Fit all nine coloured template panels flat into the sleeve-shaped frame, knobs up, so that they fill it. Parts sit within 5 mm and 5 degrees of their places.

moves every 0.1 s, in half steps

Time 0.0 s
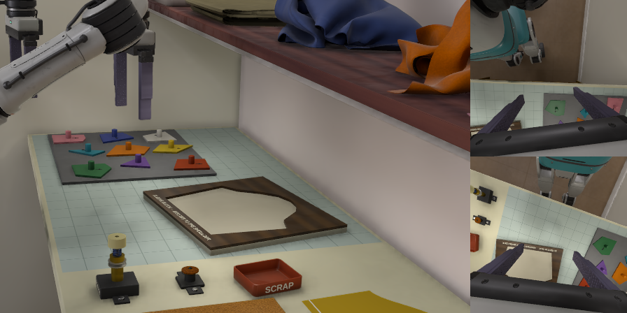C516 R450588634500600500453500588128e452534559 L380589679500600500453500588128e312528710

hold
R500500496 L500498504500496498500
R500502490500502500500 L502496510502492496493
R499504474500506500500 L503492526506480494500
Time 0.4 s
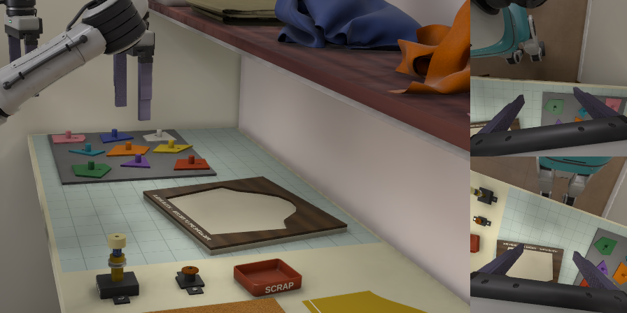C516 R450589632500600500453500589128e452534558 L381588681502600501449500586128e311529710

R498506454500510500500 L504486544510464488487
R497508434500514500500 L502480562511446482500
R497508416500518500500 L499476578511430476480
R496510404498520502500e502506406 L493474588511420474500
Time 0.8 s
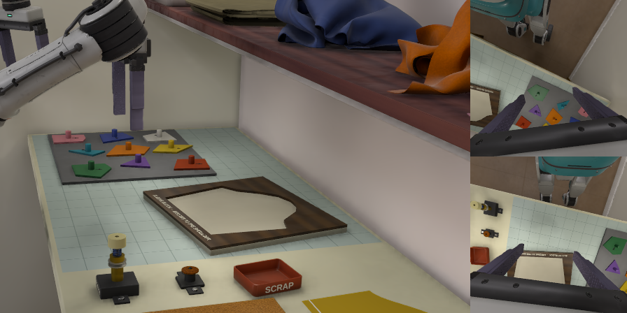C516 R449590616500600501464499593128e454535545 L381584695514598512417505555113e303534711

R496512398498522502500e496510402 L487476591509414472478
R496512396498522500500e492516400 L483480589505412470500
R496512396498522500500e486522400 L477484585501412470493
R496512396498522500500e480526401 L475492579497412470500
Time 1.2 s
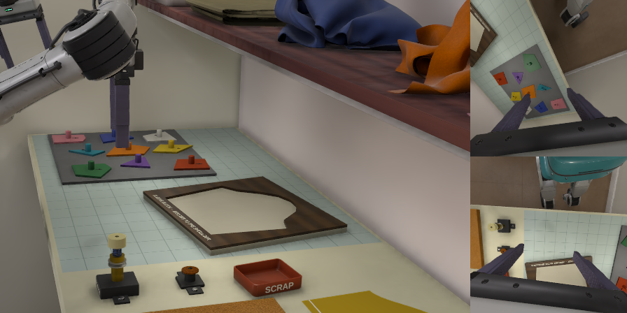C516 R448593594500600501480499598128e453538522 L377580714523594526404526493095e295544713

R496514396498522502500e476534403 L473498575495412468494
R496512396498522502500e470542405 L471504569495412468500e472540499
R496512394498522500500e464548407 L472510565493412470493e457502472
R496512396498522500500e459554414 L470514559489412470500e455490466
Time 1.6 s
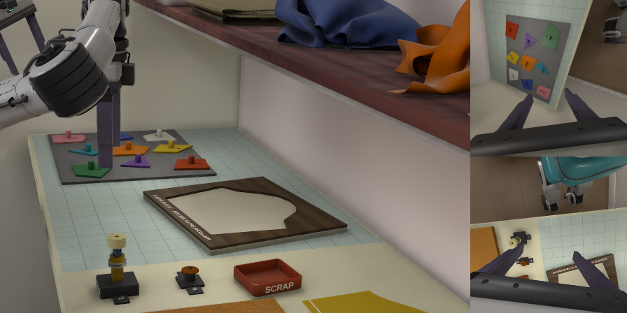C516 R447596574500600501495499600128e446548501 L372581727525590535430542442082e288553712

R498512400498520500500 L470522555489412468493e463502473
R499510414498518500500 L474530551489412468500
R497508430498516502500 L476534545487412468494
R500504450496510502500 L479536537487412468500
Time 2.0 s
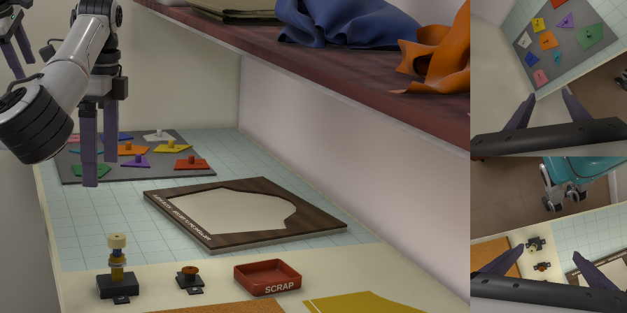C516 R447598556500600501509499600128e437560486 L366587738521589541492543410069e282554707

R501502470496506500500 L481540533487412470493
R501500486 L485546529489414470500
L487548525491412470494
R500500498500500500500 L487548519493412470500
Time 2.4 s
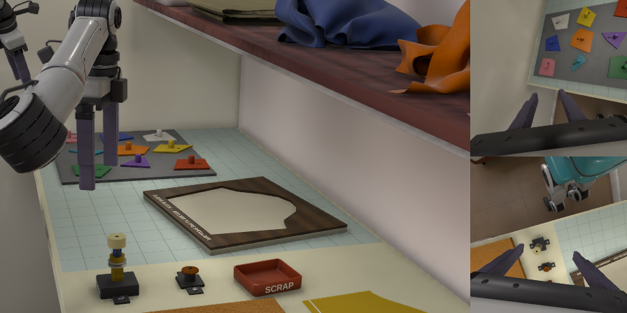C516 R447598551500600500511500599128e435563484 L363597745512589544558530424056e281552706

L489552514493412470493
L488552508495412470500
L490550504499414472494
L490546502501426478500
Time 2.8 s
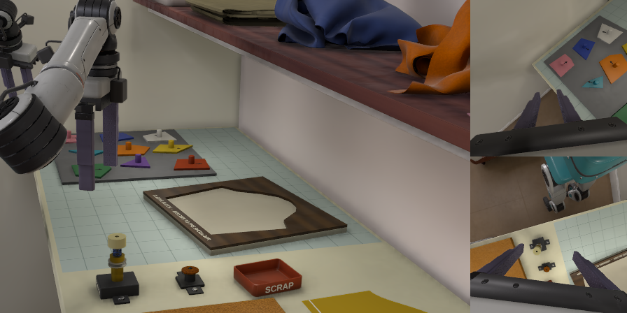C516 R447598551500600500511500599128e435563484 L360609747500589546598509482043e284552709

L492538500501440482493
L492526498501456486500
L496514498502474492500
L498506500502488496500
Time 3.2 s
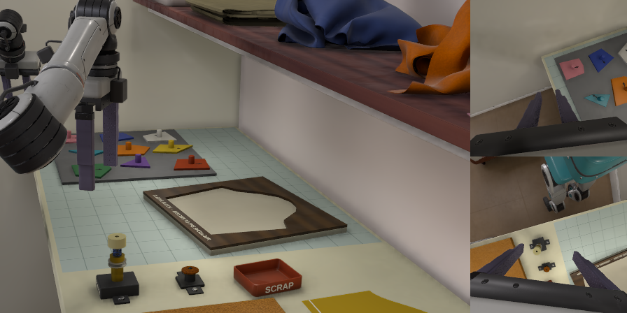C516 R447598551500600500511500599128e435563484 L359614747495588547599500510036e287554712

L500502500
hold
hold
hold
B500500494
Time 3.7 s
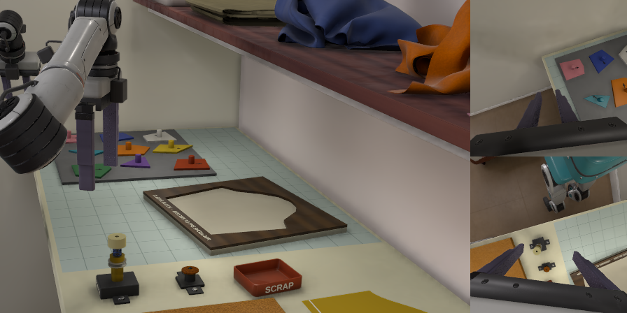C516 R447598551500600500512500599128e435563484 L359614747495588547599500511036e287554712

B500500479
B500500461
R500500498 L502500500 B500500448
L504500500 B500500443
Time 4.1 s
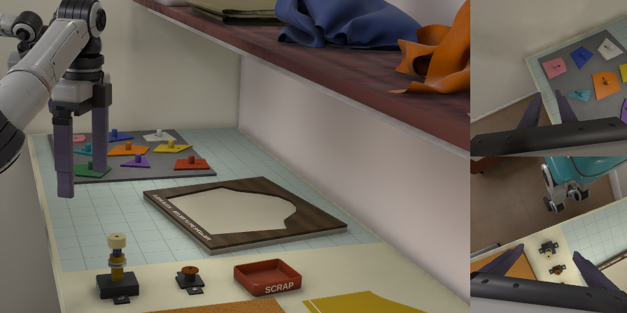C516 R441598539500600500524500597128e423563476 L378614744501588547600500499036e300554717

B500500447
L500500500 B500500458
B500500476
L498500500 B504500493
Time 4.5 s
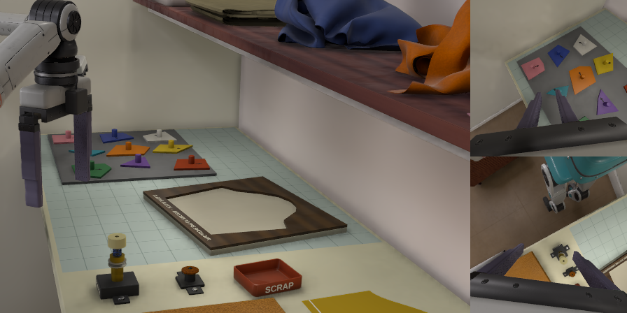C516 R435598529500600500534500594128e408563467 L394614740506588547599500488036e317555723

R500500502 L496500500 B515500501
B527500502
L506502502 B531500500
B523500500
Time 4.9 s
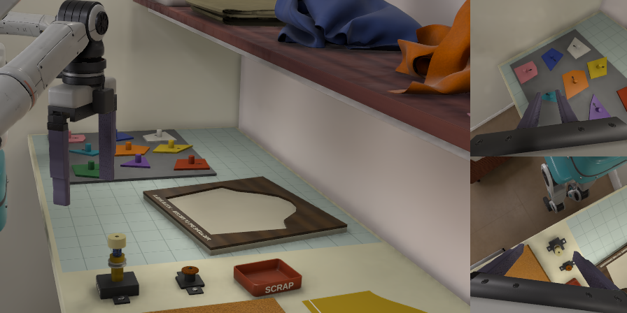C516 R446599533500600500534500594128e417563470 L405614743506588547599500488036e325554725

hold
L494498498500500500500
L496498498
hold
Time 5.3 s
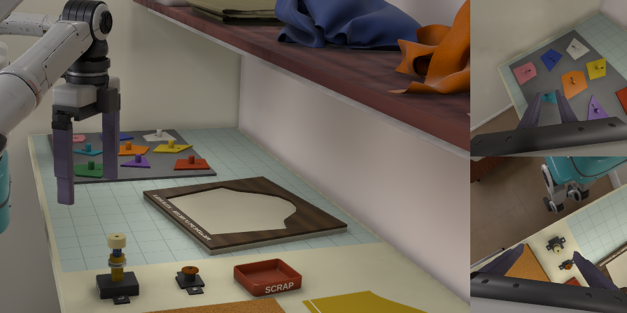C516 R446598533500600500534500594128e419563470 L404614743505588547599500488036e327554726

hold
hold
R500500500
hold
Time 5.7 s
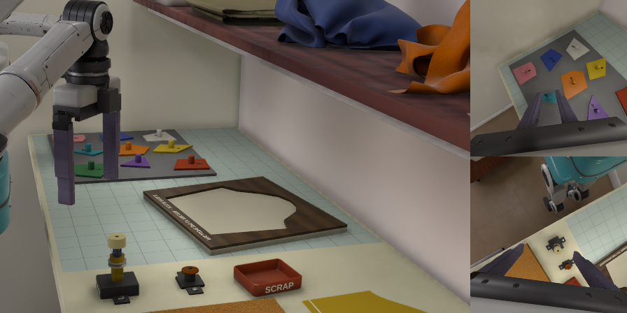C516 R446598533500600500534500594128e419563470 L405614743505588547599500488036e327554726

hold
hold
L500508500502498500500
L500520502506496500500
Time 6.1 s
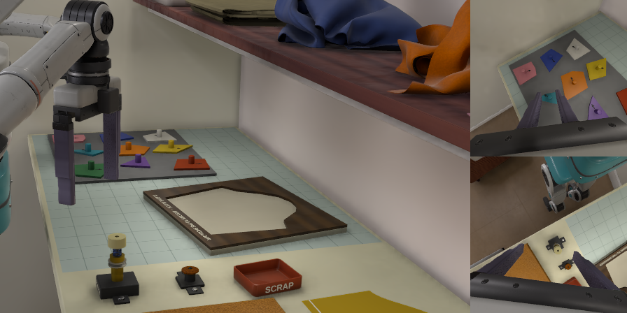C516 R446598533500600500534500594128e419563470 L405615743505588548599500489036e327555726

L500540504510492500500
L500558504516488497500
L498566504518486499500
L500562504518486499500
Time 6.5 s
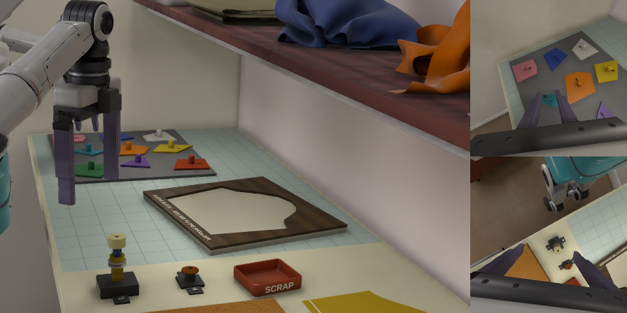C516 R446598533500600500534500594128e419563470 L405626744502583556600500497036e333560729

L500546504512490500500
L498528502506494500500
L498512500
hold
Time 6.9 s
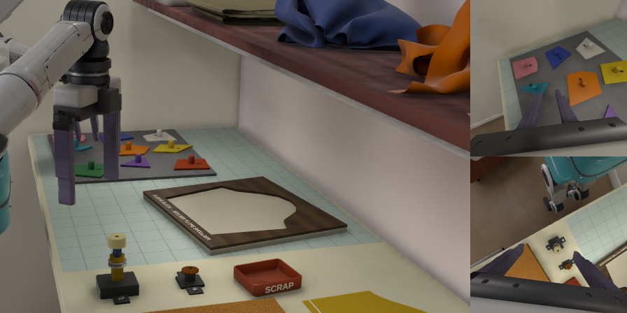C516 R446598533500600500534500594128e419563470 L405633745499579561600500502036e337568731

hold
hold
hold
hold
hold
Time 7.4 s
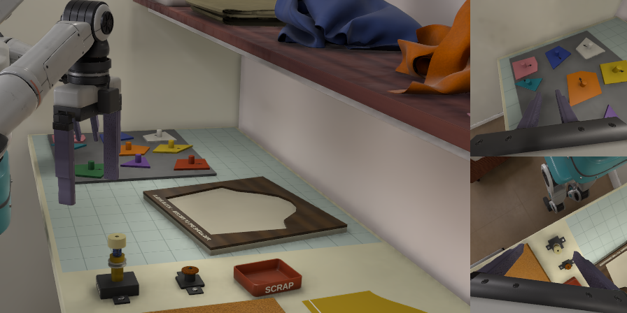C516 R446598533500600500534500594128e419563470 L405633745499579561600500502036e337568731

L494498506
L487498515
L473500529
L458500544
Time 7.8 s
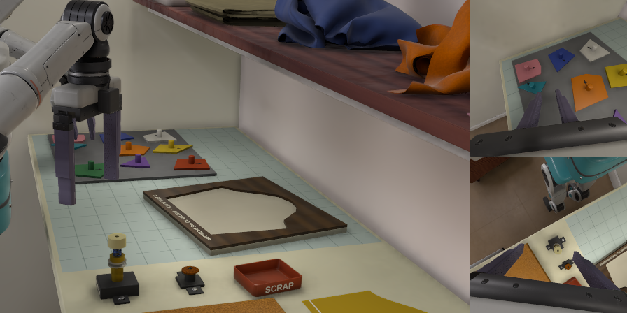C516 R446598533500600500534500594128e419563470 L400633750499579561600500502036e333560729

L450498548
L452498546500500500500
L465500533
L481502519
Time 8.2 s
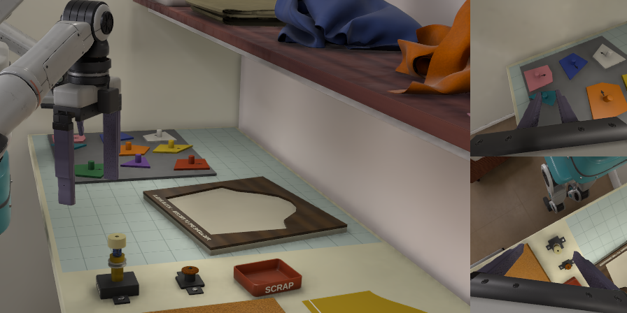C516 R446598533500600500534500594128e419563470 L391633758499579561600500502036e326545722

L492502508
hold
hold
hold
L496502504
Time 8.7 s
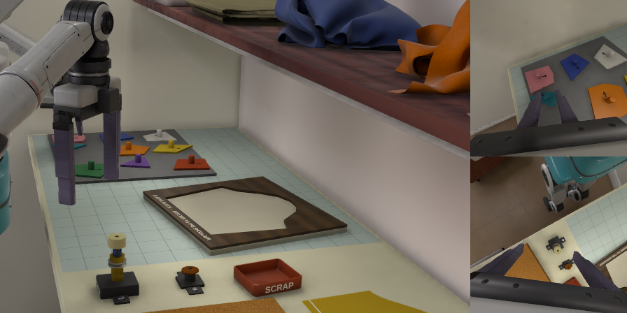C516 R446598533500600500534500594128e419563470 L391633759499579561600500502036e326544721

L490506508
L490514508
L494520506
L498524504
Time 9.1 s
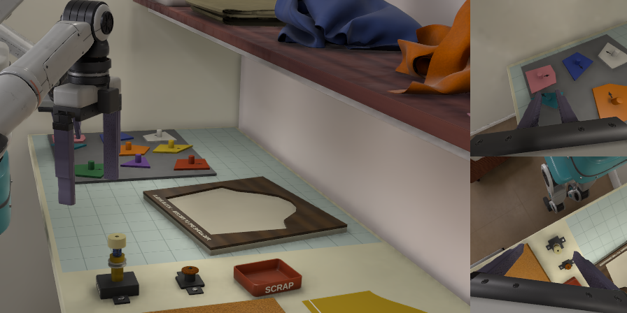C516 R446598533500600500534500594128e419563470 L389636760499579561600500502036e325544721

L498522502
L498518500
L500510500
hold
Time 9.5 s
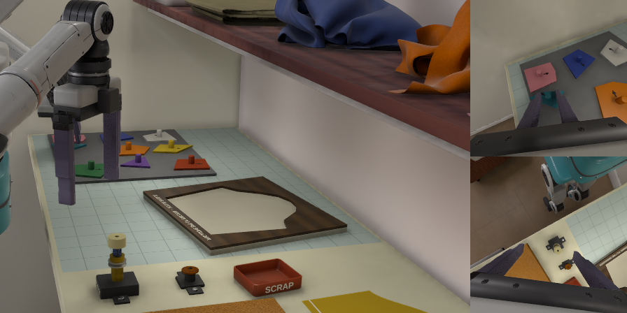C516 R446598533500600500534500594128e419563470 L389640760499579561600500502036e326546722

hold
L500500500500500500464
hold
hold
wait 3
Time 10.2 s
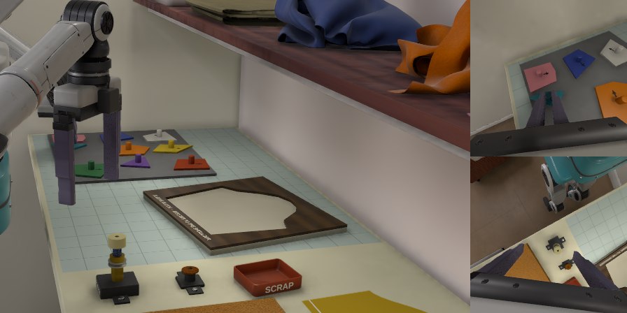C516 R446598533500600500534500594128e419563470 L389640760499579561600500502015e327546722

hold
hold
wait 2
L500482500
L504464498502502500500
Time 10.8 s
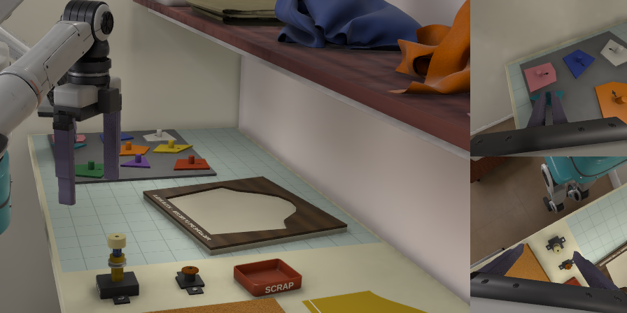C516 R446598533500600500534500594128e419563470 L389639760498579561600500502013e326546722

L516450493500506500500
L530450491500510500500
L555468482500518500500
L581490471500528500500
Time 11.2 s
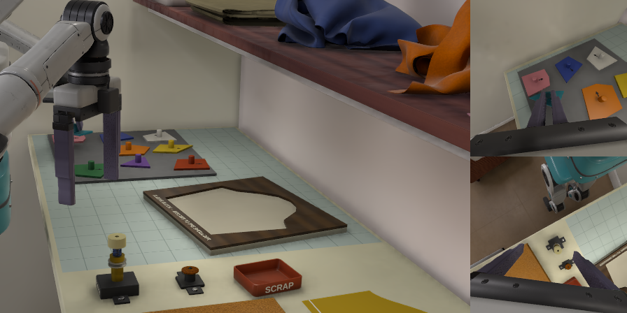C516 R446598533500600500534500594128e419563470 L396629758504579562600500494013e325544721

L605500462500536500500
L616500453500540500500
L614500450500538500500
L606502452500536498500
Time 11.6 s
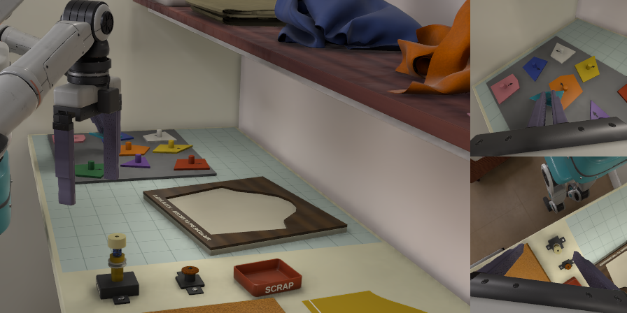C516 R446598533500600500534500594128e419563470 L416629750518579559595501470013e335563730

L602502450500534498500
L608500442500536498500e584654503
L613500432502540498500e598620488
L617498425502542498500e597584482
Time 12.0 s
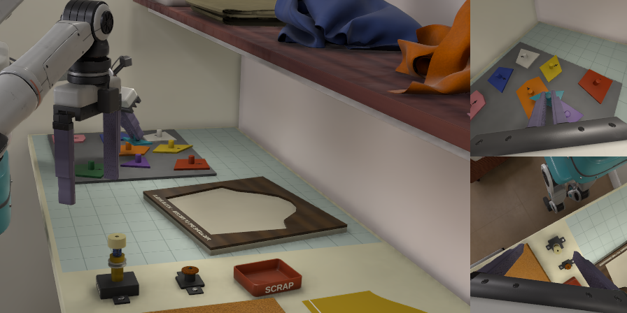C516 R446598533500600500534500594128e419563470 L443629736535579550582500443013e352594732

L615502422500540500500
L615500418500540500500
L611500414500540498500
L607500412500540498500
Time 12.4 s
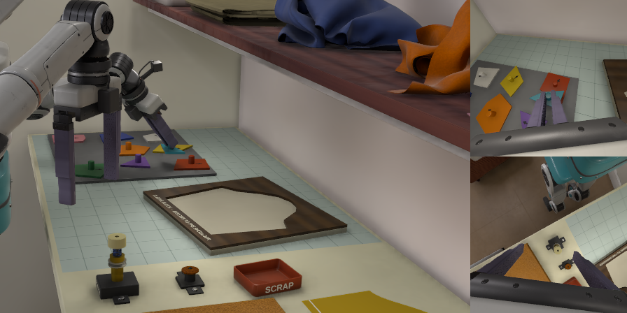C516 R446598533500600500534500594128e419563470 L467629718548579538561501421013e374605725

L603500410500540498500
L600500406498540498500
L598502402498540498500
L594502400498540498500
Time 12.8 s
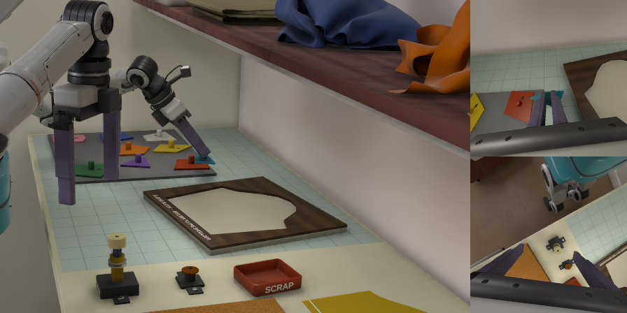C516 R446598533500600500534500594128e419563470 L487629701556579524539501408013e392608717

L592500396500540498500
L588500395500538498500
L584502393498538498500
L582502391498538498500
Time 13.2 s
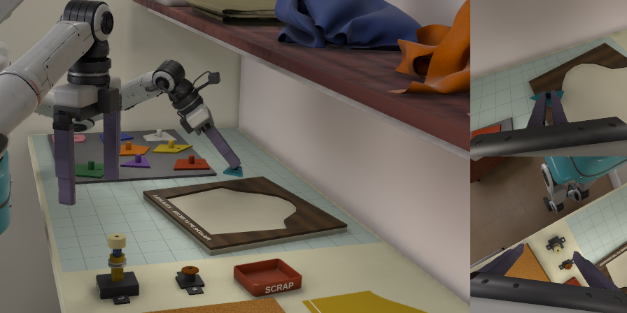C516 R446598533500600500534500594128e419563470 L509629675561579505507501400013e407606705

L578500387498538498500
L574502385498540500500
L570502387498538500500
L562502394498534498500
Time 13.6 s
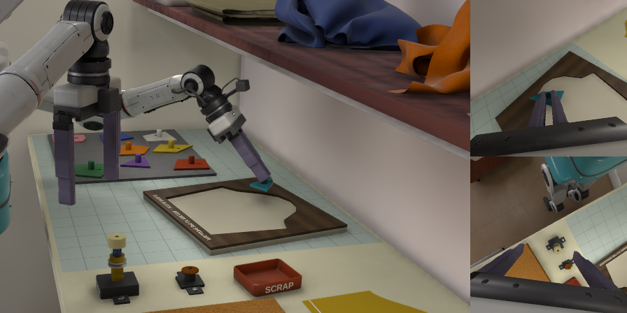C516 R446598533500600500534500594128e419563470 L525629650559579487477501403013e421600689

L550502408498530498500
L537508429498522498500
L524516453498514498500
L513528477498508500500
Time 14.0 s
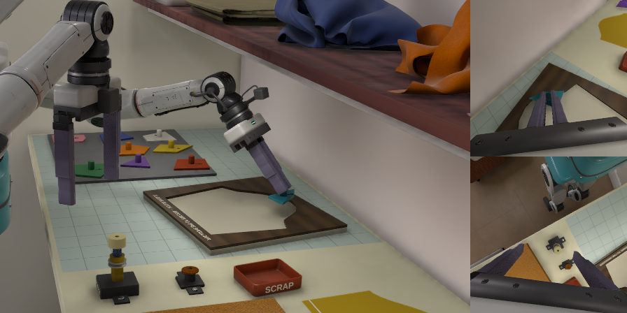C516 R446598533500600500534500594128e419563470 L534630634557579477461501408013e427595677

L504530492
L500526498
L500516500
L500508502
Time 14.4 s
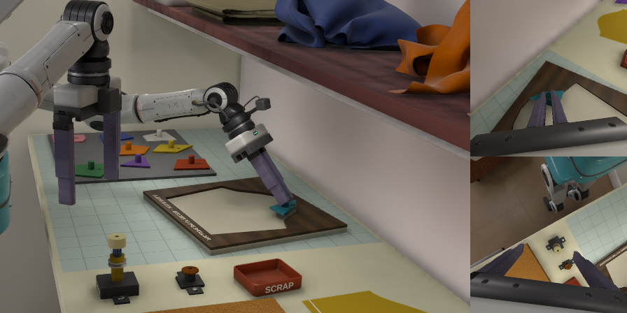C516 R446598533500600500534500594128e419563470 L534635633556579475459500409013e427597675

hold
hold
hold
L500502500
L498504500
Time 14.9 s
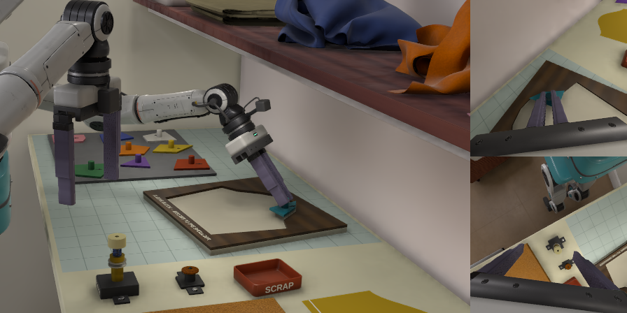C516 R446598533500600500534500594128e419563470 L534636633556579475459500409014e427597675

L498508500
L500510502
L502510500
L502508500
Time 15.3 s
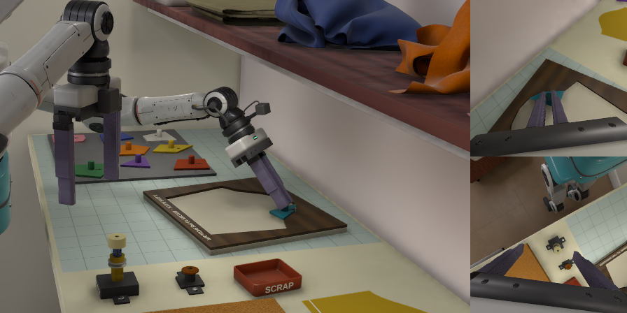C516 R446598533500600500534500594128e419563470 L534638633556579475459500409014e427598675

L500506500
L500502500
hold
hold
L500500500500500500522
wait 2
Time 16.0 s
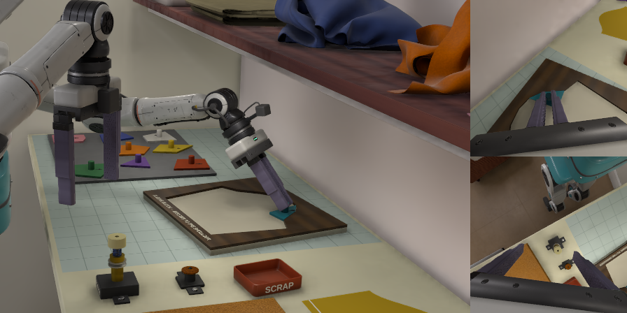C516 R446598533500600500534500594128e419563470 L534638633556579475459500409014e427598675

hold
hold
hold
hold
hold
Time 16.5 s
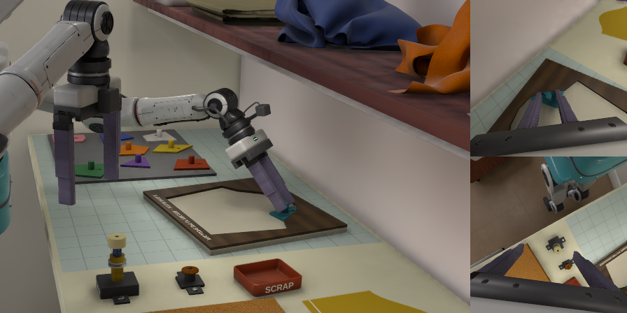C516 R446598533500600500534500594128e419563470 L534638633556579475459500409036e427598675

L500486500
L498470502
L488458512500498500500
L477460527500494500500e491502530
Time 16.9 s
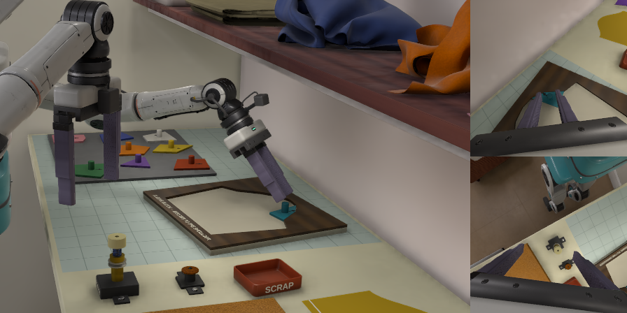C516 R446598533500600500534500594128e419563470 L533633634556579475460500408036e427597677

L460474548500488500500e476520551
L445492568500482500500e461532570
L427500587500476500500e445538582
L416500601498474502500
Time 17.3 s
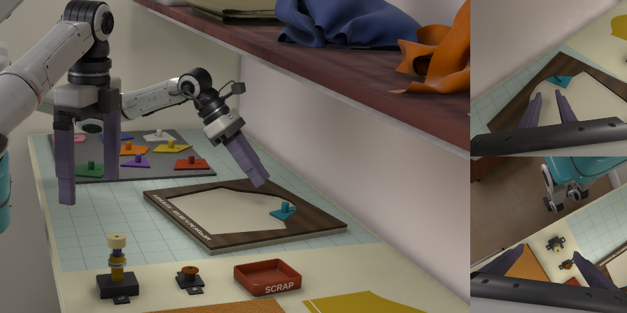C516 R446598533500600500534500594128e419563470 L519629651560578485475500403036e419603691

L408502608498472502500
L406502610500472502500
L406502610500470502500
L408502610500470502500
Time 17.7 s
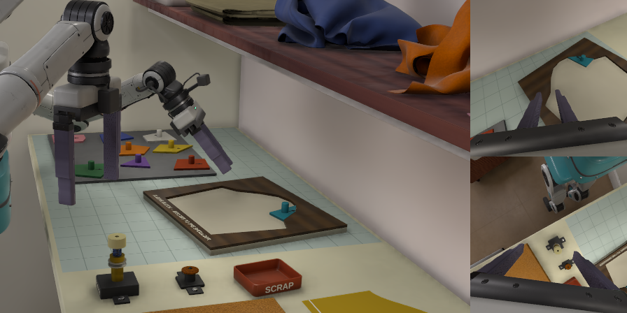C516 R446598533500600500534500594128e419563470 L499629674562578498496500400036e401608710

L408502610500472502500
L406502612500472502500
L406502612500470502500
L406502610500470502500
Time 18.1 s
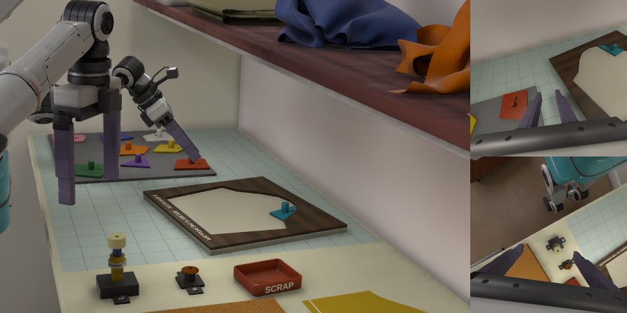C516 R446598533500600500534500594128e419563470 L482629695561578509515500401036e380606723

L406502610500470502500
L406502612500470500500
L406502612500470500500
L406500610500470502500
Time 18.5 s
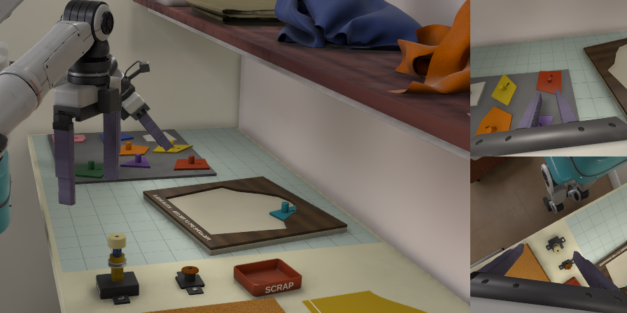C516 R446598533500600500534500594128e419563470 L461630719558578522537500407036e354594731

L410500608500472502500
L412498603500474502500e406340492
L418498597502474500500e431348475
L423498589502476500500e451386468
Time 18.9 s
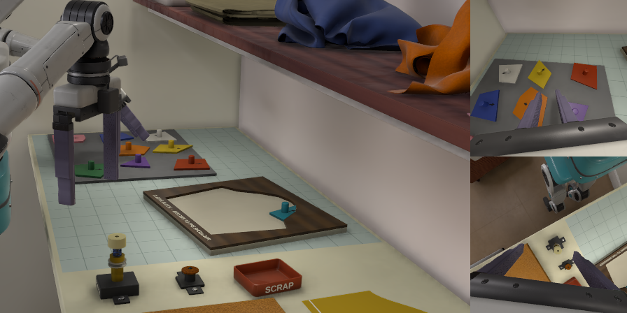C516 R446599533500600500534500594128e419563470 L440630744551578535557500417036e334563730

L441506568500482502500
L460510550500486500500
L477516527
L488514510
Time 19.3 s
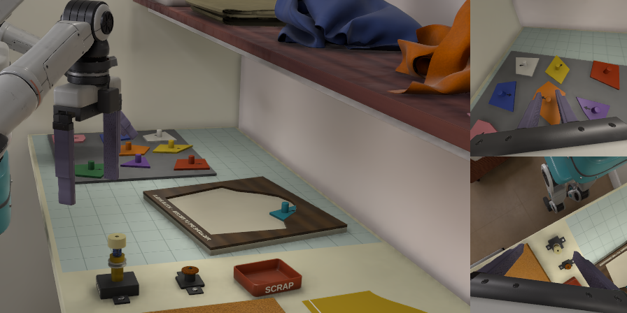C516 R446598533500600500534500594128e419563470 L433632753549578539563500422036e330553726

L496508504
hold
hold
hold
L500510498
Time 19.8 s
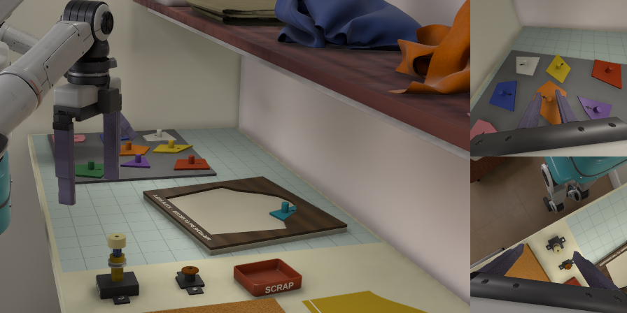C516 R446598533500600500534500594128e419563470 L432633753548578539563500422036e330553726

L500520498
L500528500
L500528500
L500522500
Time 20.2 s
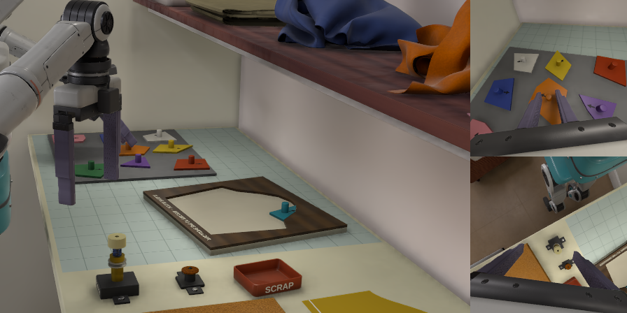C516 R446598533500600500534500594128e419563470 L432638753548578539563500422036e331556727

L500512500500498500500
L500506500
hold
hold
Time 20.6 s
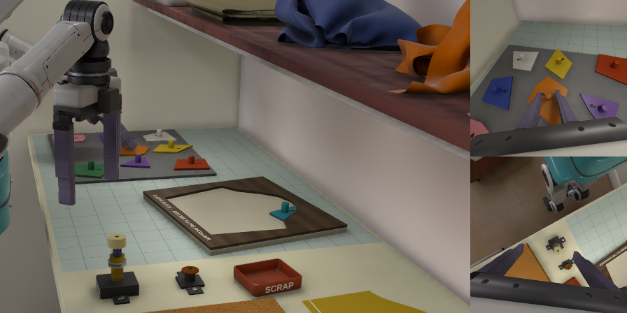C516 R446598533500600500534500594128e419563470 L432640753548578539564500423036e331557728

L500500500500500500465
hold
hold
hold
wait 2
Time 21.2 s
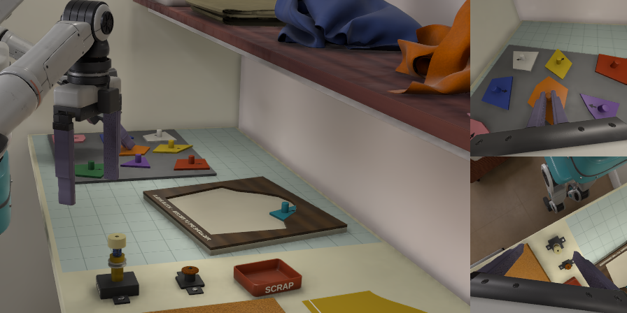C516 R446598533500600500534500594128e419563470 L432640753548578539564500423014e331557728

hold
hold
L500482500
L502464498500502500500
L509448486500504500500
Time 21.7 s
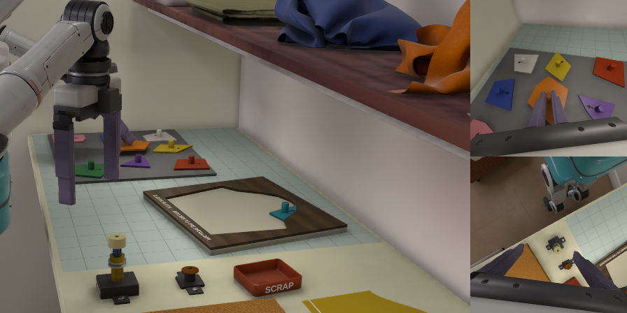C516 R446598533500600500534500594128e419563470 L433636753548579539563500422013e330555727

L519448471500506500500
L534466449500512500500
L549488426500520500500
L564500403500524500500
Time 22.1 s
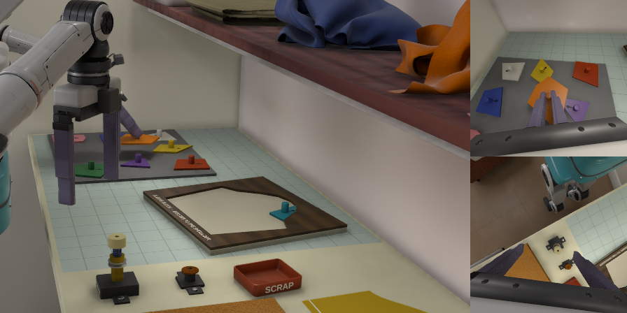C516 R446598533500600500534500594128e419563470 L441629739552579534554500416013e332559729

L574502389500526500500
L578502383500528500500
L579500381500530498500e604654496
L581498379500530498500e613610484
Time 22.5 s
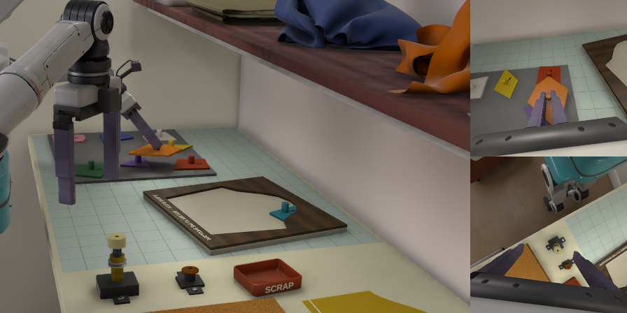C516 R446598533500600500534500594128e419563470 L458629714558579522535500406013e350591732

L581498377500530500500e619578475
L579500377498530500500
L577502377498530498500
L577500379500530498500
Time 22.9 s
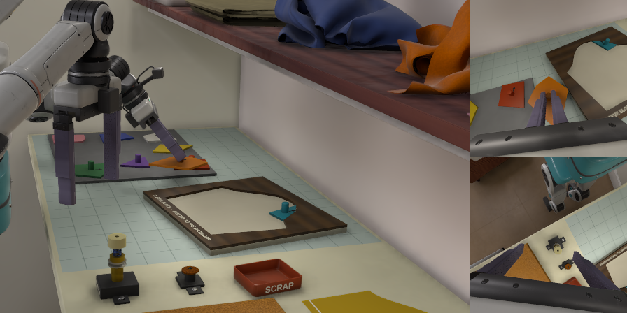C516 R446598533500600500534500594128e419563470 L475629687561579508513500401013e376606725

L577500379500530498500
L577500377500530500500
L577500379498530498500
L577498379498530498500
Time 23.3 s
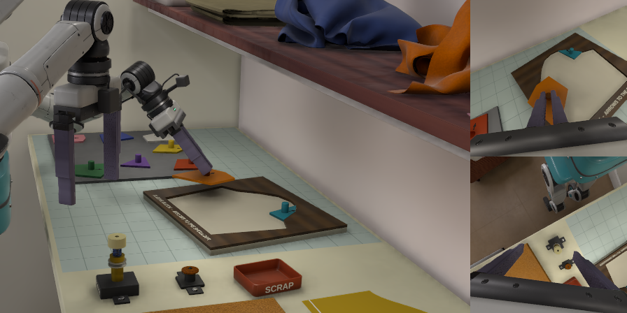C516 R446598533500600500534500594128e419563470 L492629661561579495491500400013e398609711

L577500379498530498500
L577500379498530498500
L577500381500530498500
L572500389500528498500
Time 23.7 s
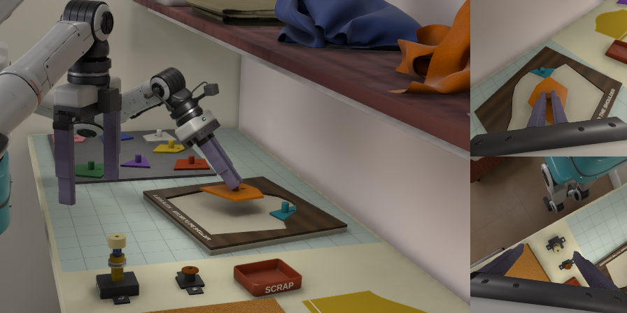C516 R446598533500600500534500594128e419563470 L509629635559579481468501405013e415606695

L564500399498524498500
L551504422498520498500
L538510444498514498500
L523522469498508500500
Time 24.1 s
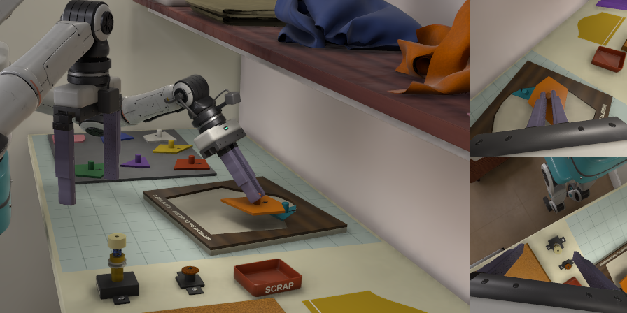C516 R446598533500600500534500594128e419563470 L519630619556579473456501410013e424602681

L512532488
L504530498
L500522500498500498500
hold
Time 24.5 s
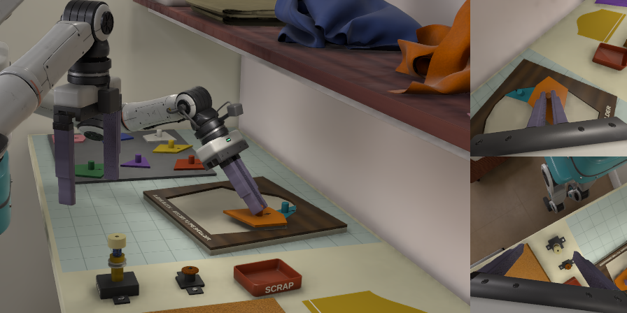C516 R446598533500600500534500594128e419563470 L519636618556578472455500411013e424604679

L500502502500500500500
hold
L500500500
hold
L500502500
L498506500
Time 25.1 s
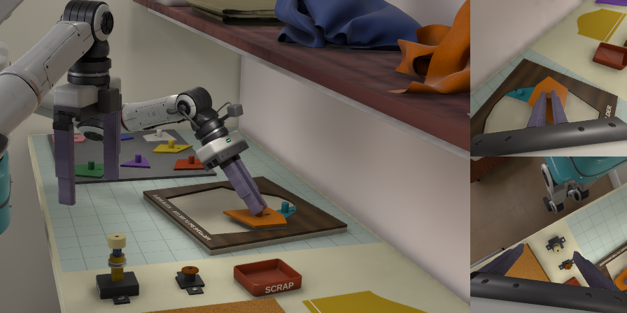C516 R446598533500600500534500594128e419563470 L520636618556578472455500411013e424604679

L498510500
L500510500
L502510500
L504508500
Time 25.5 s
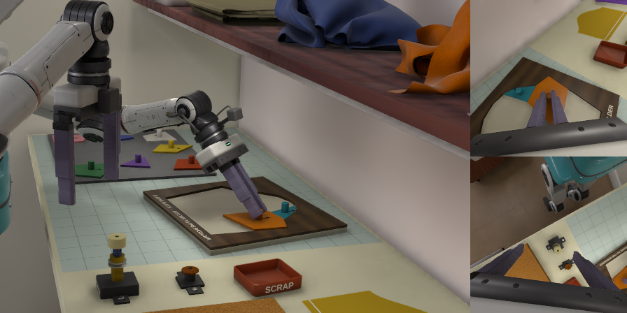C516 R446598533500600500534500594128e419563470 L520638618556578472455500411013e423605679

hold
hold
L500500498500500500523
hold
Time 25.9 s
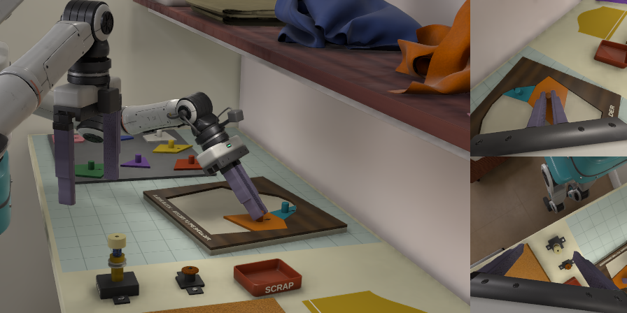C516 R446598533500600500534500594128e419563470 L520639618555578472455500411013e423605679

L500500500
hold
hold
hold
L500486500
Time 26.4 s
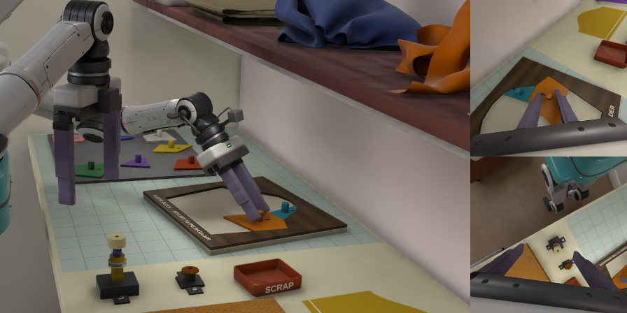C516 R446598533500600500534500594128e419563470 L520639618556578472455500411036e423605679

L498470502
L490458512500498500500
L479458525500496502500
L462472546500494502500
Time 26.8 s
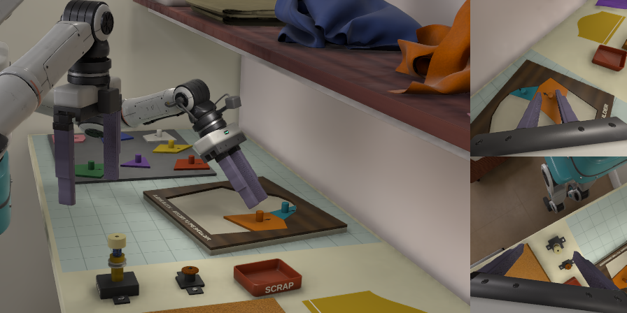C516 R446598533500600500534500594128e419563470 L518632620556578473456500410036e423602682

L446490564500492502500e466520557
L429502585502490504500
L420502597502490504500
L414502603500488504500
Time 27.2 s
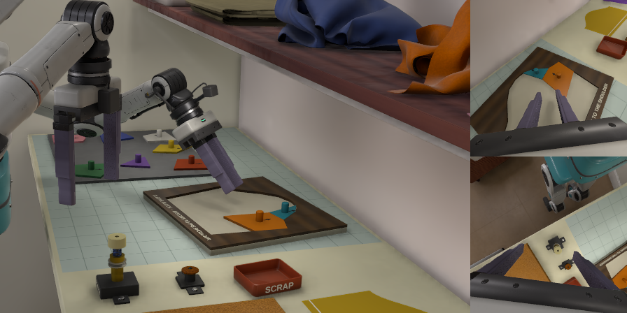C516 R446598533500600500534500594128e419563470 L503629638556580478463500407036e413607697

L412502605500488504500
L410502604502488506500
L410502604502488506500
L412502605500488506500
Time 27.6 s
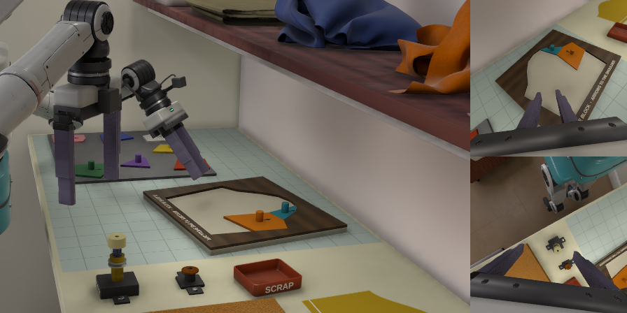C516 R446598533500600500534500594128e419563470 L484629660556581484472500404036e394608715

L412504607500488506500
L410502606500488504500
L410502606502488504500
L410502606502488506500
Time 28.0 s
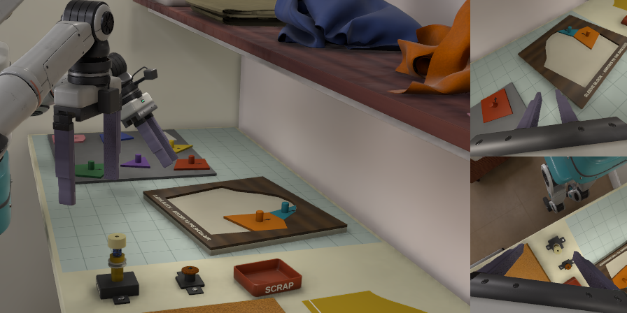C516 R446598533500600500534500594128e419563470 L465630683556582489481500402036e368601728

L414502603500488506500
L418500597500488504500
L423500589500490504500
L423500591500490504500e397338474
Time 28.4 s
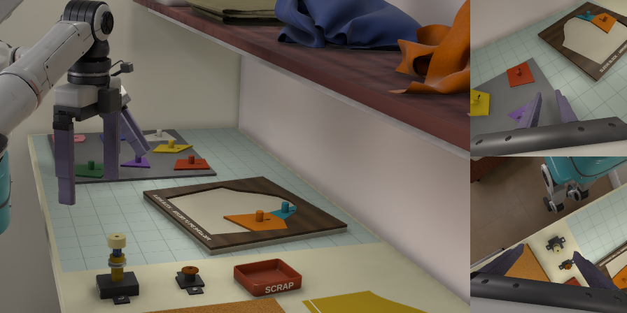C516 R446598533500600500534500594128e419563470 L447630704554584494489500401036e339574732

L418498601502488504500e410354453
L412496609502486504500e422386445
L410498608500486504500e438420446
L412500605500486504500
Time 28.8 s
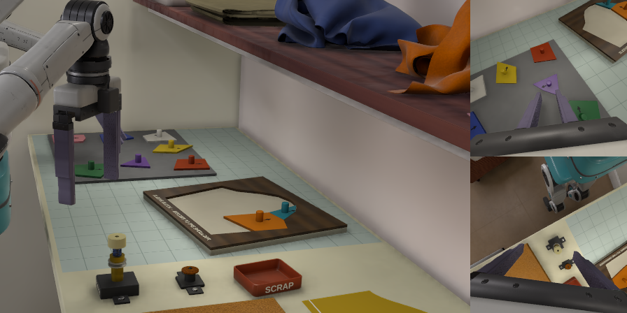C516 R446598533500600500534500594128e419563470 L431630723552585499497500400036e322549721

L412500605500488504500
L412500603500488504500
L410502604500488504500
L410502604500488506500
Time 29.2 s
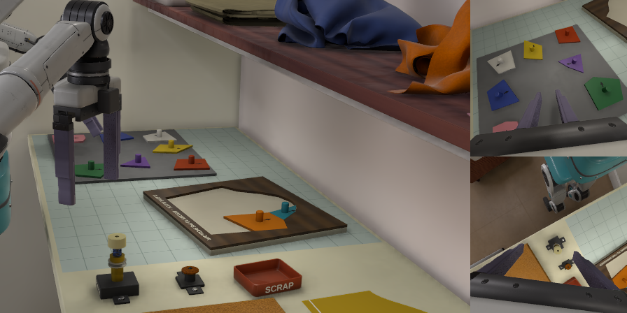C516 R446598533500600500534500594128e419563470 L409630749550586504508499400036e312547714

L412500603500488506500
L418500597502488504500
L425502587502490504500
L441506570500492504500
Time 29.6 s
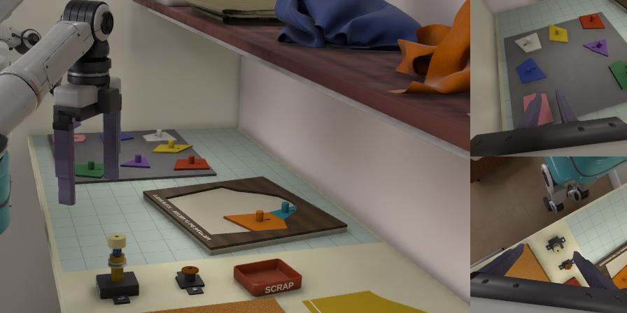C516 R446598533500600500534500594128e419563470 L391630770548588508516500401036e309550713

L458510550500494504500
L473514531
L489516514
L496512504500498500500
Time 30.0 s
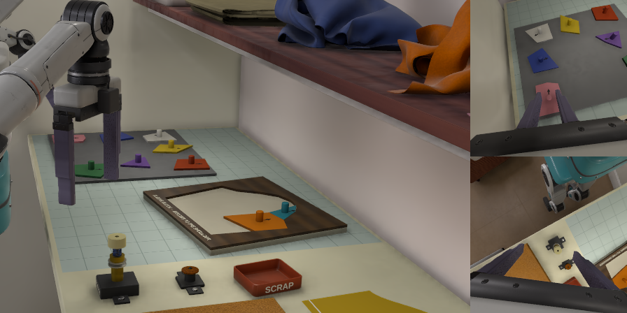C516 R446598533500600500534500594128e419563470 L385632778546588509519500402036e310552715

hold
L500500500
hold
hold
L500506500
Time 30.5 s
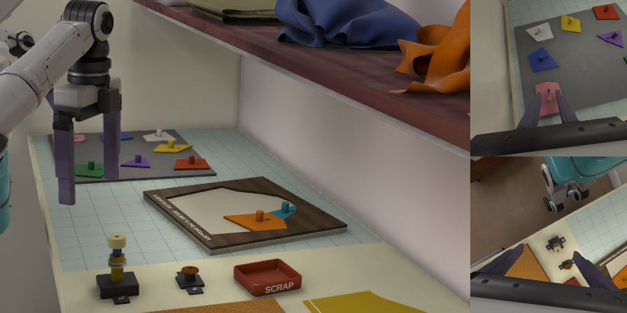C516 R446598533500600500534500594128e419563470 L385633778546588509520500402036e310552715

L500516500
L502524500
L500528500
L500526500
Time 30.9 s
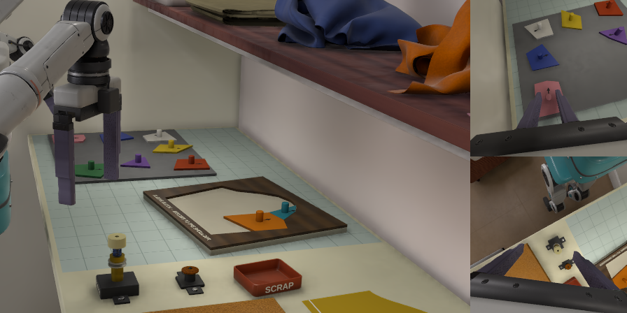C516 R446598533500600500534500594128e419563470 L385638778546588509520500402036e310553716

L500518500
L500508500
hold
hold
L500500500500500500464
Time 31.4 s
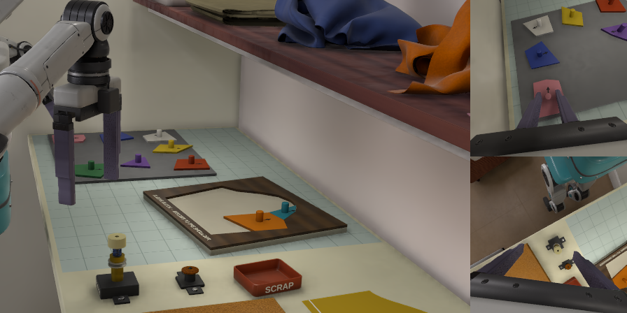C516 R446598533500600500534500594128e419563470 L385640778546588509520500402036e311554716

hold
hold
hold
hold
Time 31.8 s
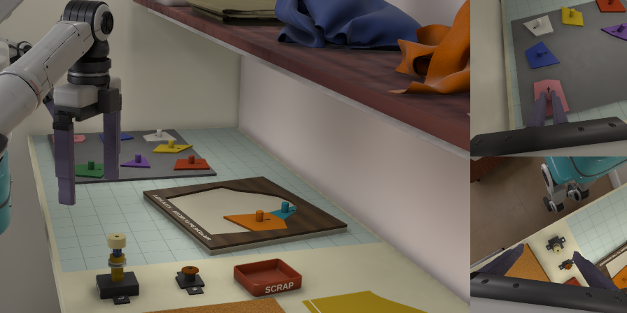C516 R446598533500600500534500594128e419563470 L385640778546588509520500402014e311554716

hold
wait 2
L500482500
L504464500e494496494
L516450503
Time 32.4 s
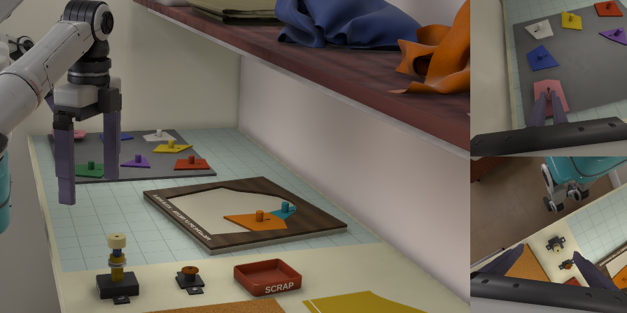C516 R446598533500600500534500594128e419563470 L385635778546588509520500402014e310554715

L534448507500498500500
L562466510500496500500
L589488513500496500500
L617498512500494500500
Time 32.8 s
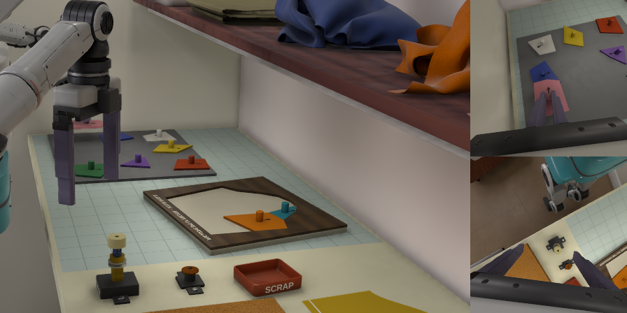C516 R446598533500600500534500594128e419563470 L401629780545589510522499402014e316554720

L634500505502494500500
L642500495502494498500
L644500486502492498500
L643500476502492498500
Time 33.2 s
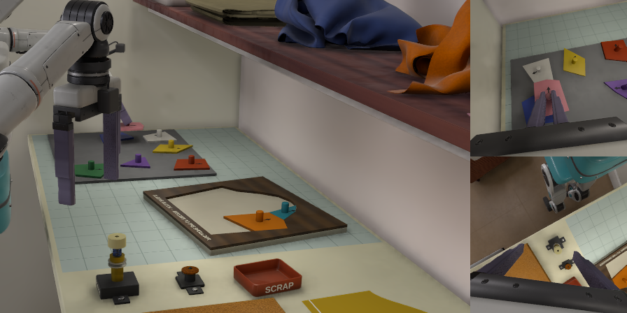C516 R446598533500600500534500594128e419563470 L431630778544589512527500404014e334567731

L641500469502492498500e611622522
L639496461502492498500e624594507
L638496449502494498500
L634498439502494498500
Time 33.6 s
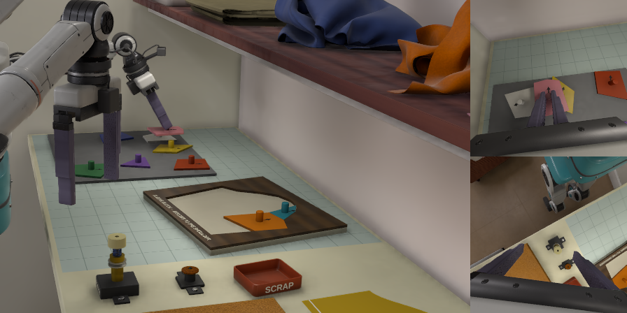C516 R446598533500600500534500594128e419563470 L457629770544588514532500405014e360588733

L627500431502492498500
L621498421500494500500
L617498413500494500500
L608500406502494498500
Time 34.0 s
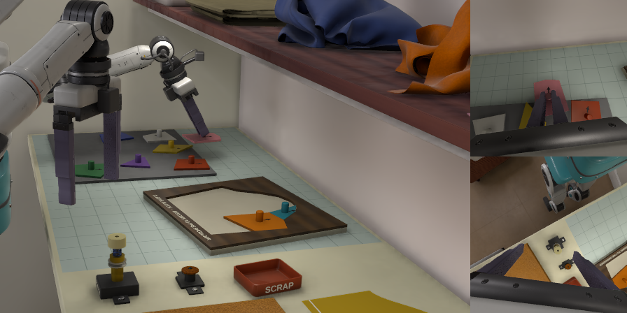C516 R446598533500600500534500594128e419563470 L487629751543588517537500407014e385592726

L602500400502494498500
L596500394500494498500
L590498386500494500500
L579500381500494500500
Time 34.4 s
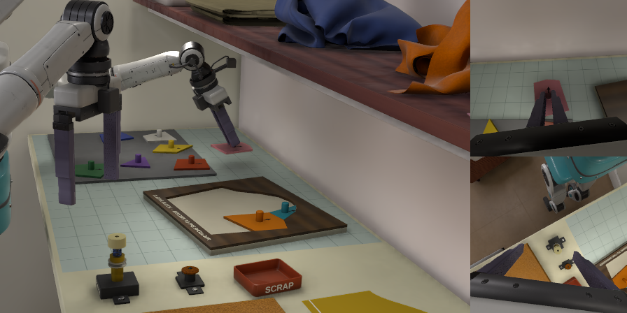C516 R446598533500600500534500594128e419563470 L508629727542588520542500409014e405592714

L573498377500494498500
L565500373500494498500
L557500368500494498500
L549500364500494500500
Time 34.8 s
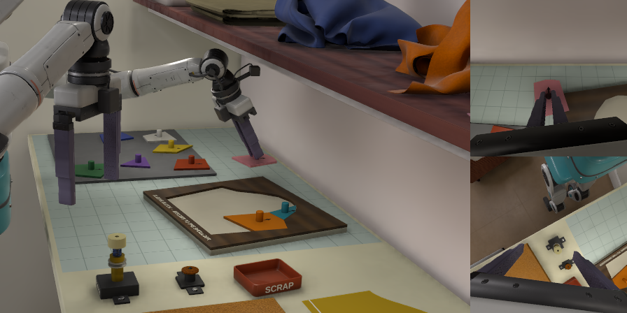C516 R446598533500600500534500594128e419563470 L521629699542588522546500411014e419590698

L541500362500494500500
L531498361500494500500
L523500361500494500500
L515498367500496498500
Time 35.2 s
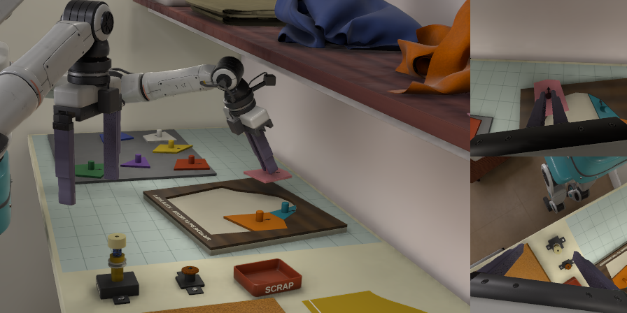C516 R446598533500600500534500594128e419563470 L527629669541588524550500414014e429586678

L507500378500496498500
L500504406
L497510432498498500500
L499524462
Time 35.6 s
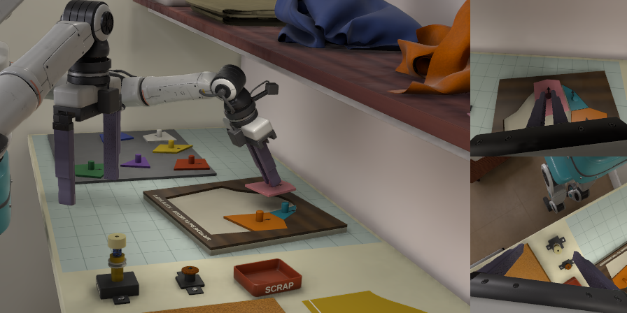C516 R446598533500600500534500594128e419563470 L528631650541588524552499415014e432584664

L499532482e502504492
L500530494e502506500
L500520500e502504502
L500512500e502500502
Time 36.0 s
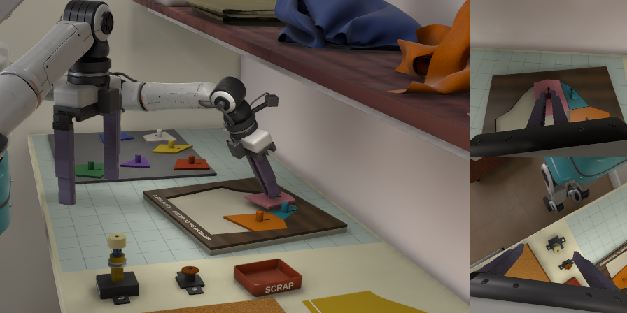C516 R446598533500600500534500594128e419563470 L528636649541588524552500415014e432586663

hold
hold
hold
L498502500
L498504500
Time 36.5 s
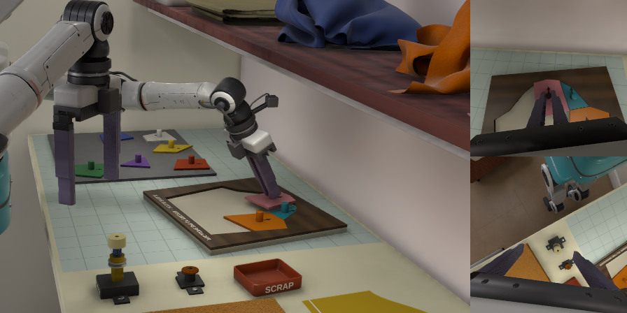C516 R446598533500600500534500594128e419563470 L528637648541588524552499415014e432585663

L500508500
L500510500
L502510498
L504508498
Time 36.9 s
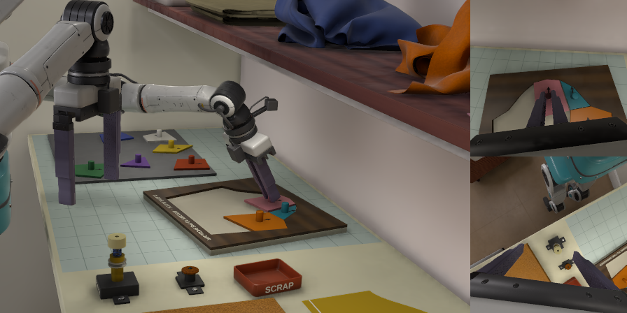C516 R446598533500600500534500594128e419563470 L528639648541588524552499415014e432586663

hold
hold
L502500500500500500522
hold
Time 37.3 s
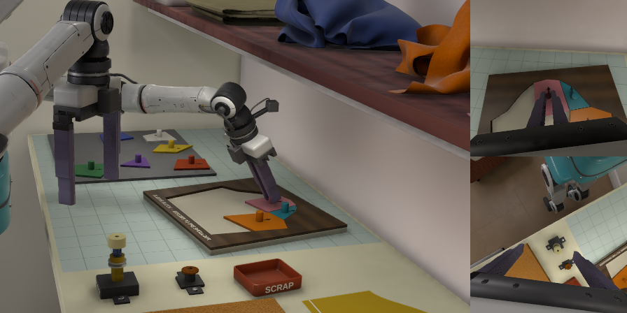C516 R446598533500600500534500594128e419563470 L528639648541588524552500415014e432586662

hold
hold
hold
hold
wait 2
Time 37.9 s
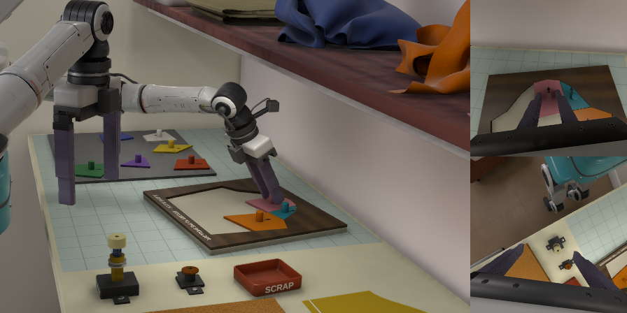C516 R446598533500600500534500594128e419563470 L528639648541588524552500415036e432586662

L500486500
L498470504500498500500
L493456514
L483456527500496500500
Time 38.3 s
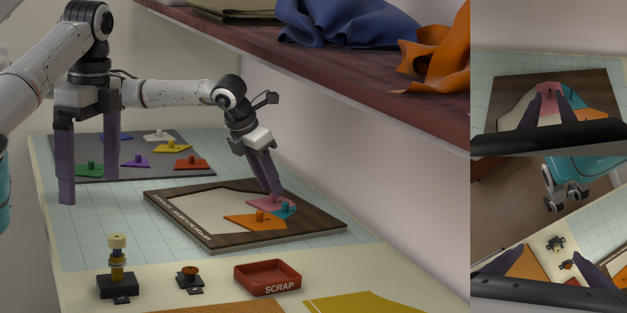C516 R446598533500600500534500594128e419563470 L527634649540588525553500415036e432584664

L472472551500490500500
L461490574500488500500
L448500596500484502500
L440502610500482502500
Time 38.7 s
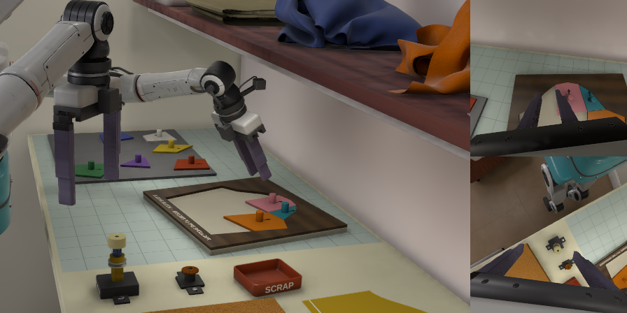C516 R446599533500600500534500594128e419563470 L521630662539588528558499419036e428586680

L436502617500480500500
L435502619500480502500
L435500619500480502500e447520578
L435502619500480502500e445516572
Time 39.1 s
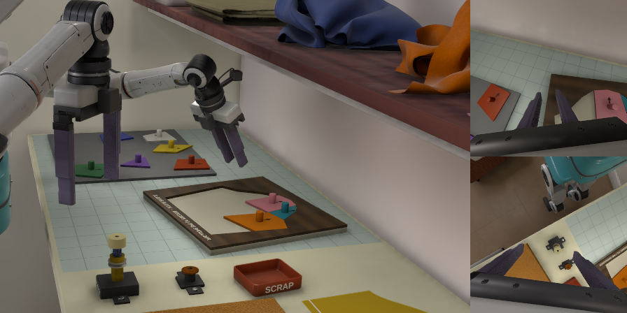C516 R446598533500600500534500594128e419563470 L505630690534588534571500430036e418590700

L435502619500478502500
L435500619500478502500
L435500619500480502500
L437500619500480500500
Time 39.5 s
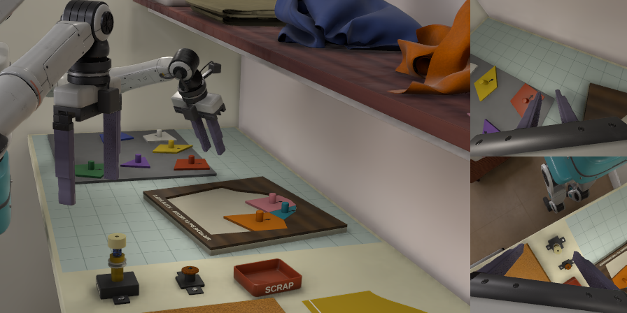C516 R446598533500600500534500594128e419563470 L491630716528588538581500442036e404591714

L437500619500480500500
L435500619500480502500
L435500619500480502500
L434500617500480500500
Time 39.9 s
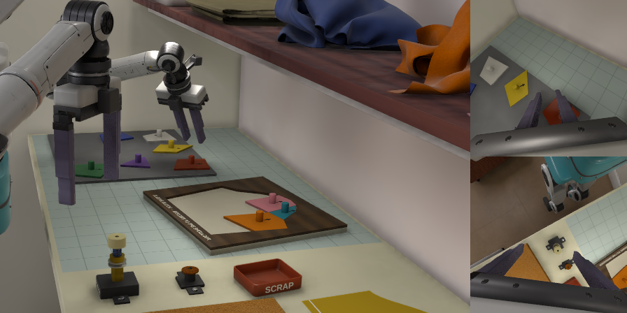C516 R446598533500600500534500594128e419563470 L477630742521588542589500454036e391590724

L435500619500480500500
L435500619502480500500
L437500619502480500500
L436500615500480500500
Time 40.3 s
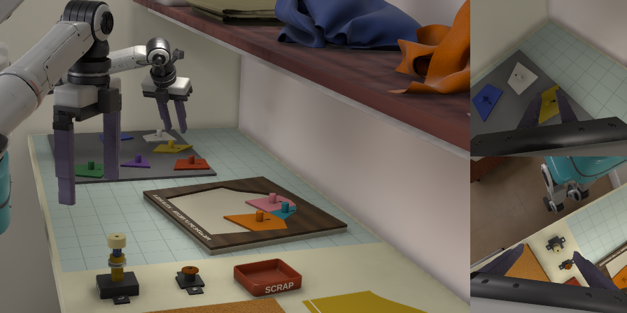C516 R446598533500600500534500594128e419563470 L463630768515588545595500468036e380588729

L440498606500482500500
L448500594502484500500
L463506569502488500500
L474510549502492500500
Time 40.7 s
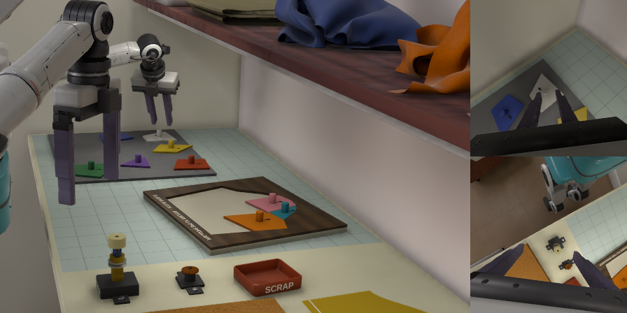C516 R446598533500600500534500594128e419563470 L451631788510588546598500480036e376586730

L485512527
L494514510500498500500
L500510502
hold
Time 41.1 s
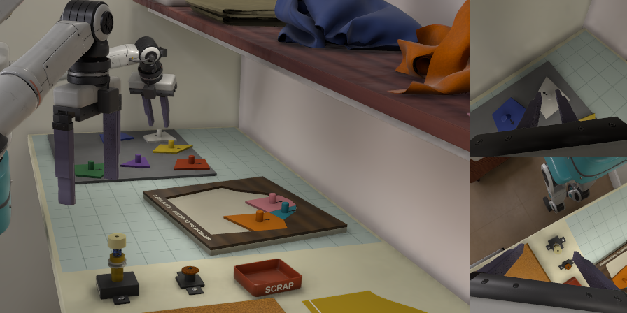C516 R446598533500600500534500594128e419563470 L449633792509588546598500482036e376587730

hold
hold
L500510500
L500520500
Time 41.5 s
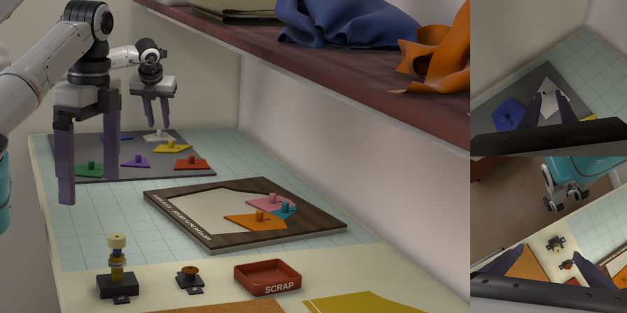C516 R446598533500600500534500594128e419563470 L449635792509588546598500482036e376587730

L500528500
L500528500
L500522500
L500514500
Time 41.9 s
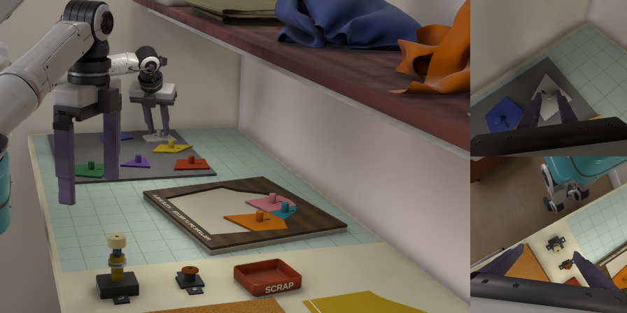C516 R446598533500600500534500594128e419563470 L449640792509588546598500482036e376589730

hold
hold
L500500500500500500464
hold
hold
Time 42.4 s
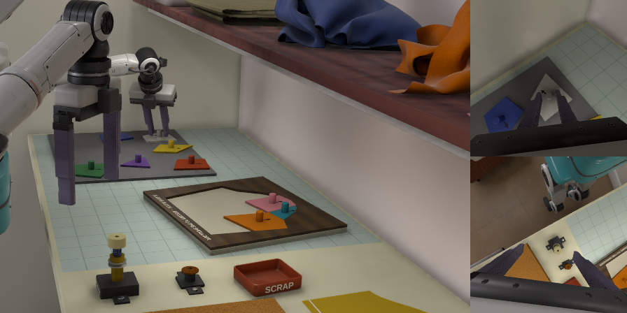C516 R446598533500600500534500594128e419563470 L449640792509588546598500482035e376589730

hold
hold
hold
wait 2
L500482500
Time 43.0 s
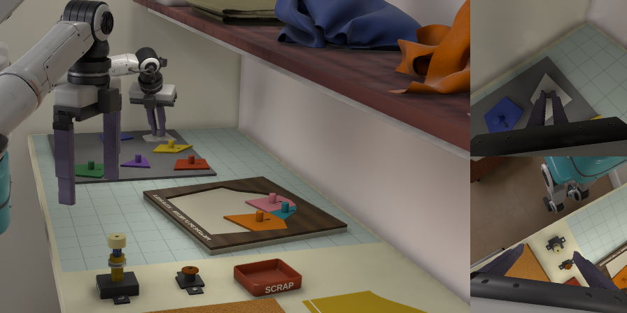C516 R446598533500600500534500594128e419563470 L449640792509588546598500482014e376589730

L502462496
L505448486500504500500
L511448470500510500500
L522466447500518500500
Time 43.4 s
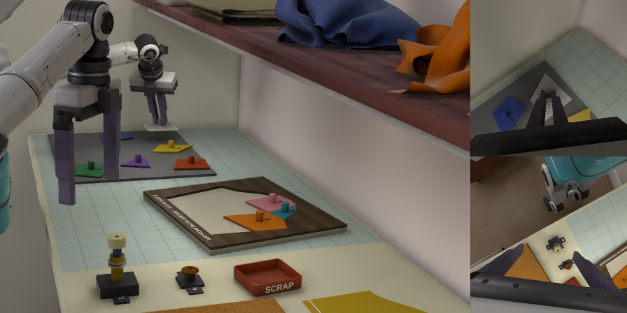C516 R446598533500600500534500594128e419563470 L451630787511588546597500476014e375586731

L531488423500524500500
L538500400500530502500
L546502384500536500500
L549502376498540500500
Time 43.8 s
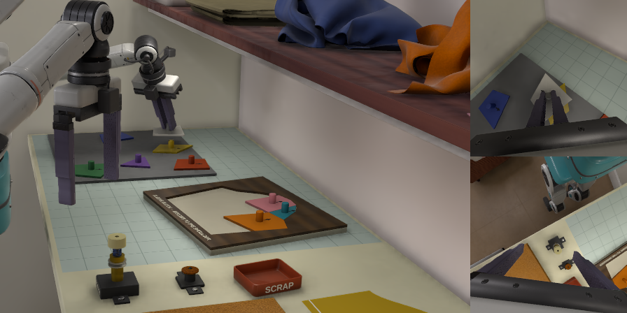C516 R446598533500600500534500594128e419563470 L459629768520588543590500457014e372587731

L549502374498540500500
L549500374498540500500
L549500374498540500500
L549500374498540500500
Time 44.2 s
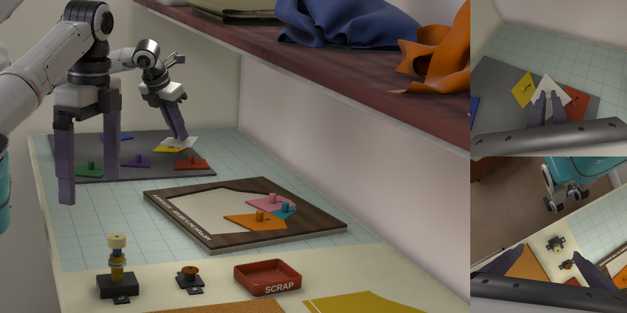C516 R446598533500600500534500594128e419563470 L471629737533588533571500429014e376590730

L549500374500540500500
L549500374500540500500
L549500374500540500500
L549500374498540500500
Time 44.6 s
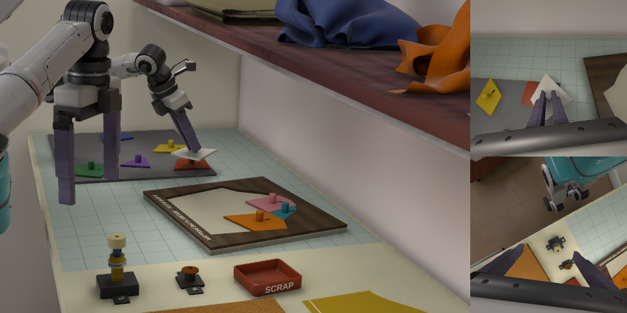C516 R446598533500600500534500594128e419563470 L481629710541588522546501411014e387593725

L547500374498540500500
L547500374500540500500
L549500374500540500500
L549498374500540500500
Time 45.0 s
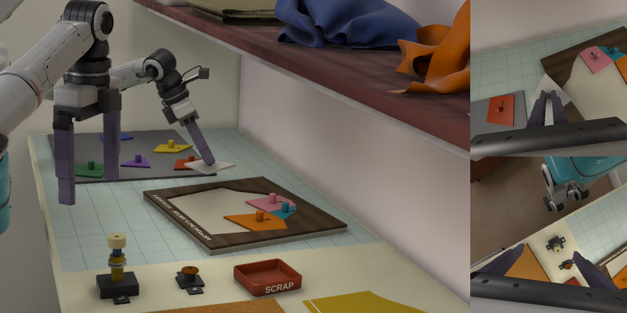C516 R446598533500600500534500594128e419563470 L492629682546589509518501402014e400594717

L547500374498540500500
L547498374498540498500
L545500376500540498500
L544498384500538498500
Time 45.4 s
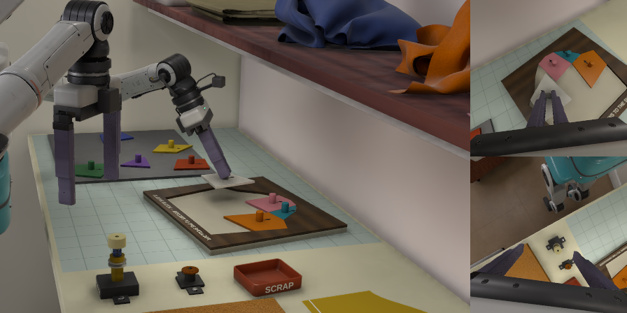C516 R446598533500600500534500594128e419563470 L502629655546589495488501401014e413594704

L540500394498534500500
L533504417498526498500
L522510441500518498500
L511522468500510498500
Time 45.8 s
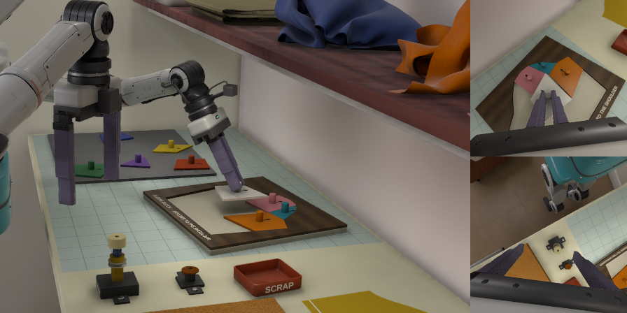C516 R446598533500600500534500594128e419563470 L508631638545588487470500404014e421593693

L505530484
L502530496500502500500
L502520500
L500512500
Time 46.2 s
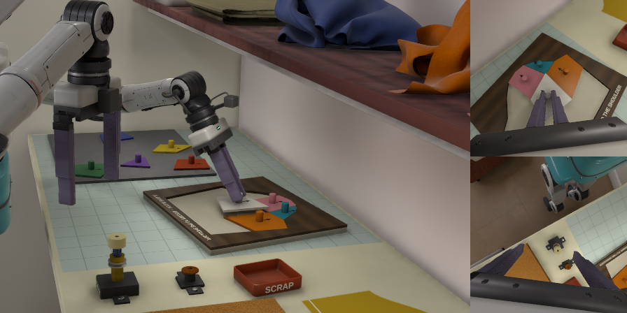C516 R446598533500600500534500594128e419563470 L509636637545588486469501405014e421596692

hold
hold
hold
L500502502
L500504502
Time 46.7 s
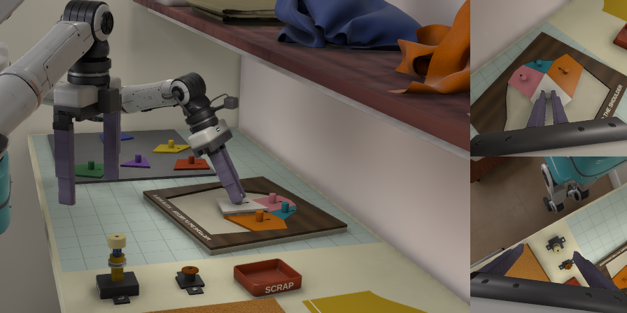C516 R446598533500600500534500594128e419563470 L508637637545588486469501405014e421596692

L498508502
L500510500
L502510498
L502506496
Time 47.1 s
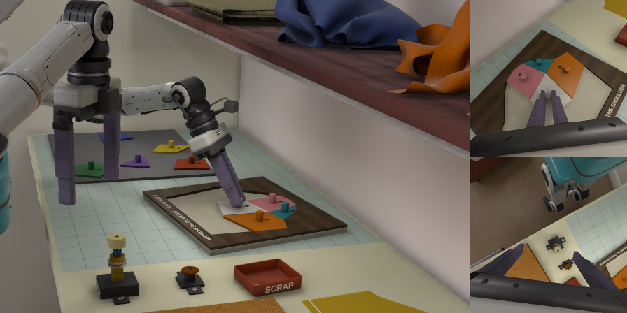C516 R446598533500600500534500594128e419563470 L509639637545588486469500405014e421597692

L502502498
hold
hold
L500500500500500500522
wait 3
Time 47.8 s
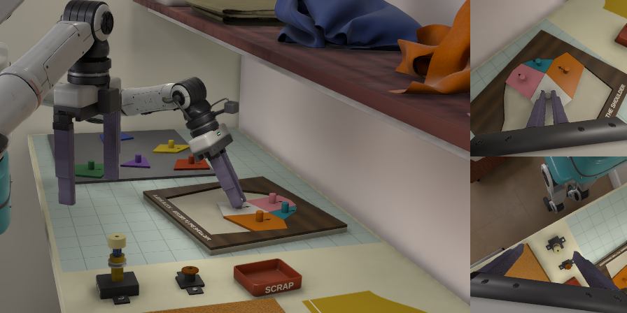C516 R446598533500600500534500594128e419563470 L509639637545588486469500405014e421597692

hold
hold
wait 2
L500486502
L498470504
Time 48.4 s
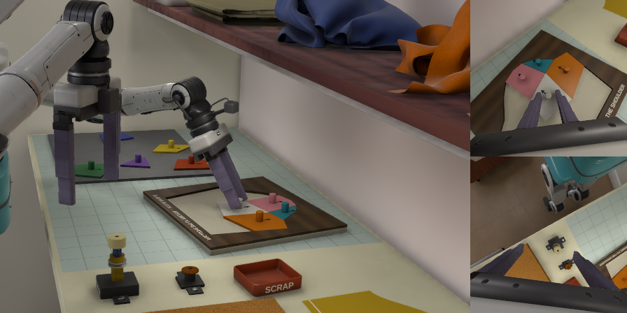C516 R446598533500600500534500594128e419563470 L509638637545588486469500405036e421597692

L495456514
L489456528500502500500
L480470555500504500500
L471490577500506502500
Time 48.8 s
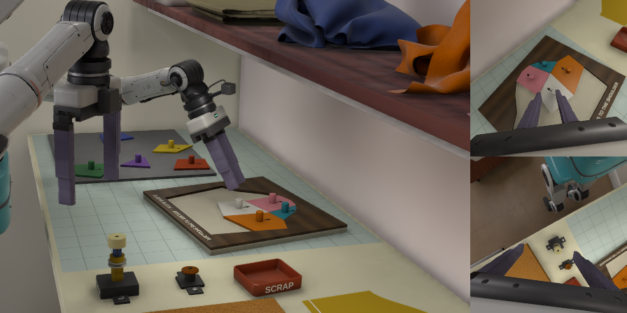C516 R446598533500600500534500594128e419563470 L507630642545588485468501405036e419593697

L462502600500508502500
L456502616498510500500
L453500624500510500500
L451500624500510500500
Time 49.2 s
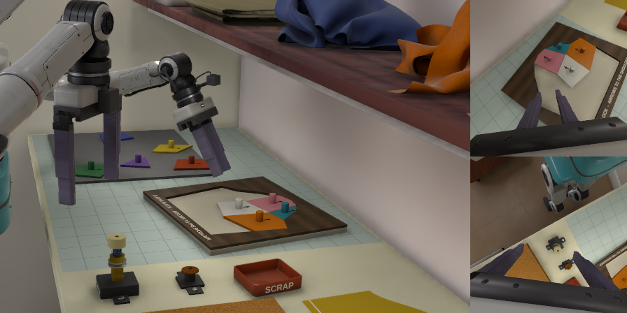C516 R446598533500600500534500594128e419563470 L498630664544588482462500407036e405594713

L453500622500508502500
L453502624500508502500
L453502624500510500500
L453500624500510500500
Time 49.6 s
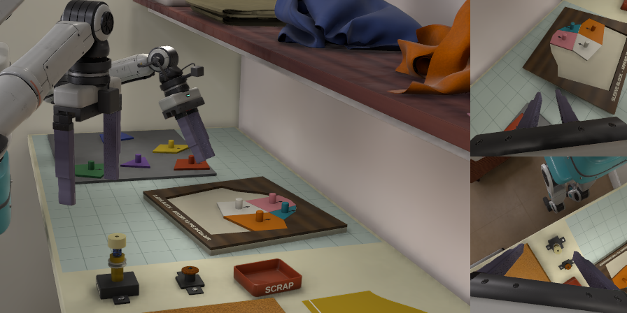C516 R446598533500600500534500594128e419563470 L487630695542588479455500411036e388593724

L453500624500510502500
L453500624500510502500
L453500626502508500500
L451500624502508500500
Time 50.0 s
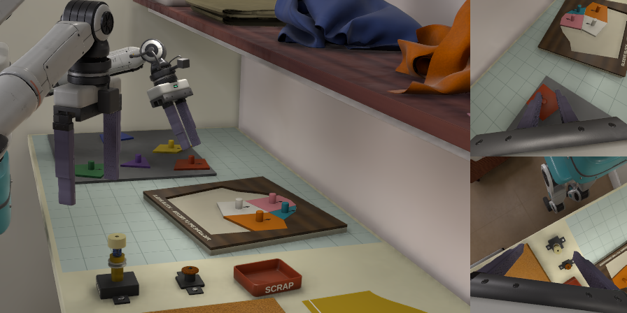C516 R446598533500600500534500594128e419563470 L478630718540588476449499414036e377590729

L451502624500510500500
L455500622500510500500
L458500612502508500500
L464502597502508500500
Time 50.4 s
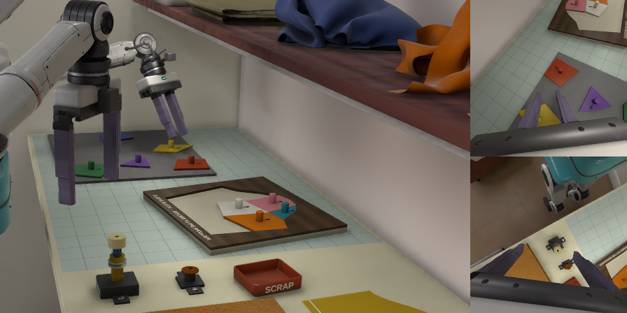C516 R446598533500600500534500594128e419563470 L466630748539588472443499418036e376587730

L473506575
L482512551502504502500
L489516528
L496514512
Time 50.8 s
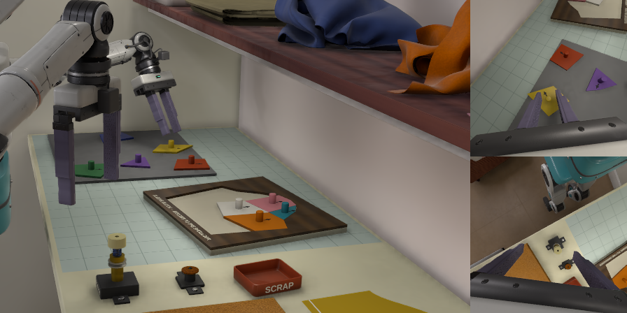C516 R446598533500600500534500594128e419563470 L462631760538588471440499420036e382584729

L500510504
hold
hold
hold
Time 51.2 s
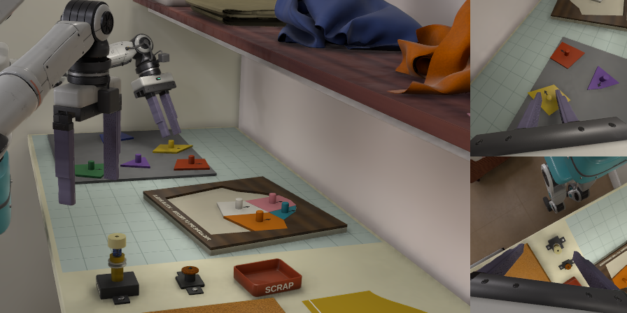C516 R446598533500600500534500594128e419563470 L461633761538588472440500420036e382584729

L498510500
L500520500
L500526500
L500528500
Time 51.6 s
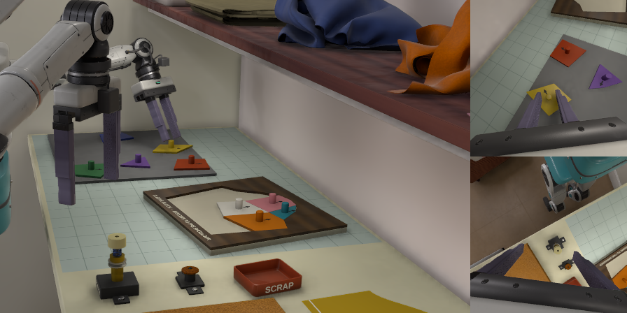C516 R446598533500600500534500594128e419563470 L461637761538588472440500420036e381586729

L500522500
L502514500
hold
hold
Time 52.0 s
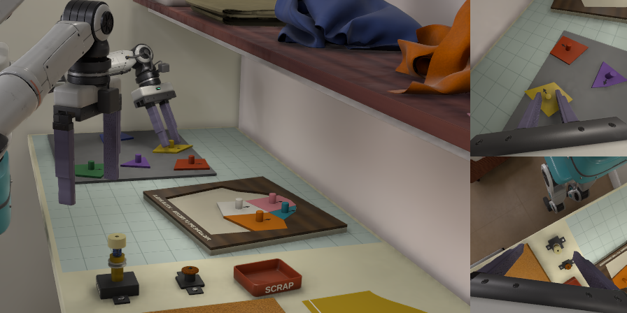C516 R446598533500600500534500594128e419563470 L461640761538588472440500420036e381587728

L500500500500500500464
hold
hold
hold
hold
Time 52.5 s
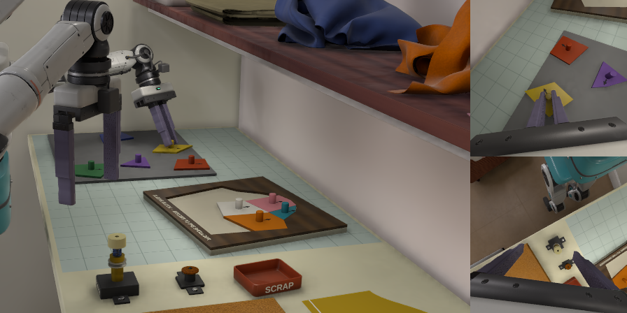C516 R446598533500600500534500594128e419563470 L461640761538588472440500420015e381587728

hold
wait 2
L500482500
L500464498
L501450486500498500500
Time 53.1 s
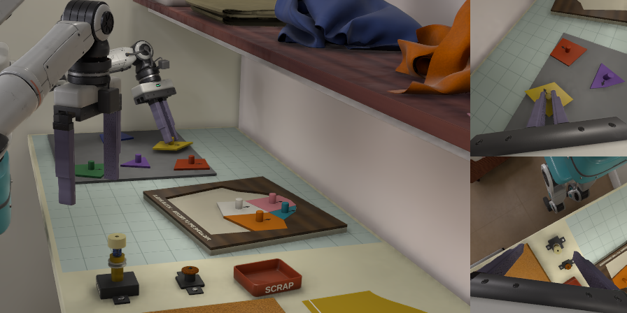C516 R446598533500600500534500594128e419563470 L461637760538588472440500420014e381586729

L507448470500496500500
L514464443500492500500
L519486419500488500500
L522498395498486498500
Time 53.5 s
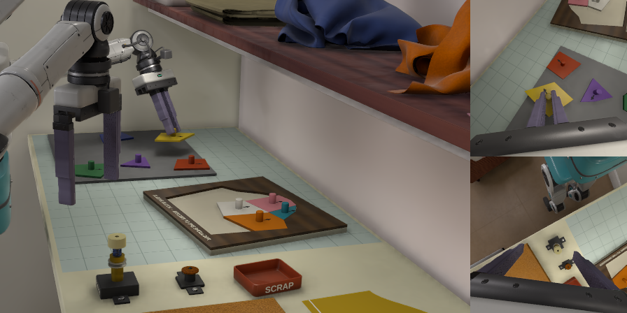C516 R446598533500600500534500594128e419563470 L464629749539589475445501416014e373586731

L525500379498484498500
L529500371498482500500
L531500367498482500500
L529500367498482500500
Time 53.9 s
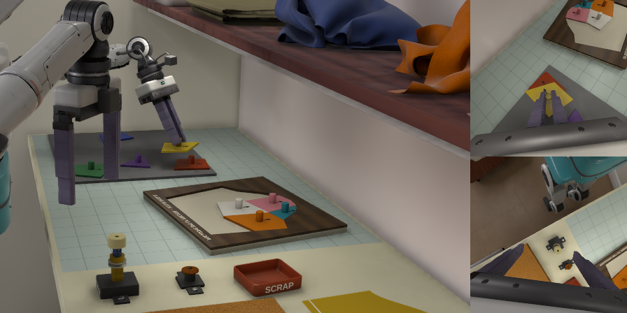C516 R446598533500600500534500594128e419563470 L470629722542588480457501410014e369589731

L529500369498482500500
L529500369498480500500
L529498369498480500500
L529498369498482498500
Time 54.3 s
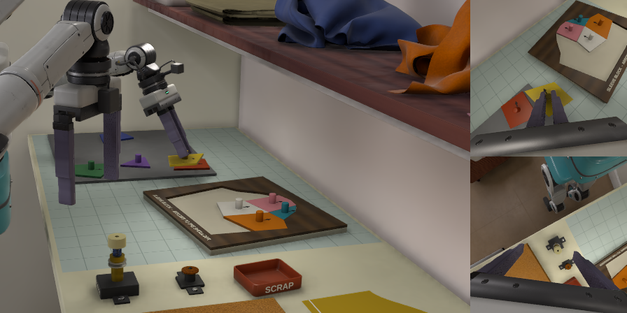C516 R446598533500600500534500594128e419563470 L475629697544589486469500405014e379592728

L529500371498482498500
L529500371498482500500
L529500371498480500500
L529498369500480500500
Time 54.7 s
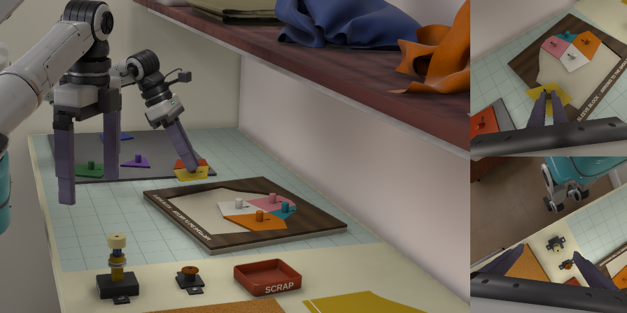C516 R446598533500600500534500594128e419563470 L482629665546588492484500401014e399596717

L529500371500482500500
L527500379500482500500
L524500391498484498500
L517504413498488498500
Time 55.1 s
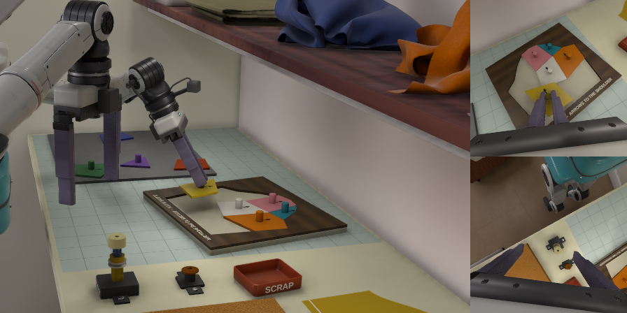C516 R446598533500600500534500594128e419563470 L488629638547588499498500400014e417596698

L514510439500492498500
L509522466500496500500
L503532484
L500530494
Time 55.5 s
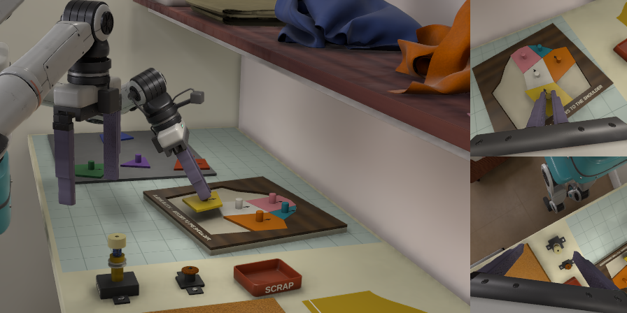C516 R446598533500600500534500594128e419563470 L490633630547588501502500400014e421598690

L500520498
L500510500500498500500
hold
hold
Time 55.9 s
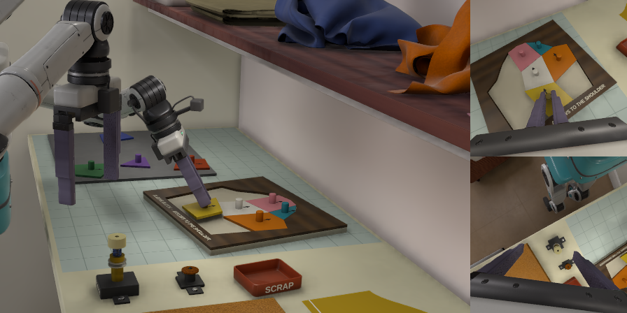C516 R446598533500600500534500594128e419563470 L490637629547588501502500400014e421599690

L500502500
L500506500
L500508500
L500510500
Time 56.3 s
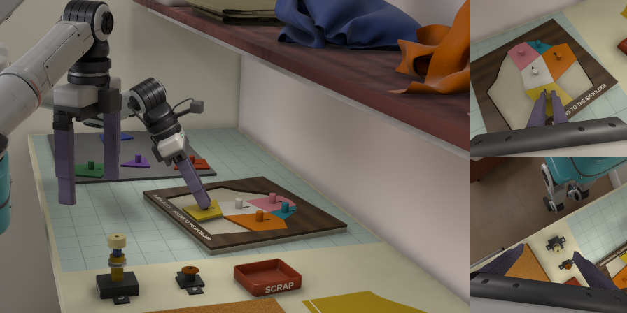C516 R446598533500600500534500594128e419563470 L490638629547588501502500400014e421600690

L500510500
L498508500
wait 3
L500500500500500500522
hold
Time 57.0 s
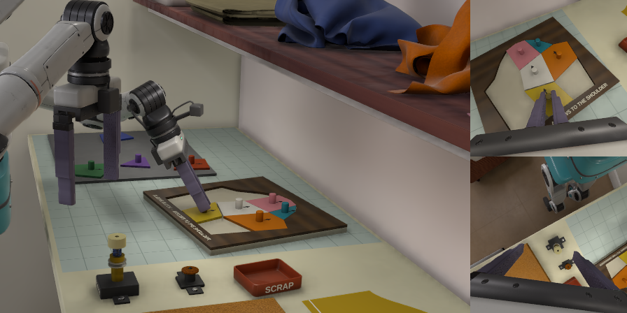C516 R446598533500600500534500594128e419563470 L490639629547588501503500400014e421600690

hold
hold
hold
hold
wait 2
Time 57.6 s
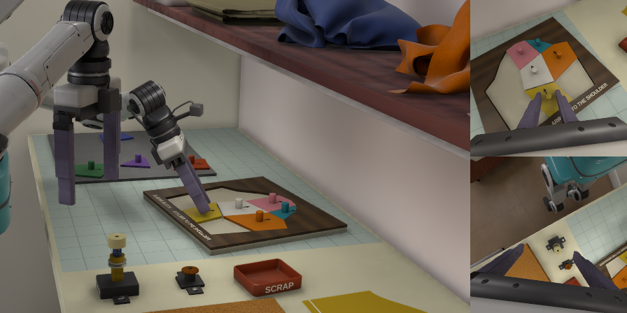C516 R446598533500600500534500594128e419563470 L490639629547588501503500400036e421600690

L500486500
L498470504
L492456512500498500500
L485456529500496500500
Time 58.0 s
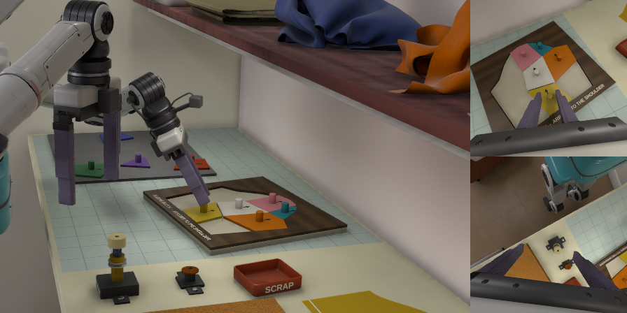C516 R446598533500600500534500594128e419563470 L490635630547588501503500400036e421598691

L474472553500492500500
L463490575500488500500
L452500596500484500500
L444500612500482502500
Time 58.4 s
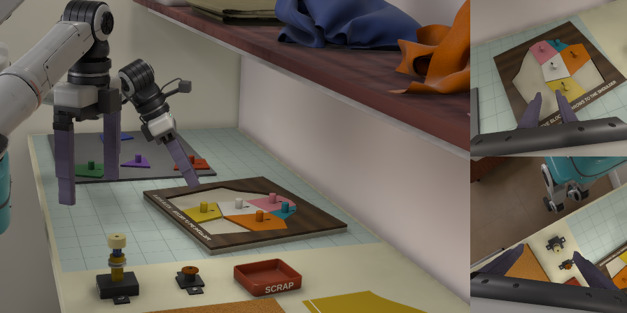C516 R446598533500600500534500594128e419563470 L482630646548588505512499401036e414597703

L441502618500480502500
L439502620502480502500
L439502620502480502500
L439500620500480502500
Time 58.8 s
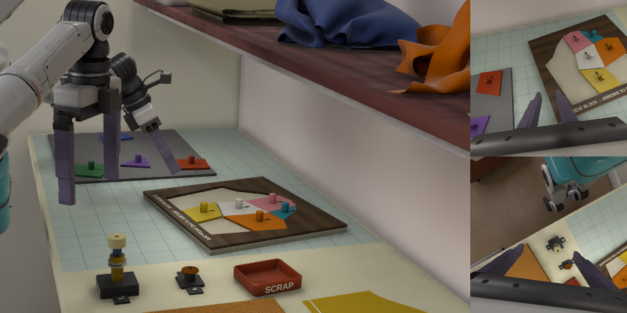C516 R446598533500600500534500594128e419563470 L468630672546588512526500403036e395597720

L439500620500480500500
L439500620500480500500
L441500620500480502500
L441500618500480502500
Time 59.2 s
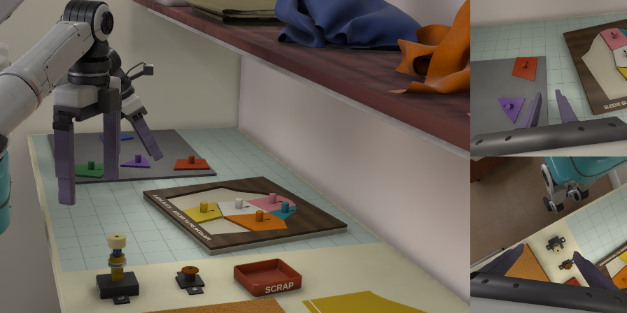C516 R446598533500600500534500594128e419563470 L455630698544588518540499408036e369591731

L444500610502482502500
L452500596502484500500
L463506573500488500500
L474512551500492500500
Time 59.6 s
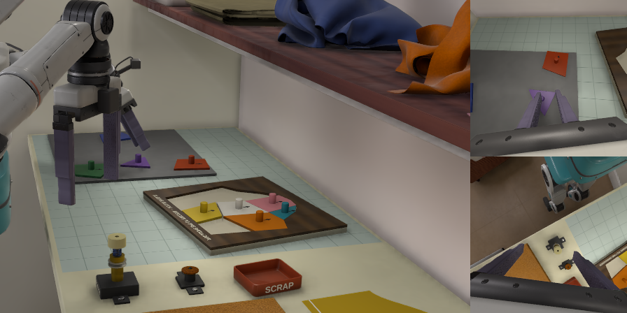C516 R446598533500600500534500594128e419563470 L445630719541588523550499414036e349582733

L487514529
L494514512
L498508504
L500504500
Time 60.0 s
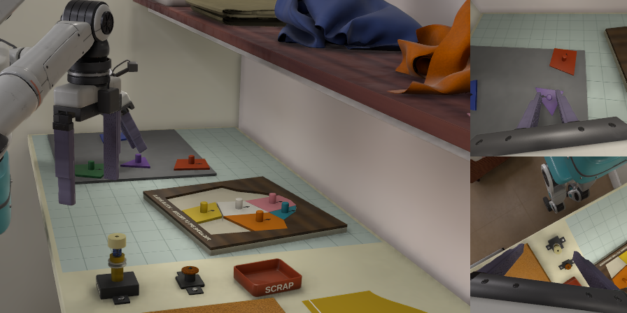C516 R446598533500600500534500594128e419563470 L443633723541588524552500414036e345579733

hold
hold
L500510500
L500520500
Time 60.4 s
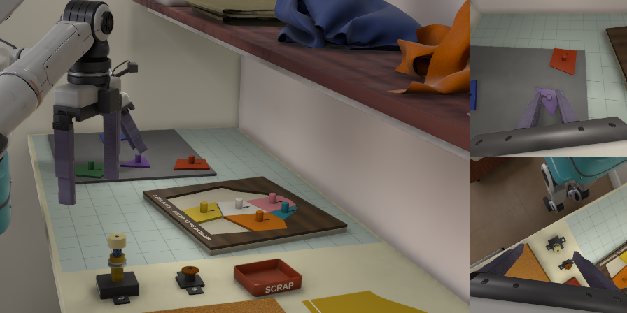C516 R446598533500600500534500594128e419563470 L443634723541588524552500414036e346580733

L500526500
L500528500
L500522500
L500514500
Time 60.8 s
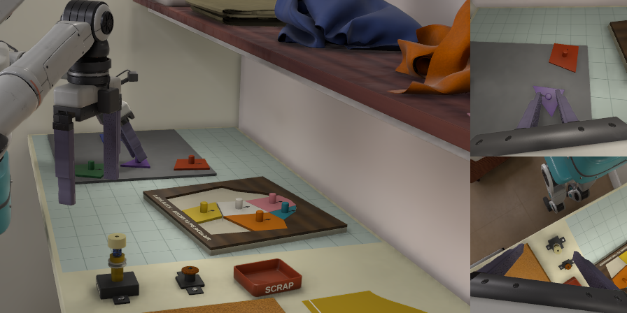C516 R446598533500600500534500594128e419563470 L443639722540588524552500414036e345580733

L500506500500498500500
hold
hold
L500500500500500500464
hold
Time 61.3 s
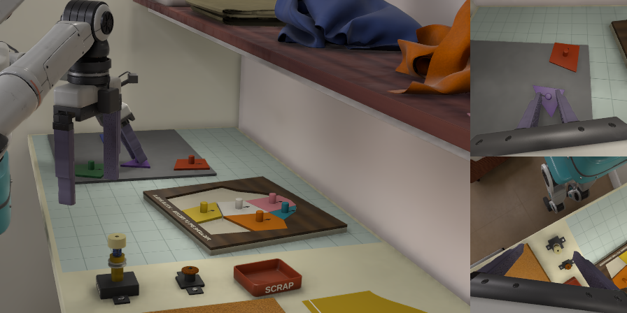C516 R446598533500600500534500594128e419563470 L443640723540588525552500415036e346581733

hold
hold
hold
hold
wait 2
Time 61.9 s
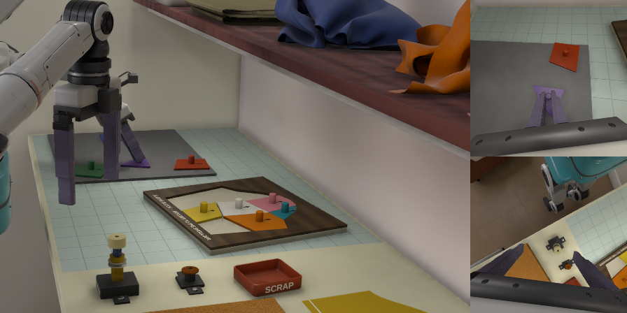C516 R446598533500600500534500594128e419563470 L443640723540588525552500415013e346581733

L500482500
L502462498500502500500
L512450490500506500500
L527450477500514500500
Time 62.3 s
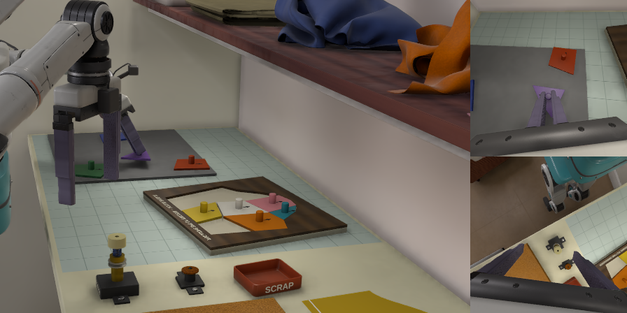C516 R446598533500600500534500594128e419563470 L444634722541588524550500414013e347581733

L551466462500524500500e552522502
L570488445500534500500e574532497
L589498427500542500500e590540493
L601500414500550500500
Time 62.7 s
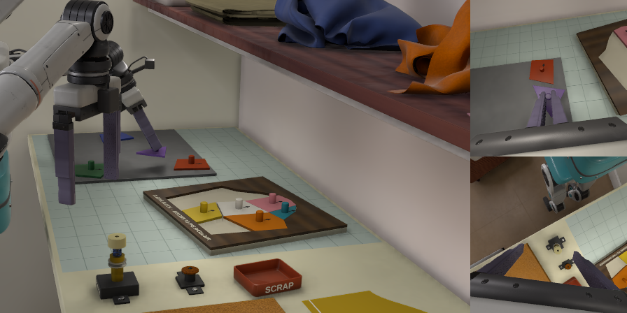C516 R446598533500600500534500594128e419563470 L458629710545588513528500404013e362587733

L609500410502554498500
L609500410500554498500
L609500408500554498500
L611500408500554498500
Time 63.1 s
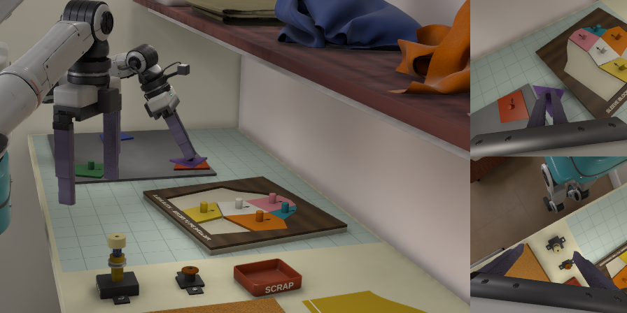C516 R446598533500600500534500594128e419563470 L482629690546589494488500401013e387594725

L611500410500554498500
L609498410500554496500
L603498416500550496500
L593500424500544498500
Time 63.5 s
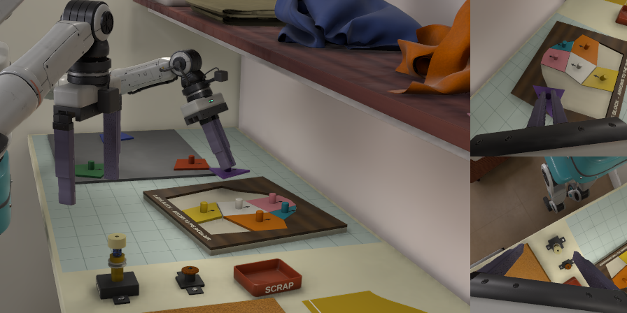C516 R446598533500600500534500594128e419563470 L502629673541588478453500412013e410592709

L574506441500534498500
L552512458500524498500
L531524479500514498500
L516530493500506498500
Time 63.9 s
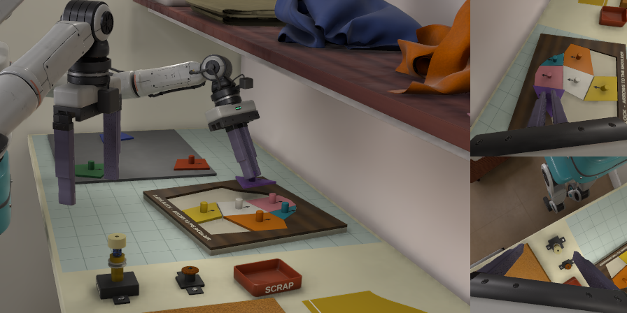C516 R446598533500600500534500594128e419563470 L517632660535588468433500426013e421589695

L504530500
L500522502
L500512502
L500504500
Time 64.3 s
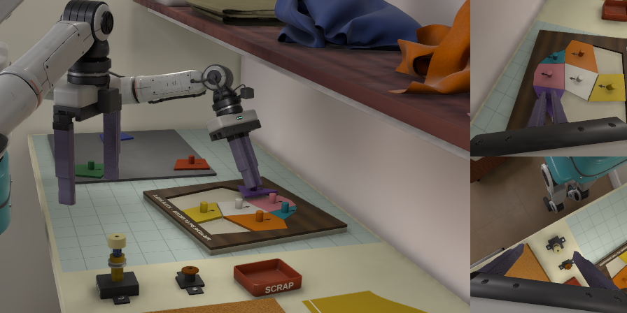C516 R446598533500600500534500594128e419563470 L518637660535588468432500426013e421591694

hold
hold
L498502500
L498504500500502500500
L498508502
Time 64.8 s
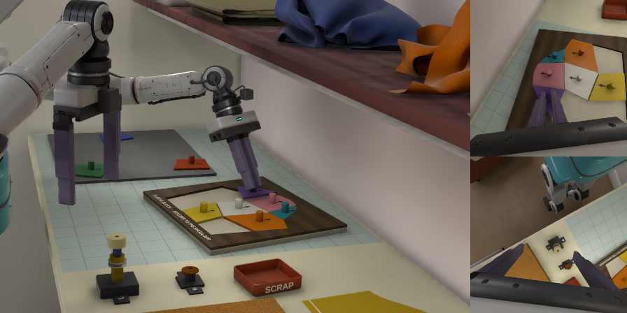C516 R446598533500600500534500594128e419563470 L517637660535588468432500427013e421591695

L500510500
L502510500
L504508500
hold
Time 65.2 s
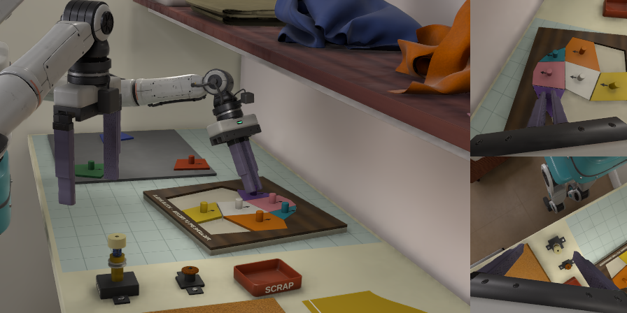C516 R446598533500600500534500594128e419563470 L518639660535588468432500427013e421592694

hold
hold
L500500500500500500523
hold
hold
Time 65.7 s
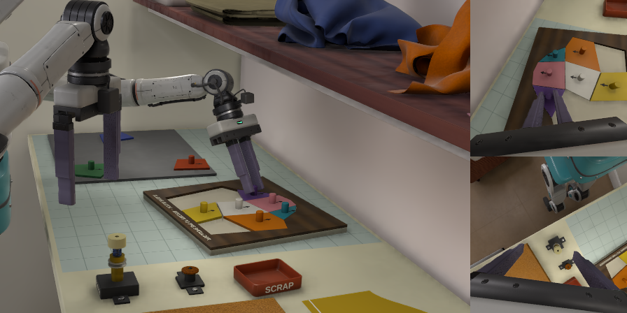C516 R446598533500600500534500594128e419563470 L518639660535588468432500427034e421592694

hold
hold
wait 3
L500486502
L498470504
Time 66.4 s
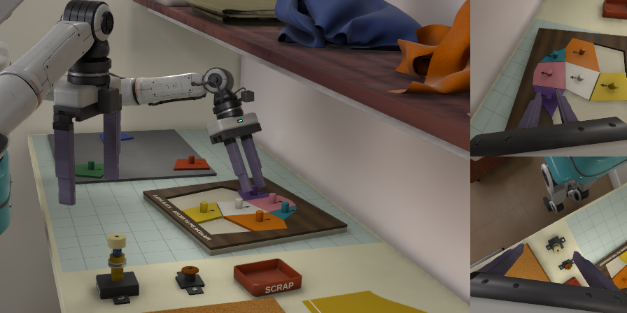C516 R446598533500600500534500594128e419563470 L518637660535588468432500427036e421591694

L492456512500502500500
L483456525500506500500
L470470549500510500500
L455490572500514502500
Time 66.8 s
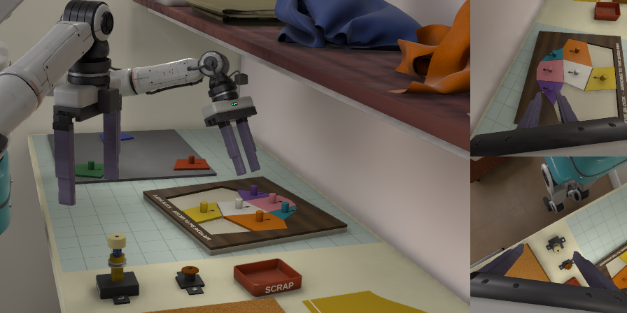C516 R446599533500600500534500594128e419563470 L513630668533588467428501430036e419588699

L441502590500518502500
L432502603498522500500
L428500609498524500500
L428500611500524502500
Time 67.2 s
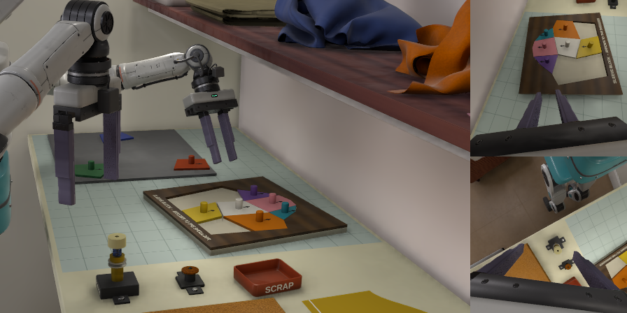C516 R446598533500600500534500594128e419563470 L500630688528588462419500441036e408589711

L428500611502524502500
L430500611500524500500
L434500603500522500500
L441502588500518502500
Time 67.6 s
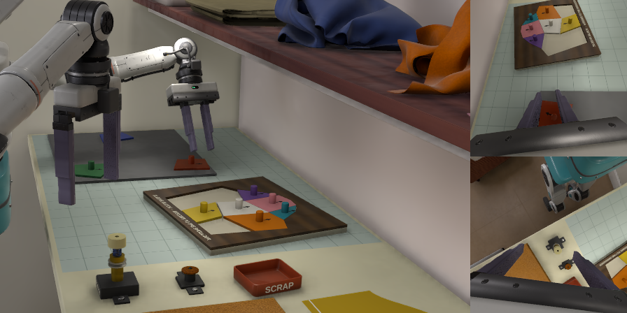C516 R446598533500600500534500594128e419563470 L483630714520588457409500458036e400586718

L457506566502514502500
L472512545502510500500
L483516527
L492516512
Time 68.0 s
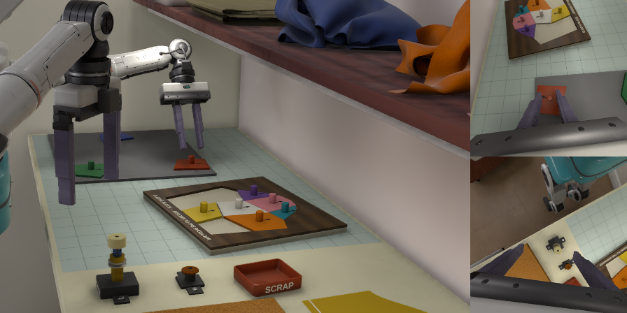C516 R446598533500600500534500594128e419563470 L478632723518588456407500463036e399585720

hold
hold
hold
L500500500500502500500
L500502500
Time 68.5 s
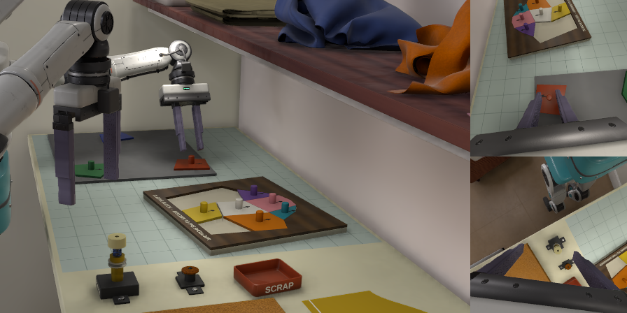C516 R446598533500600500534500594128e419563470 L478633723517588456407500464036e399585720

L500510500
L500520500
L500528500
L500528500
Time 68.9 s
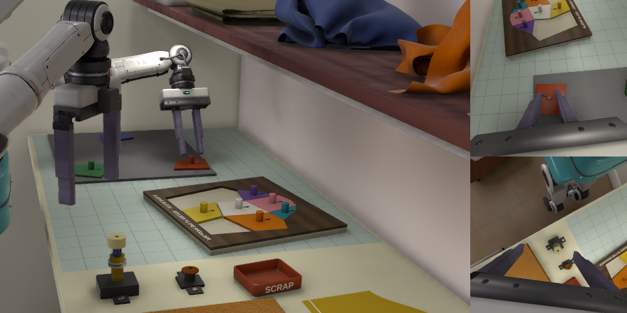C516 R446598533500600500534500594128e419563470 L478637723517588456407500464036e399587719

L500522500
L500514500
L500506500
hold
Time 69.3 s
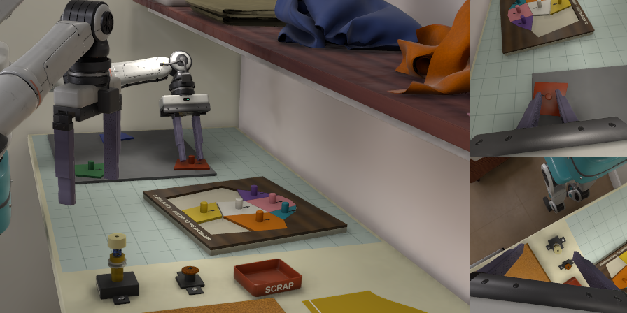C516 R446598533500600500534500594128e419563470 L478640723517588456407500464036e399588719

L500500500500500500464
hold
hold
hold
hold
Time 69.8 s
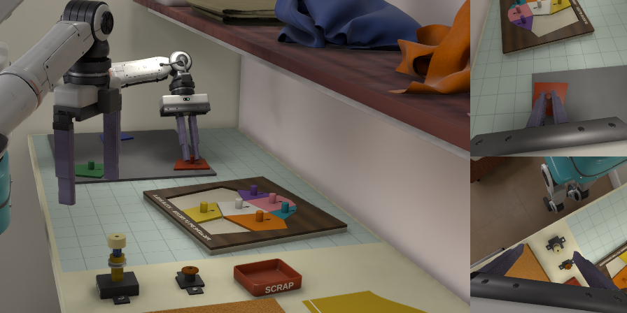C516 R446598533500600500534500594128e419563470 L478640723517588456407500464015e399588719

hold
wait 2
L500482500
L500464498500498500500
L501448486500496500500
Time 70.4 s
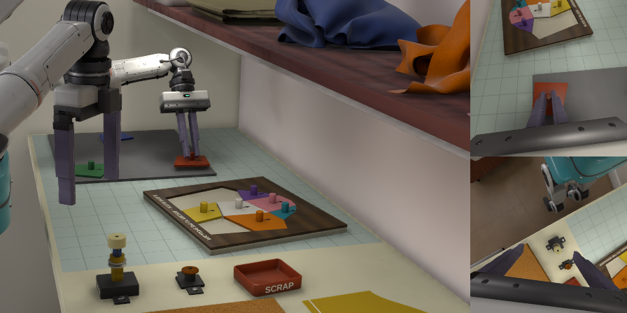C516 R446598533500600500534500594128e419563470 L478636722517588456407500463014e399587720

L503448468500494500500
L504466442500490500500
L503486418498486500500
L504498392498480500500
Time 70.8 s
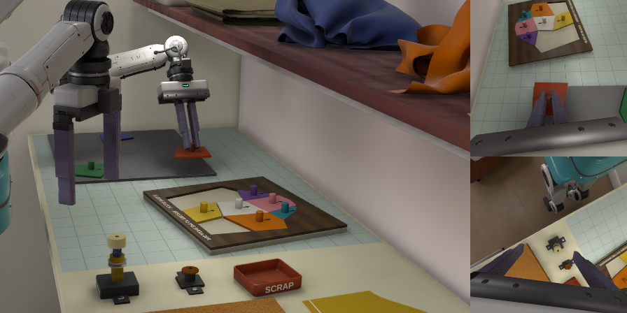C516 R446598533500600500534500594128e419563470 L478629711521589458410501456014e393588723

L505500376498476500500e478534505
L505500368498476500500
L507500366498476500500
L507500366498476500500
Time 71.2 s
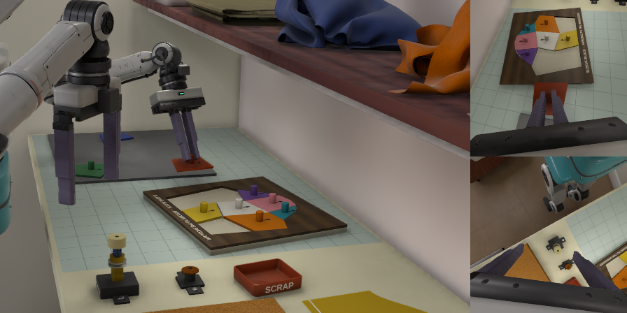C516 R446598533500600500534500594128e419563470 L479629683528588463420501441014e391594723

L505500368498476500500
L505498374498476500500
L506500388498478500500
L505504412498484500500
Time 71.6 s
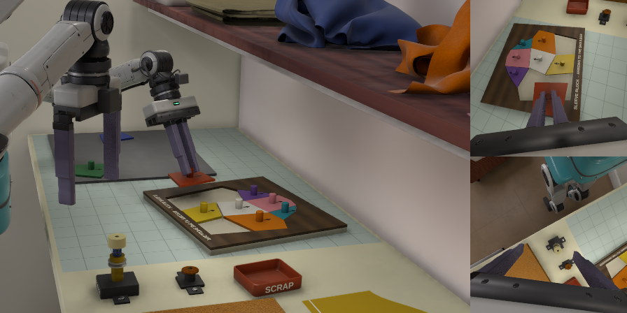C516 R446598533500600500534500594128e419563470 L480629656534588468431500428014e399596717

L502510436498488500500
L501522464498492500500
L501532484
L500530496
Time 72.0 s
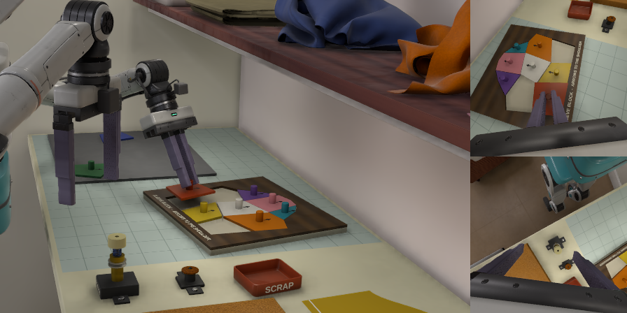C516 R446598533500600500534500594128e419563470 L481633647536588469436500423014e402599713

L500522500
hold
hold
hold
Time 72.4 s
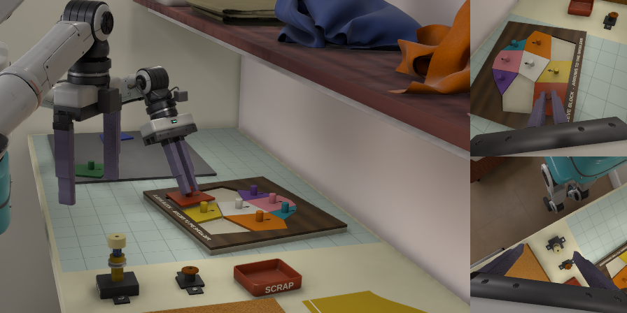C516 R446598533500600500534500594128e419563470 L481637646536588469436500424014e402600713

L500502502502500500500
L500506502
L500508500
L500510500
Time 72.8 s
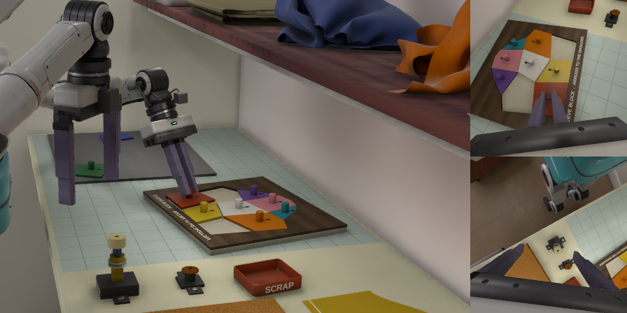C516 R446598533500600500534500594128e419563470 L481638647536588470436500424014e402601713

L498510500
L498508498
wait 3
L500502500500500500522
hold
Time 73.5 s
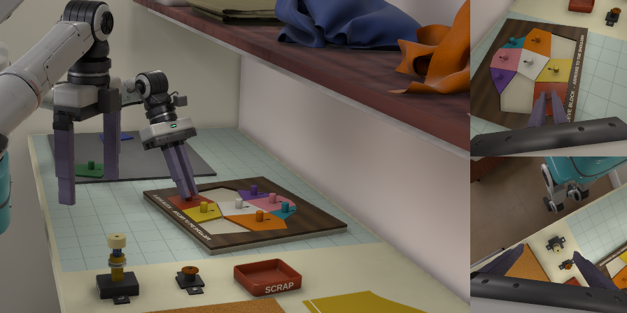C516 R446598533500600500534500594128e419563470 L481639646536588470436500423014e401602713

hold
hold
L500500500
hold
hold
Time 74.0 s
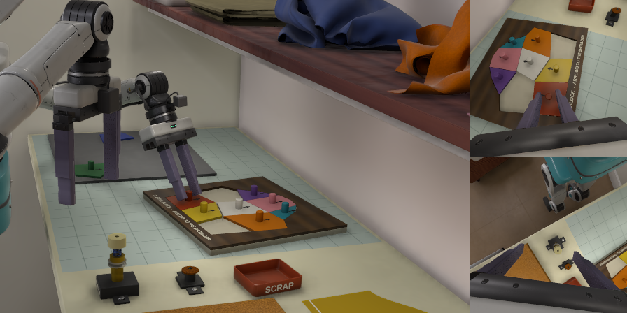C516 R446598533500600500534500594128e419563470 L481639646536588470436500423036e401602713

hold
L500484500
L498468502
L488456508500504498500
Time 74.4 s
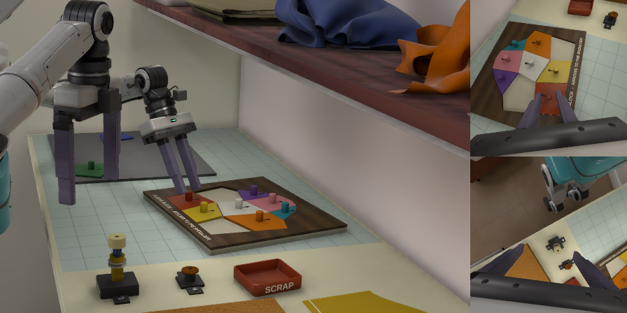C516 R446598533500600500534500594128e419563470 L480636646536588470436500423036e402600713

L477456519498512498500
L457472536496520496500
L438490552494528494500
L421500567492536494500
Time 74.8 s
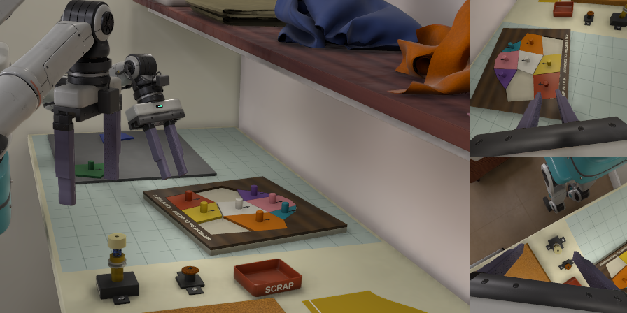C516 R446598533500600500534500594128e419563470 L469630656534586461423501436036e392598721

L409500576490542494500
L403500580488546494500
L401500582488548494500
L399500584488548496500
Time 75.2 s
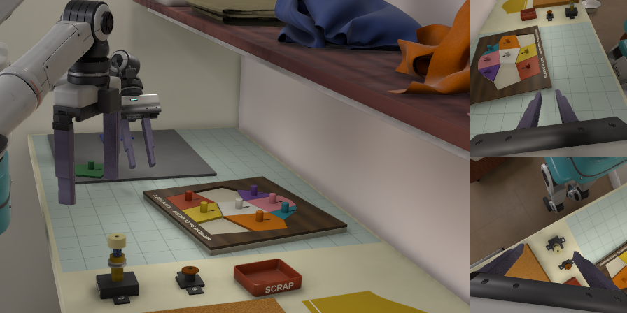C516 R446598533500600500534500594128e419563470 L448630673522580444406501465036e366594731

L399500584488546498500
L399500582488546498500
L401500582488546500500
L407500576488544502500
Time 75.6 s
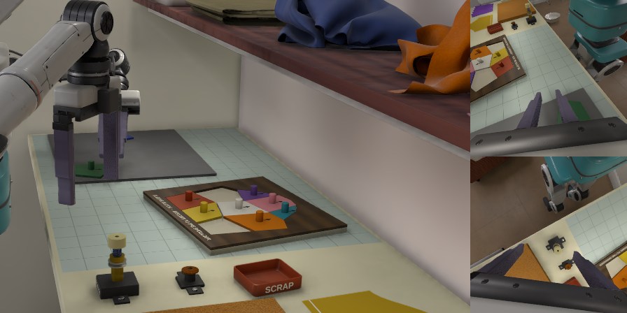C516 R446598533500600500534500594128e419563470 L427629691502574433400501498036e352587733

L419502567490538502500
L438508552492530502500
L455514536496520502500
L475518519498512502500
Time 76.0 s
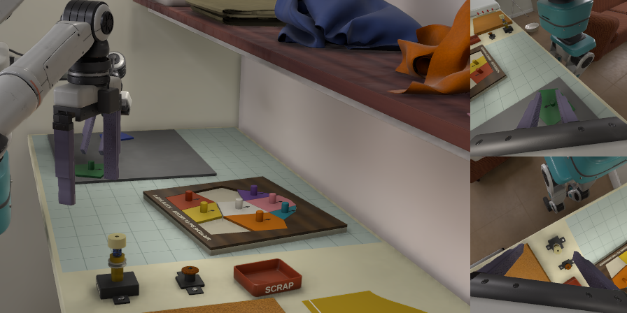C516 R446598533500600500534500594128e419563470 L416631700489571430401501516036e349585733

L488516508
L498510502500502502500
hold
hold
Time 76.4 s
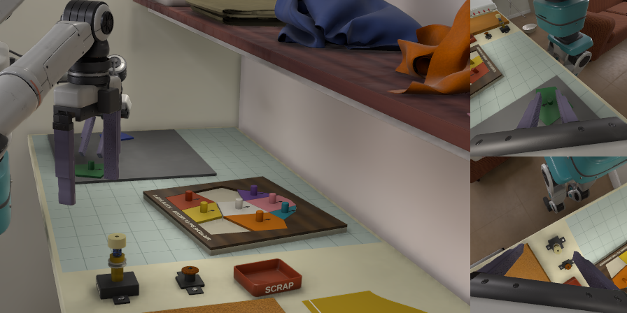C516 R446598533500600500534500594128e419563470 L414633701487570430402500518036e349586733

hold
L500510500
L500520500
L500526500
L500528500
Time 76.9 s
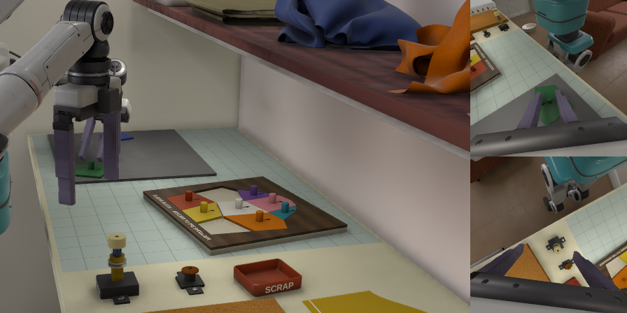C516 R446598533500600500534500594128e419563470 L414636701487571430402500518036e350587733

L500522500
L500512500
L500506500
hold
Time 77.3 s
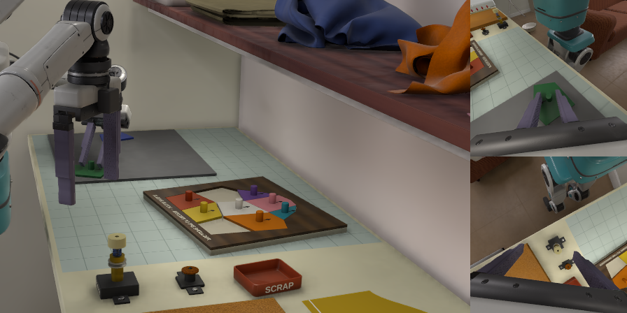C516 R446598533500600500534500594128e419563470 L414639701487571430402500518036e350588733

hold
L500500502500500500464
hold
hold
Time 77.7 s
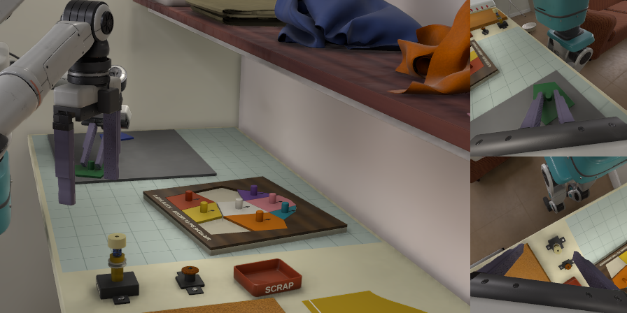C516 R446598533500600500534500594128e419563470 L414640702487571430402500518028e350588733

hold
hold
hold
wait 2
L500482498
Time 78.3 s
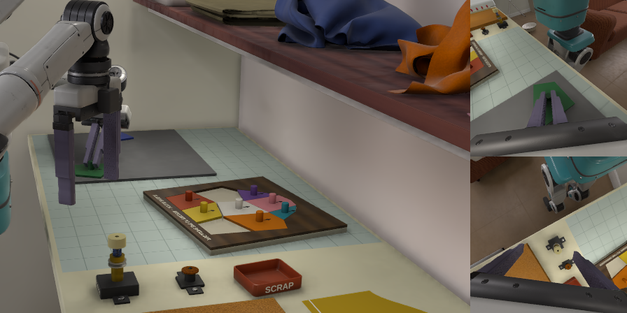C516 R446598533500600500534500594128e419563470 L414639702487570430402500518013e350588733

L504462498
L514450493500498500500
L529450485500496500500
L553468472500494500500
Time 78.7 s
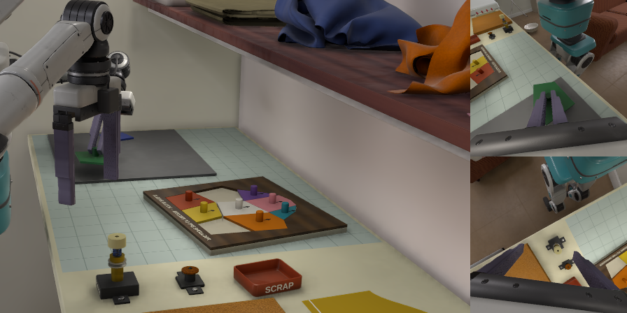C516 R446598533500600500534500594128e419563470 L419629699489571431401500516013e352588733

L577488461500490500500
L600498450498486500500
L614500442498484500500
L622500437500484500500
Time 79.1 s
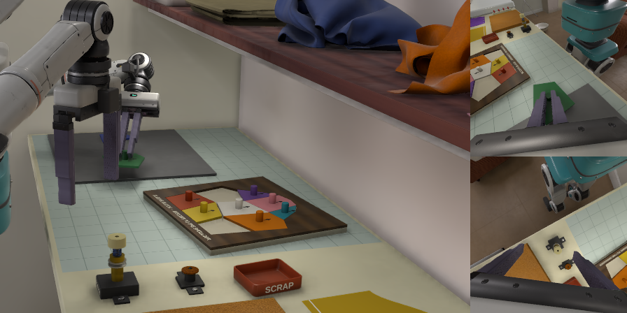C516 R446598533500600500534500594128e419563470 L441629688494570429400499507013e369596730

L624500437502484498500
L624502437500482498500e591510464
L624502439500482498500
L626502439500482498500
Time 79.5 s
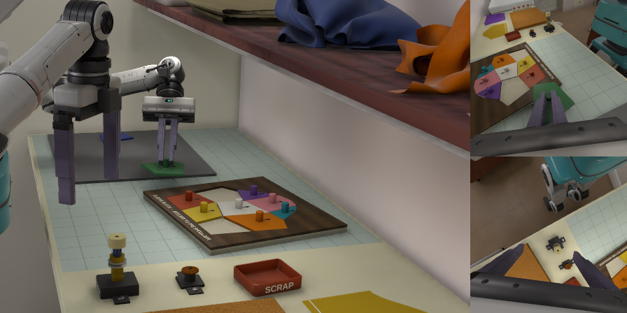C516 R446598533500600500534500594128e419563470 L468629674503570429400499495013e390599721

L624502439502482498500
L616500443502482498500
L604502448500484498500
L583506461500488498500
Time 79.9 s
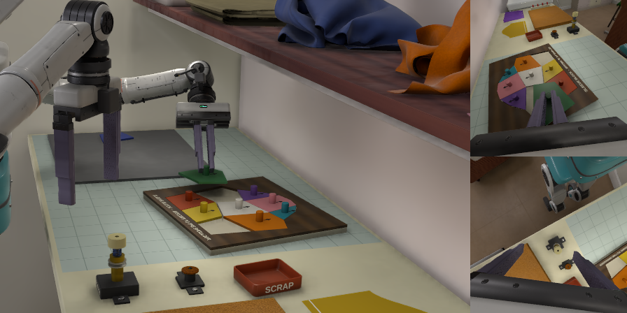C516 R446598533500600500534500594128e419563470 L489629663510570430401499485013e409596709

L561512474502490498500
L536524487
L516532493
L506530498
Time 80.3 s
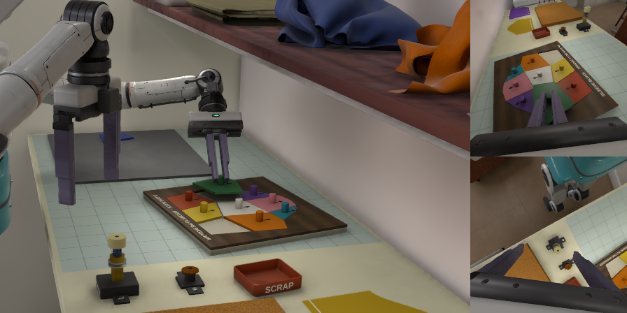C516 R446598533500600500534500594128e419563470 L498634659514571431402500481013e414596702

L502522500
L500512500
hold
hold
L500502502
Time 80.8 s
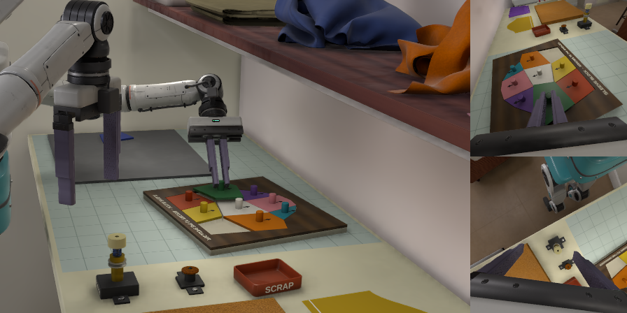C516 R446598533500600500534500594128e419563470 L498636659514571431402500481013e414597702

L500504502
L500508500
L500510500
L500510500
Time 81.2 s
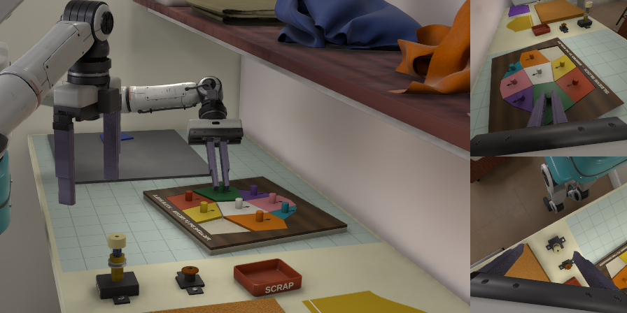C516 R446598533500600500534500594128e419563470 L498638659514571431402500481013e414597702

L500508500
hold
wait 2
L500500500500500500523
hold
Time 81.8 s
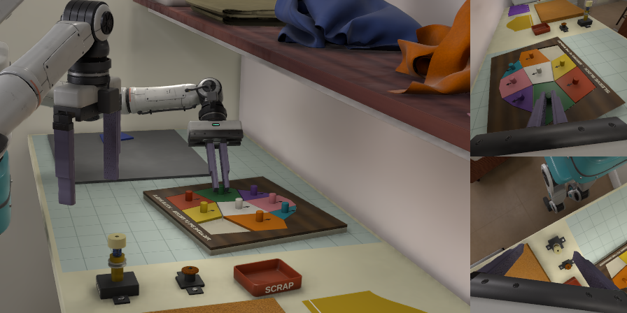C516 R446598533500600500534500594128e419563470 L498639659514571431402500481013e414598702

hold
hold
hold
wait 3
L500486500
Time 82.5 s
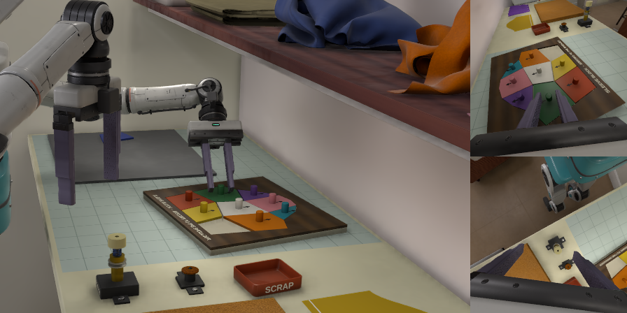C516 R446598533500600500534500594128e419563470 L498639659514571431402500481036e414598702

L498470502
L493458514502496500500
L483458529502490502500
L468472551504484502500
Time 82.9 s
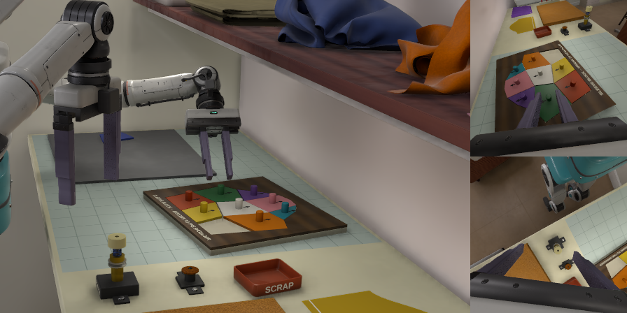C516 R446599533500600500534500594128e419563470 L497632661515572432402500479036e412596706

L455490572508478502500
L442500592510470504500
L432502607510466506500
L426500615510464508500
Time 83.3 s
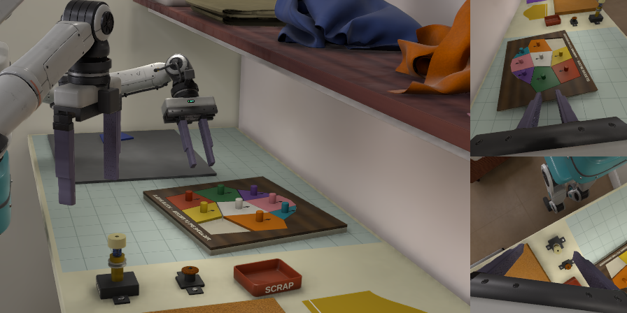C516 R446598533500600500534500594128e419563470 L484630681528577442410501457036e393597721

L426500615510464508500
L426500615510464508500
L426502617510464510500
L428500617510462510500
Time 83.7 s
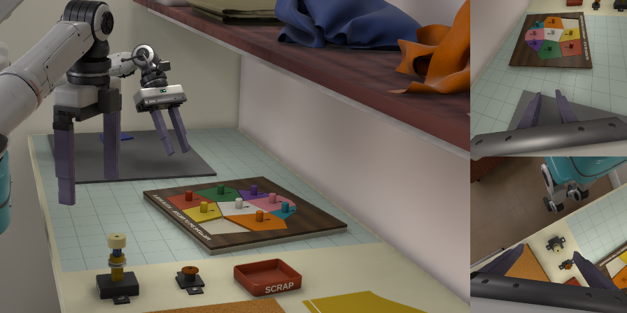C516 R446598533500600500534500594128e419563470 L468630707538583458425500433036e370592731

L426502615510464512500
L426502615508464512500
L426500617506462512500
L424500617506462512500
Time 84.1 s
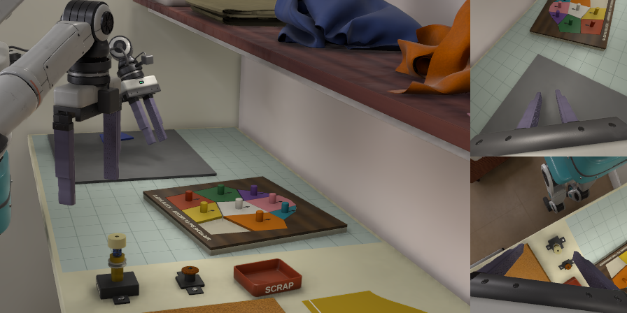C516 R446598533500600500534500594128e419563470 L452630732540588475447500415036e353584733

L424500615507464514500
L426502615507464514500
L426502617507462514500
L424502617505462514500
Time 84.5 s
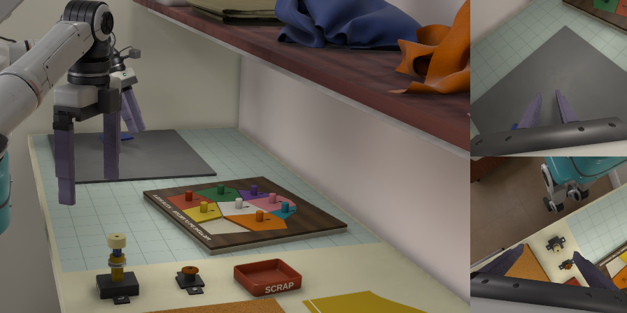C516 R446598533500600500534500594128e419563470 L438630754537592488469500405036e344578733

L426500615503464514500
L432500605503466514500
L441502590502470512500
L457506568502478510500
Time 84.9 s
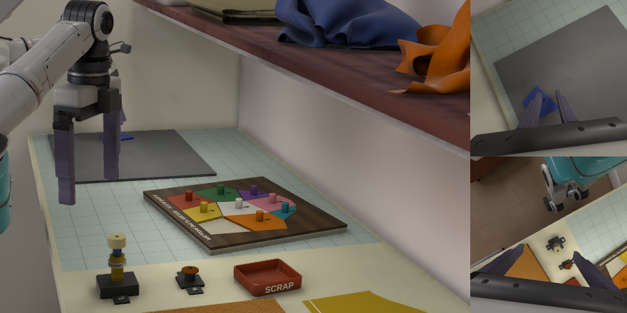C516 R446598533500600500534500594128e419563470 L421630780529596499498499400036e345578733

L470512547502484506500
L485516527502492504500
L492514512
L500508504
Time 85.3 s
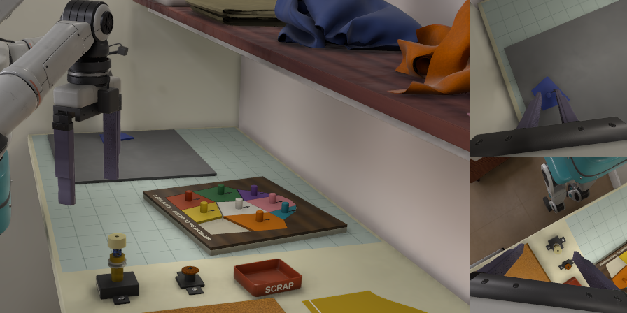C516 R446598533500600500534500594128e419563470 L417633787526597501505500400036e347579733

L500504500
L502502498500498500500
L500500500
hold
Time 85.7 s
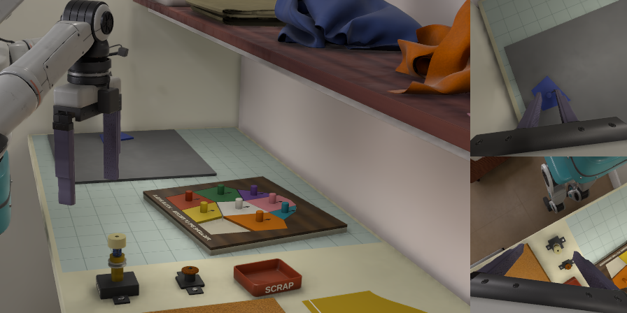C516 R446598533500600500534500594128e419563470 L417633787526597502506500400036e347579733

L500500500
L502510500
L500520500
L500528500
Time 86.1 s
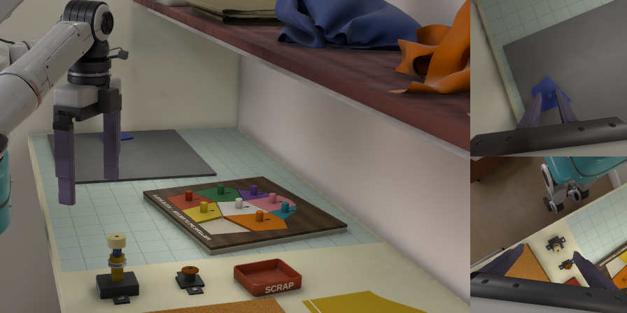C516 R446598533500600500534500594128e419563470 L417635787526597502506500400036e347579733

L500528500
L500522500
L500514500
hold
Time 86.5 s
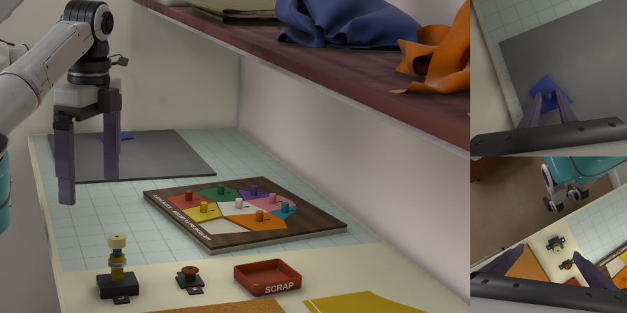C516 R446598533500600500534500594128e419563470 L417640787526597502506500400036e346580733

hold
hold
L500500500500500500464
hold
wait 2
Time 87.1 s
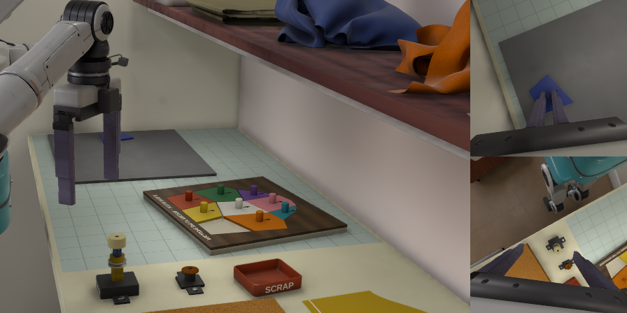C516 R446598533500600500534500594128e419563470 L417641787526597502506500400015e346580733

hold
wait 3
L500482500
L502462496
L505448486
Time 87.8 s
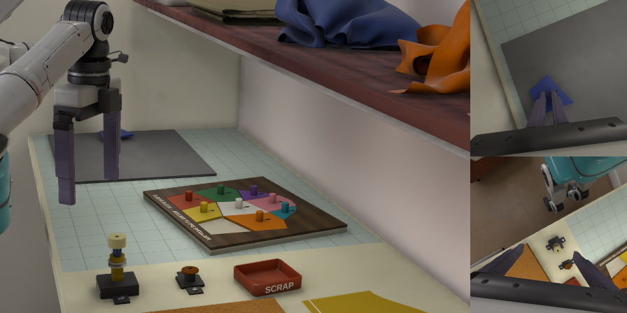C516 R446598533500600500534500594128e419563470 L417637787526597502506500400014e346579733

L511448472
L520466447
L529486425
L538498404
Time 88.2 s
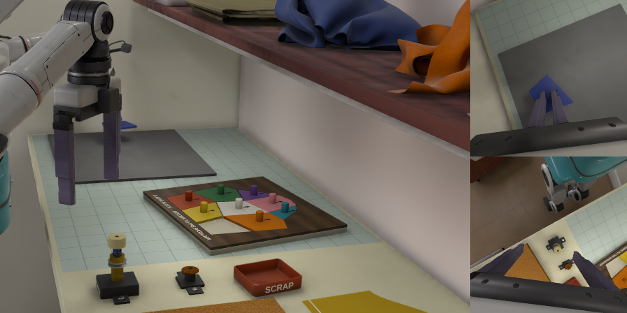C516 R446598533500600500534500594128e419563470 L421629776526597503506501400014e342576733

L542502394
L538502398
L533502415
L524510441
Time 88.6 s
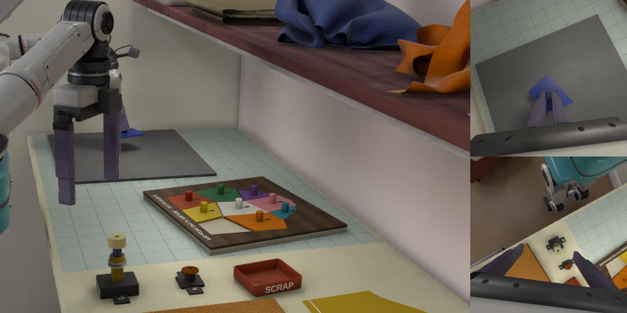C516 R446598533500600500534500594128e419563470 L429629755526597503506501400014e340575732

L515520463
L507528484
L504530496
L500530500
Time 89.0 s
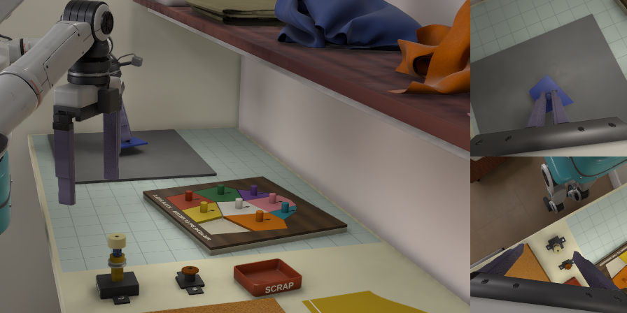C516 R446598533500600500534500594128e419563470 L431634750526597502506500400014e341576733

L500530500
L500526500
L500518500
hold
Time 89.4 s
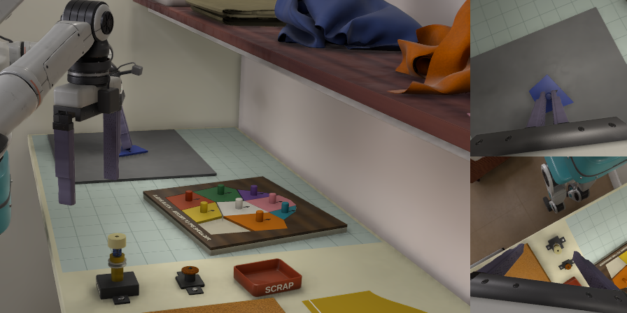C516 R446598533500600500534500594128e419563470 L431640750526597502506500400014e341576732

L498502500
hold
hold
L500502500500498500522
hold
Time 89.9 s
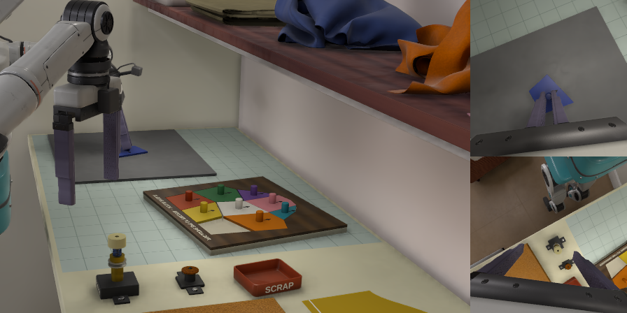C516 R446598533500600500534500594128e419563470 L431641750526597502507500400014e340576732

hold
hold
hold
hold
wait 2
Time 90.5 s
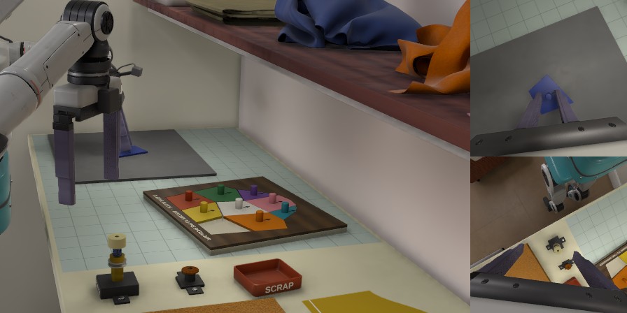C516 R446598533500600500534500594128e419563470 L431641750526597502507500400036e340576732

L500482500
L500464500500502500500
L500452500500510500500
L500450500500520500500
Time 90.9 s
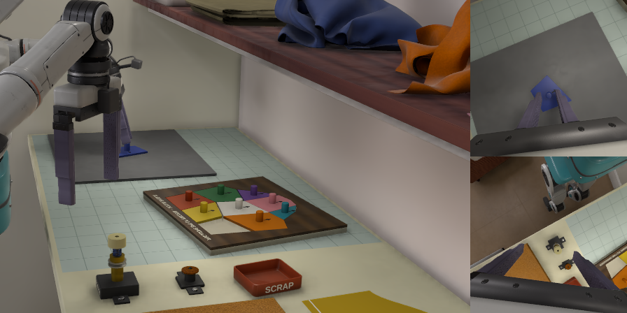C516 R446598533500600500534500594128e419563470 L431634750526597501504500400036e341575732

L500468500500536500500
L502488500500550500500
L502500498500564500500
L500500498500574500500
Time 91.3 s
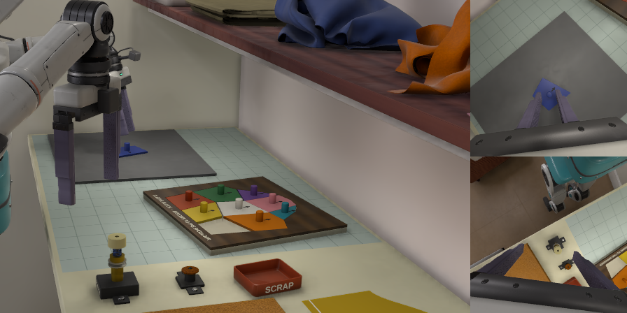C516 R446598533500600500534500594128e419563470 L431630750525597494475500403036e344578733

L498500498500580500500e540522504
L500500498500582500500
L500502498500576502500
L500502498502566502500
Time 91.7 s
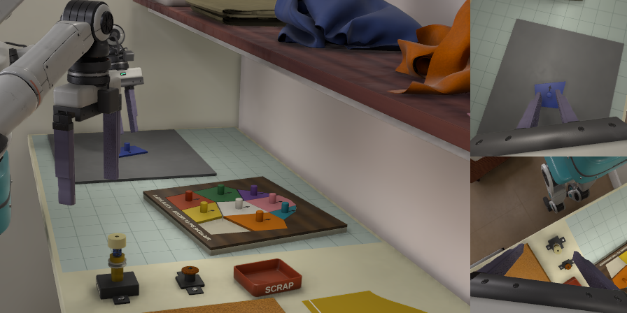C516 R446598533500600500534500594128e419563470 L431630750518596480425500434036e354583733

L500506500502550500500
L498512500500534500500
L498514500500518500500
L500516500500508500500
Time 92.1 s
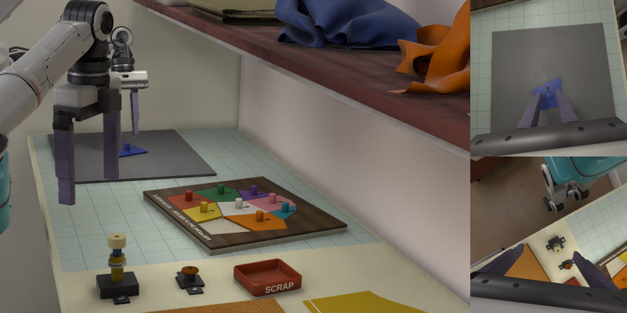C516 R446598533500600500534500594128e419563470 L431632750510596476407500463036e359585733

hold
hold
hold
L500510502
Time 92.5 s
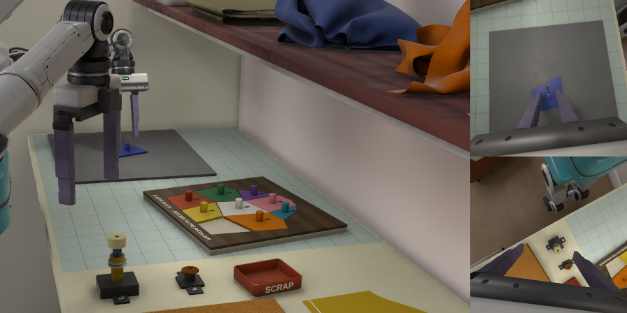C516 R446598533500600500534500594128e419563470 L431633750510596475407500464036e359585733

L500520502
L500528500
L498530500
L500522500
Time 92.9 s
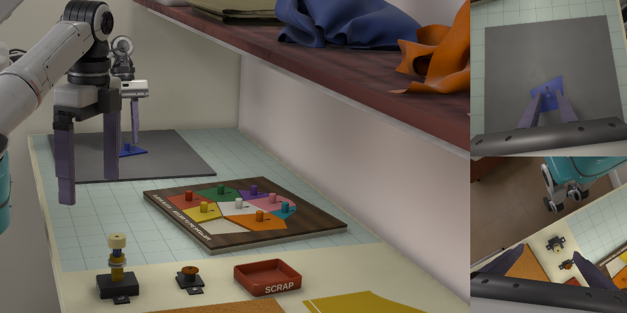C516 R446598533500600500534500594128e419563470 L431639750509596475407500464036e358586733

L500512500
L500506500
L500502500
hold
L500500500500500500464
hold
L500500500
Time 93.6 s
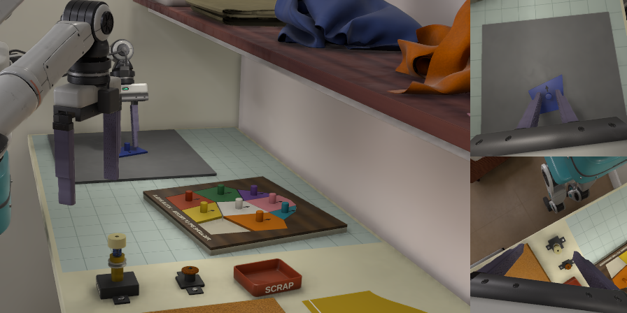C516 R446598533500600500534500594128e419563470 L431640750510596475407500464036e358587733

hold
hold
hold
hold
hold
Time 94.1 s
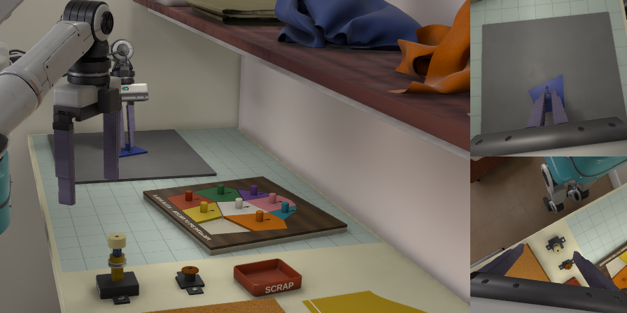C516 R446598533500600500534500594128e419563470 L431640750510596475407500464014e358587733

L500482498
L502462496
L507448486502494500500
L515448469500490500500
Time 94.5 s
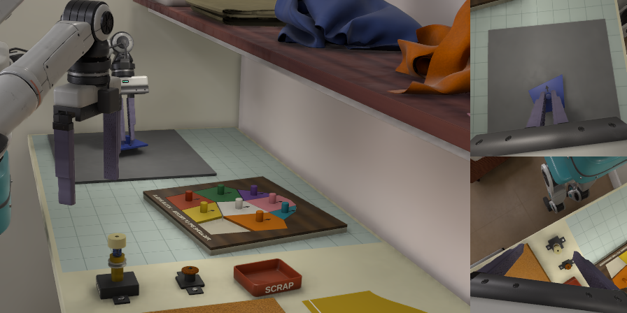C516 R446598533500600500534500594128e419563470 L432634748510597476407500462014e359585733

L526466447500482500500
L539488422500476500500e498498500
L550498400498468500500e506502500
L560498384498462500500
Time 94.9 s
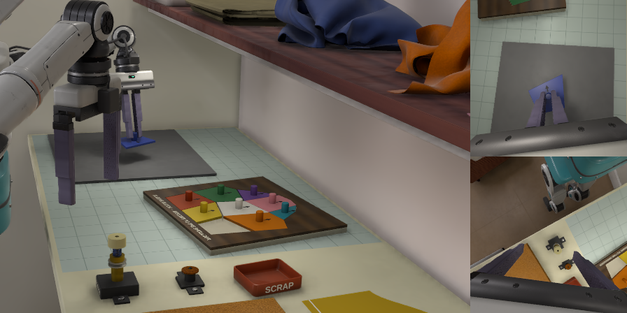C516 R446598533500600500534500594128e419563470 L438629736513597479414500449014e359585733

L563500375498460500500
L563500375498460498500
L561500376498458498500
L561500374498458500500
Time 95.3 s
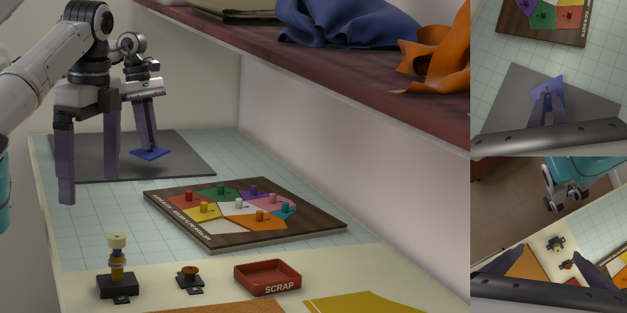C516 R446598533500600500534500594128e420563470 L453629705520597484436501424014e370589731

L563500373498460500500
L563500375500460500500
L561500376500458498500
L561500376498458498500
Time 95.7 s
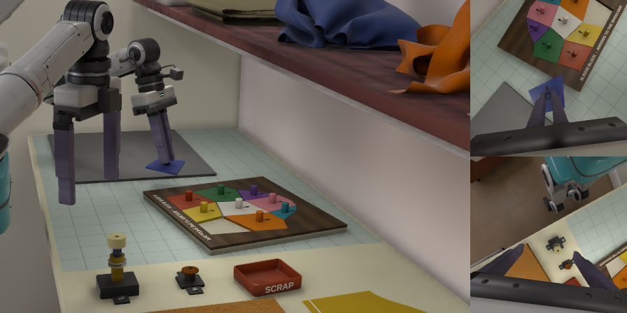C516 R446598533500600500534500594128e420563470 L465629681523597490458501409014e393594722

L561498376498458498500e603498426
L561498376500458500500e601480418
L563500375500458498500e594480406
L563500375498460498500e588480393
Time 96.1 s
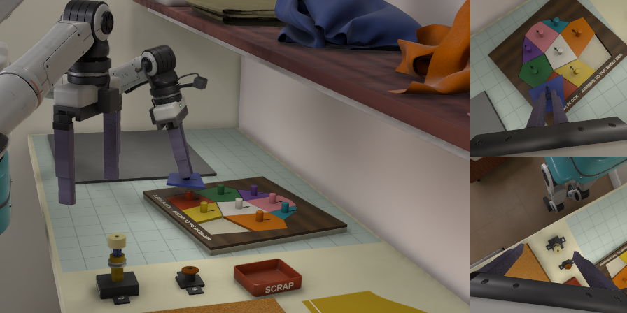C516 R446598533500600500534500594128e419563470 L480629651526597499492501400014e415591703

L561500374498460498500e578466387
L561498376500460498500e567460375
L558498384500462498500
L552502396498464498500
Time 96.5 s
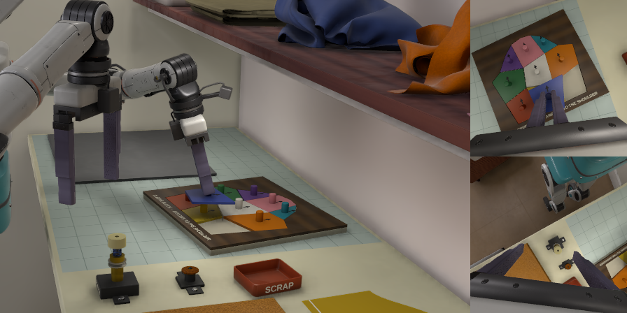C516 R446598533500600500534500594128e419562470 L491629627525597506518501402014e430584676

L541506418498472498500
L530512441498480498500
L519524467498488498500
L510532488
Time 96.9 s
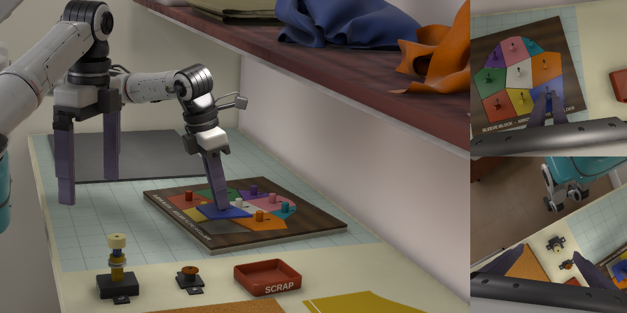C516 R446599533500600500534500594128e419563470 L500632610524597510537501407014e433581657

L504532496
L500524500
L500512500
hold
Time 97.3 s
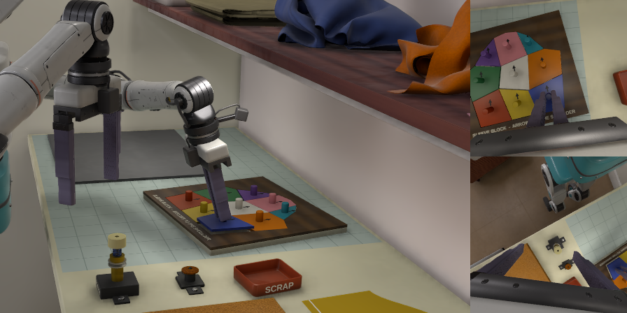C516 R446598533500600500534500594128e419563470 L500637610524596510537500407014e432584657

hold
hold
L500502500
L500504500
L500508500
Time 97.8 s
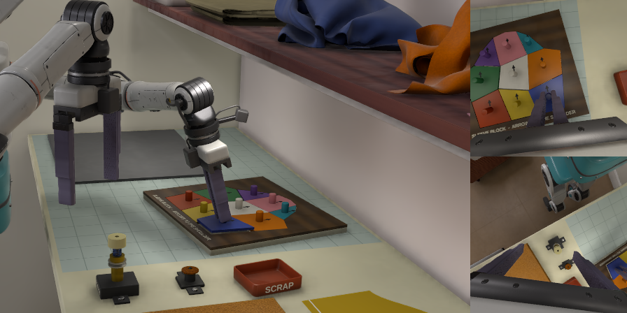C516 R446598533500600500534500594128e419563470 L500638610524597510537500407014e432584657

L500510500
L500510502
L500508502
hold
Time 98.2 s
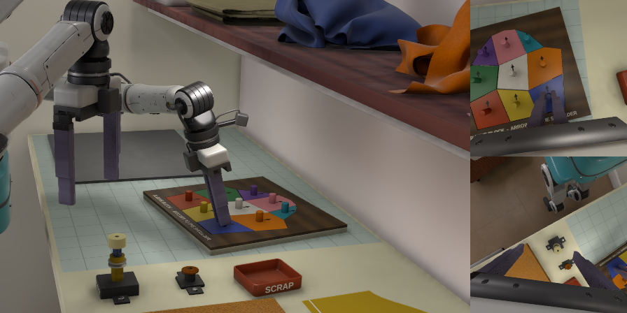C516 R446598533500600500534500594128e419563470 L500640610524597510537500407014e432585657

hold
L500500498500500500522
hold
hold
hold
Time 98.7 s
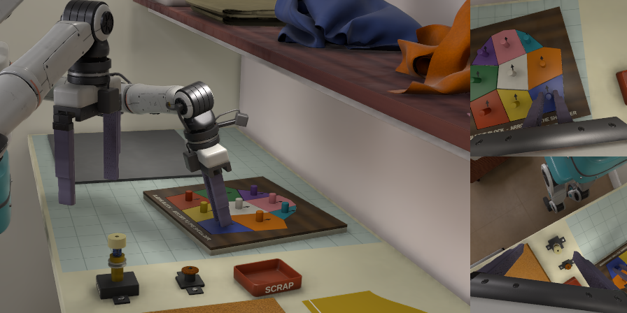C516 R446598533500600500534500594128e419563470 L500640610524597510537500407035e432585657

hold
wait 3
L498492502
L494480502
L482460505
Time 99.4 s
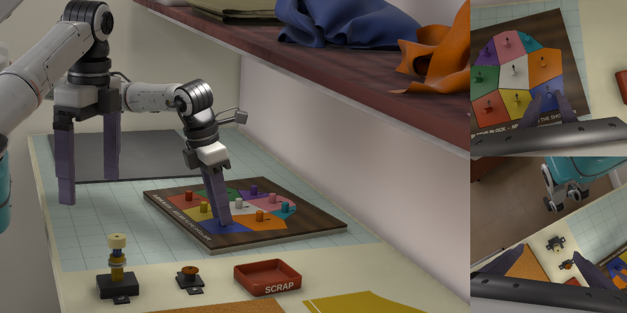C516 R446598533500600500534500594128e419563470 L499638610524597510537500407036e432585658

L464444507500500500540
L442436512500500500540
L427438515500500500540e496462558
L427450517500500502540e496444558
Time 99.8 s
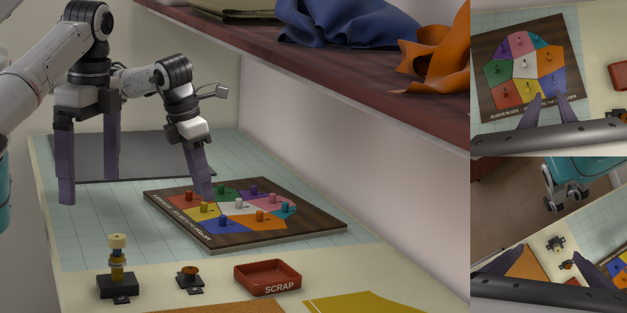C516 R446598533500600500534500594128e419563470 L490626612525596509537499407036e432579667

L435464517502500502540e492446546
L452478510500500502540e493460530
L472488505500498502540e495472516
L488494502500498502540
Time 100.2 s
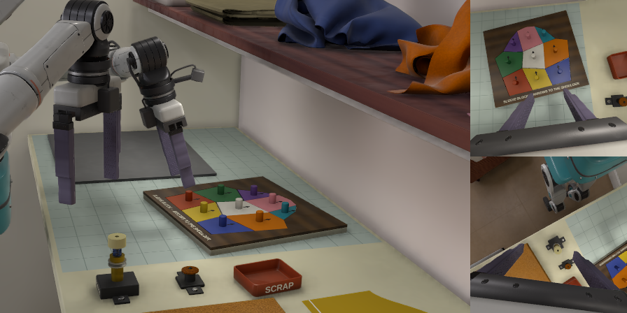C516 R446598533500600500534500594128e420563470 L478619615526596510537500407076e431570675

L496502500500500502540
L500500500500500502530
hold
hold
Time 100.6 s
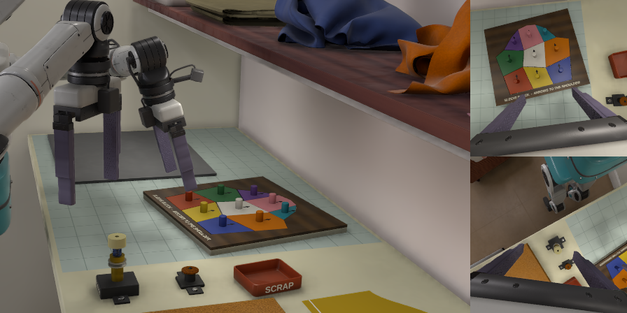C516 R446598533500600500534500594128e420563470 L477619615524596510537500407128e431570675

hold
hold
hold
hold
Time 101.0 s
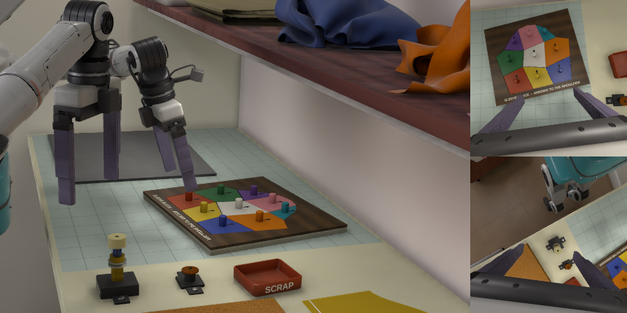C516 R446598533500600500534500594128e420563470 L477619615524596510537500407128e431570675

hold
hold
hold
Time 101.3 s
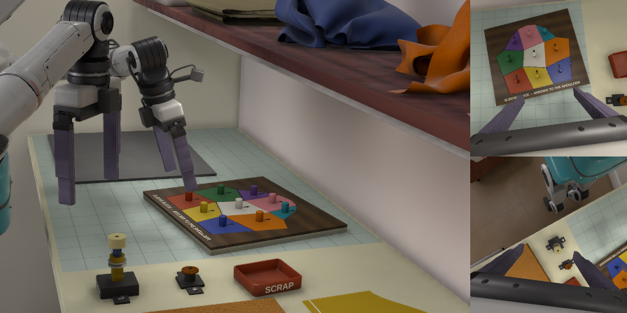C516 R446598533500600500534500594128e420563470 L477619615524596510537500407128e431570675

hold
hold
hold
hold
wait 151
done
